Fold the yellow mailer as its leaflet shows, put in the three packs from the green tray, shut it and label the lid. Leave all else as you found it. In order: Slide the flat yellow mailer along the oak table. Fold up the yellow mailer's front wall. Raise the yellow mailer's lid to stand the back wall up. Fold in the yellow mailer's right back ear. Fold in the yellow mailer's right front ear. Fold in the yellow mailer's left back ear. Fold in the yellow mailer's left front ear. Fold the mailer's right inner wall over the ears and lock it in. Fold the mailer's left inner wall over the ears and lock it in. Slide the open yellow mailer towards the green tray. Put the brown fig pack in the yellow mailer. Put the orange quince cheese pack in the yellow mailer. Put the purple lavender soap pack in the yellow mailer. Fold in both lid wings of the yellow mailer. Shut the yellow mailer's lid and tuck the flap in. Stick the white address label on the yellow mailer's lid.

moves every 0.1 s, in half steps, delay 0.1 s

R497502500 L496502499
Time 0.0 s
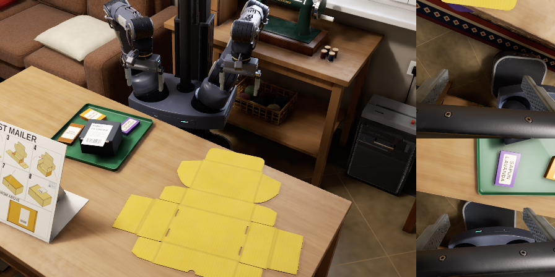C539 R449740611500600500404500527110e416699680 L533735600500600500404500526110e547696673

R497500497 L496500499
R497494497e507492498 L499492499e503492508
R499488499e506482500 L499484499e503482508
R497480500e507472501 L496478499e504474507
R496472499e507466501 L497472497e504468507
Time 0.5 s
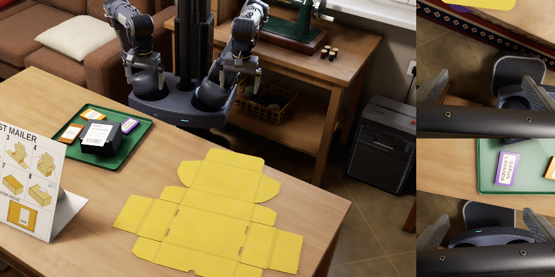C539 R449737611500600500404500527110e416697680 L533732600500600500404500527110e547694673

R497464497e507462498 L499464499e504462507
R497458497e507460498 L497456500e504458507
R497452500e510458498 L496450499e503458506
R497454500e510458498 L497452497e502458504
R497458497e508458500 L497458497e504458507
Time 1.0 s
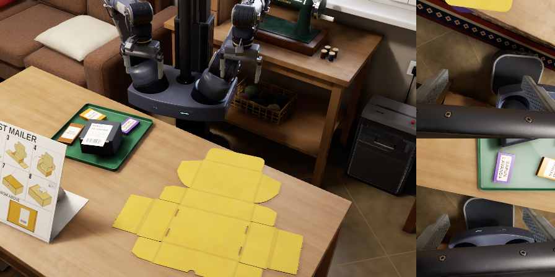C539 R449725611500600500404500527110e416687680 L533721600500600500404500527110e547684673

R497462497e508458500 L497462497e504458510
R499462499e507458501 L499462499e503458508
R497462500e507458501 L496460499e503458508
R496464499e507458501 L496462499e506460508
R496462499e508458500 L497460497e506458508
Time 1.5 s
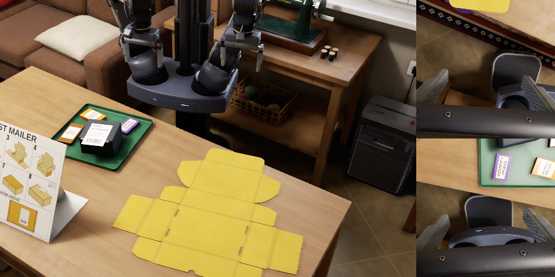C539 R449714611500600500404500527110e416676680 L533709600500600500404500527110e546673673

R499462499e507456498 L499460499e504456510
R499460499e507458498 L496460499e503456508
R496462499e508458500 L496462499e504458510
R496464499e508458500 L497462497e504458510
R497460497e508458500 L499458499e506458508
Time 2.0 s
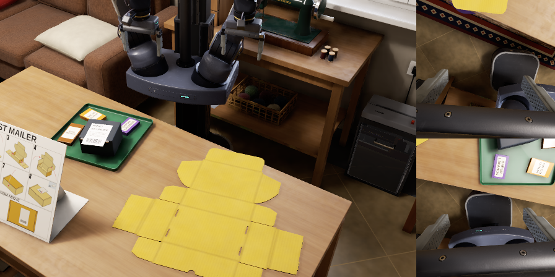C539 R449703611500600500404500527110e416665680 L533698600500600500404500527110e546662673

R497460497e508458500 L497458497e506458508
R497464497e508458500 L497462497e504458510
R497460500e508458500 L496460499e503456508
R497460500e507458501 L496460499e504458510
R496460499e508458500 L497460497e504458510
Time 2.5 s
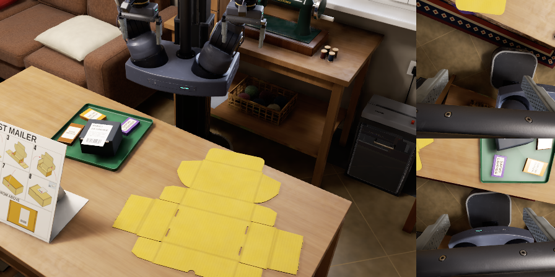C539 R449691611500600500404500527110e416654680 L533687600500600500404500527110e546650673

R497464497e508458500 L497462497e504458510
R497462497e508458500 L496462499e504458510
R497462497e508458500 L496460499e506458508
R496464499e507458501 L497462497e506458508
R496462499e507458501 L497460497e504458510
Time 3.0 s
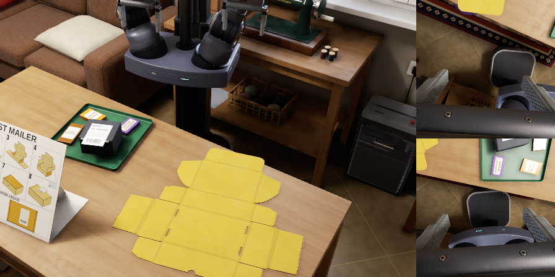C539 R449680611500600500404500527110e416643680 L533676600500600500404500527110e546639673

R496460499e508458500 L496460499e504458510
R497462497e508458500 L496460499e504458510
R499462499e508458500 L499460499e504458510
R499460499e508458500 L497460497e504458510
R496464499e508458500 L497462497e504460510
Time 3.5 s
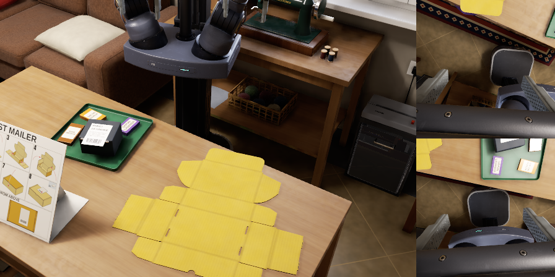C539 R449669611500600500404500527110e416632680 L533665600500600500404500526110e546628673

R494468497e507458501 L496466499e506458511
R496476499e506458503 L496476499e507460513
R497482497e507470501 L497482497e507470513
R497494497e508486500 L497492497e504486510
R497500497
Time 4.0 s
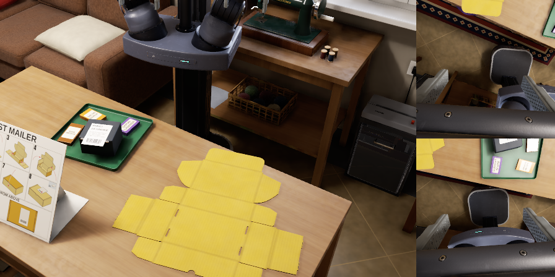C539 R449662611500600500404500527110e416621680 L533657600500600500404500526110e547618673

hold
hold
hold
R469536495500480500488 L469536489500520500488
R439572491500462500476 L443574481500538500476
R423586490501454499500 L432588476501546499500
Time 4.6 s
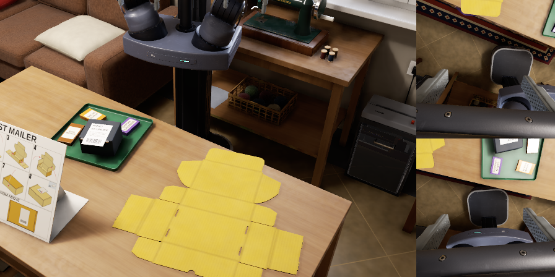C539 R447664611500600500402500521110e414621681 L531660600499600500405500532110e546618672

R426586490501452499463 L432590476500548500472
R432584490500454500500 L434588476500546500500
R430584492500454500469 L436588477500546500487
R426586490500452500500 L432590476500546500500
R429584490499454499486 L433586477499546501488
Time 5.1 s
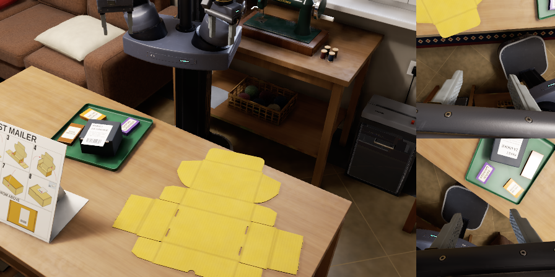C539 R428687609500600500403500478063e403623682 L514684593500600501428500569061e542619663

R429584490499454499500 L433588477499546501500
R430582492500454500488 L434588479500544500488
R429584490500454500500 L433588477500546500500
R429586490499454501488 L433588477499546501488
R429584490499454501500 L434588476499546501500
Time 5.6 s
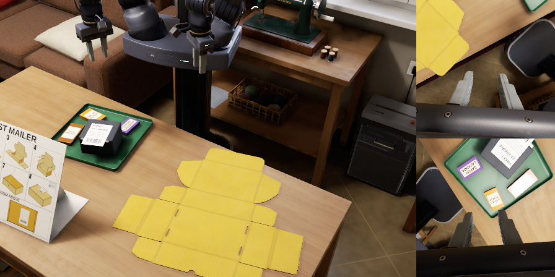C539 R410710606501600500421501439037e394628678 L496708588500600501463499593037e535625648

R428584492500452500488 L433590477500546500488
R428586492500452500500 L433590477500546500500
R429584490500454500487 L434588476500546500488
R429584490500454500500 L436588477499546501500
R433578492500458500500 L440582479499542501500
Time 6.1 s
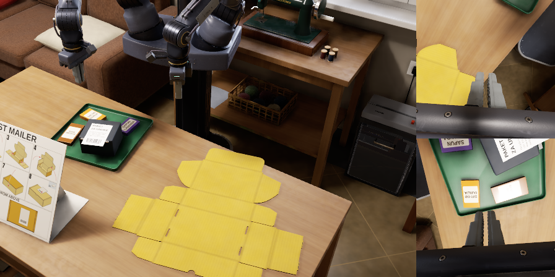C539 R391732604500600500455500411000e383638672 L479732582500600501506499600000e524637631

R457550495499474501500 L460552487497526500500
R486520497499490501500
L499500499500500500500
hold
L497502497500500500500
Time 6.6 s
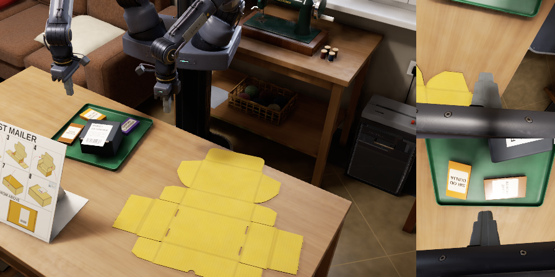C539 R383743603500600500474500403000e378645669 L471743579500600500526500597000e518644624

hold
R496502499
hold
L497504497
L496504496
hold
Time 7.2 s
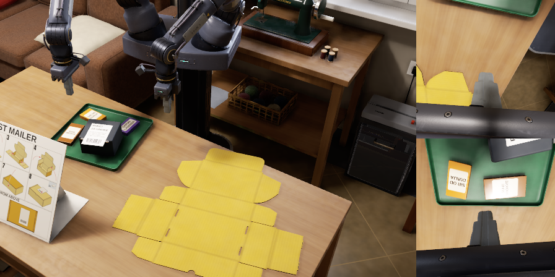C539 R382743603500600500474500403000e378645669 L471743579500600500526500596000e518645624

hold
hold
B501502500
B503508500
B505516499
B508525499
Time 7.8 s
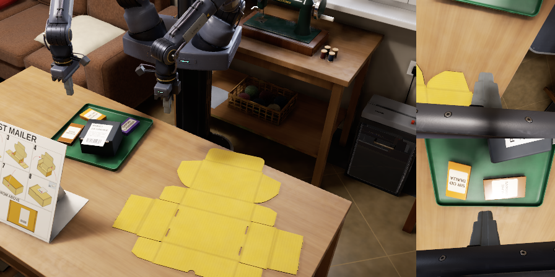C539 R383743602500600500474500403000e380645668 L472743578500600500526500596000e519645623

B511533499
B514541498
B516547498
B518553498
B519558498
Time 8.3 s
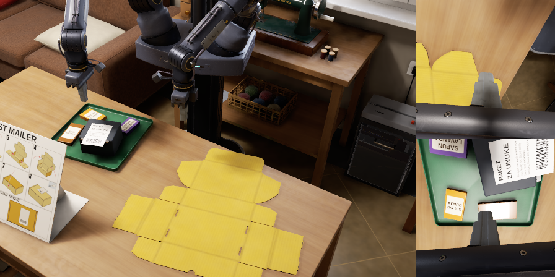C539 R399743592500600500473500404000e396645658 L488743567500600500527500596000e535645612

L496502499 B521563498
B522565498
B523566497
B523568497
B522568497
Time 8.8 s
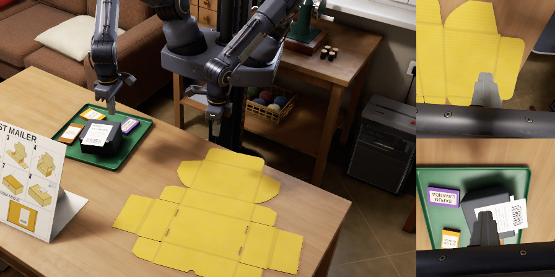C539 R427743573500600500472500404000e424645639 L515743547500600500528500596000e563645592

B521565498
B521562498
B520556498
B518552498
B515546498
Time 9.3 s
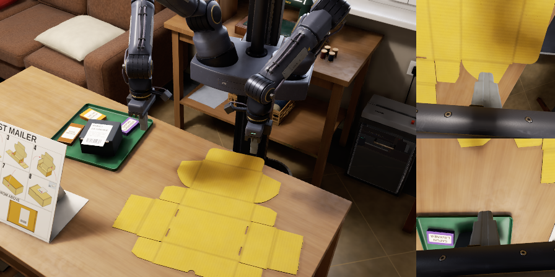C539 R456743553500600500472500404000e453645619 L544743526500600500528500596000e591645571

B513540498
B510531499
B508524499
B505515499
hold
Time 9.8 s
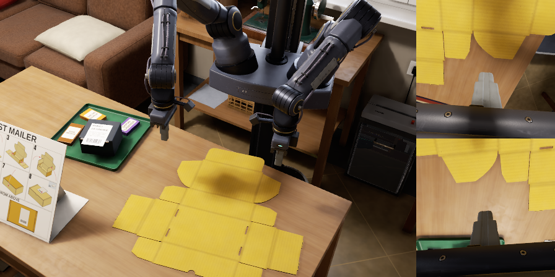C539 R472743542500600500471500404000e470645608 L560743515500600500529500596000e608645559

hold
hold
hold
hold
L497502497 B503501500
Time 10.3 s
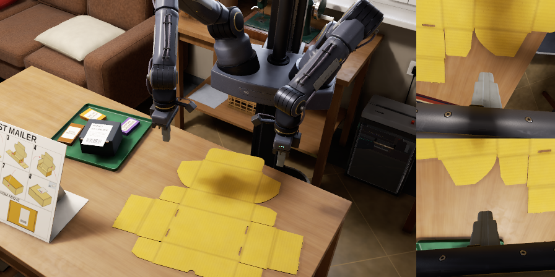C539 R473743541500600500471500404000e471645607 L561743514500600500529500596000e609645558

R496504499 B514504500
B526507499
L497508492 B531508499
B524506499
hold
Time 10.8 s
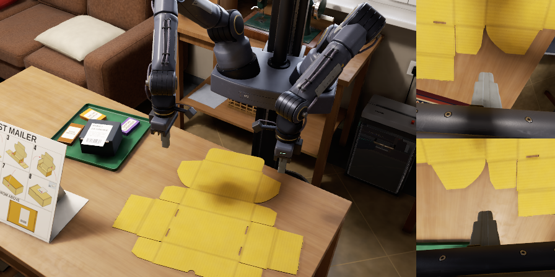C539 R473743532500600500471500404000e471645597 L560742505500600500529500596000e609645548

hold
hold
hold
hold
hold
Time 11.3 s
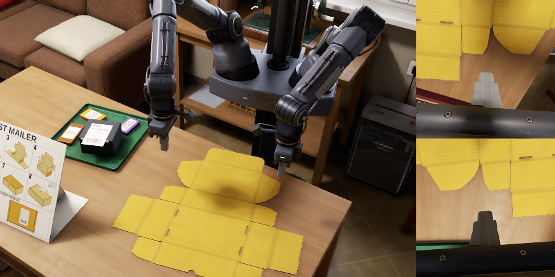C539 R472743529500600500471500404000e471646593 L560743502500600500529500596000e609646544

hold
R504538504 L502538504
R509572508 L503572511
R509586511 L505586513
R509584511 L505584513
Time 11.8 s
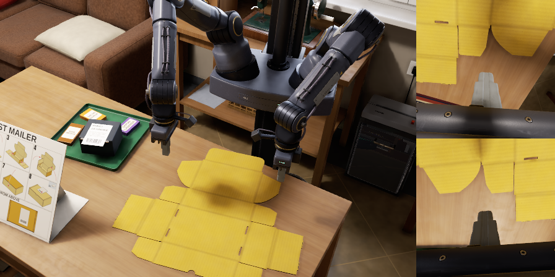C539 R473750531500600500471500404000e471649591 L560750504500600500529500596000e608649543

R510586513 L505586515
R510584513 L505584515
R510584513 L503584514
R509582511 L503584514
R506564503 L500564506
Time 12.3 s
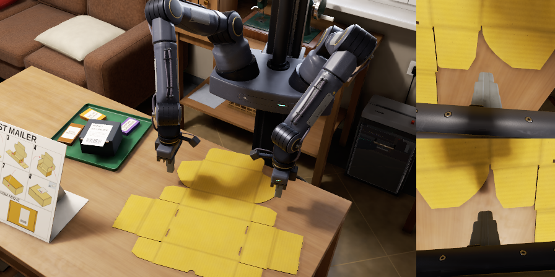C539 R476772535500600500471500404000e469658585 L561772509500600500529500596000e603659537

R504542496 L496542499
R510522487 L484522493
R517508480 L476510493
R522504474 L469504492
R521504478 L473504494
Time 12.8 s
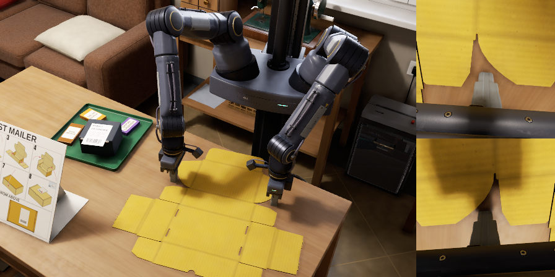C539 R479782534500600500471500404000e471665580 L559782509500600500529500596000e599665535

R520504494 L490504502
R520504511 L509504514
R523504522 L523504525
R526504528 L526504528
R529504530 L528504529
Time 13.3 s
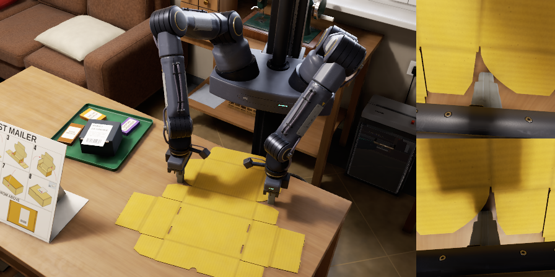C539 R484782534500600500471500404000e474663578 L558782512500600500529500596000e598664536

R530504532 L529504530
R533504535 L532504533
R535504539 L535504536
R539504543 L538504542
R538504542 L536504540
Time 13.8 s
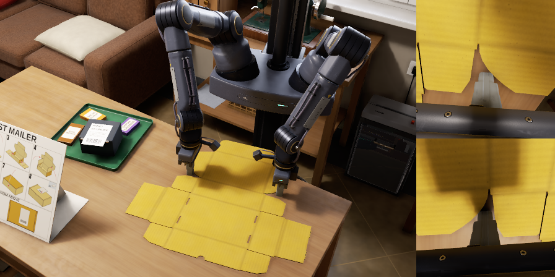C539 R493782544500600500471500404000e478657579 L566782521500600499529500596000e601658538

R533504537 L533504535
R530504532 L530504532
R529504530 L529504530
R528504529 L526504528
R525504526 L523504525501502499500
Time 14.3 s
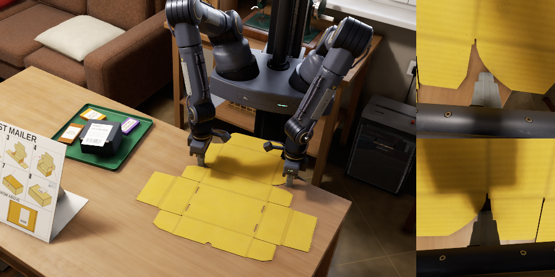C539 R501782555500600500471500404000e486652578 L575782532500600499529501596000e601652541

R519504518500502500500 L522504521
R510504510 L510504510
R503500503 L504500501
R494488503 L508488497
R486470497500498500518 L513470493500500500515
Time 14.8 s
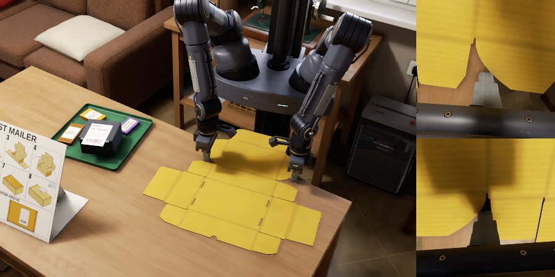C539 R506782560500600500470500405000e491650577 L579782537500600500530500595000e601650543

R475458471 L503448465
R469452437500500500537 L490432435500500500530
R464450419 L484424415
R466452417500500500540 L484426415501500499538
R467452419500500500540 L483424417
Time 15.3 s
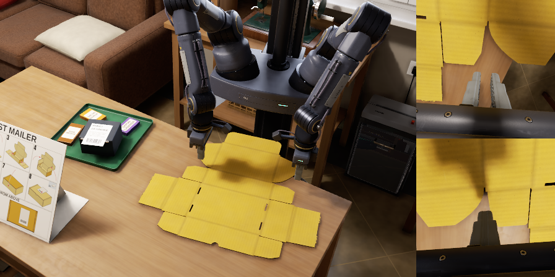C539 R500770550500600500470500405000e482646584 L579767526500600500530500595022e614644546

R466450417500500500540 L483424417500500500524
R466452420500500500540 L484426418
R466454420500500500540 L486432425
R464452419500500500540 L489458451
R466452420500500500540 L495490482
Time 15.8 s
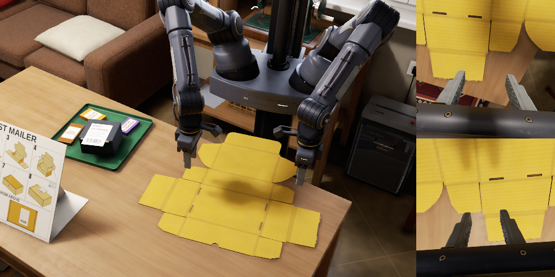C539 R491756529500600500470500405049e479649585 L576746505500600500530500595060e618642547

R467452419500500500540 L498502496
R470454424500500500532
R479474452
hold
hold
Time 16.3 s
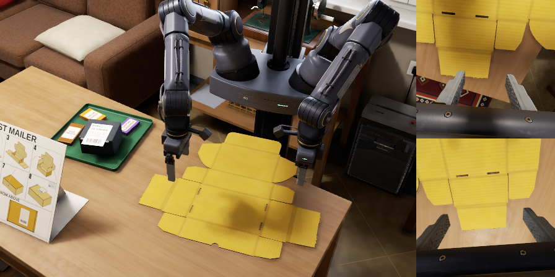C539 R484744511501600500470501405110e480655579 L575744503500600500530500595060e618643547

R498502496
hold
hold
R498504493 L498504496
R497506492 L500506494
R497506492
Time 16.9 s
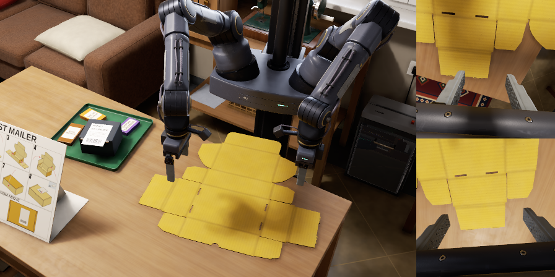C539 R483744511500600500470500405110e480655579 L575744503500600500530500595060e618643547

hold
L498502496
hold
L497504497
L472522503
L435546513
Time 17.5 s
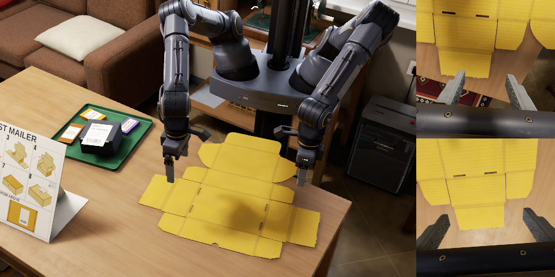C539 R483744510500600500470500405110e480656578 L575744502500600500530500595060e618643547

L413562519
L409564520
L407564522
L410562519
L416572519
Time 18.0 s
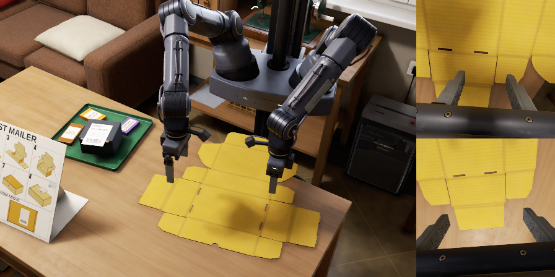C539 R483744510500600500470500405110e480656578 L555758507501600500530500596060e601652541

L424580516
L449576510
L476566502
L494548497
L500530497
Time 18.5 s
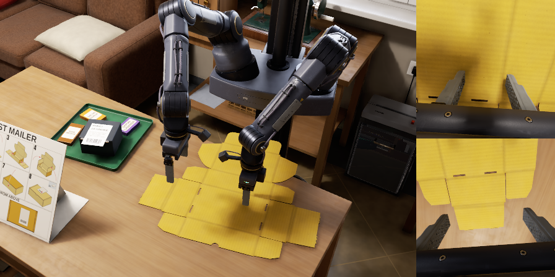C539 R483744510500600500470500405110e480656578 L538777511501600500530500595060e586667538

L500520497
L500520497
L502514504
L506514517
L509514528
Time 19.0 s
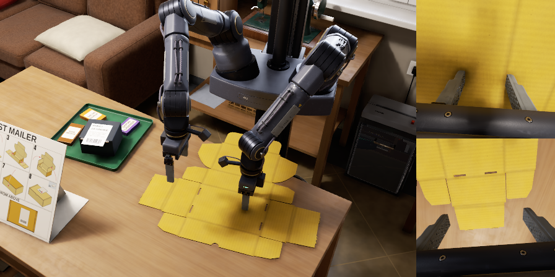C539 R483744510500600500470500405110e480656578 L538781512500600500530500596059e585669538

L512514534
L514514535
L515514534
L509514522
hold
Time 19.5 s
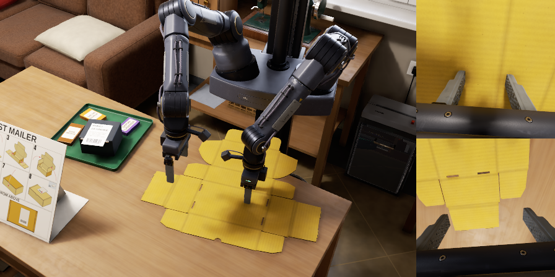C539 R483744510500600500470500405110e480656578 L541781519500600500529500596059e585665539

hold
hold
R520532467
R541562440503498500500
R552576428506498500500 L501514501
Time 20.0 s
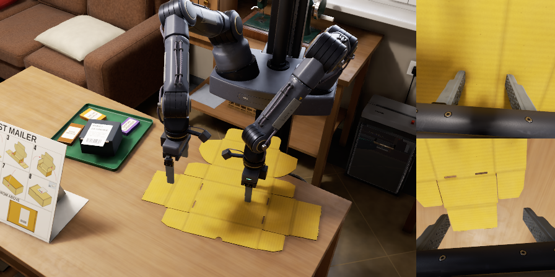C539 R484746508500600500470500405110e481658576 L541781520500600500530500596059e585664540

R549574428
R546576428501498499500
R542580430501498499500
R531590444
R519594460500498500500
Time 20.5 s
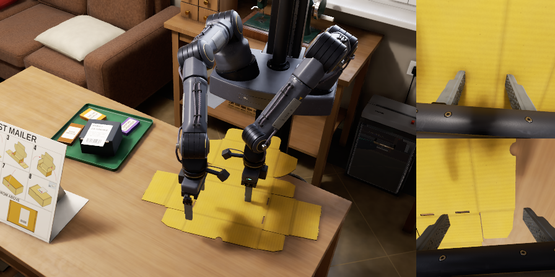C539 R498766491501600504472504404110e497687561 L541781520500600500530500596059e585664540

R506566473
hold
R495506482
hold
hold
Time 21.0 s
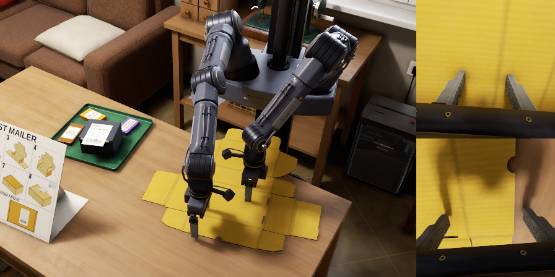C539 R501779488502600504473504404110e505704559 L541781520500600500530500596060e585664540

R500518489 L501518499500498500500
R501528493 L501522496500496500500
R501524496
R500512497503500500500
R503510503
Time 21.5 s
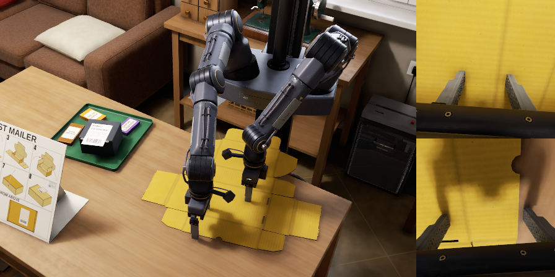C539 R501781489501600503473503404110e503703559 L541781520500600500529500596060e585665540

R503508506 L501522496
R503504503
R500496497503500497500
R500490497501500490500
R500488500498502482500
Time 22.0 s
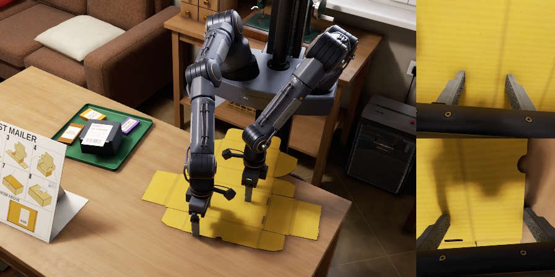C539 R502781491501600503473503404110e500697559 L541781520500600500529500596060e585664540

R501484501497502477500
R503478503497500477500
R506474508501500484500
R507470515507500493500
R512468525513500504500
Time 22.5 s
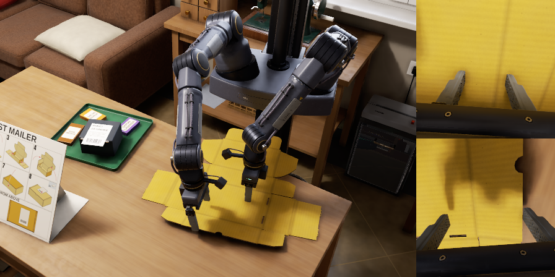C539 R502774492517598499472504404110e490690562 L541781520500600500529500596060e585664540

R515468536514498511500
R522474552514498514500
R524484565514498514500
R527500576514498511500e492420528
R529518580513498507500
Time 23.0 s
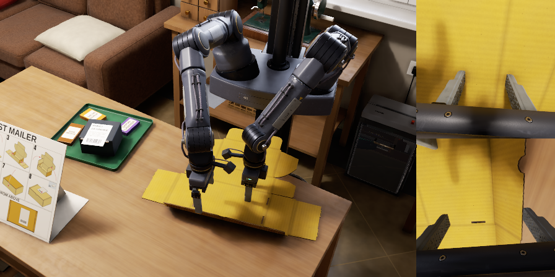C539 R504764502506600504472506404110e491673565 L541781521500600500529500596060e585665540

R527540579
R526558574
R520574563518498495500
R515584548
R506578522
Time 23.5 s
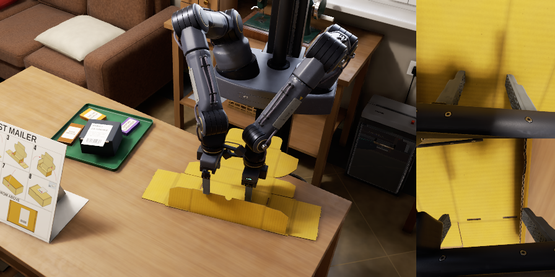C539 R510765519501600503472503404105e489660571 L541781521500600500529500596060e585665539

R497500494500500500500 L500506494500500500500
R501478501496500502496
L501508496500500500500
R504502501504500498500
hold
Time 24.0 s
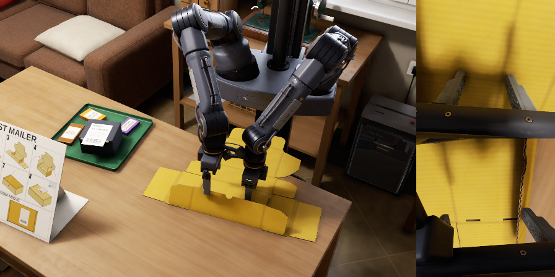C539 R510766519500600503472503404106e490659572 L541781519500600500529500596060e586665539

R501504499504500498484
R501506499507502496500 L500512497500502500500
R501508499510504496518 L500518497500504500500
R501510496511506497500 L500522497500506500500
R500510494510506498500 L501526499500506500500
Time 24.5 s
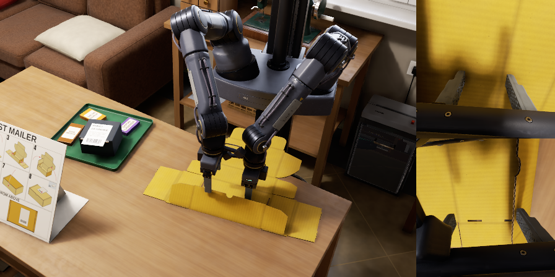C539 R510766520503600507470507405090e489661571 L541781520500600500529500596060e586665539

hold
R498508496501500499500 L501526499
hold
hold
R498504496
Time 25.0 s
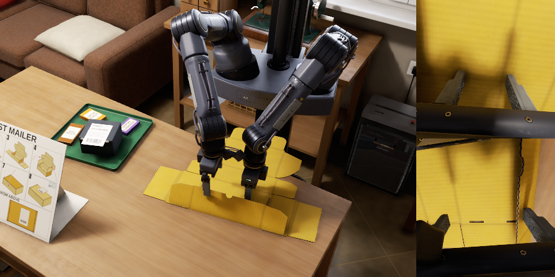C539 R510766520504599510468511406110e489663570 L541781520500600500530500595060e586665539

hold
hold
hold
R500506500
R502510504
R503512506
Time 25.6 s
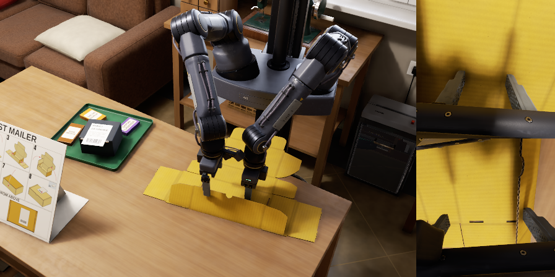C539 R510766520504599510468511406110e489663570 L541781520500600500530500595060e586665539

R502512504
R502512504
R503512506503500500500
R503514506
R502514504
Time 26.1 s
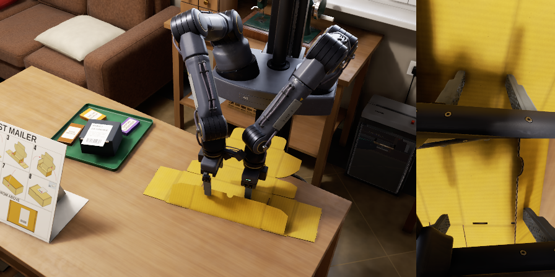C539 R511768522504599510468511406110e489663570 L541781520500600500530500595060e586665539

R502514504
R502516507
R503518508
R503520508
R503522508
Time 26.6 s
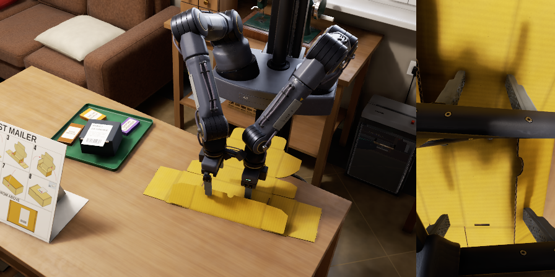C539 R512770523504600509468510406110e489662570 L541781520500600500530500595060e586665539

R503524511
R503526511
R503528511
R498502496501500499500 L498504496500500500500
hold
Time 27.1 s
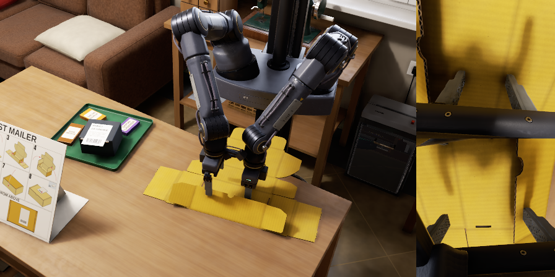C539 R512771524503600507468508406110e489662570 L541781520500600500530500595060e586665539

hold
hold
hold
R500508500503500500500
R497504489506500500480
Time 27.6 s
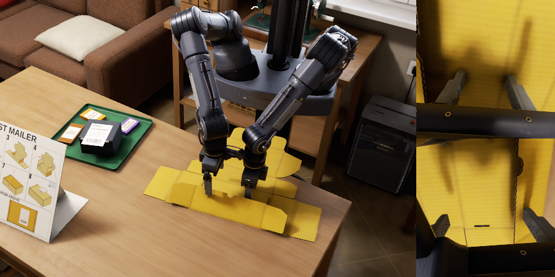C539 R512770524503600507468507406110e489661571 L541781519500600500530500595060e586665539

R487494468508500500500
R479488447508500500460
R476486433
R479488441
R489494465
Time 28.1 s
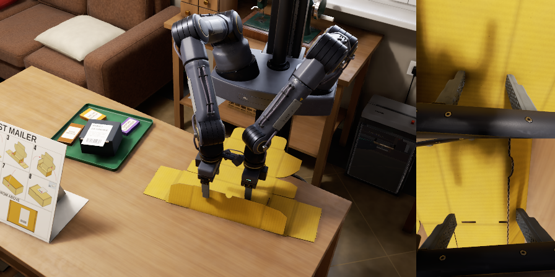C539 R508767514503599511468511406082e490667568 L541781519500600500530500595060e586665539

hold
hold
hold
hold
hold
R501506496 L499506499
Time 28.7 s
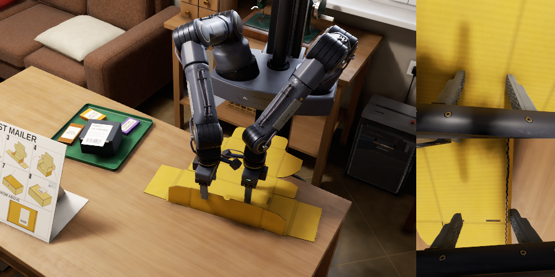C539 R507766511503599511468511406070e491669567 L541781519500600500530500595060e586665539

hold
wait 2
R492520479496502502485
R484534459489504503470 L501502499500500500494
R479540452487504505500 L517480500
R481536454487502505460 L533456501501500501488
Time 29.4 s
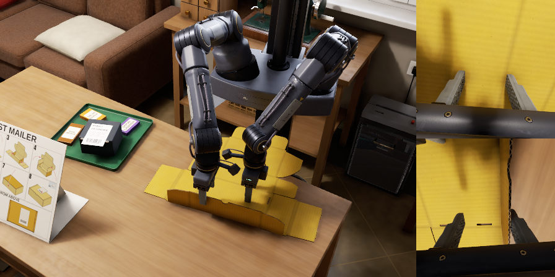C539 R505770506502600506466506406056e492672566 L542781520500600500531500595060e586665539

R491524469492500503471 L540444502503500508500
R497510486499500501465 L541446503505498515484
L541450506508496527500
L545454510509496534494
L550464514511496538500
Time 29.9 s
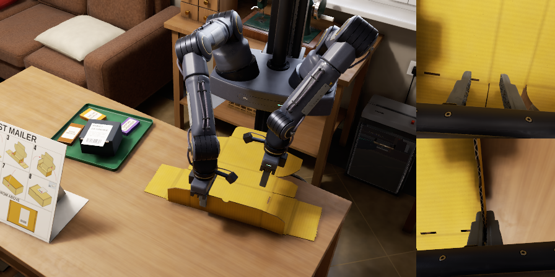C539 R503774501500600502465502406003e493677564 L553766522484599503528501596036e604652541

L554472519512496539494
L558482520512496539500
R498504493 L560488521511496538494
R501504484500498500500 L557492521511496538500
R505502474 L559492523511496538494
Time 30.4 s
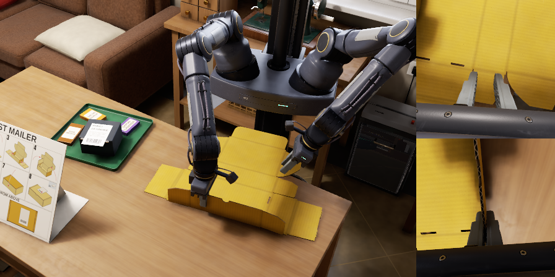C539 R503774501500600502466502406003e493677564 L568759528451587510524502597024e642654544

R510502463499496501500 L561492523512496539500
R512504459497494500500 L561490523511496538494
R509506459499494499500 L561490523509496539500
R505504466499496499500 L557494524509496539496
R498494479496498490500 L556504526511496541500
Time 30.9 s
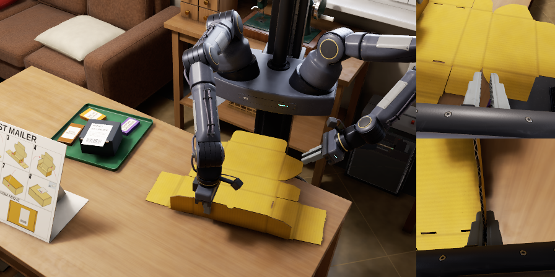C539 R506773493500600502470502405003e498685561 L585755535423563514520502598006e676672560

R490482490492500479500 L546518524511496538494
R483474498492500470500 L523540525509498531500
R484472499491500469500 L500556520508498521500
R484478496491500475500 L493542510
R487484496495500482500 L492518506
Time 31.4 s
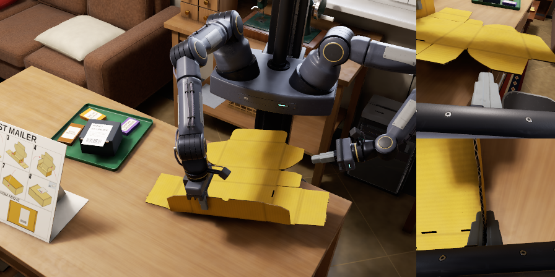C539 R504767492520598495471501404003e489683564 L592763542409538515517500599000e691697575

R493494496497500489500 L473508513500500500500
L451508525
R497504494 L440508531
L438508532
L437508534
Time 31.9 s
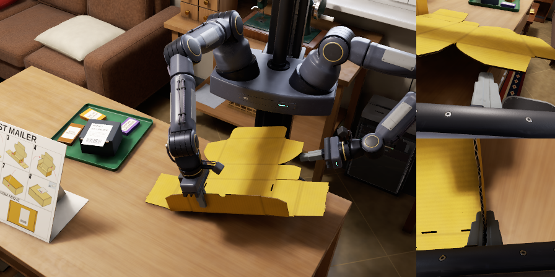C539 R503765493526596493471501404003e484682566 L582765548408537515517500599000e690701573

R498508493 L441508532
R504518493503500508500 L462506519
R510530490508500521500
R512534487509500528500
R511534488508502527500
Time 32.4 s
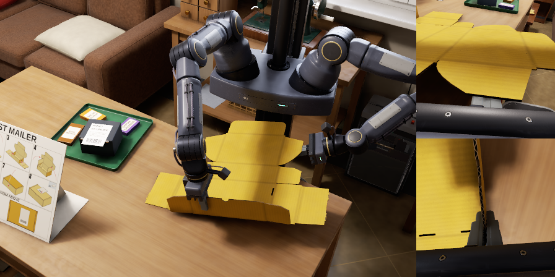C539 R505769492516599497471502404003e489683564 L572766553409537515516500599000e686705568

R507530490506502522500
R503522491505502518500
R500514492
hold
R496506493500500500500
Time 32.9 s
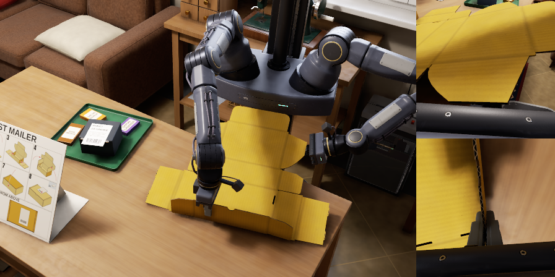C539 R507774492501600501471501404003e499687560 L573766553408537515517500599000e686705568

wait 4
L497502500
hold
L496502499
hold
hold
hold
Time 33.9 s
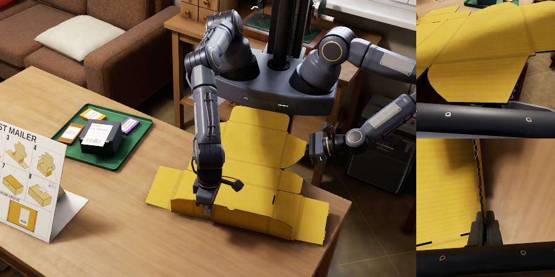C539 R507774492501600501471501404003e499687560 L572766553408537515516500599000e686705568

R498506493500502503540
R498506493500502503540
R498506493500500500540
R497506492500500500540
R497504492500500500540
R498502493500500500540 L499502499
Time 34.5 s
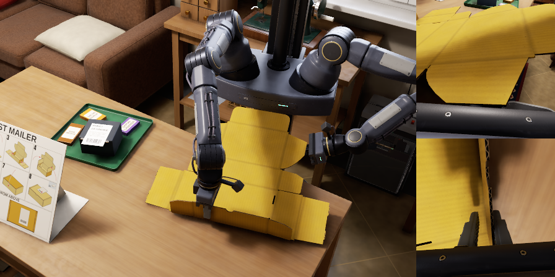C539 R507774492500600501471501404027e500688560 L572765553408537515517500599000e686705568

R498502493500500500540
R498504493500500500540
R496504493500500500530
hold
hold
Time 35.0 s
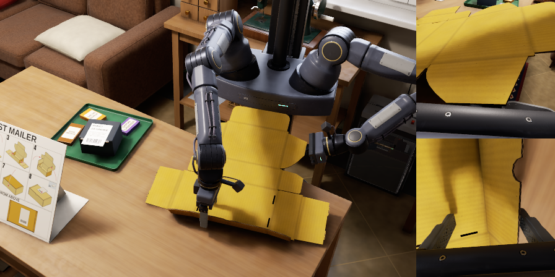C539 R507774492500600501471501404099e500687560 L572765553408537515517500599000e686705568

R498504493
R507506487499500501505
R523506475496500502500
R535506467493500502505
R539506462490500502500
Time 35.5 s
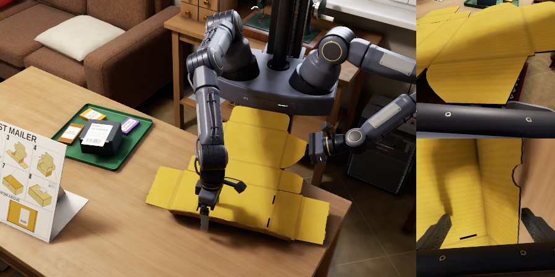C539 R509774490499600500471499404105e502688559 L572765553409537515517500599000e686705568

R540516469485500505500
R550528476476500508500
R541530486479500508500
R521530492
R506532494
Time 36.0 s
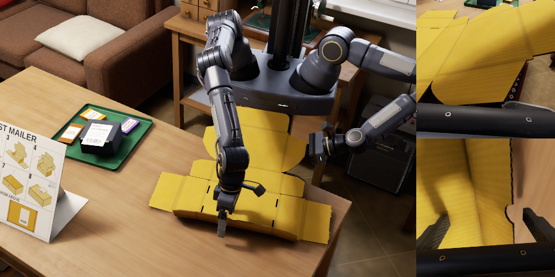C539 R521777485494599484472483406110e509685559 L572765553408537515516500599000e686705568

R503534494
R501530493
R501530493
R501530493494502500500
hold
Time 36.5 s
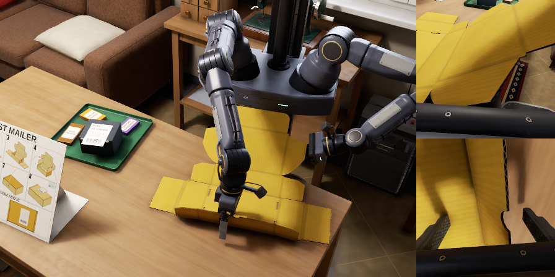C539 R521779485495599486472485405109e509688558 L572765553408537515517500599000e686705568

hold
hold
L498470484502490507510
L497440472503478517525
L491434463502478518500
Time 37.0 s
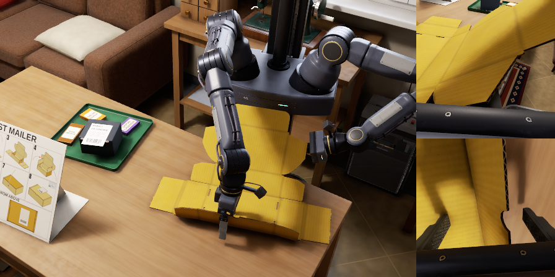C539 R521779485495599486472485405109e509688558 L572761551406534511511500599000e687705570

L483446457502484516540
L479468452500490511540
L478490451500492506540
L476504450500492503540
L475516451500490500538
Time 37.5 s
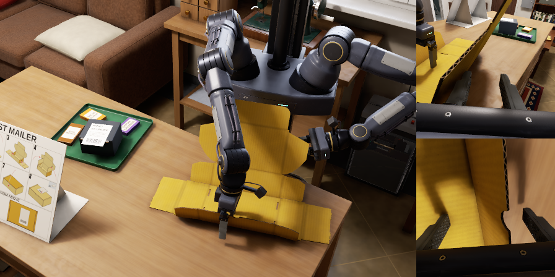C539 R521779485495599485472485405109e509688558 L568751541403523500500500600049e688709573

L471536453501488490500
L465556453502488477515
L459562450504488467500
L461560449505490466500
L461554454506496467500
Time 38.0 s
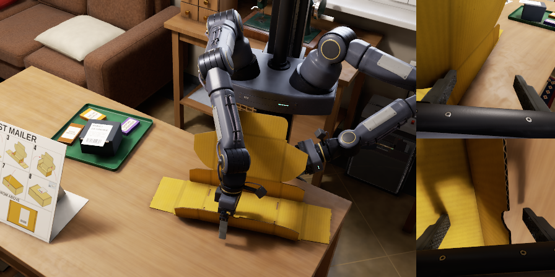C539 R521779485495599485472484405109e509688558 L562760527409539488488501599085e680707560

L464546463508502472500
L476534461505504477500
L485532469504508484500
L488532478504508490500
L490532482504508493500
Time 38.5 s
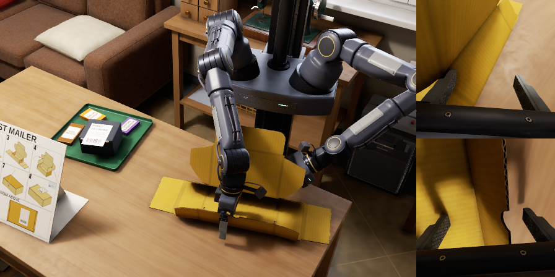C539 R521779485495599485472485405109e509688558 L557769518418556489488501599085e665693544

L490526487
L494518494503504500497
L507496513505500513500
L523474528503498525478
L543470527502500524500
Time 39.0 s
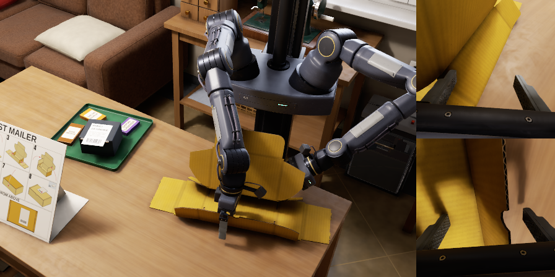C539 R521779485495599485472485405109e509688558 L558769519415552490489501599085e665696544

L551480519500506517460
L550496509500514506472
L545506505501520493464
L541514500501524482500
L537522496505528474474e474422475
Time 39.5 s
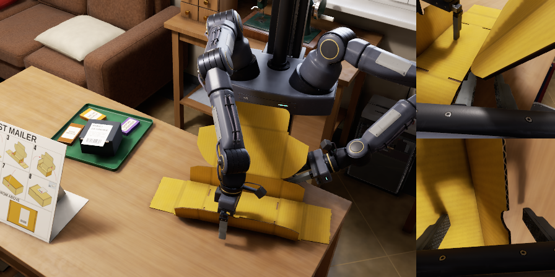C539 R521779485495599485471485405109e509688558 L571766523412547499499500600019e678700556

L531534482515534467500
L520538467526534461500
L507528443533524462500
L490516424532512464500
L466508426526510464500
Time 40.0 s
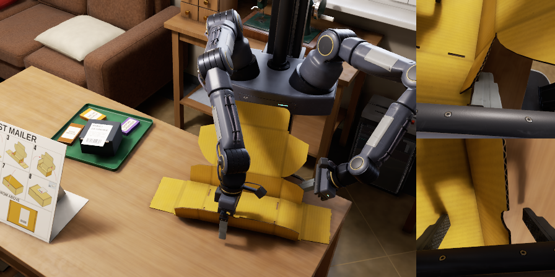C539 R521779485495599485472485405109e509688558 L577772515433567531521477595000e659686541

L446506438520510461500
L428508462513512463500
L418506488506512467500
L423506517501510476500
L436504541498506482500
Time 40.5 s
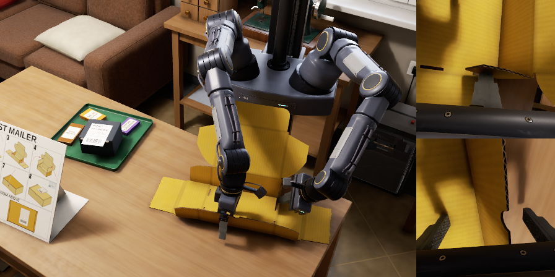C539 R521779485495599486471485405109e509688558 L561772505460579547520458588000e626688529

L455504556497504489500
L473504557
L485504536
L493504510500500500500
hold
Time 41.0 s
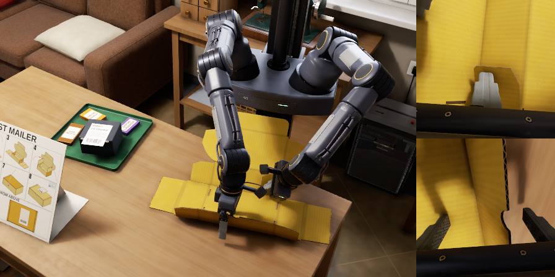C539 R521779485495599485471485405109e509688558 L553772518466582546520458589000e619681529

L498504496
L501504490
L512502464496496499500
L527502434489490497500
L545502416486482495500
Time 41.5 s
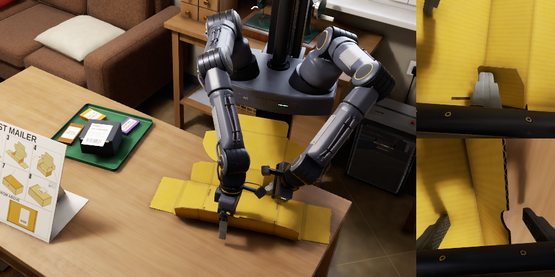C539 R521779485495599485471485405109e509688558 L555772513466583543518460590000e620681529

L557504408484478493500
L564504404483476492500
L569504402481474493500
L571502405481472493500
L572502408483470495500
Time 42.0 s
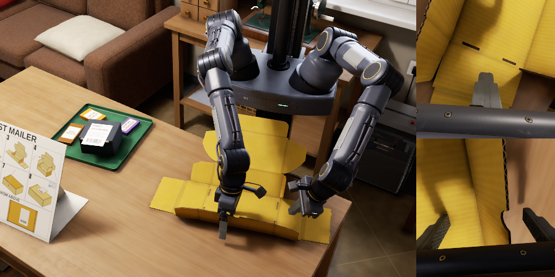C539 R521779485495599485471485405109e509688558 L572772490464591522495474597000e626679530

L555502411482470496500
L535506409479468499500
L498506410483470500500
L471506414489472503500
L445506439497474503500
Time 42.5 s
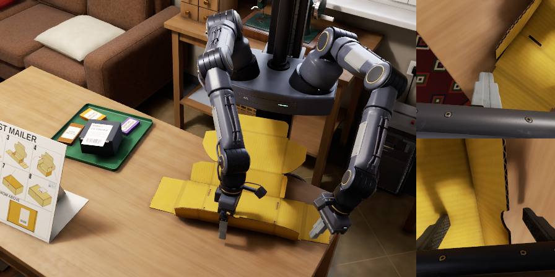C539 R521779485495599485471485405109e509688558 L581772467463593498468490594000e628681530

L434508473504476501500
L435508504508476500500
L452508527511478500500
L483506556521480498500
L506504578530482495500
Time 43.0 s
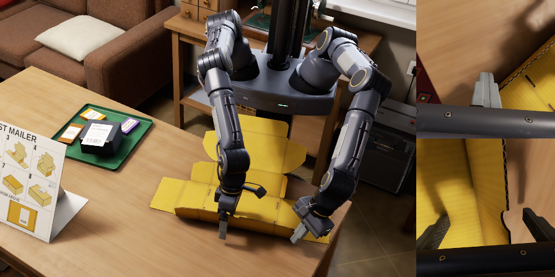C539 R521779485495599485471485405109e509687558 L568772467463593495448484584000e618684529

L502508590530482495500
L486508584523480497500e520438517
L462506574517476497500e503442517
L442504555514474497500
L424504530511474497500
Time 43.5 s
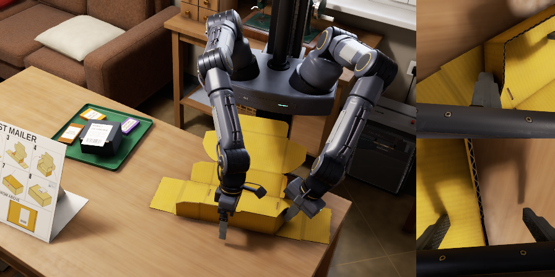C539 R521779485495599486471485405109e509688558 L564773488465594507432470567000e620672531

L419504503511476497500
L435504482507482498500
L454504467506490500500
L467504460503494500500
L469504462503494500500
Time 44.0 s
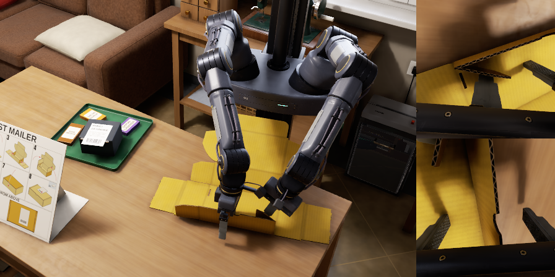C539 R521779485495599485471485405109e509688558 L548772487466594508422467552000e606675531

L480504475
hold
hold
hold
hold
hold
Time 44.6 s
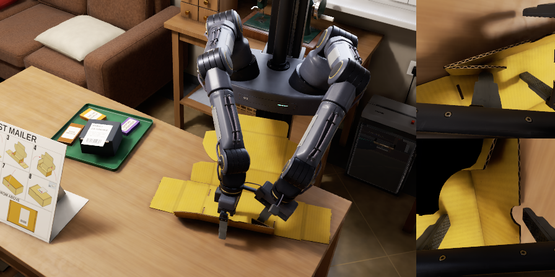C539 R521779485495599485471485405109e509688558 L545772483466594508420466550000e602679530

L498506490
hold
L497506492
hold
hold
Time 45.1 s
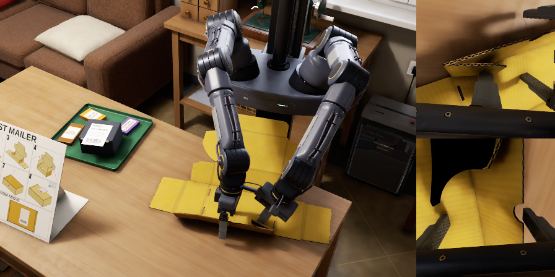C539 R521779485495599485471485405109e509688558 L545772483465593508421466550000e602680530

L523496522490522499500
L552484547483546498511
L567468545477564492500
L564462528476574488530
L550458514478572485500
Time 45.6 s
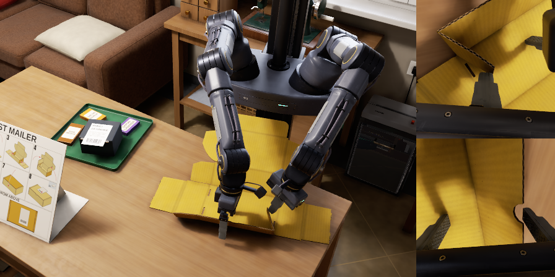C539 R521779485495599485471485405109e509688558 L556767491472596506443478579004e610668533

L538456503483566483540
L524458498485558483500
L517462500487552485531
L509472514483540486500
L505482530480532489525
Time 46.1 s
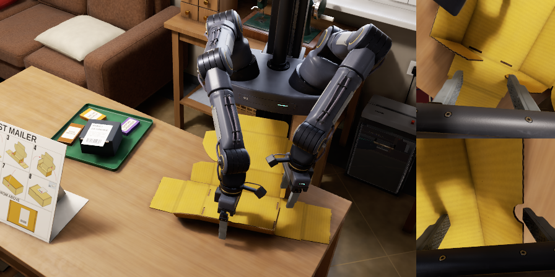C539 R521779485495599485471485405109e509688558 L565755494488599501493498600071e613657538

L504486540477526492500
L502488544474524492525
L501488545474522492500
L501494542476520493500
L499518524486512497500
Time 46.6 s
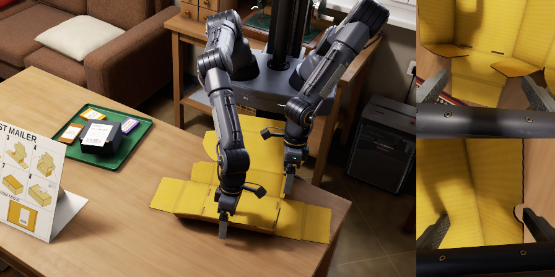C539 R521779485495599485471485405109e509688558 L565751506494598480517520596110e611642548

L497542503
L494536475504500498500
L489514454508500497500
L487508447514500497500
L486514448517500497490
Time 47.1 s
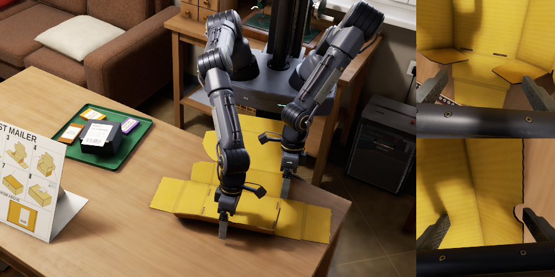C539 R521779485495599485471485405109e509688558 L564756503495598481521520596110e608644547

L488518455518500495500
L491520466518500495470
L495520482511500497500
L498518496504500498460
L499516504501500499462
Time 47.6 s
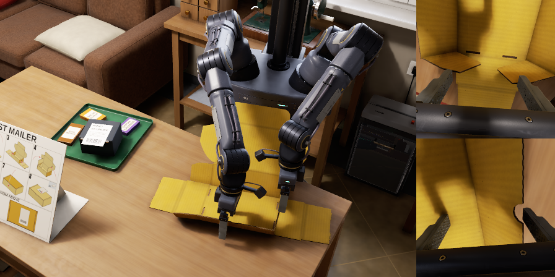C539 R521779485495599486471485405109e509688558 L563760495499600495522505598090e608656538

L500516503503500500461
L499516501503500500500
L500516500506500500482
L499516501507500498500
L499518499
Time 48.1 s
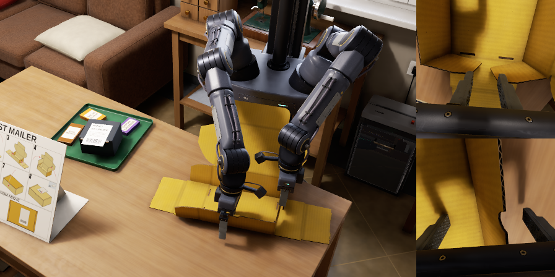C539 R521779485495599485471485405109e509688558 L563762497499600499522502598036e607658537

hold
L500516497501500499500
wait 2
L498518496501500499494
R504520493 L498522496501502499486
R513478490 L498524496
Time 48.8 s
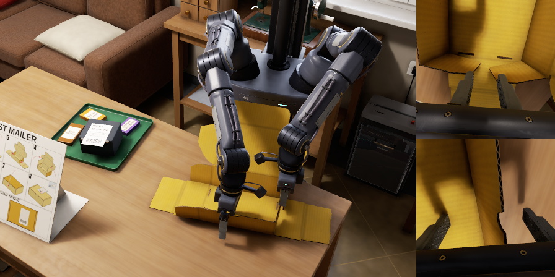C539 R521779485495599485471484405109e509688558 L563763497500600500522500598035e607659537

R521428490494500500500 L498522496500502500490
R510390498493500493500 L497520497500502500500
R488396519495498485486 L497518497
R454434542497496475500 L497518497
R425476561496494469468
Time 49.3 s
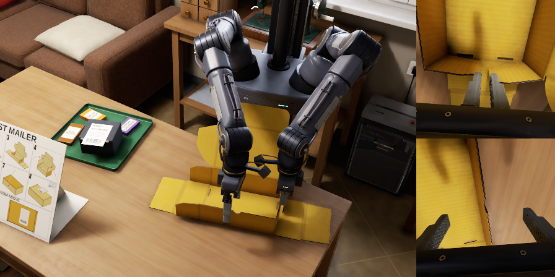C539 R523759487501598482471483406110e504671563 L563765497500600500523500597012e606660536

R408498573495494468500e353450584
R408504576495492468460e358472594
R411508578495492468473
R417514581495494468469
R428524589495494465500
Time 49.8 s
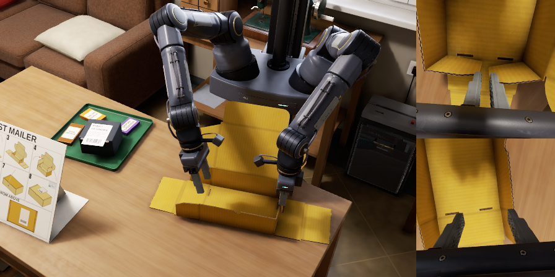C539 R501756506529593478472486405059e470663581 L563765497500600500523500597012e606660536

R443534597495492465476
R457540600495494468500
R466546605495494468480
R484552604495494468500
R506554592495494468493
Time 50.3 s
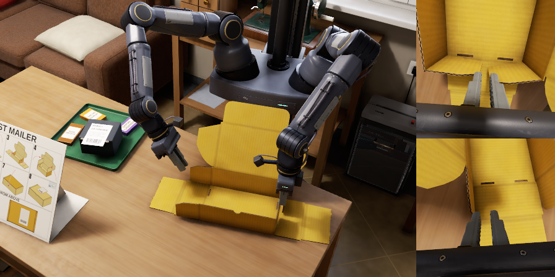C539 R487764533557579476474490404007e445675607 L563765497500600500524500597012e606661536

R554550560497494472500
R591540518501496479500
R576524470524498484500
R535512437546498489500
R497508419552498500500
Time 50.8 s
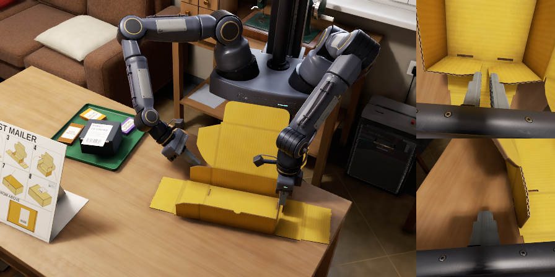C539 R500774545574564481476499403000e440690612 L563765497500600500524500597012e606661536

R477506417550496509500
R485506417541494517500
R508508414536490523500
R539508424529488528500
R560508444522488526500
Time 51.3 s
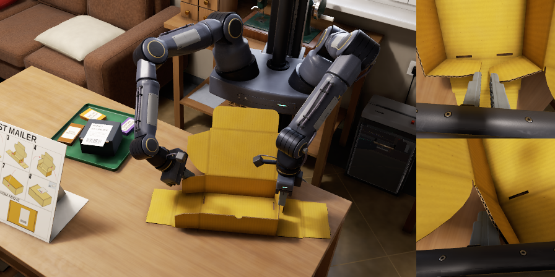C539 R499775524568572513478537410000e461694580 L562765497500600500523500597013e606661536

R577506471513488524500 L497512500
R586508497509490520500
R568504521503494514500
R552502533502496507500
R527502523502498504500
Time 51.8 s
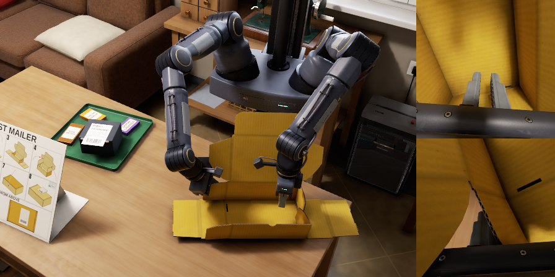C539 R518776520551581527479543412000e477690568 L563767497500600500523500597014e606661536

R509504505
R501504496500500500500
hold
hold
hold
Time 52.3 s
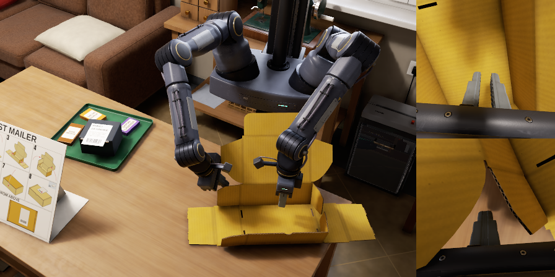C539 R521775524550582528479543412000e477687569 L563767497500600500523500597014e606661536

hold
L500502497
hold
L499504499
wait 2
L501466487500494500517
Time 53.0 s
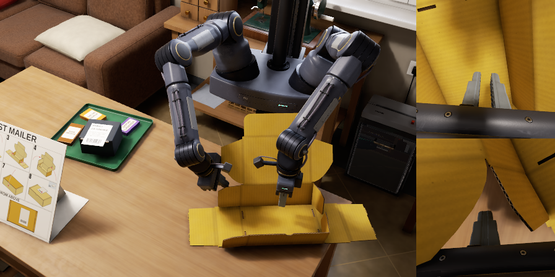C539 R521775524550582528479543412000e477687569 L563767497500600500523500597014e606661536

L505434474500488500534
L519436451500486500500
L532464434503486500540
L545488421501484499532
L546502420500484500522
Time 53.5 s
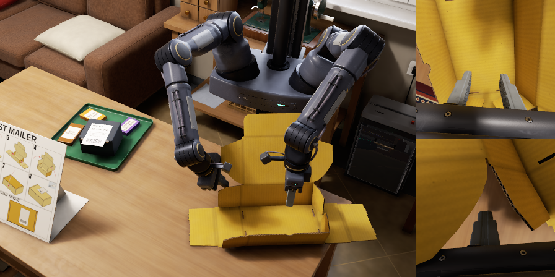C539 R521775524550582528479543412000e477687569 L567754489500600501514499599048e609658537

L549506417500486500500
L546512420500486500500
L534538438499484499500
L522564460499486499493
L511572480499490499500
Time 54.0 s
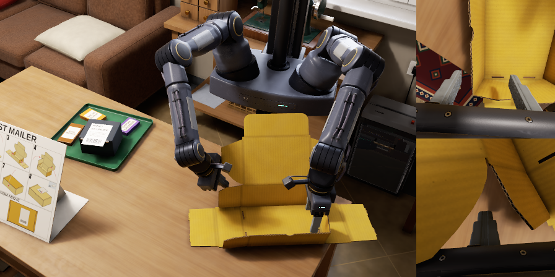C539 R521775524550582528479543412000e477687569 L579757470500600501500499600070e610671532

L501566493499492501480
L497554500
L499542501500498500500
L499524499
hold
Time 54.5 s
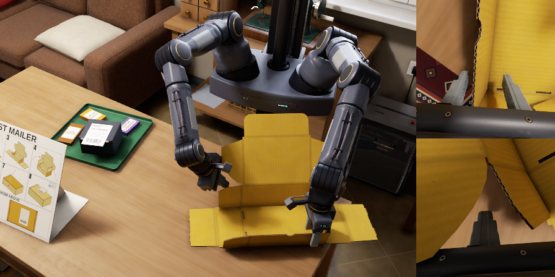C539 R521775524550582528479543412000e477687569 L581772469500600501493499600050e610680529

hold
L498502496500500500483
hold
hold
hold
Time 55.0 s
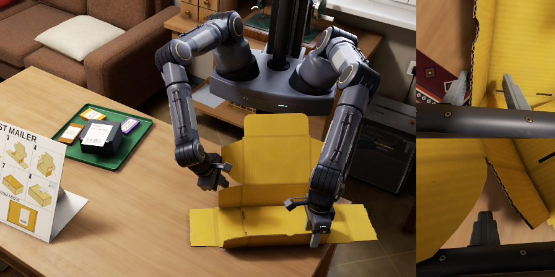C539 R521775524550582528479543412000e477687569 L581773469500600500493500600045e610681529

L497504494500500500483
hold
hold
hold
L498504496501500499484
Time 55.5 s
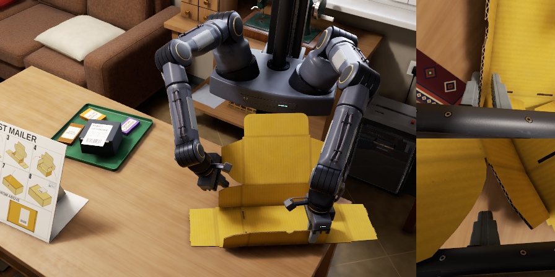C539 R521775524550582528479543412000e477687569 L581773469500600500493500600016e610681529

hold
hold
hold
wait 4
R499504499 L496506493
R492504509500504500500 L483506498500504500500
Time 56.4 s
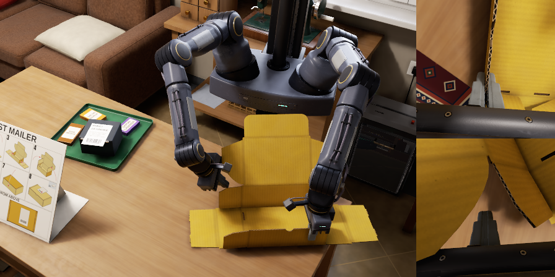C539 R521775524550582528479543412000e477687569 L581773469500600501494499600003e609681529

R483504520500508500500 L468506502500508500500
R477502530500512500500 L454506508500512500500
R475502535500514500500 L448506511500514500500
R471504542500516500500 L438506513500514500500
R471504544503516500500 L434506514500516500500
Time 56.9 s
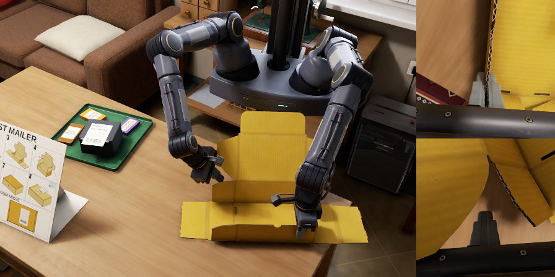C539 R517775531552582523470542414000e470682574 L571773472500600501503499600003e605681530

R470502546503516500500 L430506516500518500500
R470502546500516500500 L428506517500518500500
R471504544500516500500 L430506516500516500500
R474502542500516500500 L431506514500516500500
R477502539500516500500 L435506513500516500500
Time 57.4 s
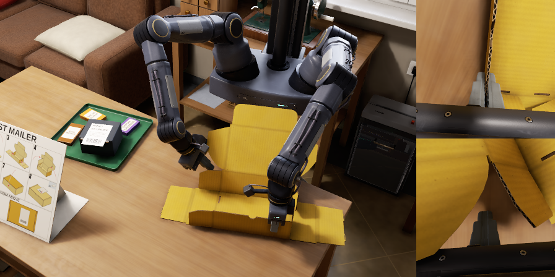C539 R509776544555582515458543420000e460675585 L553773477500600501518499598003e594683531

R478504534501514501500 L441506513500514500500
R481504529503512500500 L451506508500512500500
R485502522501510499500 L459506505499510501500
R492502512 L475506501
hold
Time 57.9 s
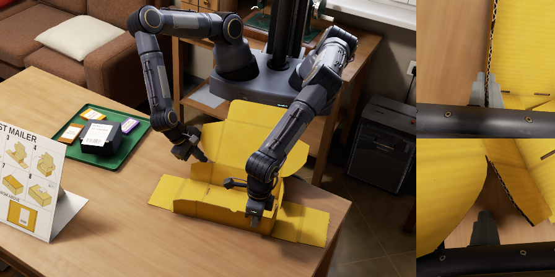C539 R504775553557582508449543426000e454671594 L540773481500600500530500595003e586686534

hold
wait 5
R501502499 L498506493500500500540
L498506493500500500540
L498506493500498500540
L498506493500498500540
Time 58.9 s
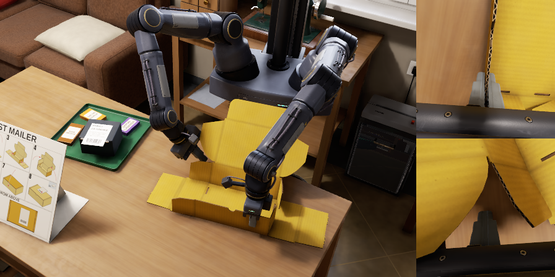C539 R504775553557582508449543426000e453670595 L540773481500600500530500595003e585686534

L498506493500498500540
L498502493500500500540
L498502493500500500540
L498502493500500500540
L498504493500500500539
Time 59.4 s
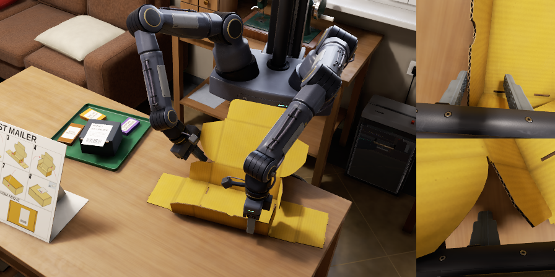C539 R504775553557582508449543426000e453670595 L540773481500600500530500595061e585686534

hold
hold
hold
L488504492499500501505
L470506494496500502500
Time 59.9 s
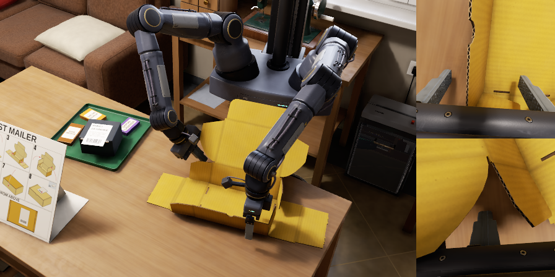C539 R504775553557582508449543426000e453670595 L540773481500600500530500595100e585686534

L456506494493502502505
L453506494492502503500
L453514500486500506500e496470504
L448528511478500509500
L456530514479500508500
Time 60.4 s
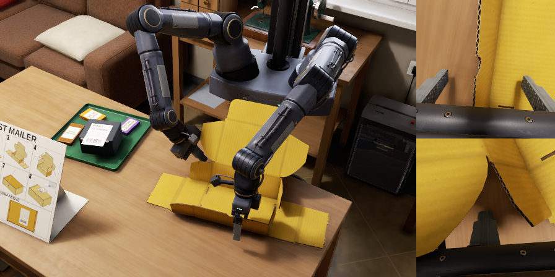C539 R504775553557582509449543426000e454670595 L530774481498600492530508595110e580687536

R500504497 L479526505489500503500
L493524496
L500522494
L500524494
L500524494
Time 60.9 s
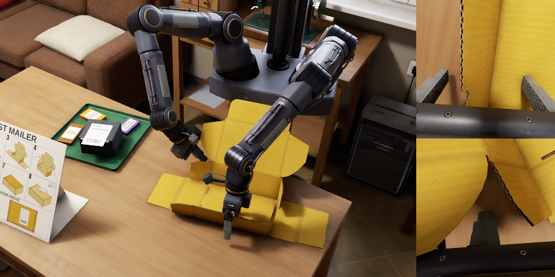C539 R504775553557582508449543426000e453670595 L525778484495598483530518594109e578686537

hold
hold
R494502472474492489500
R488500449449482476500
R483498442438478469500
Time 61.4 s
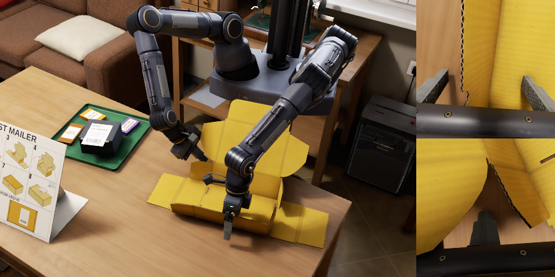C539 R504775551560580504452539421000e451673597 L525779484494599484530517594109e578687537

R480498440446480473500
R472500431483488486500
R466502423523492499500
R483504417540492513500
R505508416537490522500
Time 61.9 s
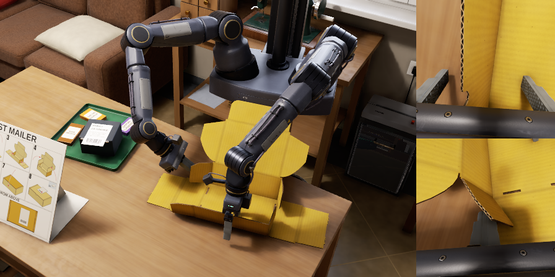C539 R497774535573568495471525408000e447690597 L525779484495599484530517594109e578687537

R535506426532490525500
R558506439525490526500
R569506466516490524500
R572504488509492517500
R561502509506496511500e511456497 L497522494
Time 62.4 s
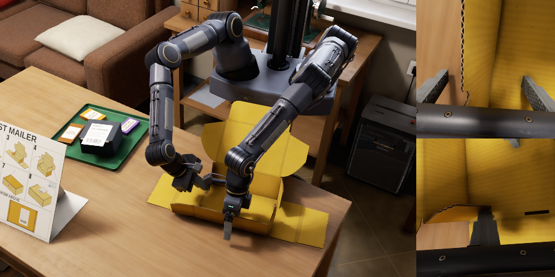C539 R507775520557580520472542413000e470692573 L525779484495599484530516594109e578686537

R544502520503498506500
R533504523500498503500
R530504523
R520504514
hold
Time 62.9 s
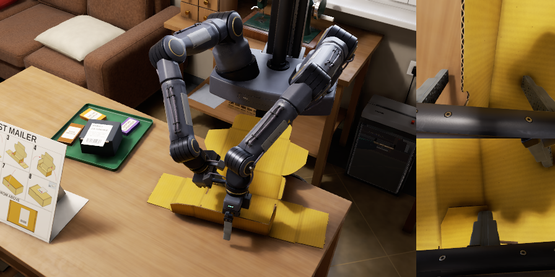C539 R520775526552582523472542413000e472685572 L525779484495599484530517594109e578687537

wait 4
R500504494
hold
hold
R473502474496504504500
R441500455492510509500
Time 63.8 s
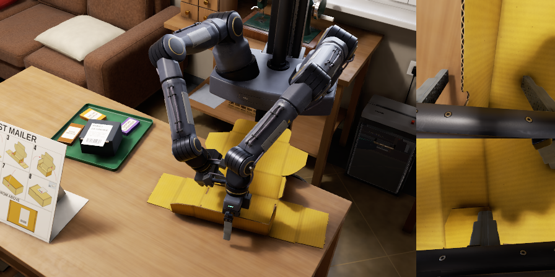C539 R520775526552582523472542413000e472685572 L525779484495599484530517594109e578687537

R414502451490518513500
R400504454490522513500
R393504453489524514500
R390502453488526516500
R392502457488528516500
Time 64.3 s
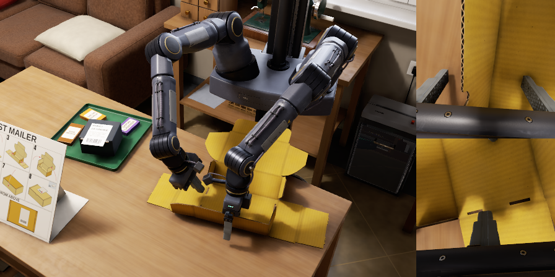C539 R499774515545589508455531416000e469685575 L525779484495599484530516594109e578687537

R392502457489530514500
R403502451486532514500
R425504442483530512500
R454504423485528507500
R480508411489528503500
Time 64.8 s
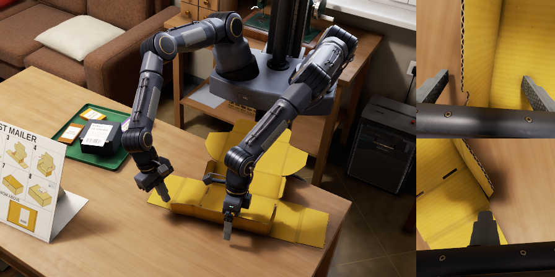C539 R473774503533593485431513429000e465686577 L525779484495599484530517594109e578687537

R514508419497526500500
R541508440503524497500
R556508470506522494500
R557508499510522493500
R543506536520520491500
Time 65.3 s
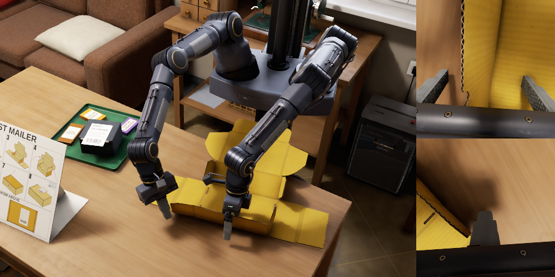C539 R478775488529593476416513447000e474693570 L525779484495599484530516594109e578687537

R535506567527518490500
R538504576527520490500
R552504564521522492500
R570502539517524494500
R578504517514526494500
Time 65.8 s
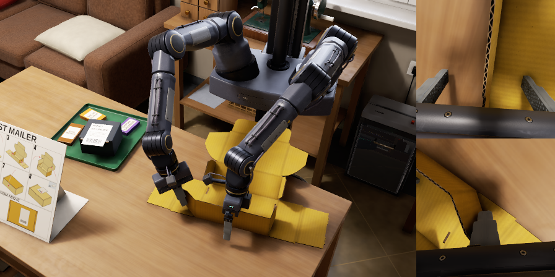C539 R490775504533594488409527469000e472679573 L525779484495599484530516594109e578687537

R580504485513526495500
R570504462508524497500
R546504449506516497500
R521504446504510498500
R509504447503506500500
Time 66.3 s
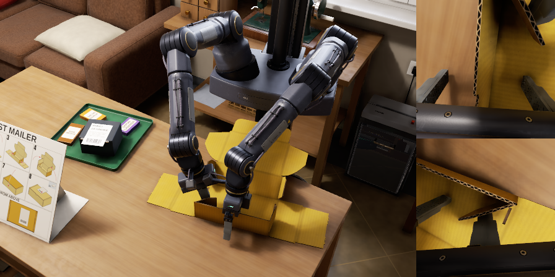C539 R508775501533594489406533492000e482677568 L525779484495599484530517594109e578687537

R505504457500502500500
R496496504493482504500
R486484550487458510511e457424539
R469470567485438519500
R459460560488426524530
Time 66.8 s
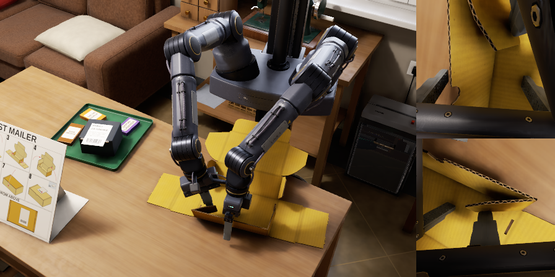C539 R508773499531594490406529480000e483677568 L525779484495599485530516594109e578687537

R463454539491426524500
R469456523493434524540
R476458513496440524535
R486462509496446521540
R499472518495458520500
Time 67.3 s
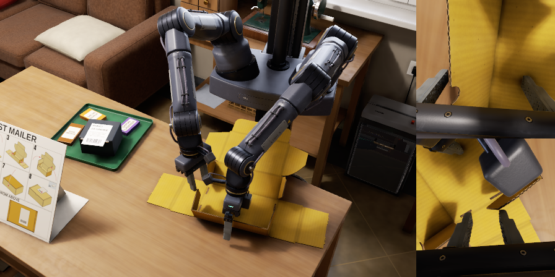C539 R499761510515599495433506426046e480663575 L525779484495599484530517594109e578687537

R511480529489468520530
R519486535483474520500
R521488536482476519524
R524488539482478519500
R522488538483480517500
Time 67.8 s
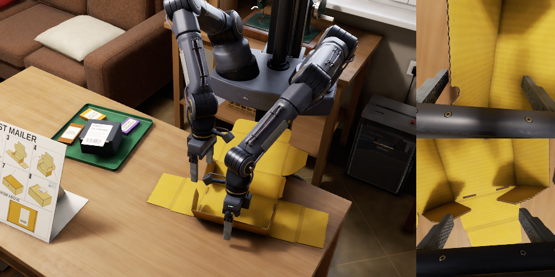C539 R502754519499599486460486409105e484648581 L525779484495599484530517594109e578687537

R515494522490486510500
hold
hold
hold
R500528497
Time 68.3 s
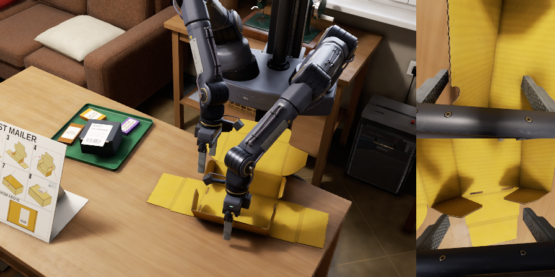C539 R505752525493597477471476407110e489641585 L525779484495599484530517594109e578687537

R498548493
R492536473503500500500
R485514455507500498500
R480518442511500497500
R480526442513500495490
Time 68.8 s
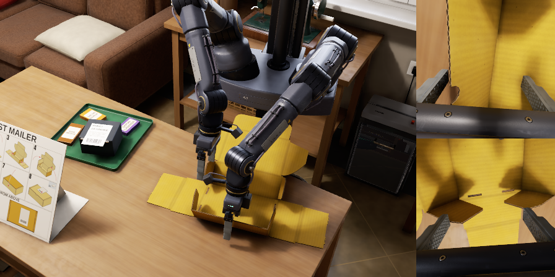C539 R504757521494598481471480407110e488647581 L525779484495599484530517594109e578687537

R483530451513500495500
R488532463513500495470
R494528480508502497500
R500522494503500500469
R503524503
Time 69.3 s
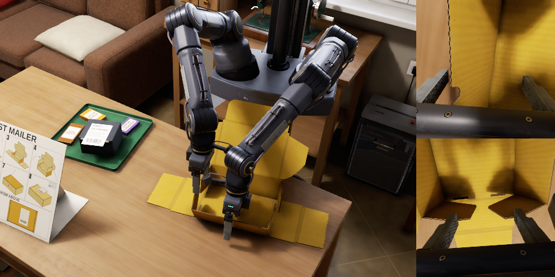C539 R501761511499600495470495405079e485660573 L525779484495599484530516594109e578687537

R503524503503500500479
R502524504506500497500
R501522501507500496491
R501526501508500497500
R501526499507500498500
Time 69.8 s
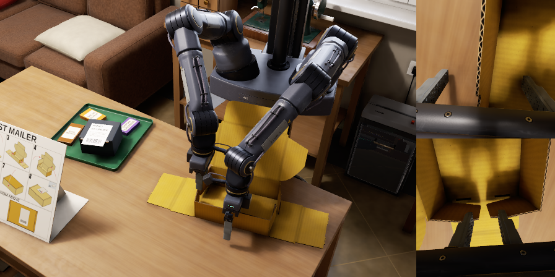C539 R501764513499600497470497405035e485661573 L525779484495599484530517594109e578687537

hold
hold
L498478493
L500432494
L503398491
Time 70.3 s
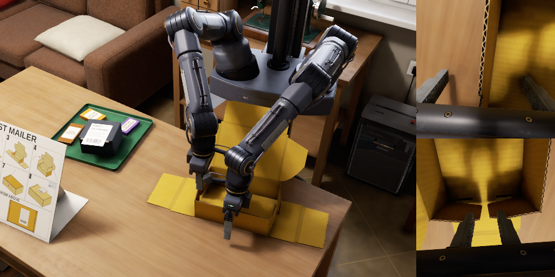C539 R501764513499600499470499405033e485663572 L525777484495599484530517594110e578685537

L513398495499496501492
L541418500501476501500
L572442505504454501475
L596472509507442501500
L605494512509440503479
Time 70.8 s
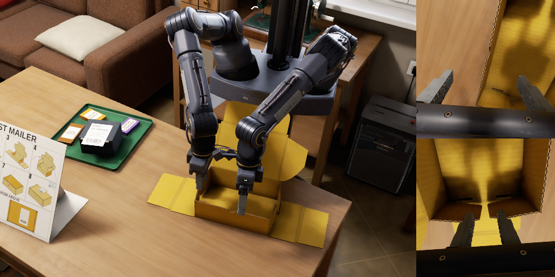C539 R501764513499600499470499405034e485662572 L534753485497598482513518598088e587663540

L611504512509440503500
L609506510507440501480
L606510505507440501500
L607512498506440503480
L607520486507440504500
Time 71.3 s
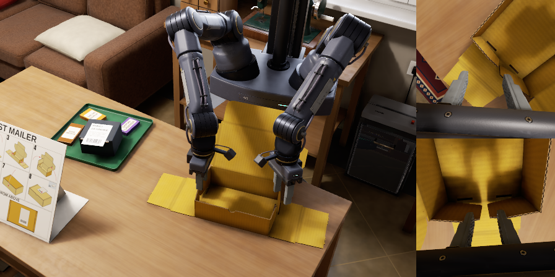C539 R501764513499600499470499405034e485662572 L563752490502599488458512590051e601651542

L603526476509440503480
L601530467507440501500
L594536465507442501481
L584554470507442501500
L570574473506444503500
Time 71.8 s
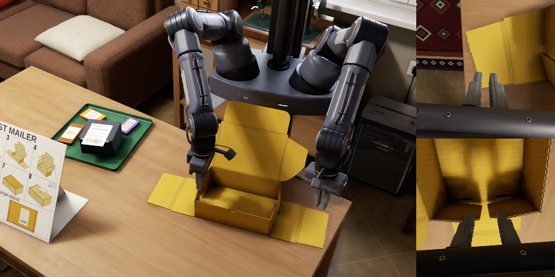C539 R501764513499600499470499405034e485662572 L591758485504600496416505555003e612653540

L539594482501466501500
L517600491500488500500
L501566496
L498524496
L497504494
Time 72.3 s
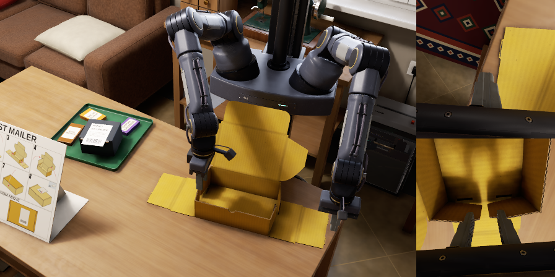C539 R501764513499600499470499405034e485662572 L601779482503600500405503530000e614667533

hold
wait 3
L498504493
hold
hold
hold
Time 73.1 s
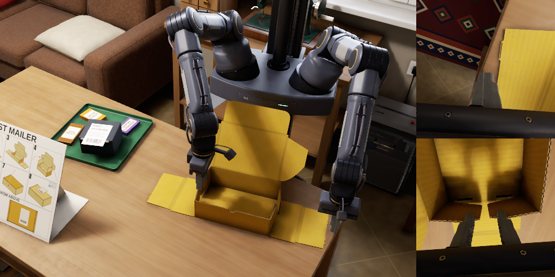C539 R501764513499600499470499405034e485662572 L601779482503600499405503531000e614668533

L494518497
L490530499
R499526499 L487524499
L486510497
L483508500
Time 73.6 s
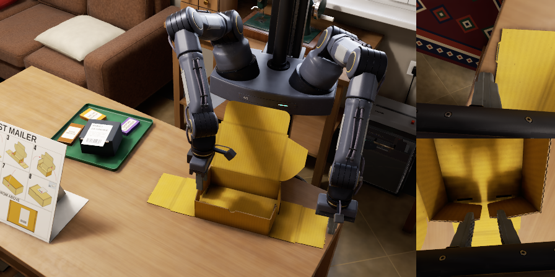C539 R501764513499600499470499405033e485662572 L600782482503600499405504531000e613670532

L480508500
L486506500
L490500499501500501500
L490488499503500508500
L487474499506500517500
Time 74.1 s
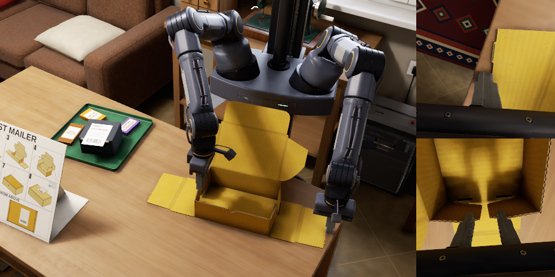C539 R501764513499600499470499405033e485662572 L598781482503600499405503531000e611669532

L483466500509500522500
L476460502510500527500
L469458504509500528500
L463460506509500528500
L463470506509500525500
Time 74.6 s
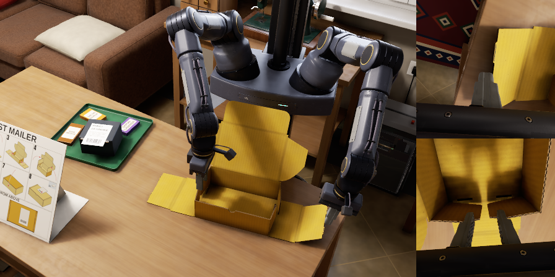C539 R501764513499600499470499405033e485662572 L595771484483598506406482530000e622666534

L472480503509500522500
L505502491507500518500
L541526481505500515500
L549552478505500515500
L536566482505500515500
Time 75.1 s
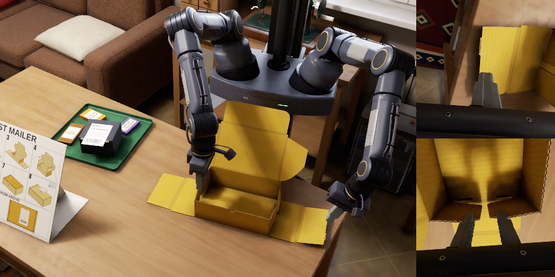C539 R501764513499600499470499405033e485663572 L597770483466593511411464528000e631670534

L513560490505500515500
L489540497506500517500
L475520503509500522500
L466504506510500527500
L466482506506500522500
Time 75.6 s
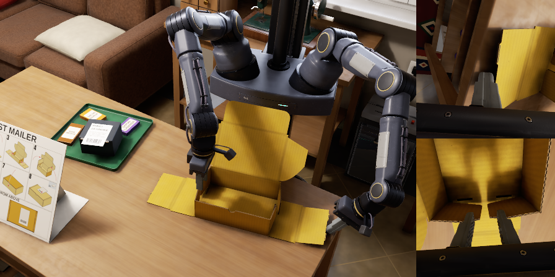C539 R501764513499600499470499405033e485662572 L597780483450585517419447526000e638686532

L461464507505500515500
L452448510501500501500
L455440509497500489520
L454438511490500482500
L449446512485500478540
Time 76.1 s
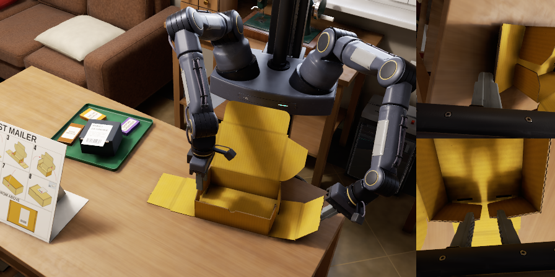C539 R501764513499600499470499405033e485662572 L588767486447583517421445526000e638678533

L442456514488500472540
L437464517492500468540
R499526499501500499497 L434474523495500468535
L434480528495500468537
L437490531494500466500e422444533
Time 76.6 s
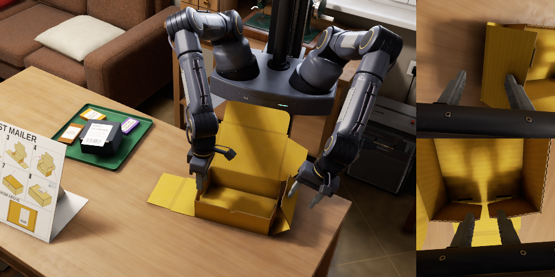C539 R501764513499600499470499405033e485662572 L572756491471595508409470529065e621657537

L440502528492500468514e419456533
R499522499501500499504 L444518527496502466500e410476527
L448526525501502467500
L468522513501502479500
hold
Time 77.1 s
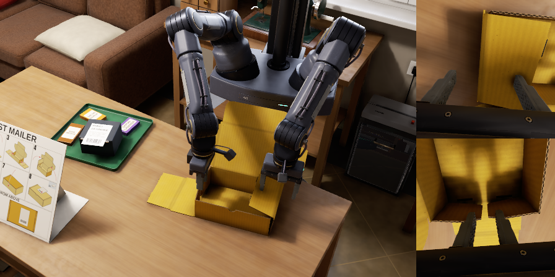C539 R501764513499600499470499405030e485663572 L557758499500600505405498530086e596653542

L500506497500500497500
hold
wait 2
R500522497501500499505
L498510496504500498497
L496530502511500497497
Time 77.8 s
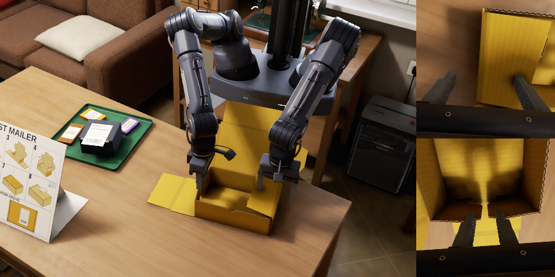C539 R501764513499600499470499405030e485662572 L557758499501600505405500530086e593654542

L493550507518502493500
L492560509524502490500
L490558507525500491500
L493554504527500492462
L499548501525500491460
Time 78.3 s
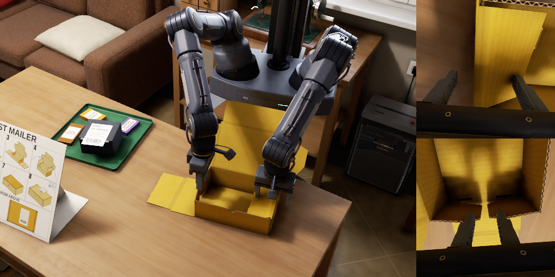C539 R501764513499600499470499405032e485662572 L556768502507597521405500530083e589668537

L508542497520500491460
L514534491513500495460
L515524490506500497467
L514520488
L513522490501500496500
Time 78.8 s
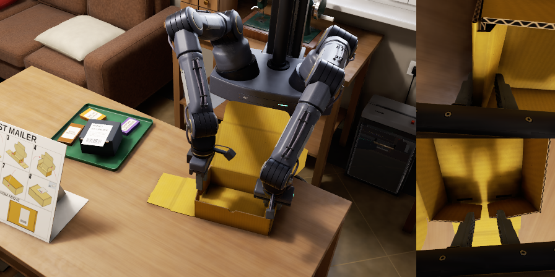C539 R501764513499600499470499405032e485662572 L557776503510593536405499530026e587682534

L511524488503500494500
L510526490503500491500
L508528488503500491500
L508534488503500491500
L507540490503500491500
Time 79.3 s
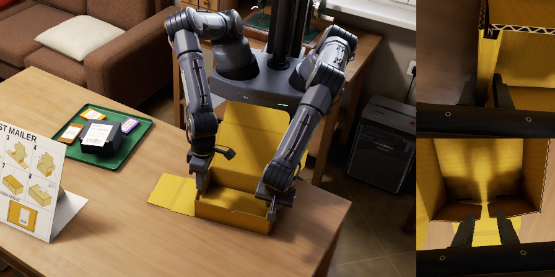C539 R501764513499600499470499405032e485663572 L558776502509591540405497530021e587686533

L507548490503500491500
R500520497504500498512 L507554490
R500506497 L508556488498500493500
R500490497501500499520 L508556488
R500478497
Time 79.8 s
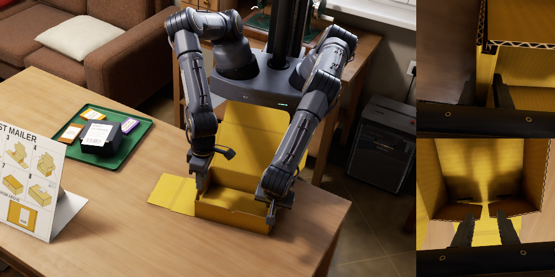C539 R501763513500600500470500405038e485663572 L558776502511589543405497531021e586692533

R496470499501502499493
R469470504500510500500
R442478511501522501485
R428492517501544501500 L508542491494500494500
R425502517500564500492 L508534491491500497500
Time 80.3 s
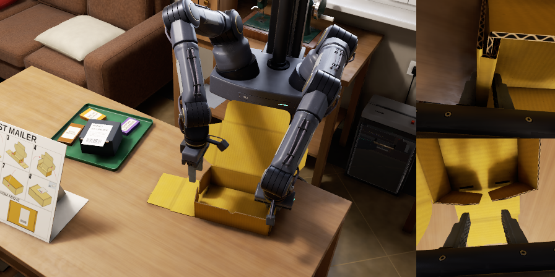C539 R495756516500600500462499407039e482657576 L558777502511590543405497531020e586691533

R424510519499572501500 L508532491
R425512520500576503492
R425516520500576503500e479476530 L507532493494498494500
R427520519499574501492e479482527 L507532493494498494504
R430528519500574500500 L506530494496498496504
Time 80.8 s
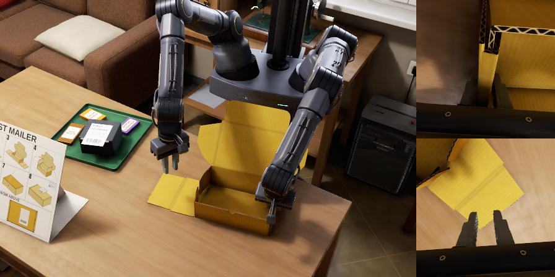C539 R475758522498600500414498449023e477655581 L558777502511591541405497531017e587688533

R437536517501574501494 L504530496498500496507
R449554512500576503500 L504528496
R466568506500570503493
R483578500500552503500
R494578497499532501500
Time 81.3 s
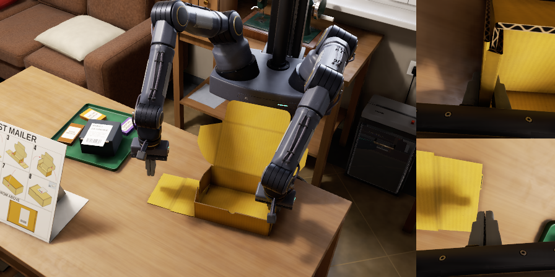C539 R460769527497600501401497515000e474660580 L558778501511592538405499530014e587686533

R498548496499514501500
R500520494
R500504494500500500500
hold
hold
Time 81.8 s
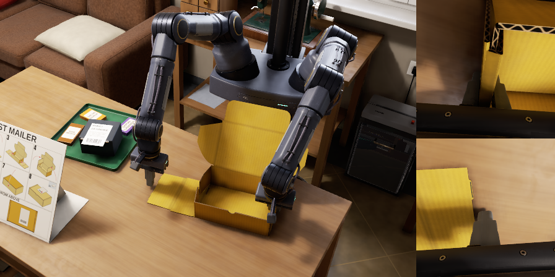C539 R459779527497600501405497530000e475667576 L558778501511592537405499530014e587686533

hold
L504522498506500497504
L504522498507500496490
hold
L503520497
hold
L501520499508500494493
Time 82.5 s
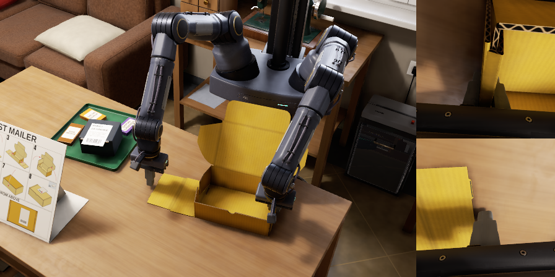C539 R459779527497600501405497530000e475666576 L559778501511592537405499531012e587686533

hold
L501522499
L501526499
L501532499510498496504
L501538499
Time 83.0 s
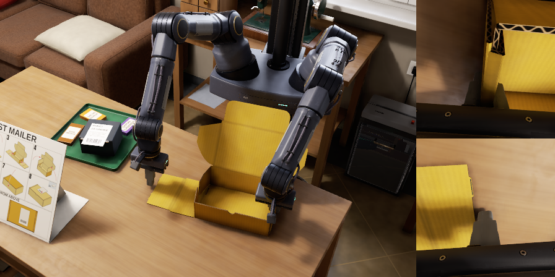C539 R459779527497600501405497530000e475667576 L559778501512592537405500531011e586687533

R498506493 L501544499513500495510
hold
hold
hold
hold
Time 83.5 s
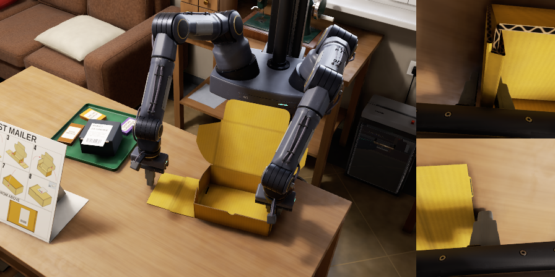C539 R459779527497600501405497530000e475667576 L558779500510593534405499531021e586687533

L506538511520500491492
hold
hold
hold
hold
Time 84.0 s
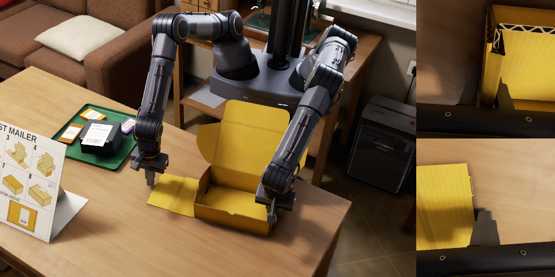C539 R459779527497600501405497530000e475667576 L558779500510594533405500530017e586686533

hold
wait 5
L506534511
L506526511518500493500
L506516511514500494500
L506514511
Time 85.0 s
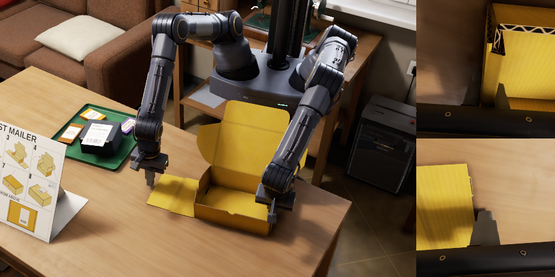C539 R459779527497600501405497530000e475667576 L558779500510594533405500530013e587686533

hold
hold
hold
hold
hold
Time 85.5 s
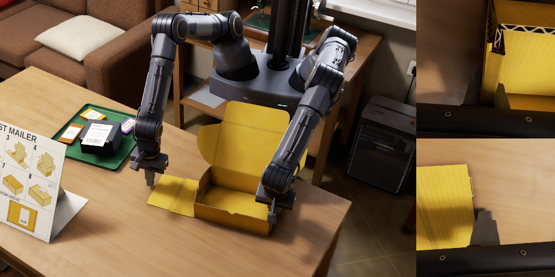C539 R459779527497600501405497530000e475666576 L558778501511593535405500530013e587685533

L503518503510502496497
hold
L503518503511500497500
hold
L503518503511500494496
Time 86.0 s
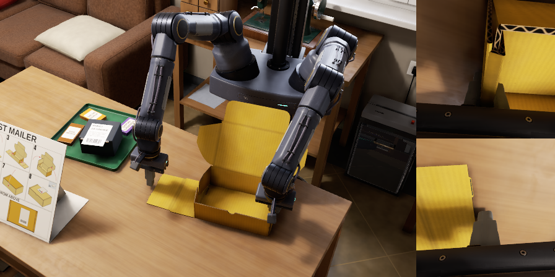C539 R459779527497600501405497530000e475666576 L559778501511593536405499530011e587686533

hold
L503518503510500496496
L503520503511500497504
L503526503
L503534503513500495500
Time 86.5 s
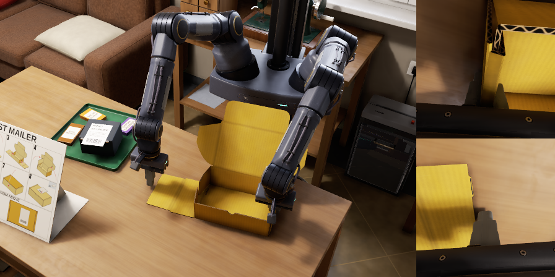C539 R459779527497600501405497530000e475667576 L559778501511593536405499531010e587686533

L503540503514500494500
L503546503514500494510
L503548503
hold
hold
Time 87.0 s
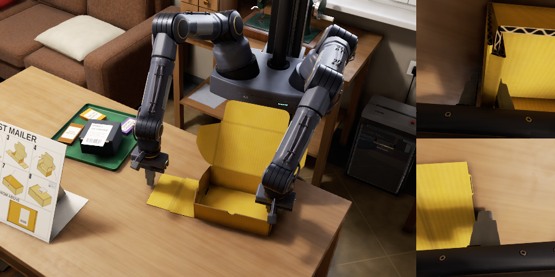C539 R459779527497600501405497530000e475667576 L558779500510594534405499530020e587687533

hold
L506540511524500490492
hold
hold
hold
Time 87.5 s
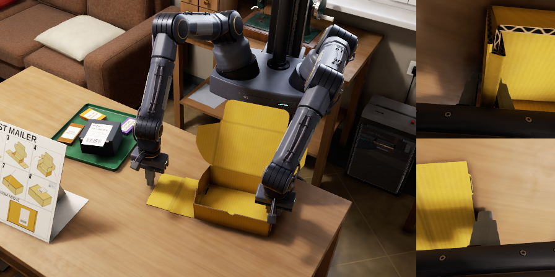C539 R459779527497600501405497530000e475667576 L558779499509594533405499530015e587687533

hold
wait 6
L507538513522502491500
L509526514520502491500
L509514514517502491500
L506512511
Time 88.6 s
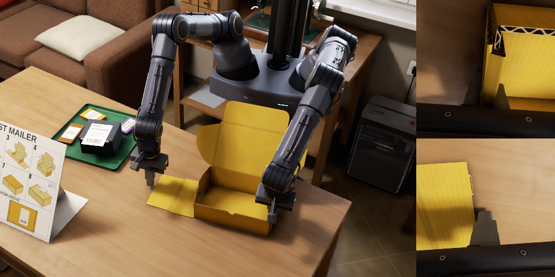C539 R459779527497600501405497530000e475667576 L558779500510594533405500530012e587685533

hold
hold
hold
L503518506511500497514
hold
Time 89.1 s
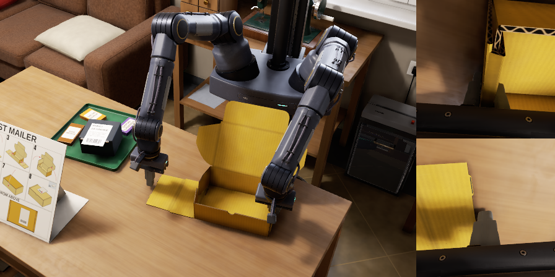C539 R459779527497600501405497530000e475666576 L558778500511593535405500530012e586685533

L503520506
hold
hold
hold
hold
L502516510
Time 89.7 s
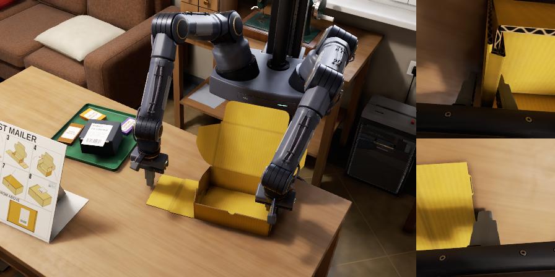C539 R459779527497600501405497530000e475666576 L558778500511593536405500530026e587686533

L502512513
L499510516
L497508514508500497500
L497508509
hold
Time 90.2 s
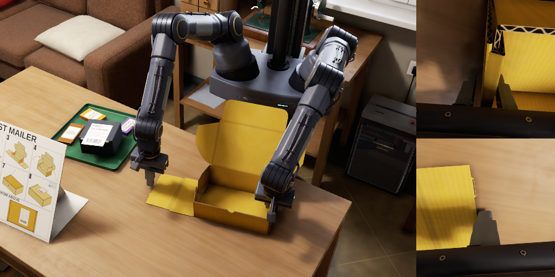C539 R459779527497600501405497530000e475666576 L558777503511592538404500530026e587684533

hold
L500504497500502500500
L503498494494502500500
hold
L500500494
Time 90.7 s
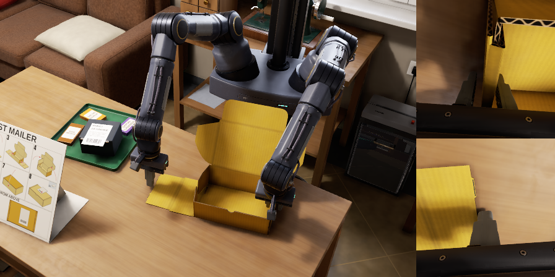C539 R459779527497600501405497530000e475666576 L559777503512593536405500530026e587682534

hold
hold
L497506494500500500487
L497508494500500500474
L497510494
hold
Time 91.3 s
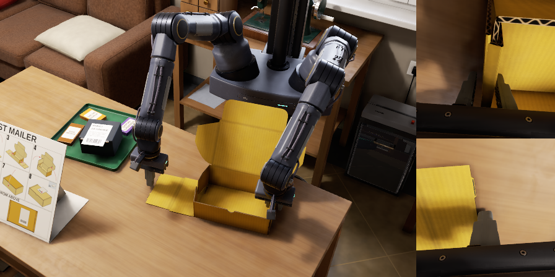C539 R459779527497600501405497530000e475666576 L558777503512593536405500530026e587682534

L498508496
hold
hold
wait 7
R499502499
hold
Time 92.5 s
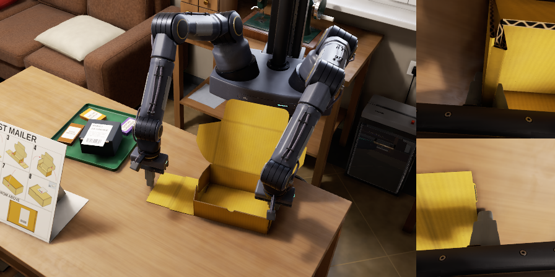C539 R459779527497600501405497530000e475666576 L558777503512593536405500530009e587682534

hold
R498504496 L498506496500500500500
hold
L500510494504500498500
L500514494507500498500
L498522496508500497500
L500528497511500497500
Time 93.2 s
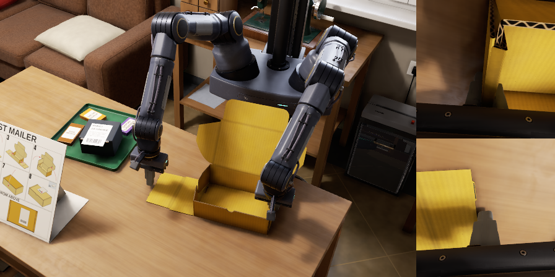C539 R459779527497600501405497530000e474666576 L558777503512592536405500530009e587683534

L498536496511500497500
L498542496511500497500
L500544497
hold
hold
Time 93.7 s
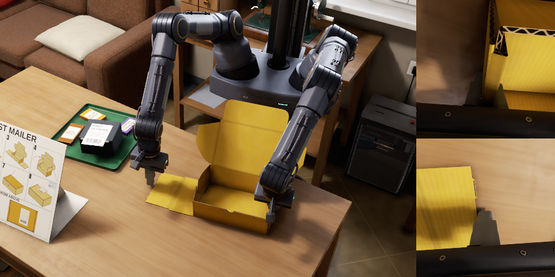C539 R459779527497600501405497530000e474667576 L558777502512592538405500530009e586687533

hold
hold
R498504490
hold
hold
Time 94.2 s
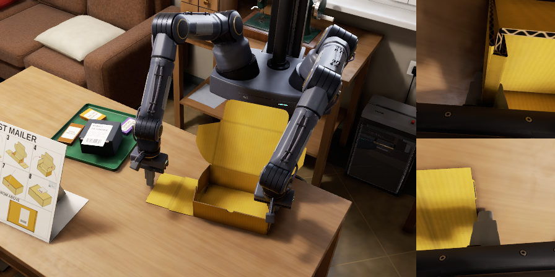C539 R459779527497600501405497530000e474667576 L558778502512592538405500531009e585688533

hold
L501532499507500498500
L501524499503500500500
L501522499
hold
hold
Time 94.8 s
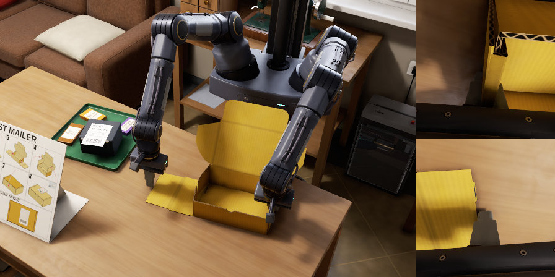C539 R459779527497600501405497530000e474667576 L558778502512592538405500530009e586686533

R498502496
hold
hold
R500504497
hold
R500504497
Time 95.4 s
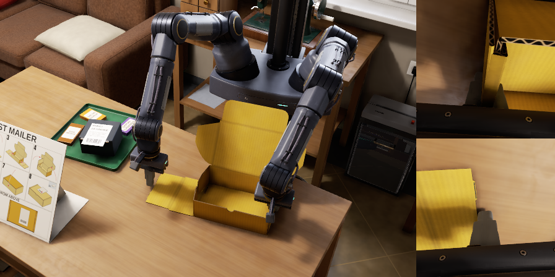C539 R459779527497600501405497530000e474667576 L558778502512592538405500530009e586686533

hold
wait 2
R497518497
R494530497
R500524497
R508510491
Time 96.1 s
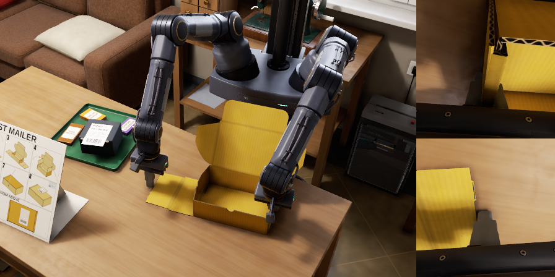C539 R459781527497600501405497530000e474668576 L558778502512592538405500530009e586686533

R515508490
R515506490
R513504493
R507498493
R508486491497500492500
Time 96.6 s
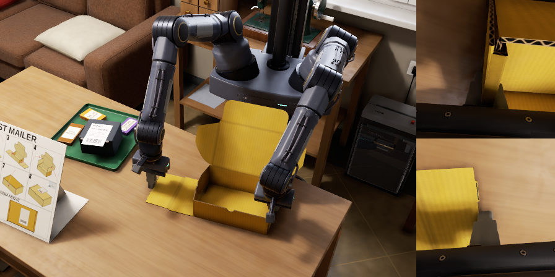C539 R460782527496600501405496530000e475668575 L558778502512592538405500530009e586686533

R508474491494500483500
R514466491494500478500 L500522500
R518460490492498473500
R527460487491498472500
R531460485491500472500
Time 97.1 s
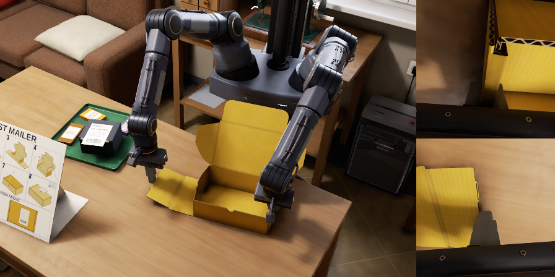C539 R462774526510599497405511530000e469665581 L558778502512592538405500530009e586686533

R534468482491500475500
R525482485492500479500
R491504497495500482500
R455526509495500485500
R448552511495500485500
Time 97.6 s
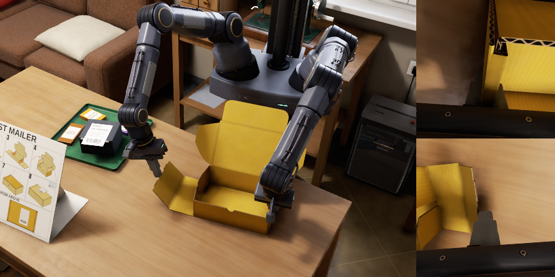C539 R465767525530595490410532529000e462666587 L558778502512592538405500530009e586686533

R459566508495500485500
R486558500495500485500
R507538493494500483500
R522520488491500478500
R531504485490500473500
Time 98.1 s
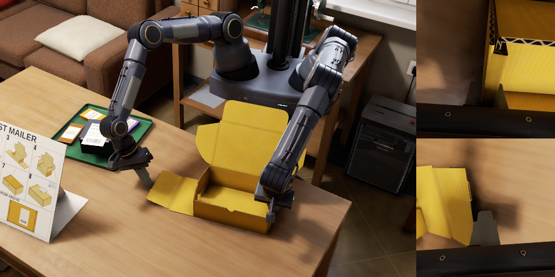C539 R459780527544589487415546527000e453682590 L558778502512592538405500530009e586686533

R532482484492500476500 L501522501504500498500
R534464482495500485500
R543448481501500499500
R543438481505500513520
R546440481503500523500
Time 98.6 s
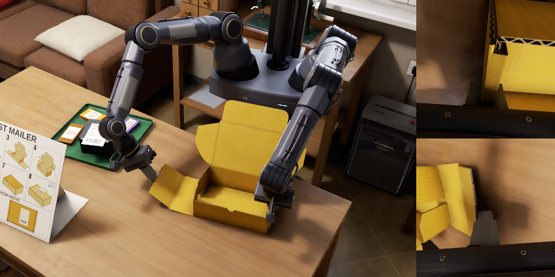C539 R467773525557580482423559524000e452681592 L558778502512592537405500530009e586685533

R549446481502500527540
R553456479506500528540
R560464477512500528540
R567474479516500529537
R572480483516500529538
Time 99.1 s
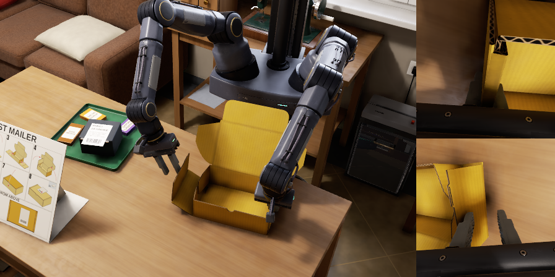C539 R481758520536592486412538527042e465659587 L558778502512592537405500530009e586686533

R572490486515500531500
R566502489513500532515
R563516489518498531500
R556526490522498526500
R534522491515500517500
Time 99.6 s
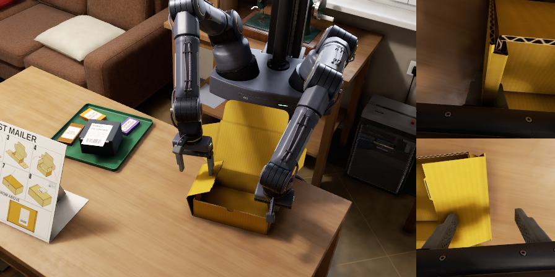C539 R499756518509600499405509530086e490651576 L558778502512592537405500531009e586686533

R510512496
hold
hold
hold
R507528498511498497500
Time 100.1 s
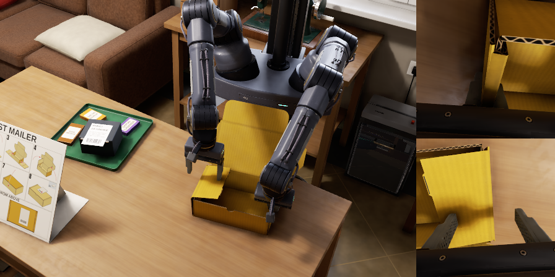C539 R503758517502600504405500531086e497653573 L558778502512592537405500531009e586685533

R513552501520498494479
R513562501525500494500
R511558500527500492460
R508554500528500491500
R501548501527498492461
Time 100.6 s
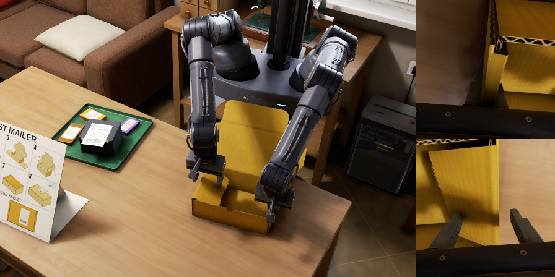C539 R506768518507598521405500530065e498667565 L558778502512592537405500531009e586685533

R493542504520498494500
R486534503513500495477
R487526502
R484528502504500501490
R484528502504500504490
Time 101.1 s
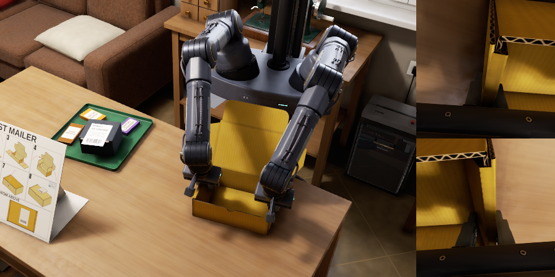C539 R505774519513593534405502530023e497680562 L558778502512592537405500531009e586686533

R487528502503500506490
R487528502503500506490
R487530502
R487534502506500506500
R487538502510500504500
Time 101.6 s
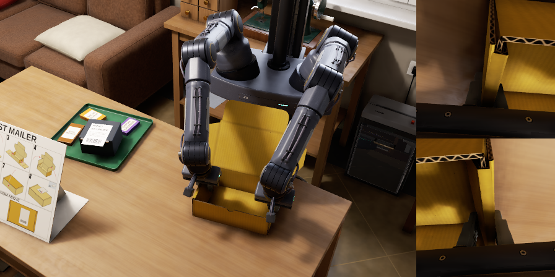C539 R505774519514593535405503530022e496681562 L558778502512592537405500531009e586686533

R487546502510500504500
R486552500509498505500
R486558500507498507500
R486564500506500506500
hold
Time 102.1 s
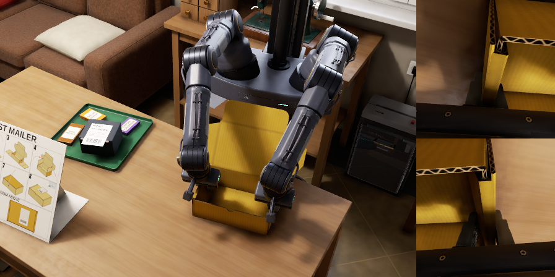C539 R505775519515590540405503530023e497687561 L558778502512592537405500530009e586687533

hold
hold
hold
R486540503499500510500
R486530503495500511500
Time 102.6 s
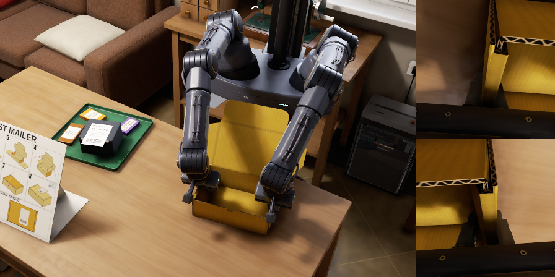C539 R505776519516590541405504530024e498689560 L558778502512592537405500530009e586687533

R486518503492500512500
R486508503493500510500
R487506502499500510490
R490506502500500508490
R492506500502500507491
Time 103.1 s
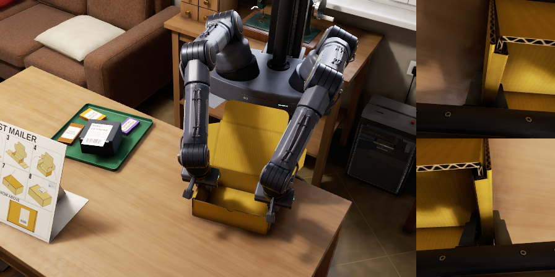C539 R504776519514593535405503530018e496682562 L558778502512592537405500531009e586685533

R492506500503500506491
R494508497502500504494
R497508497500500503494
R498508496501498501495
R498508496500498500495
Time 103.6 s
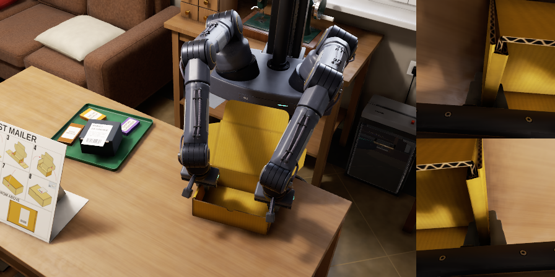C539 R503776520512593536405500531009e496681562 L558778502512592537405500531009e586685533

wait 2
R498514496503498500505
R498518496
R498524496506498500500
R498530496507500498500
R498534496507500498500
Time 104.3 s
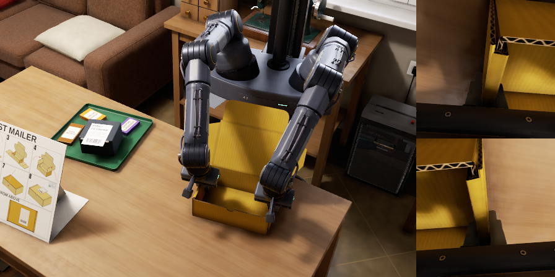C539 R503776520511592537405500530009e497682561 L558778502512592537405500531009e586686533

R498536496507498498500
R498536496507498498500
R498538496508498497500
hold
R499534499
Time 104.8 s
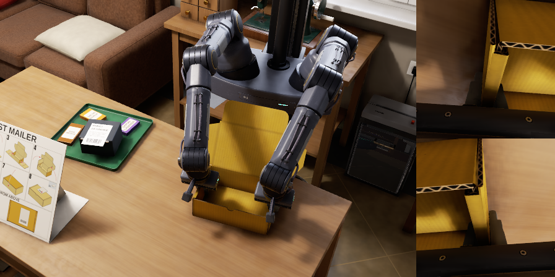C539 R503778520512592538405500530010e498686561 L558778502512592537405500531009e586687533

hold
hold
R500514500504500498521
R499494501497500500531
R492456506489498503500e475394532
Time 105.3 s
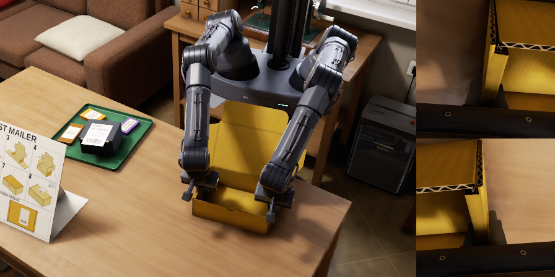C539 R503778519511593535405500531010e497685561 L558778502512592537405500531009e586686533

R483418509480498506540
R479402505475500506500
R473410508476500508526
R455432529480500506500
R439450555485498505510 L503518500
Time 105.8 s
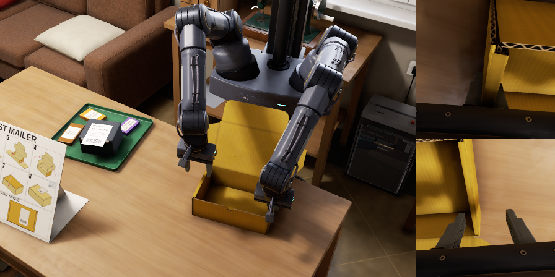C539 R498757523505599516405500530060e492658571 L558778502512592537405500531009e586685533

R428462570487498505500 L501504499504498498500
R427464571489500506510 L501488499
R431464569490500504500 L500472494500500500500
R434464567489500503505 L497466492
R445472555492500503500 L496478493
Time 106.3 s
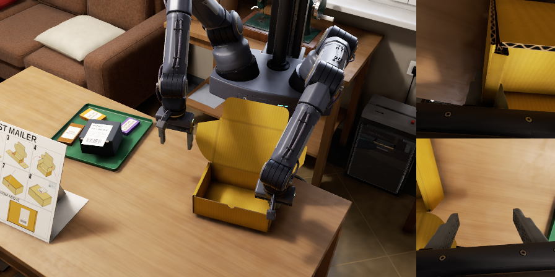C539 R479746541501600504404500529085e483638592 L558773502512592538405500531009e586683534

R461482538494500503500
R482494513 L498504493
R493502502
hold
R500504497
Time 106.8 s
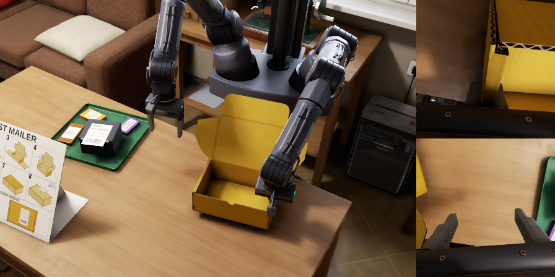C539 R472742548500600500404500529085e480632603 L558771502512592538405500531009e587680534

hold
hold
L498506496501500501500
hold
hold
L500504494
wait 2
L498504496 B501498495
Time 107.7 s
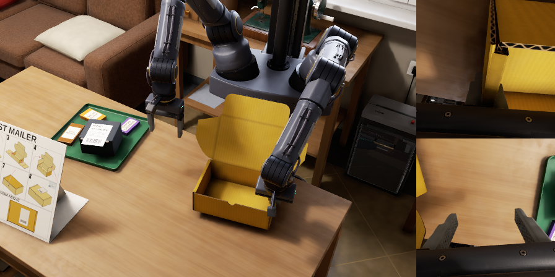C539 R472742548500600500404500529085e480632602 L558772502512592538405500531009e587680534

B502492482
B504485465
B506478450
B507474440
B506473439
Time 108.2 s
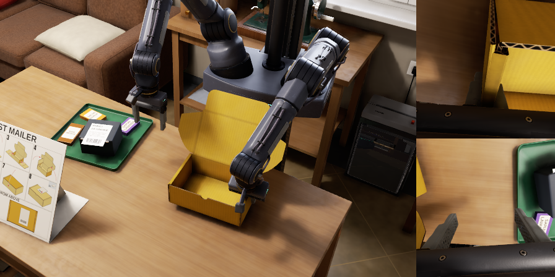C539 R454742561500600500409499540085e471632611 L535772505516592536409500542009e571680533

B506476444
B505482457
B503490475
hold
hold
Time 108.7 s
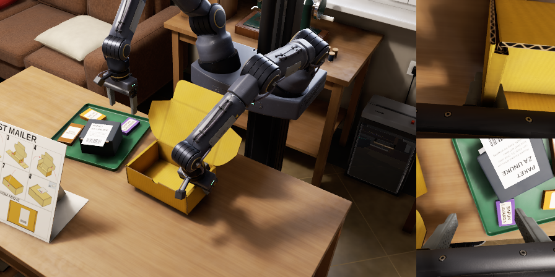C539 R433742581500600500416500554085e456632631 L504772513522592533417500555009e541680536

hold
hold
hold
hold
hold
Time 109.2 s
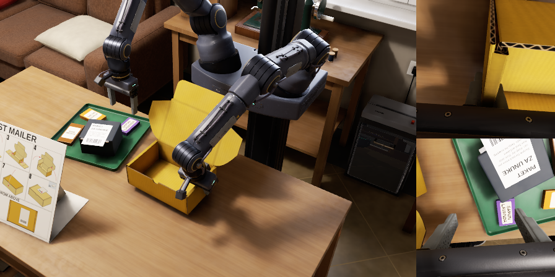C539 R433742581500600500416500554085e456632631 L504772513522592533417500555009e540680536

R449516507500496500500 L493504487
R399528516500490500491 L487506482
R373536523500482500500 L483516478
R375534521500476500484 L484528479
R375534521500474500500 L490534485
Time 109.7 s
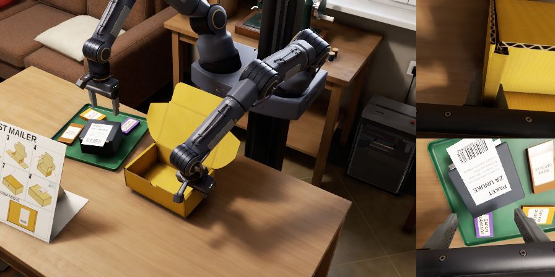C539 R413747584500600500411500545077e448639631 L502773510522592533417500555009e539684536

R379532520500474500500 L493530490500500500510
R379532520501478501500 L496520493500500500508
R387530519500482503500 L497510494500500500526
R428520512
R475508501
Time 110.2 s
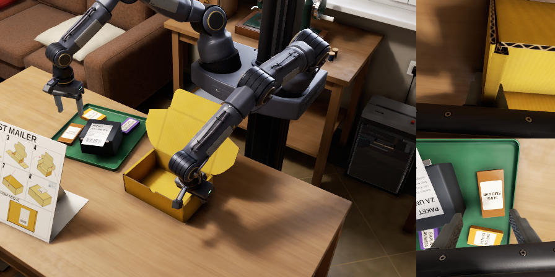C539 R382755590500600500404500527069e433658631 L502778510522592533416500555016e538690536

R497502494
hold
hold
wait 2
L496498493499500501500
L493460485489500509500
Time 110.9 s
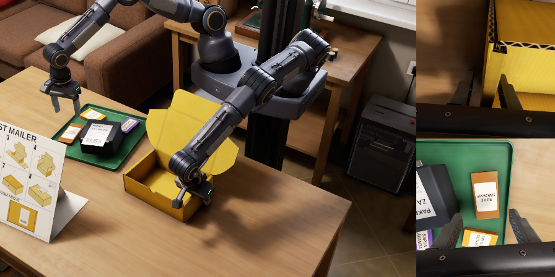C539 R381755590499600500404499527069e432660631 L502778510522592533416500555035e538690536

L490416473476498516500
L492396468472496518500
L501402467473490516503
L526424467480474512500
L553444468487458505505
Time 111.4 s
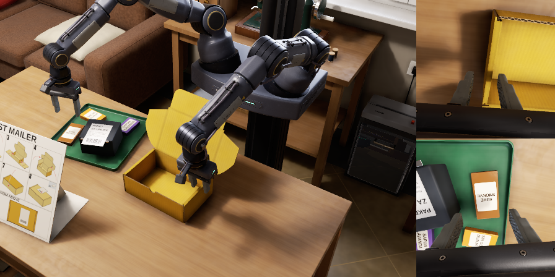C539 R381755590499600500404499527069e432660631 L501757504509599514415501552035e545664539

L569456469492450500500
L567456470492450500500
L569456469492450503500
L569458469493452502505
L570456467492450500500
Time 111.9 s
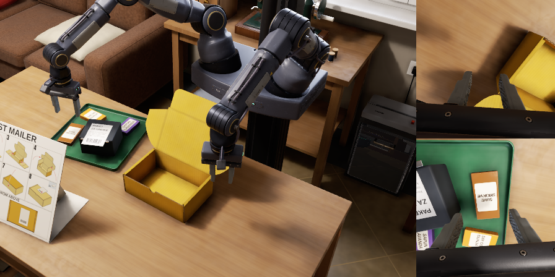C539 R381755590499600500404499527069e432660631 L518743497502600506401501511040e559647542

L563460472492454500500
L539474479494470500500
hold
hold
L498504496
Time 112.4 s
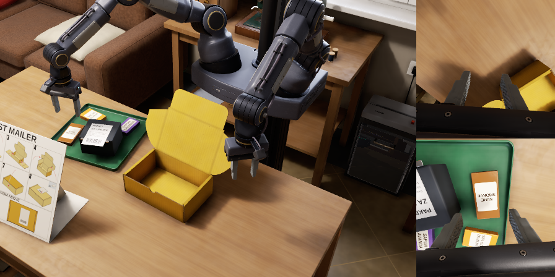C539 R381755590499600500404499527069e432660631 L531734492500600500402500479045e566639546

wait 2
R497502497 L500502497
hold
R497500497
hold
R497502497
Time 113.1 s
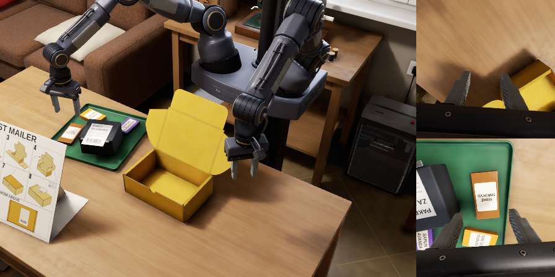C539 R381755590499600500404499527069e432660631 L531734492500600500402500479045e566639546

hold
R497524497
R498560496
R498590496
R497598494
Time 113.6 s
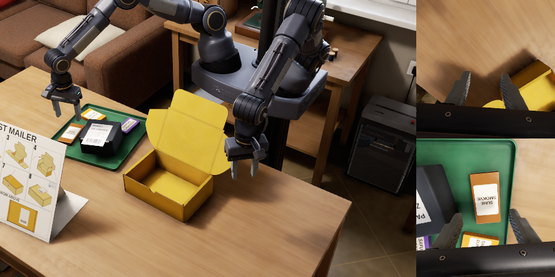C539 R381763590500600500404500527069e431663630 L531734492500600500402500479045e566639546

R496584496500500500500
R498568496
R497542497500500500479
R497518497 L500502494
R497506497
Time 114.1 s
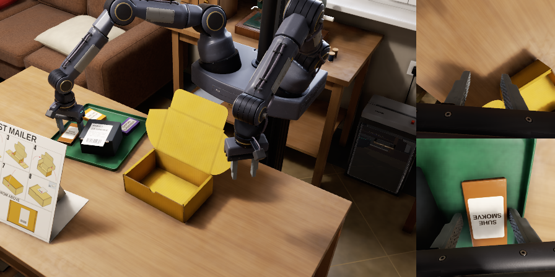C539 R381780590500600500404500527067e428675627 L531734492500600500402500479045e566639546

hold
hold
hold
R498476496
R498426496500500500490
R505392491
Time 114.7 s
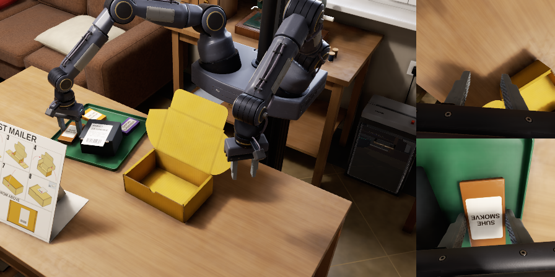C539 R381776590500600500404500527055e428674627 L531734492500600501402501479045e566639546

R518388481
R542408462501504499500
R567438442501508499500
R585468429500508500500
R592488424500508500500
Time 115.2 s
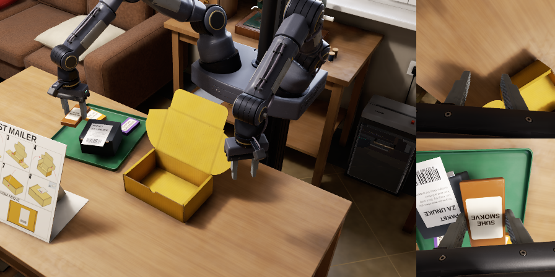C539 R393752581500600500405500530055e436656627 L531734492500600501402501479045e566639546

R593498426501508499500
R592500424500508500500
R595500424500510500500
R595500424500510500500
R594502422500508500500
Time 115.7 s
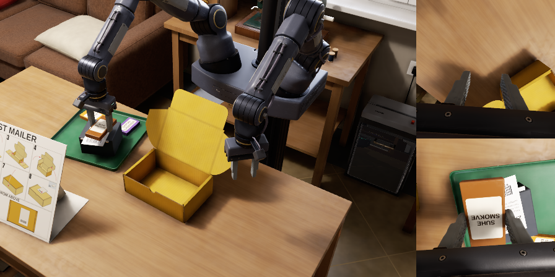C539 R419750562499600500408499538055e447649617 L531734492500600500402501479045e566639546

R594502422501508499500
R592500424500508497500e543486469
R596500423499508499500e546488469
R597500421500510500500
R592502424500510500500
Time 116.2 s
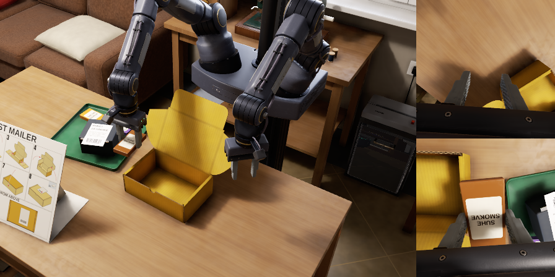C539 R445750542500600501411500545055e459650604 L531734492500600500402500479045e566639546

R594502422499508499500
R593500423500508500500
R596500420500508500500
R593504423500508500500
R586518430
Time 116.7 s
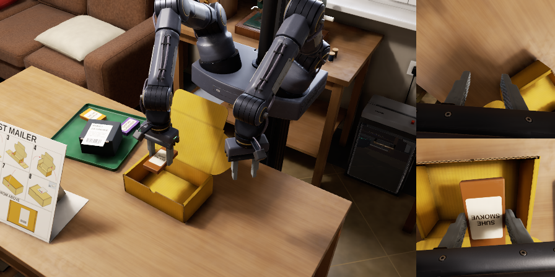C539 R472749522500600501415499553055e475656590 L531734492500600501402500479045e566639546

R572542439497502500500
R547546457
R521526478
hold
hold
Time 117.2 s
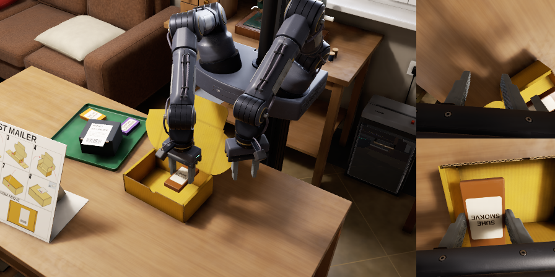C539 R486756512500600500416500554055e486667581 L531734492500600501402500479045e566639546

hold
R496502496
hold
L494502500
hold
R497502497503500500500
hold
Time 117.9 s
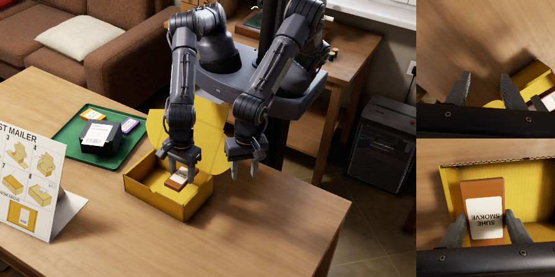C539 R486756512500600500416500554055e485667581 L531734492500600501402500479045e566639546

R497504494500500500500
R497510494
R497544497
R497582497
R497602497 L496504496
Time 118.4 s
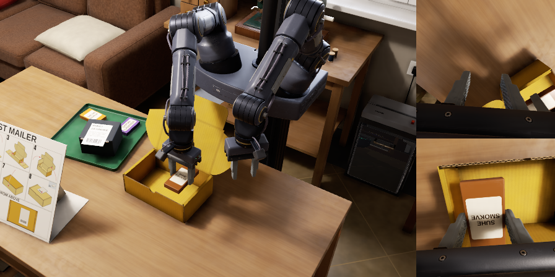C539 R486759512500600500416500554055e485669580 L531734492500600501402500479045e566639546

R496598496
R497570494
R498544496500500500510
R497520494
hold
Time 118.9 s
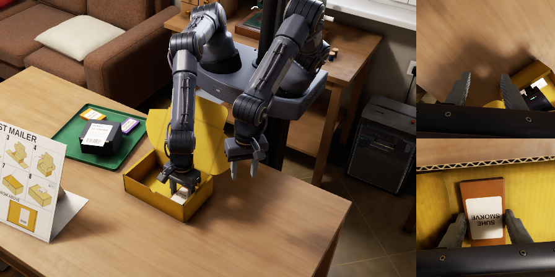C539 R486780512500600500416499554055e486683577 L531734492500600501402500479045e566639546

hold
hold
hold
R498494496
R498450496
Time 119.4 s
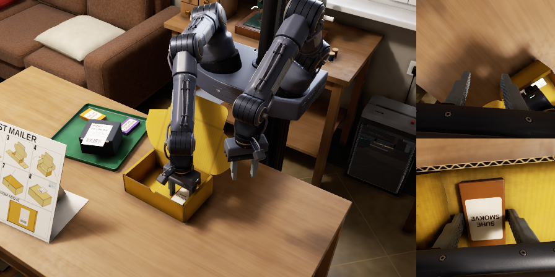C539 R486780512500600500416500554065e486683577 L531734492500600501402500479045e566639546

R496400496
R489376503500496500500
R475388518501490499500
R446418539501476499500
R419450561501462499500
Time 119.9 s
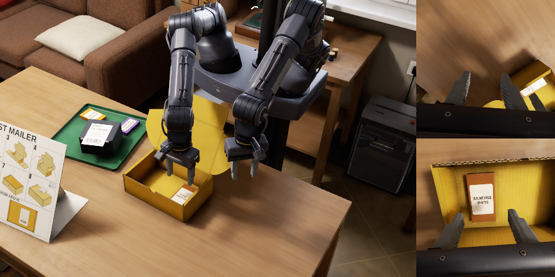C539 R484756514500600500414500551065e484666582 L531734492500600501402500479045e566639546

R403478576500454500500
R400498579500454500503
R397508582503452500500e427454574
R399510580503454500504
R400510579500454500500
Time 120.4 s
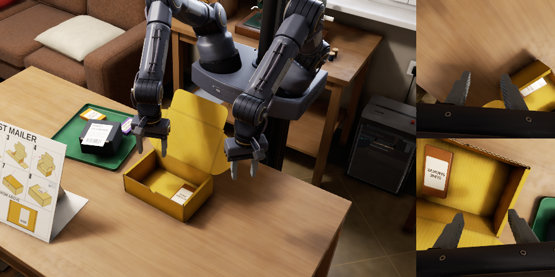C539 R459750534500600500401500514065e465652597 L531734492500600501402500479045e566639546

R399510583500454500500
R404510588503454500500
R412510593503454500503
R417510598500452500500
R426508601500454500500
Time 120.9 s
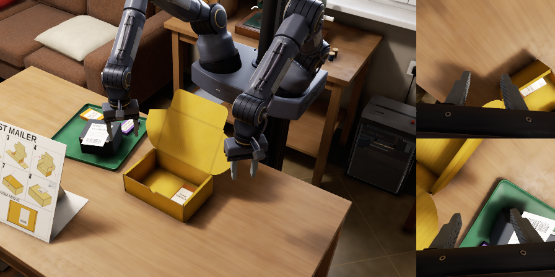C539 R434751557500600501404500471072e449648615 L531734492500600501402500479045e566639546

R430508605500454500500
R430508608500454500500
R430508610501454499500
R432508609503454500500
R434510606501458501500
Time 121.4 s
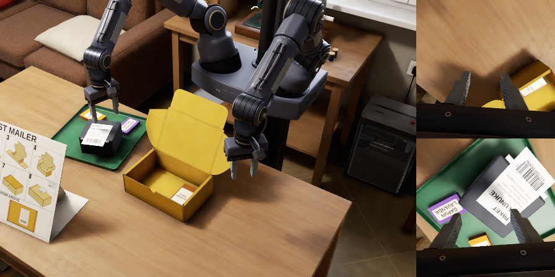C539 R414753586500600500425500434072e440646636 L531734492500600501402500479045e566639546

R436508605500464500500
R432508609500478500500
R439508599500492500500
R460506562
hold
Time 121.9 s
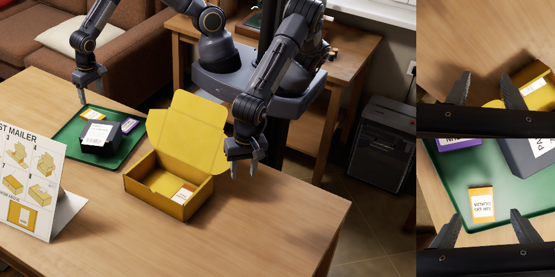C539 R397755615500600500445500417072e436646655 L530734493500600501402500479045e566639546

R497502497
hold
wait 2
L501502496
R500504497
hold
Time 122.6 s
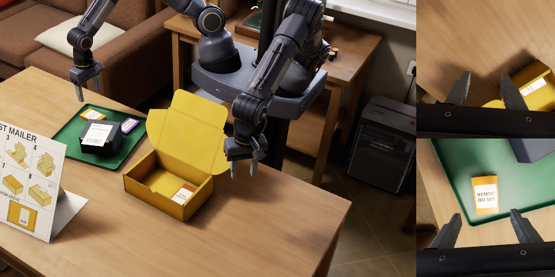C539 R395755618500600500445500417072e435646656 L530734492500600500402500479045e566639546

hold
R500502497
hold
R501522496
R501560496
R501588496
R501596496
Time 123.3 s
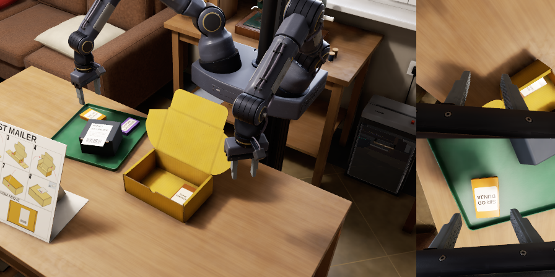C539 R396760618500600500445500417072e434649655 L531734492500600500402500479045e566639546

R500586497
R499564499
R499542499500500500488
R500518497
hold
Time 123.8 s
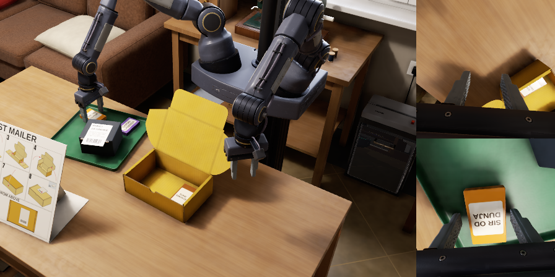C539 R396779617500600500445500417072e427661650 L531734492500600500402500479045e566639546

hold
hold
hold
R499502499500500500487
hold
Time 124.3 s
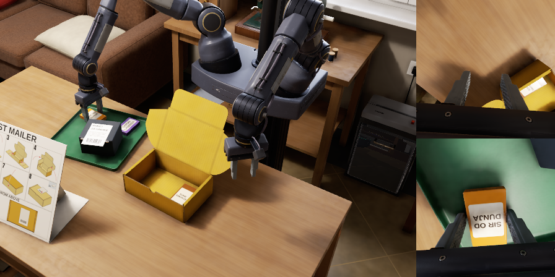C539 R396780617500600500445500417060e427661650 L531734492500600500402500479045e566639546

hold
hold
R498474496
R498422496501500501490
R507384487
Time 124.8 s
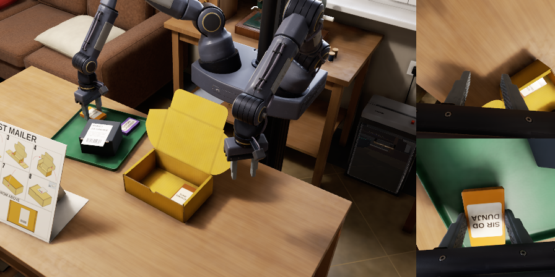C539 R396776617500600500445500417054e428660651 L531734492500600500402501479045e566639546

R521380470
R538410443
R555446417
R568474399
R574490394e519484466
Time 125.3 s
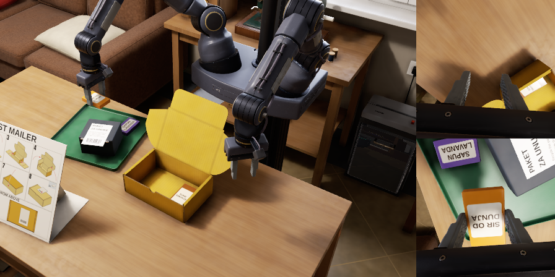C539 R406751604499600501445500417054e438643650 L531734492500600500402501479045e566639546

R575498392499498499500e517492459
R575502392e520492450
R573500392e521494446
R573500392
R574500394
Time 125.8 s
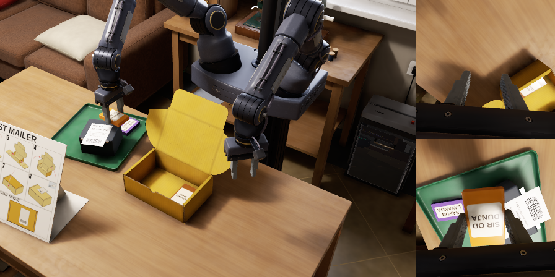C539 R427750576500600500445500416054e442644634 L531734492500600500402500479045e566639546

R577500388
R574500391
R574500391
R575500392
R577502391
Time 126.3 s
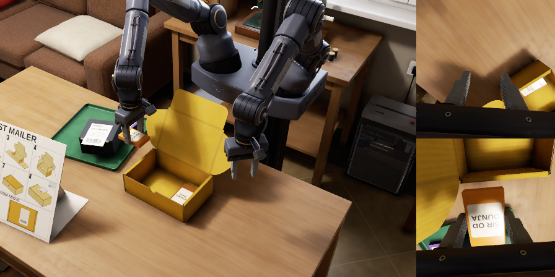C539 R448750548500600500445500416054e449650613 L531734492500600500402500479045e566639546

R570516398
R557542414
R540546438
R515526470
hold
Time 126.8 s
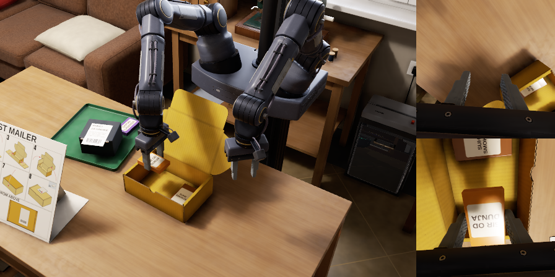C539 R464756527500600501445500416054e461663594 L531734492500600501402500479045e566639546

hold
hold
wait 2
R496504496
hold
hold
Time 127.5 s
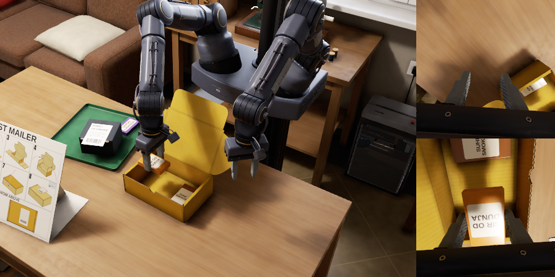C539 R464756527500600500445500416054e461663593 L531734492500600501402500479045e566639546

hold
R498542496 L497504497
R501584496
R504606496
R504596496
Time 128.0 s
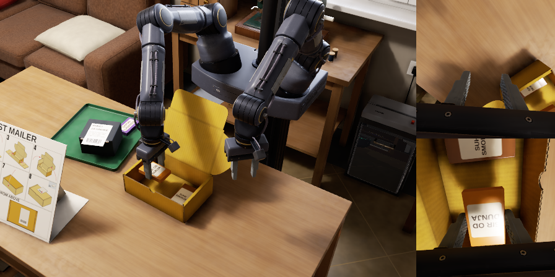C539 R464768526500600500445500416054e461668591 L531734492500600501402500479045e566639546

R501570496
R500544497500500500510
R498520496 L497502497
hold
hold
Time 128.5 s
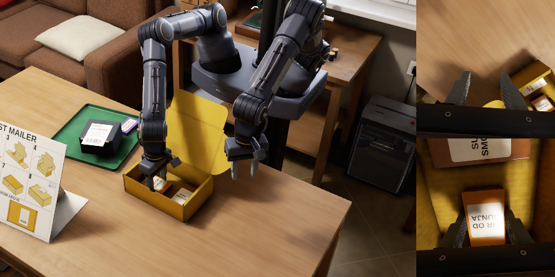C539 R465780526500600500445500416062e461678587 L531734492500600500402500479045e566639546

R496496496
R497462497
R498428496500504500500
R497410497500530500500
R494408500500558500500e505418532
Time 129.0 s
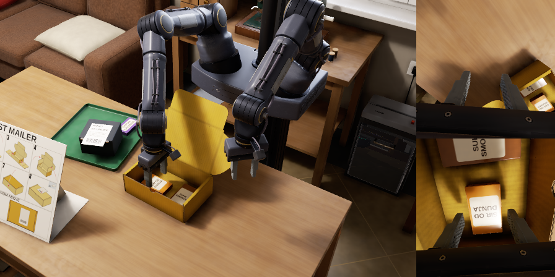C539 R465770526500600500442500418064e461673589 L531734492500600501402500479045e566639546

R483414515500574500500e504416540
R471428530501578499500
R457450548501582499500
R448474561501580499503
R439494569500582500500
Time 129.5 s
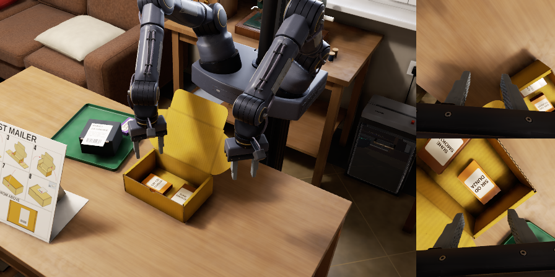C539 R458751535500600500403500475064e461655598 L531734492500600501402500479045e566639546

R441506571500580500504
R445510575503582500500
R451510577503574500500
R457510580500548500500
R462510583500518500500
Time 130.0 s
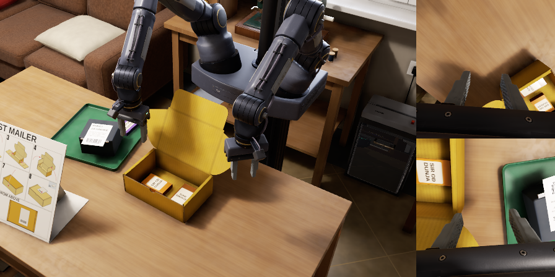C539 R443751555500600501410499544068e458645609 L531734492500600501402500479045e566639546

R468510588
R474510585
R477510588
R479510588
R481510592
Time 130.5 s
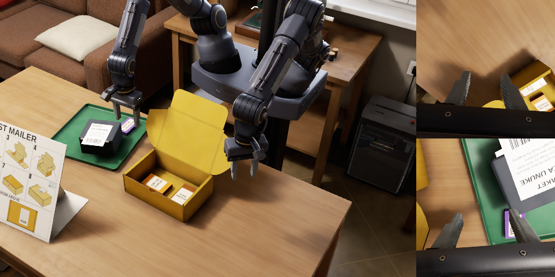C539 R436753579500600500412500548068e454638623 L531734492500600501402500479045e566639546

R482508588
R481508590
R481508584
R488506550
R496504516
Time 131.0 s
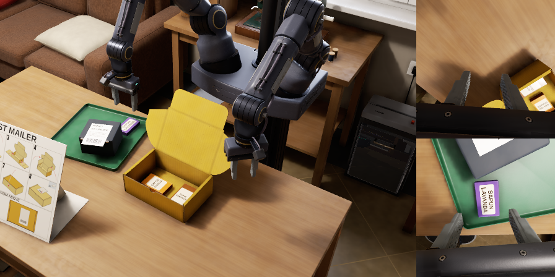C539 R431755603500600500412500548068e452633637 L531734492500600501402500479045e566639546

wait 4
R499502499
hold
hold
hold
R498542496500502500500
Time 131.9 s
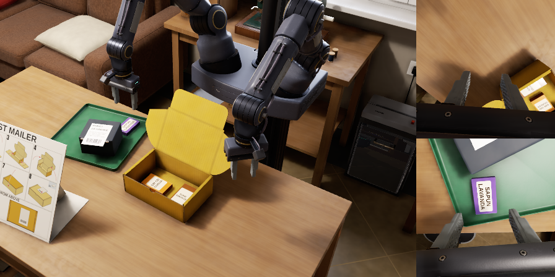C539 R431755604500600501412499548068e452633638 L531734492500600500402500479045e566639546

R498580493
R497596494
R498592496
R500576500
R499554499500500500489
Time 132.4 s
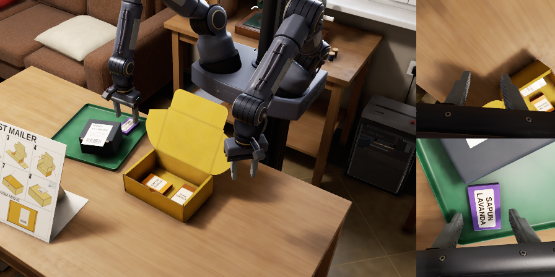C539 R431773603500600501412500548068e445644628 L531734492500600500402500479045e566639546

R499530499
R499512499
hold
hold
hold
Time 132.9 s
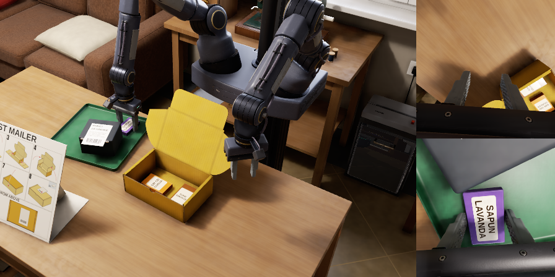C539 R431780603500600501412500548057e442649624 L531734492500600500402500479045e566639546

R499502499500500500487
hold
hold
hold
R498494496
R498448496500500500490
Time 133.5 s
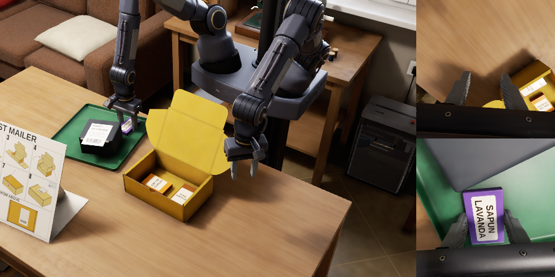C539 R431780603500600500412500548051e442649624 L531734492500600501402500479045e566639546

R498400493
R504380476
R510394452
R512426415501502499500
R517460386
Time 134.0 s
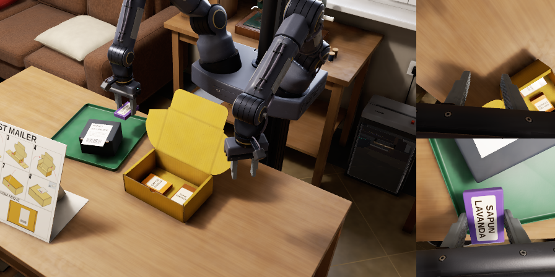C539 R432756598500600500412500548051e452635634 L531734493500600500402500479045e566639546

R521486374500502500500
R523496369500502500500
R523502372500502500500
R523502369499504501500
R528500369
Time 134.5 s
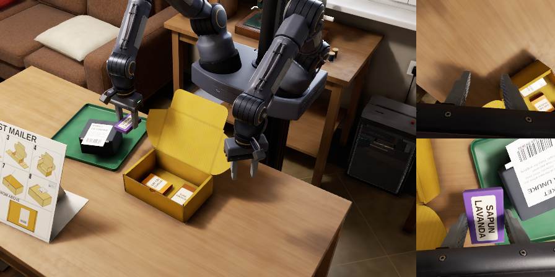C539 R438751567500600501414500550051e456640617 L531734492500600500402500479045e566639546

R535500376500502500500
R551502383500502500500
R570502390e541524448
R587500403499502501500
R596500417
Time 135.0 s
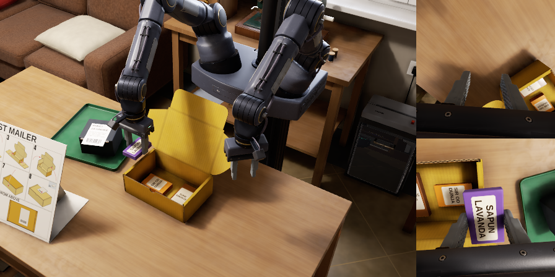C539 R452750535500600501415499552051e465653597 L531734492500600500402500479045e566639546

R606500424499504499500
R606506430
R595528436
R574548449
R542540468
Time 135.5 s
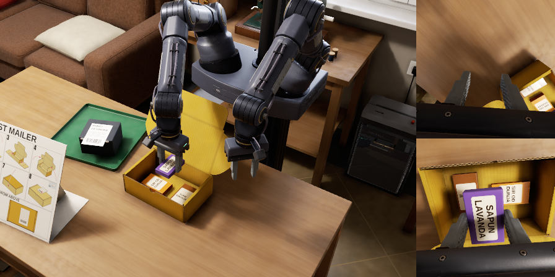C539 R479752516500600501416499554051e481662584 L531734492500600501402500479045e566639546

R510514487
hold
hold
R497536497
R497570497
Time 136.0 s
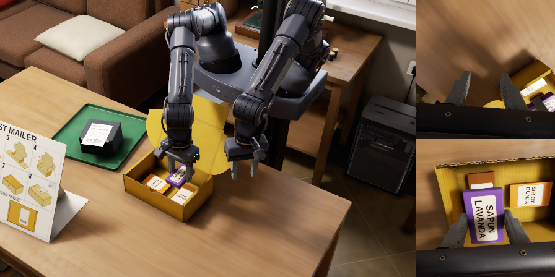C539 R485756513500600500416500554051e484667581 L531734492500600501402500479045e566639546

R496588496
R497580494
R498560496
R497540497500500500510
R496520496
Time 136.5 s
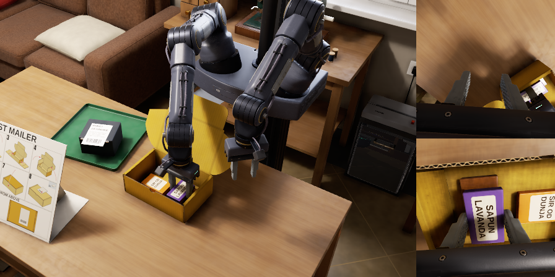C539 R485774513500600501416500554051e484678578 L531734492500600501402500479045e566639546

hold
hold
R498496496
R498456496
R498414496
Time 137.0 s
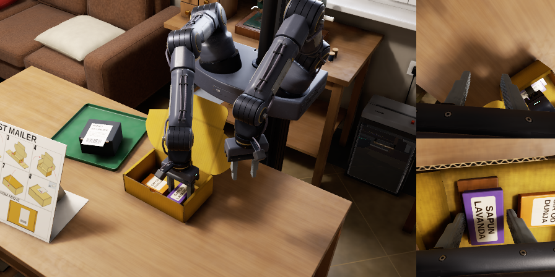C539 R485776513500600501416500554061e484680578 L531734492500600501402500479045e566639546

R494394500499504499500
R490394510497512497500
R480410533493526490500
R466426553487540485497 L497500503500496503500
R454448572485548481500 L501486537502482521500
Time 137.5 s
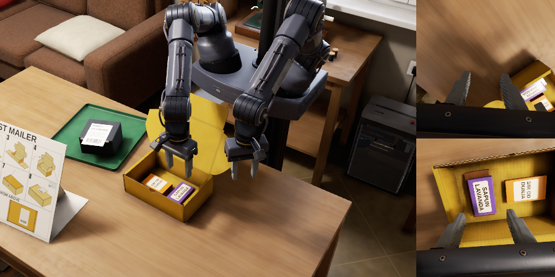C539 R483750516503600497422504562061e481659586 L531734492500600501402500479045e566639546

R449460582485550481500 L506470572502466541503
R450466587485550481500 L512464589503458549500
R450470587484548482497 L509470595503458552505
R445472586484548482500 L501494592503458552500
R445472583485548481500 L495514584504460548500
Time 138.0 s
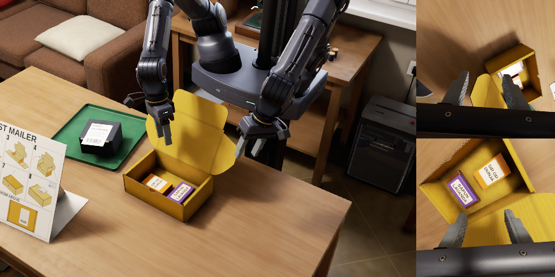C539 R470738538514596478459526587055e468637610 L533727510467594497417469453050e587625558

R445470583485548481500 L497516550503474528500
R445470586487548482497
R447472585487548482500 L496502499501500501500
R457476583484548482500
R489496578484548482500
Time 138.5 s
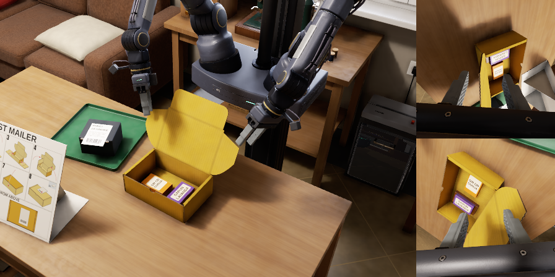C539 R456729561515589457507542590052e461626639 L532729522448584489437453438050e598623563

R523516563485544483500
R523518533493528490500
R507508510498510496497 L498504496
R498502496501500499497
R497502497500498500497
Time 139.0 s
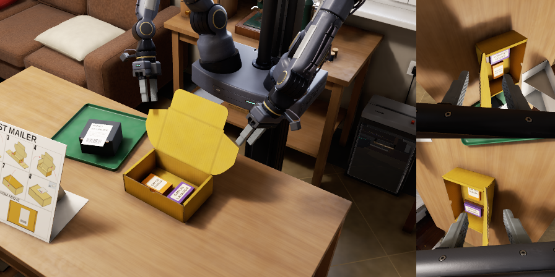C539 R457730575510583444539548579052e462623653 L532729522448584490437453438050e598623563

hold
R500502497500500500500
R498502496
hold
hold
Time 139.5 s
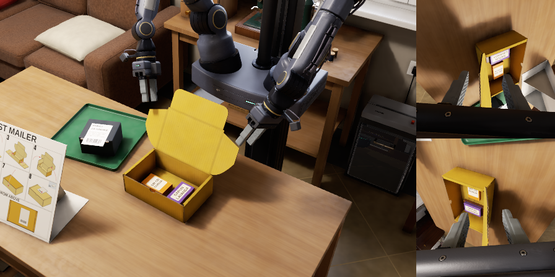C539 R457730575510583445538548579049e462623653 L532729522448584490437453438050e598623563

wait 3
L500502497
hold
hold
L499502499
hold
R498506496500500500490 L497506497500500500489
R500518489500506497500 L486526497501496501500
R502532480498510493479 L476546496503492503478
R502540474497512494500 L469556495504490504500
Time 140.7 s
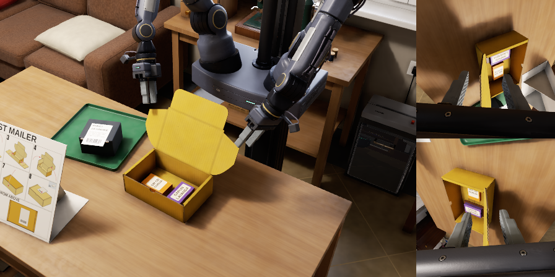C539 R457732574510582444541548578034e461624652 L531732522447584489438453437046e597624561

R502538474497512494486 L470552496504490504475
R502522483498508496500 L483532498
hold
hold
R499502499500500500486 L497500497500500500486
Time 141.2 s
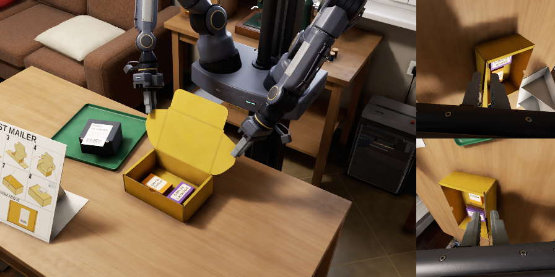C539 R458738571509581442548547574014e454629648 L526741522446583488443453433014e594630552

hold
hold
hold
hold
hold
R497502494501496501500 L497502497501504499500
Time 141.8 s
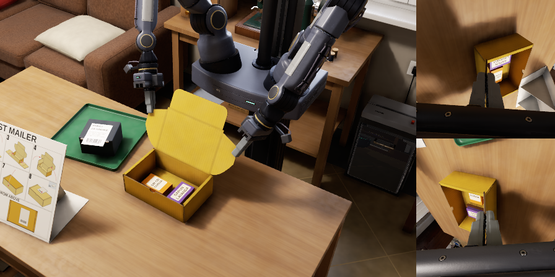C539 R458738571508581442548548574002e454629648 L526740522446583487443453433002e594630552

R494496486507478510500 L490496490496520490500
R490488476513460518500 L481490485491538483500
R489484471516450521500 L474486481491548478500
R491484469519448521500 L473484482491548475500
R497484472522446518500e528490477 L473486491494548475500
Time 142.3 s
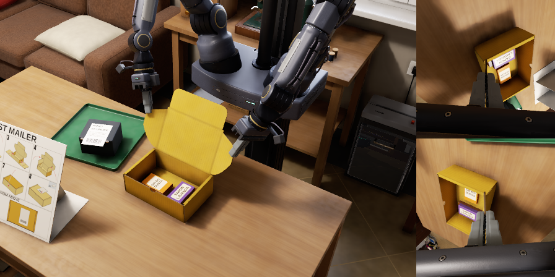C539 R456736567513587452524545586002e460626640 L524738519453588495424457451002e586628554

R504486476524446515500 L476488496497550475500
R511490480526446511500 L477490503499550475500
R515492484526446508500 L479492510502550474500
R521494487526446505500 L479496516505550474500
R524496490526444505500 L481498520508552474500
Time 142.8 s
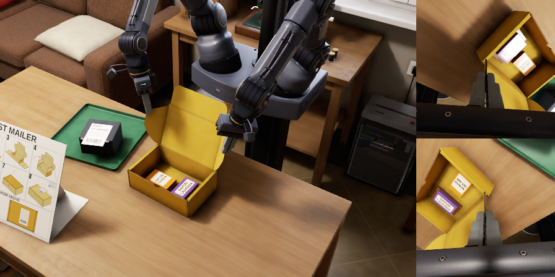C539 R458732562518596481473524593002e465628628 L518735519476597510403477493002e572630554

R528500491526442502500 L484502526509552476500
R531502494525442499500 L485504530511552477500
R534506499524444495500 L487506534512552479500
R535508501524446492500 L490510537517552480500
R534512505524454490500 L494512536518544481500
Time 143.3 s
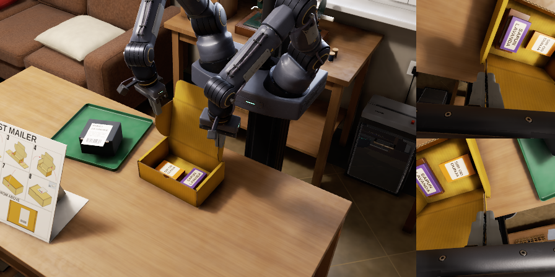C539 R466731562518597514429503570002e467634615 L514735527506597523408497539002e560636552

R530514509522464488500 L501514534521532484500
R522514515522480485500 L508516530522518485500
R516516518522494483500 L512518525522506485500
R512518517522500483500 L512520520524500484500
R510520513524500484500 L510520515524500484500
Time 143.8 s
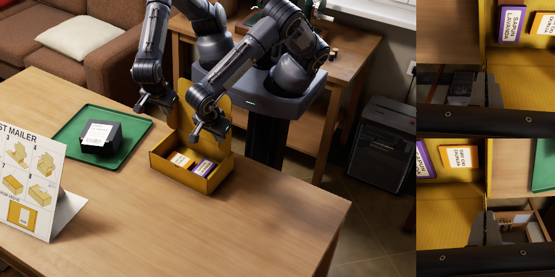C539 R473734566522589539413500549002e467642605 L516738536527589536420499560002e551644549

R507520510524500484500 L510522515524500484500
R506522508524500484500 L509524514524500484500
R504526504524500484500 L506526508524500484500
R500530500525500482500 L503530503525500482500
R491536495528508485500 L501536493524494481500
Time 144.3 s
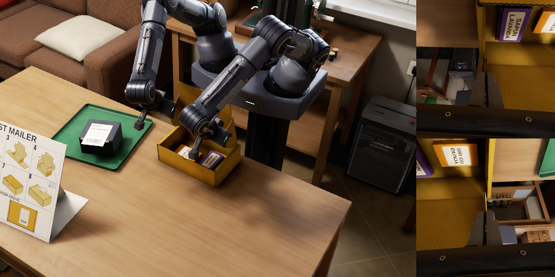C539 R475739569534574558413502549002e464654596 L518743541539574555420498560002e545656543

R486536489527512490500 L498538484519488480500
R488524489517508494500 L498526487512490487500
L498514493
L497506497500500500500
hold
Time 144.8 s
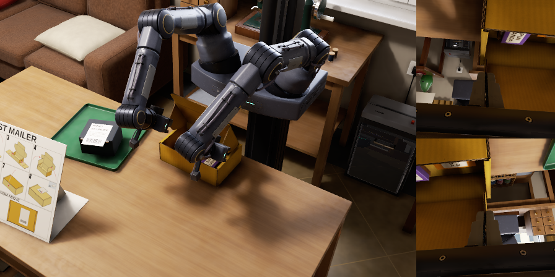C539 R473746568543560568416499554002e462670590 L519749539544560568416500554002e541671538

hold
hold
hold
R497504494
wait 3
R497502494500502500520
hold
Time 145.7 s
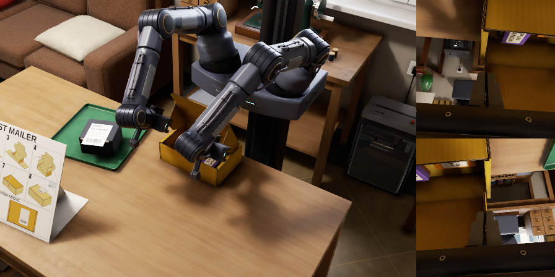C539 R474746568543560568416499554002e462670589 L519749539544559567416500554002e541672538

hold
hold
hold
R498504496
R493508487490500507500
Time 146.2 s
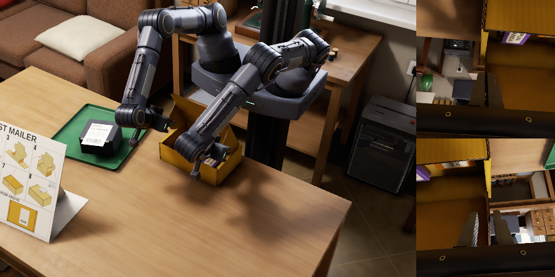C539 R473746568544560567416499555022e462670590 L519749539544559568416500554002e541672538

R485512475472500518500
R470508474458492521504
R453498483449478515500
R445482500446460507514
R449462518446440498500
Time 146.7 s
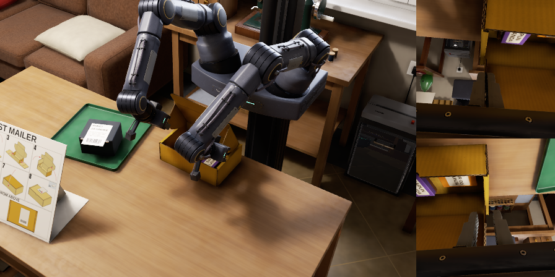C539 R468746564532581550413504549022e462658596 L519749539544559568416500554002e541672538

R471446533450428494525
R498436542456420494500
R518434545459416497510
R529436545462416497500
R539438546467416499506
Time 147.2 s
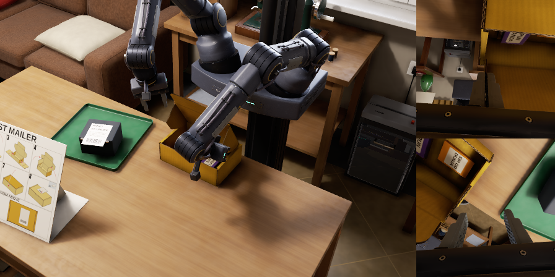C539 R463732574511597522404516478057e461633622 L519749539544559567416500554002e541672538

R549440544472412503500
R561452526478424506500
R571468496486446506500
R580480466493470502500
R585492446497490500500
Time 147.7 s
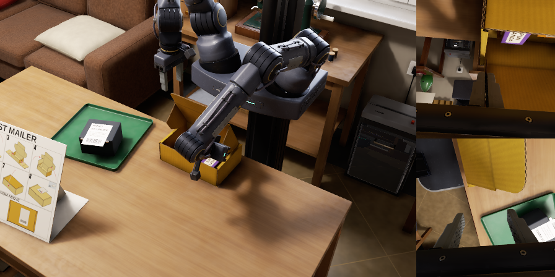C539 R478717582500600501442501419063e468621645 L519749540544560567416500554002e541672538

R576500437500498500503
R555506439
R531514444
R512524447
R495536456
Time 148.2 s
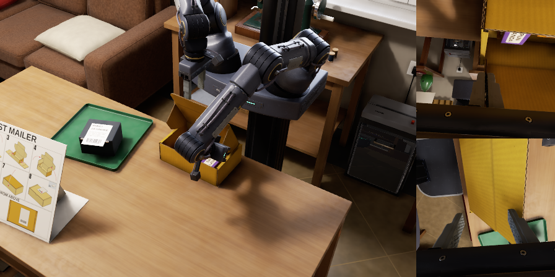C539 R495717568499600501446500416066e471624630 L519749539544559568416500554002e541672538

R486550462
R484560471
R488568478 L496502496
R496566490496500502500
R504558507487500507500
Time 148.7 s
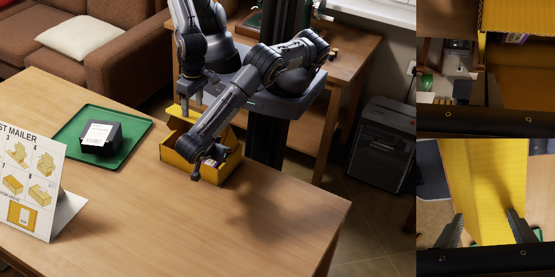C539 R493729559499600500445500416066e469630619 L519750539544559568416499554002e541673538

R509552517483500512495
R510540518485498510500
R507528513489498506500
R504516507
hold
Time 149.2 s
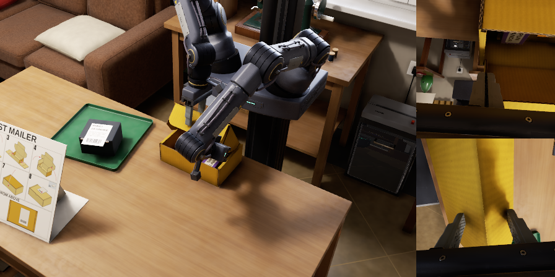C539 R495739562491599487446484417062e474628618 L519749539544560567416500555002e541672538

hold
R499508501
hold
hold
L496502496500500500520
hold
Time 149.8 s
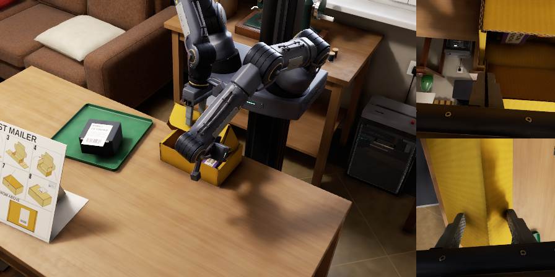C539 R495739562491599486446484417061e474628618 L519750539544559567416500555002e541672538

hold
hold
hold
hold
L490506490490500507500
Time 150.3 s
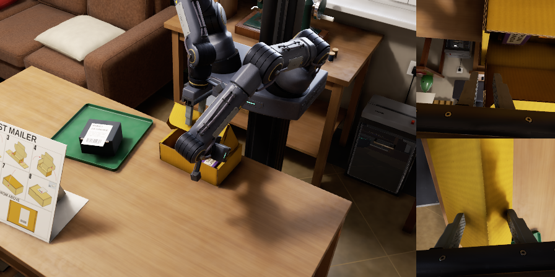C539 R495739563491599487446484417062e474628618 L519750539544560567416500554021e541672538

L483512478474500519500
L488510463464500526500
L503502450462498531500
R497512494506500497500 L526492444468498530503
R494522489515500490500 L545480441474500530500
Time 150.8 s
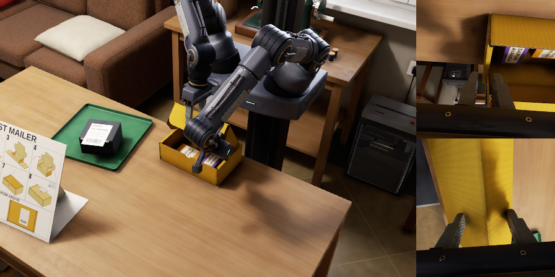C539 R494740563491599488446485417062e474628618 L519750531529583549416498554022e546660540

R491532486525500482497 L548476449478510526500
R488536483531500480496 L540476469482524522500
R488536483531500480500 L529478487485532519500
R488538486531500480500 L528476491483536517500
R488538486528500480500 L528476491483536517500
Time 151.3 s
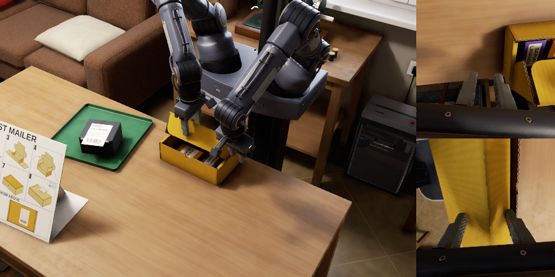C539 R492746559507599512446514417058e466640608 L530744523515595528428491569025e563642544

R490540487525502482500 L525478491483536517500
R490540487517502488500 L521482492488528513500
R491534489503500497500 L507494496494512506500
R488530486493500504515
R485526481487500510500 L497502497
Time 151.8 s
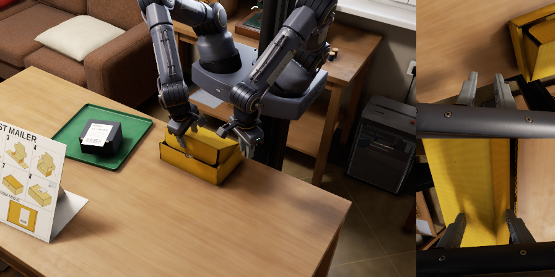C539 R490754555517595526448530420059e461654599 L535739522509598515447492585025e574633550

R484526479485500510521
R484526479485500510500
R487530485486500509500
R490530490486500509500
R491526492489500509500
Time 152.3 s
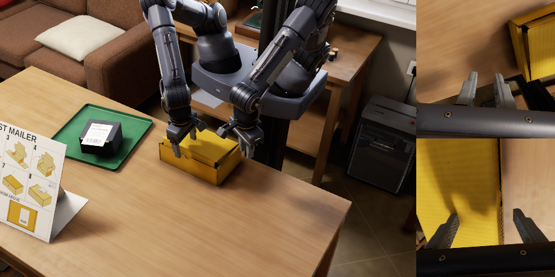C539 R487760551509599514446516417081e463654598 L535739522510598515447492584025e574633550

R493522493
R494516494497500503500
R496510496
hold
hold
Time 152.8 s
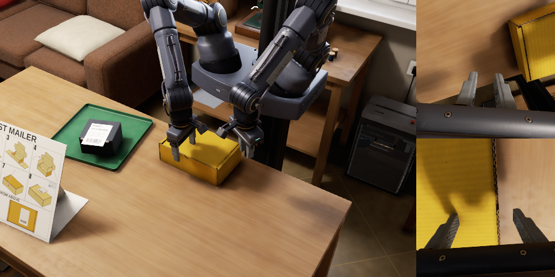C539 R487763551506599510446511417080e464654597 L535739522510598515447492584025e574633550

R494460500 L461516449479516508500
R487420507500500500497 L421528400456532514500
R468420528499504501500 L397526388449542518500
R447444552499506501487 L384518395450546521500
R432466568499508501500 L372508408451548522500
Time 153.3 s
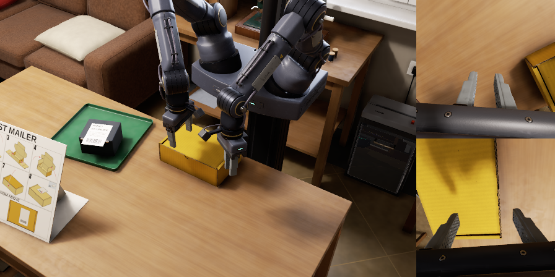C539 R482749555505600508444510418072e463645604 L520743503500599485468514594025e567637548

R427482574499512501489 L364500422452550524500
R424490574499512501500 L354494441454554525500
R425490572499512501489 L351488459457556525500
R425488575497512503500 L344484481460560525500
R427488574499512504489 L346484502462560525500
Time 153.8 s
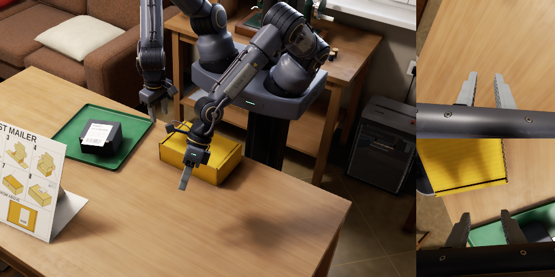C539 R463744575504600505436507424045e456635625 L483742487465583455506549587025e553646546

R425490575499512504500 L346484525464564523500
R428490572499512501489 L354486543468564522500
R431490567499510501500 L370490558474562519500
R435490562499510501489 L383496571478560517500
R443492556500510503500 L404500574482554516500
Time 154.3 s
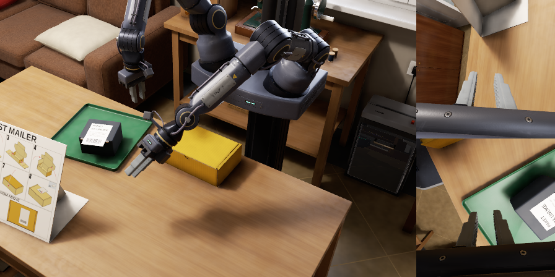C539 R443740595502600503428503431016e454629643 L446737498428560465536575556025e545657542

R450494549500508503500 L424504571486548512500e530566451
R456494543499506501500 L438504568489544509500e536586448
R453492543499508501488 L444506571490544510500e529602458
R447492549499510501500 L447510587490550510500e518618473
R446492554500508503500 L454512597490554510500e503614491
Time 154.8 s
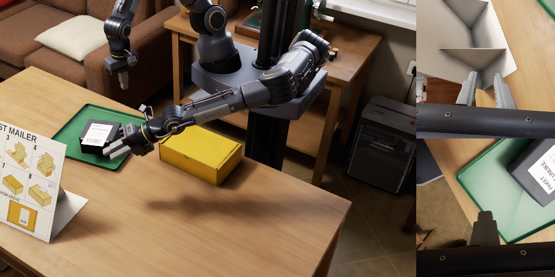C539 R430738608501600501423501437000e456627653 L429739519414551493547584529025e552685528

R458496541500506503500 L463516603490554510500e493602507
R482500516 L473520604492554509500e486582517
L484524598493552507500
L492522584494544506500
L497516558496530504500
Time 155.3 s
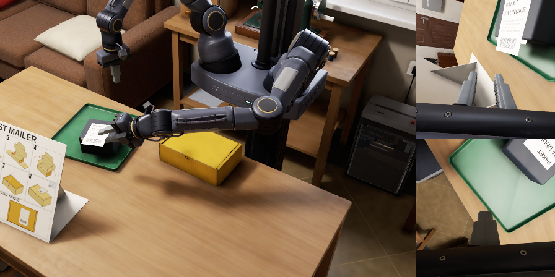C539 R423737615500600501420500439000e456626658 L421743547417546531548588499025e547713532

L499510521
hold
hold
hold
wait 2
R501502499 L496504493
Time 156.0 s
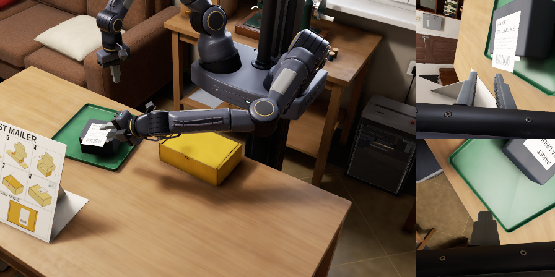C539 R423737615500600501420500439000e456626658 L421744553419545538546588494025e545717534

hold
hold
hold
L515454484
L529414475500502500500
L524436478
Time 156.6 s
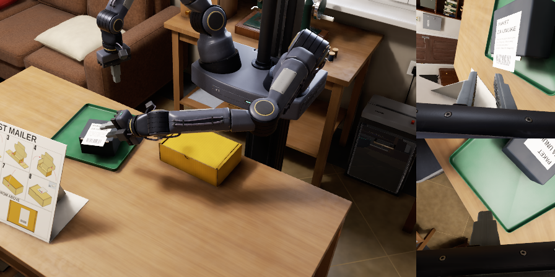C539 R423737616500600501420500440000e456626658 L422741552419545538546588494025e546715533

hold
L497502497
hold
hold
hold
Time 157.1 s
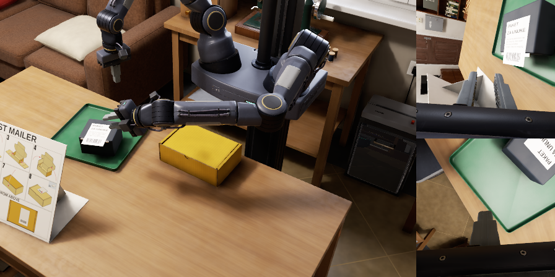C539 R423737616500600501420500440000e456626658 L426732550420545539546588493025e549709530

hold
L496508496500498497500
L490516496498494496500
L483526498498490496500
L480534498497488494500
L476540496496486493500
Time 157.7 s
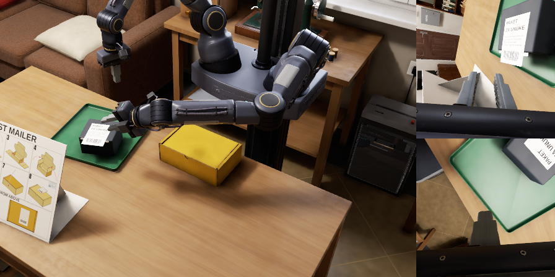C539 R423737616500600501420500440000e456626658 L423736550419548534549587495025e548708531

L473544496494482494500
L473544494493480496500
L470542491492480500500e476444510
Re515492519 L469538487492480503500e473440513
L470534485490482507500
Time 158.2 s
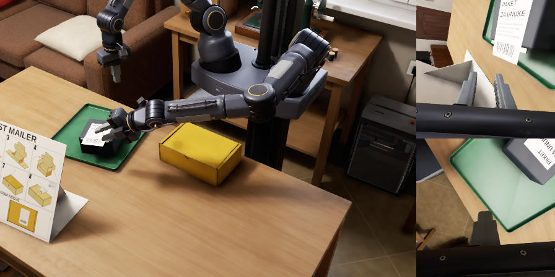C539 R423736616500600501420500440000e456626658 L417747550416552517553585498025e542703534

L471526486492484512500
L474514486493488516500
L477508486495494517500e464424535
L481498488496502516500e464422540
L487492493500510514500e461422546
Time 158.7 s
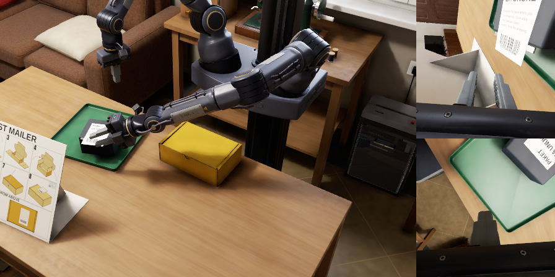C539 R423736616500600501420500440000e456626658 L412751549409542505542591498025e534694539

L493486499503514511500e466426547
L500486497504516507500e477442539
L510486496506518503500e489448529
L517484497504518498500e491448527
L520486500504518496500e494448530
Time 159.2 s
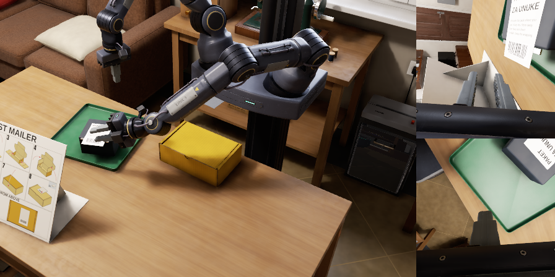C539 R423737616500600501420500440000e456626658 L413746550408535519535594495025e525680550

L521484498505516491500e495448528
L521484495507516490500e496454527
L521484495505514489500e499454527
L521490495504512487500e499458527
L517490494504508490500e501460525
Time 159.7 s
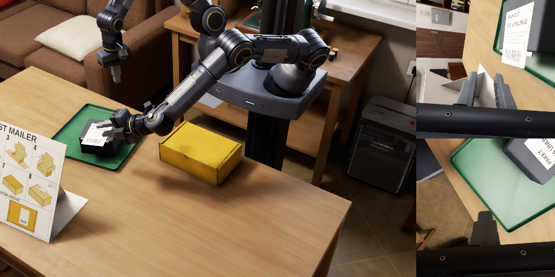C539 R423737616500600501420500440000e456627658 L419741551415541534541591493025e522672557

L514492494503506491500
L510496496501504493500
hold
hold
L493530499505502515500
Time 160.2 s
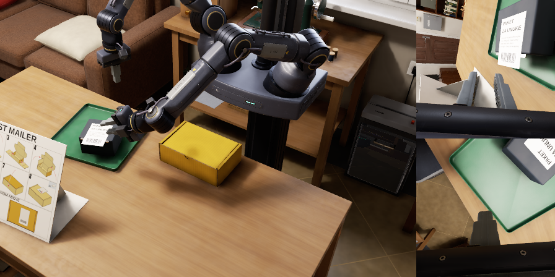C539 R423737616500600501420500440000e456627658 L422739551419546538546588493025e521668560

L489556500506502531500
L489572500508500538500
L489566500508500538500
L490570502508500538500
L489564500506500537500
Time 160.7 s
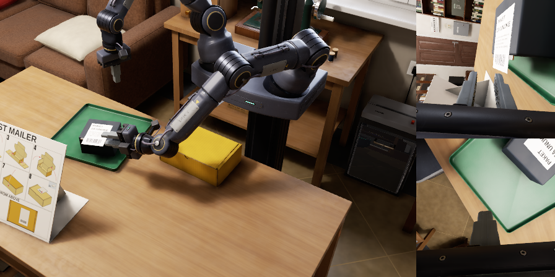C539 R423737615500600501420500439000e456627658 L420753553411519541520598497025e522687552

L482546502505500527500
L473528505503498517500
L465514508502498510500
L466514509502500507475
L477510501
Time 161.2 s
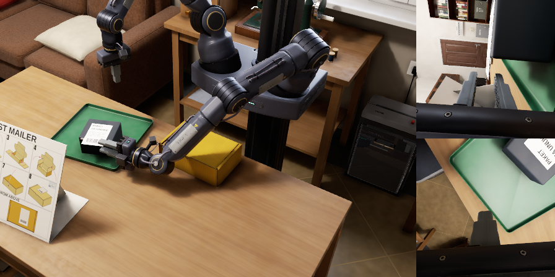C539 R423737616500600501420500440000e456627658 L414761555409501541501600500025e521711554

hold
L494504492
hold
hold
L496502493
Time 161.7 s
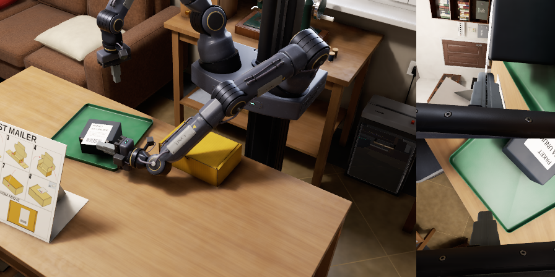C539 R423737615500600501420500439000e456627658 L413762556409500541500600500000e521716557

L494490489498500493500
L493476485498500484500
L494468480497498480500
R501500496 L497472483497500480500
R504496493 L502466477494502480500
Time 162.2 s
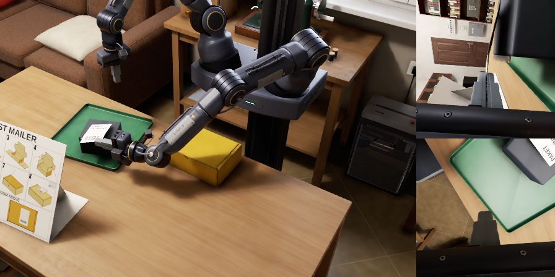C539 R423737616500600501420500440000e456627658 L413756554409511540511599498000e520705555

R514490486500498500500 L515460470490506485500
R543492464500492500500 L550450451481512491500
R574500440500488500500 L585448437476516493500
R589506427500488500500 L610452434474518492500
R589508430500488500500 L619466445479520491500
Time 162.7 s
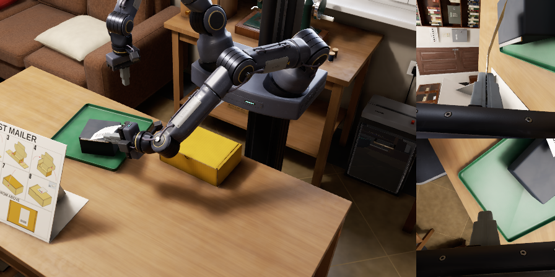C539 R435735607499600501424500435000e458625657 L426743543415527544521596482000e524683551

R588510432500488500500 L628482459484520488500
R589512430500488500500 L637496470490520485500
R589510427500488500500 L641510483495518482500
R590510429500488497500 L640520495501518482500
R590510429500486497500 L643526510505518480500
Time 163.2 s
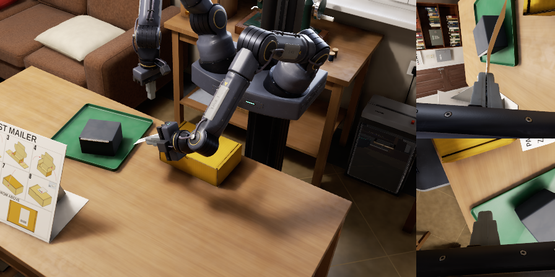C539 R459737589499600501432500427000e459626644 L462740536427543553530590468000e537663546

R590510429500486500500 L642528519509518479500
R588510429500488500500 L636524531515516478500
R586516430499488499500 L630520535517514480500
R571538443499488499500 L578512522511510488500
R556556456500488500500
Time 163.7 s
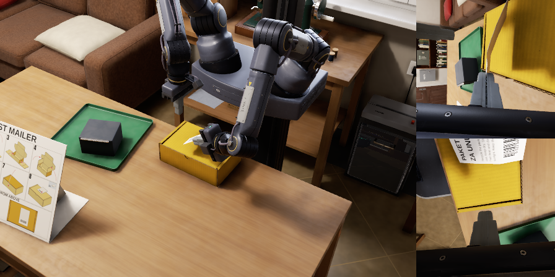C539 R483740571500600501441500419000e462630625 L498745544443548567541587472000e546655543

R528544474500492500500 L500506500
R507516490
R499504499
hold
hold
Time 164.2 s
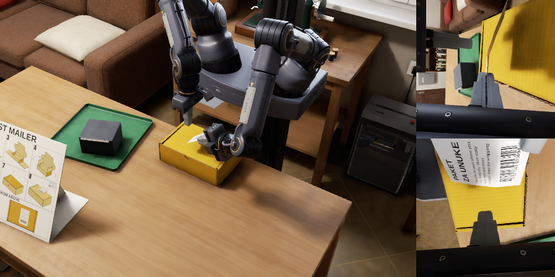C539 R489747567499600501445500416000e465635615 L499745545444548568541587473000e547654543

hold
R497502497
hold
R497502497
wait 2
L498518496503500503500
R503504497 L500532494506498508500
R526512502 L501538493507498510500
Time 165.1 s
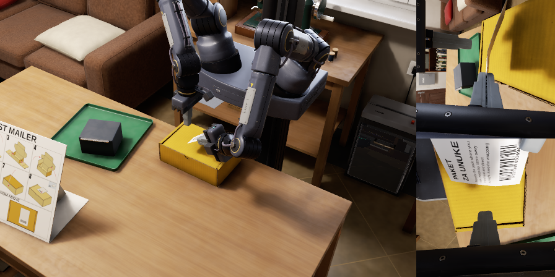C539 R489747567500600500445500417000e465635615 L499746544444547568541587473000e547656542

R550520509500498500500 L503538491507498510500
R558526511 L501538493507498510500
R555530509 L501536493507498510500
R545544502 L498524496504498507500
R531554496500498500500 L498512496500500503516
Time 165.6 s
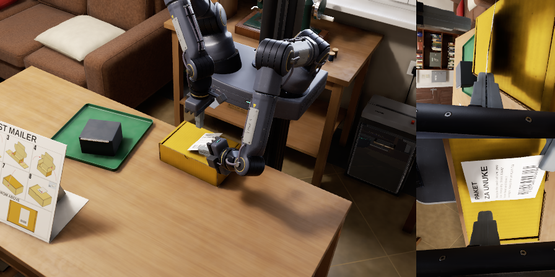C539 R500752570499600500446500416000e471636610 L500755543439537570533592480000e548667535

R513550495 L497504497500500500500
R503538497
R500522497
R499510499 L500502494
L511498483
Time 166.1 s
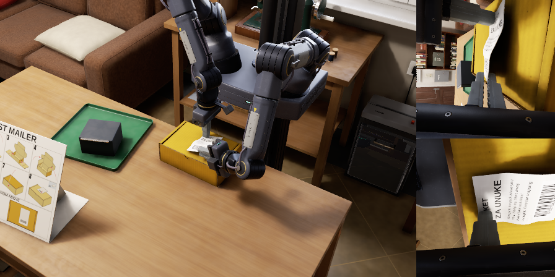C539 R504762570499600500446500416000e475640602 L500756543438536570531593480012e549669535

L521492470
L526488461
L528490468497500497493
L529502489488500483500
L534516513480502469484
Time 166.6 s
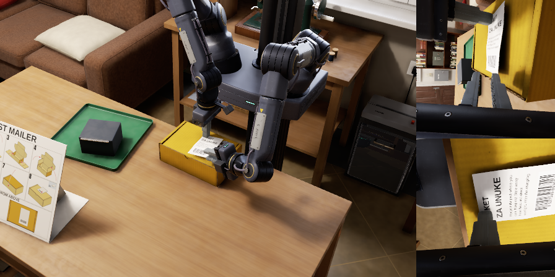C539 R505762570499600500446500416000e475641602 L506754537438537570532592479016e552667533

L536522526475502462500e474422559
L535524525477500464500
L520526514487500476500
L506530503496500490500
L498532496
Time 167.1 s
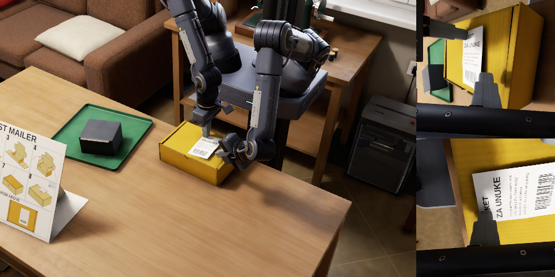C539 R505762570499600500446499416000e475641602 L515758543453564561556575465000e546655543

L497530497
L497526497
hold
hold
R488510486
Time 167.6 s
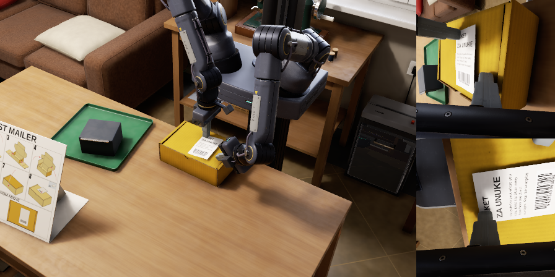C539 R505762570499600500446499416000e475641601 L515762542453563561555576465000e546658541

R474508461
R458508437
R453506430
R455506432
R455504432
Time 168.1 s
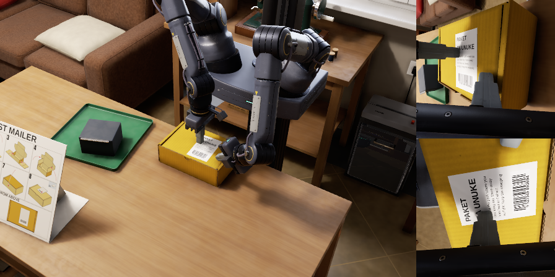C539 R498762560500600501446501416000e470645600 L515762542452563561555576465000e546658541

R476504435
R516504452
R541502478
R544502523500500500500
R541502553
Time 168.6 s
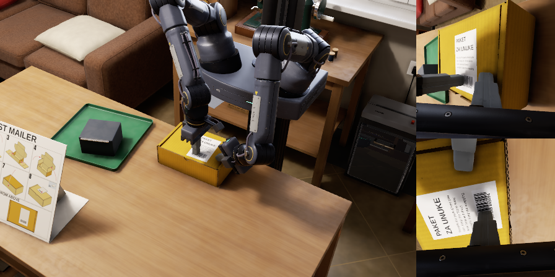C539 R497762548499600501446500416000e471651595 L515762542452563561555576465000e546658541

R540502563
R541504564
R541504564
R543506541
R548508505
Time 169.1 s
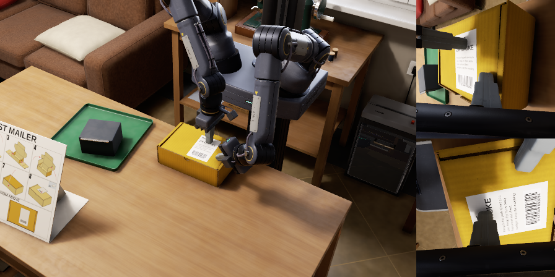C539 R508762564499600500446500416000e477643598 L515762542452563561555576465000e546658541

R530508468
R496508444
R466508431
R453506425
R450506428
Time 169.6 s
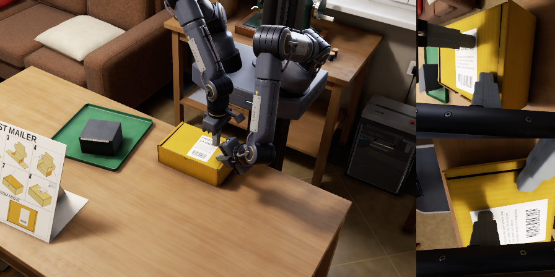C539 R512762557500600501447501415000e479646595 L515762542452563561555576465000e546658541

R453506430
R466506448
R481504471
hold
hold
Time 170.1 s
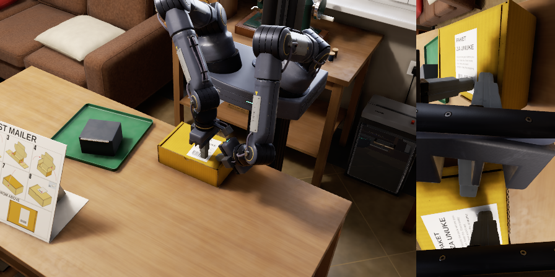C539 R503762543500600501446501416000e475653592 L515762542452563561555576465000e546658541

R496474499
R493446502500500500514 L499516501
R482438510 L499496501
R468446519500500500532 L500474500498500496514
R458454524 L504458493
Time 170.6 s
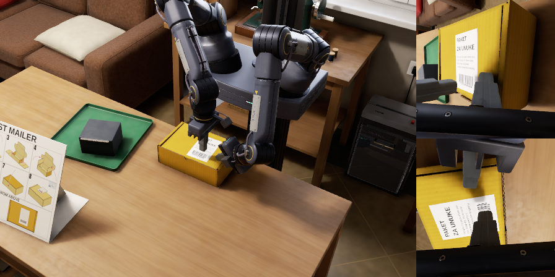C539 R501753544500600500446500416000e473647596 L515761542453564561556575465000e546657542

R454458528500500500540 L508450483500500500532
R453462529500500500533 L516456474
R452464527 L520462467500500500540
R471480516 L522466466500500500537
R487496505 L522470466
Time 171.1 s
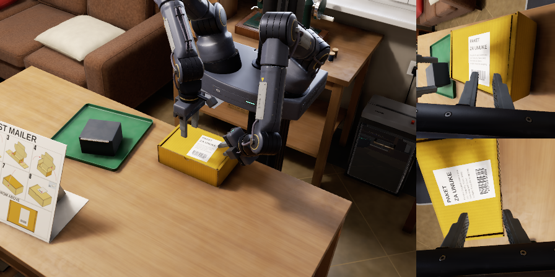C539 R490741552500600500446499416051e467639609 L518749538453564560556575464027e551649545

L514484477
L503496489
hold
hold
hold
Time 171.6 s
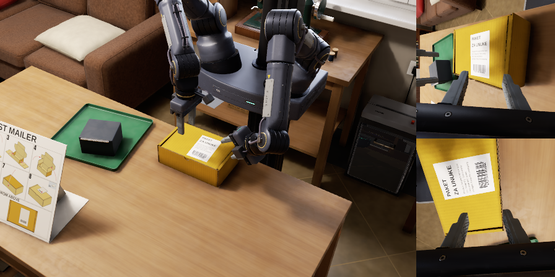C539 R488740553500600500446500416051e466638610 L522744533453564560556575464050e553647544

hold
hold
L497506500
hold
hold
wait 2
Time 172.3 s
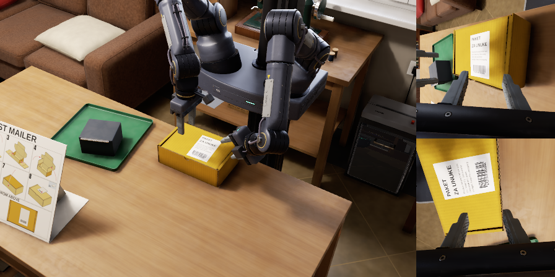C539 R488740553499600500446500416051e466638610 L522744534453564560556575464050e553648544

hold
hold
hold
hold
hold
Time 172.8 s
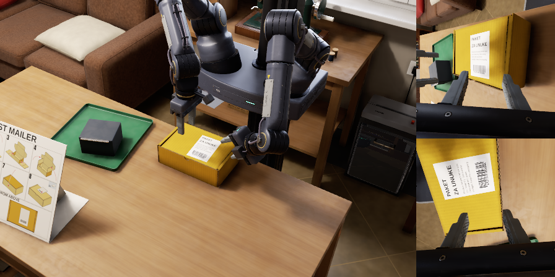C539 R488740553499600500446500416051e466638610 L522744534453564560556575464050e553648544

done
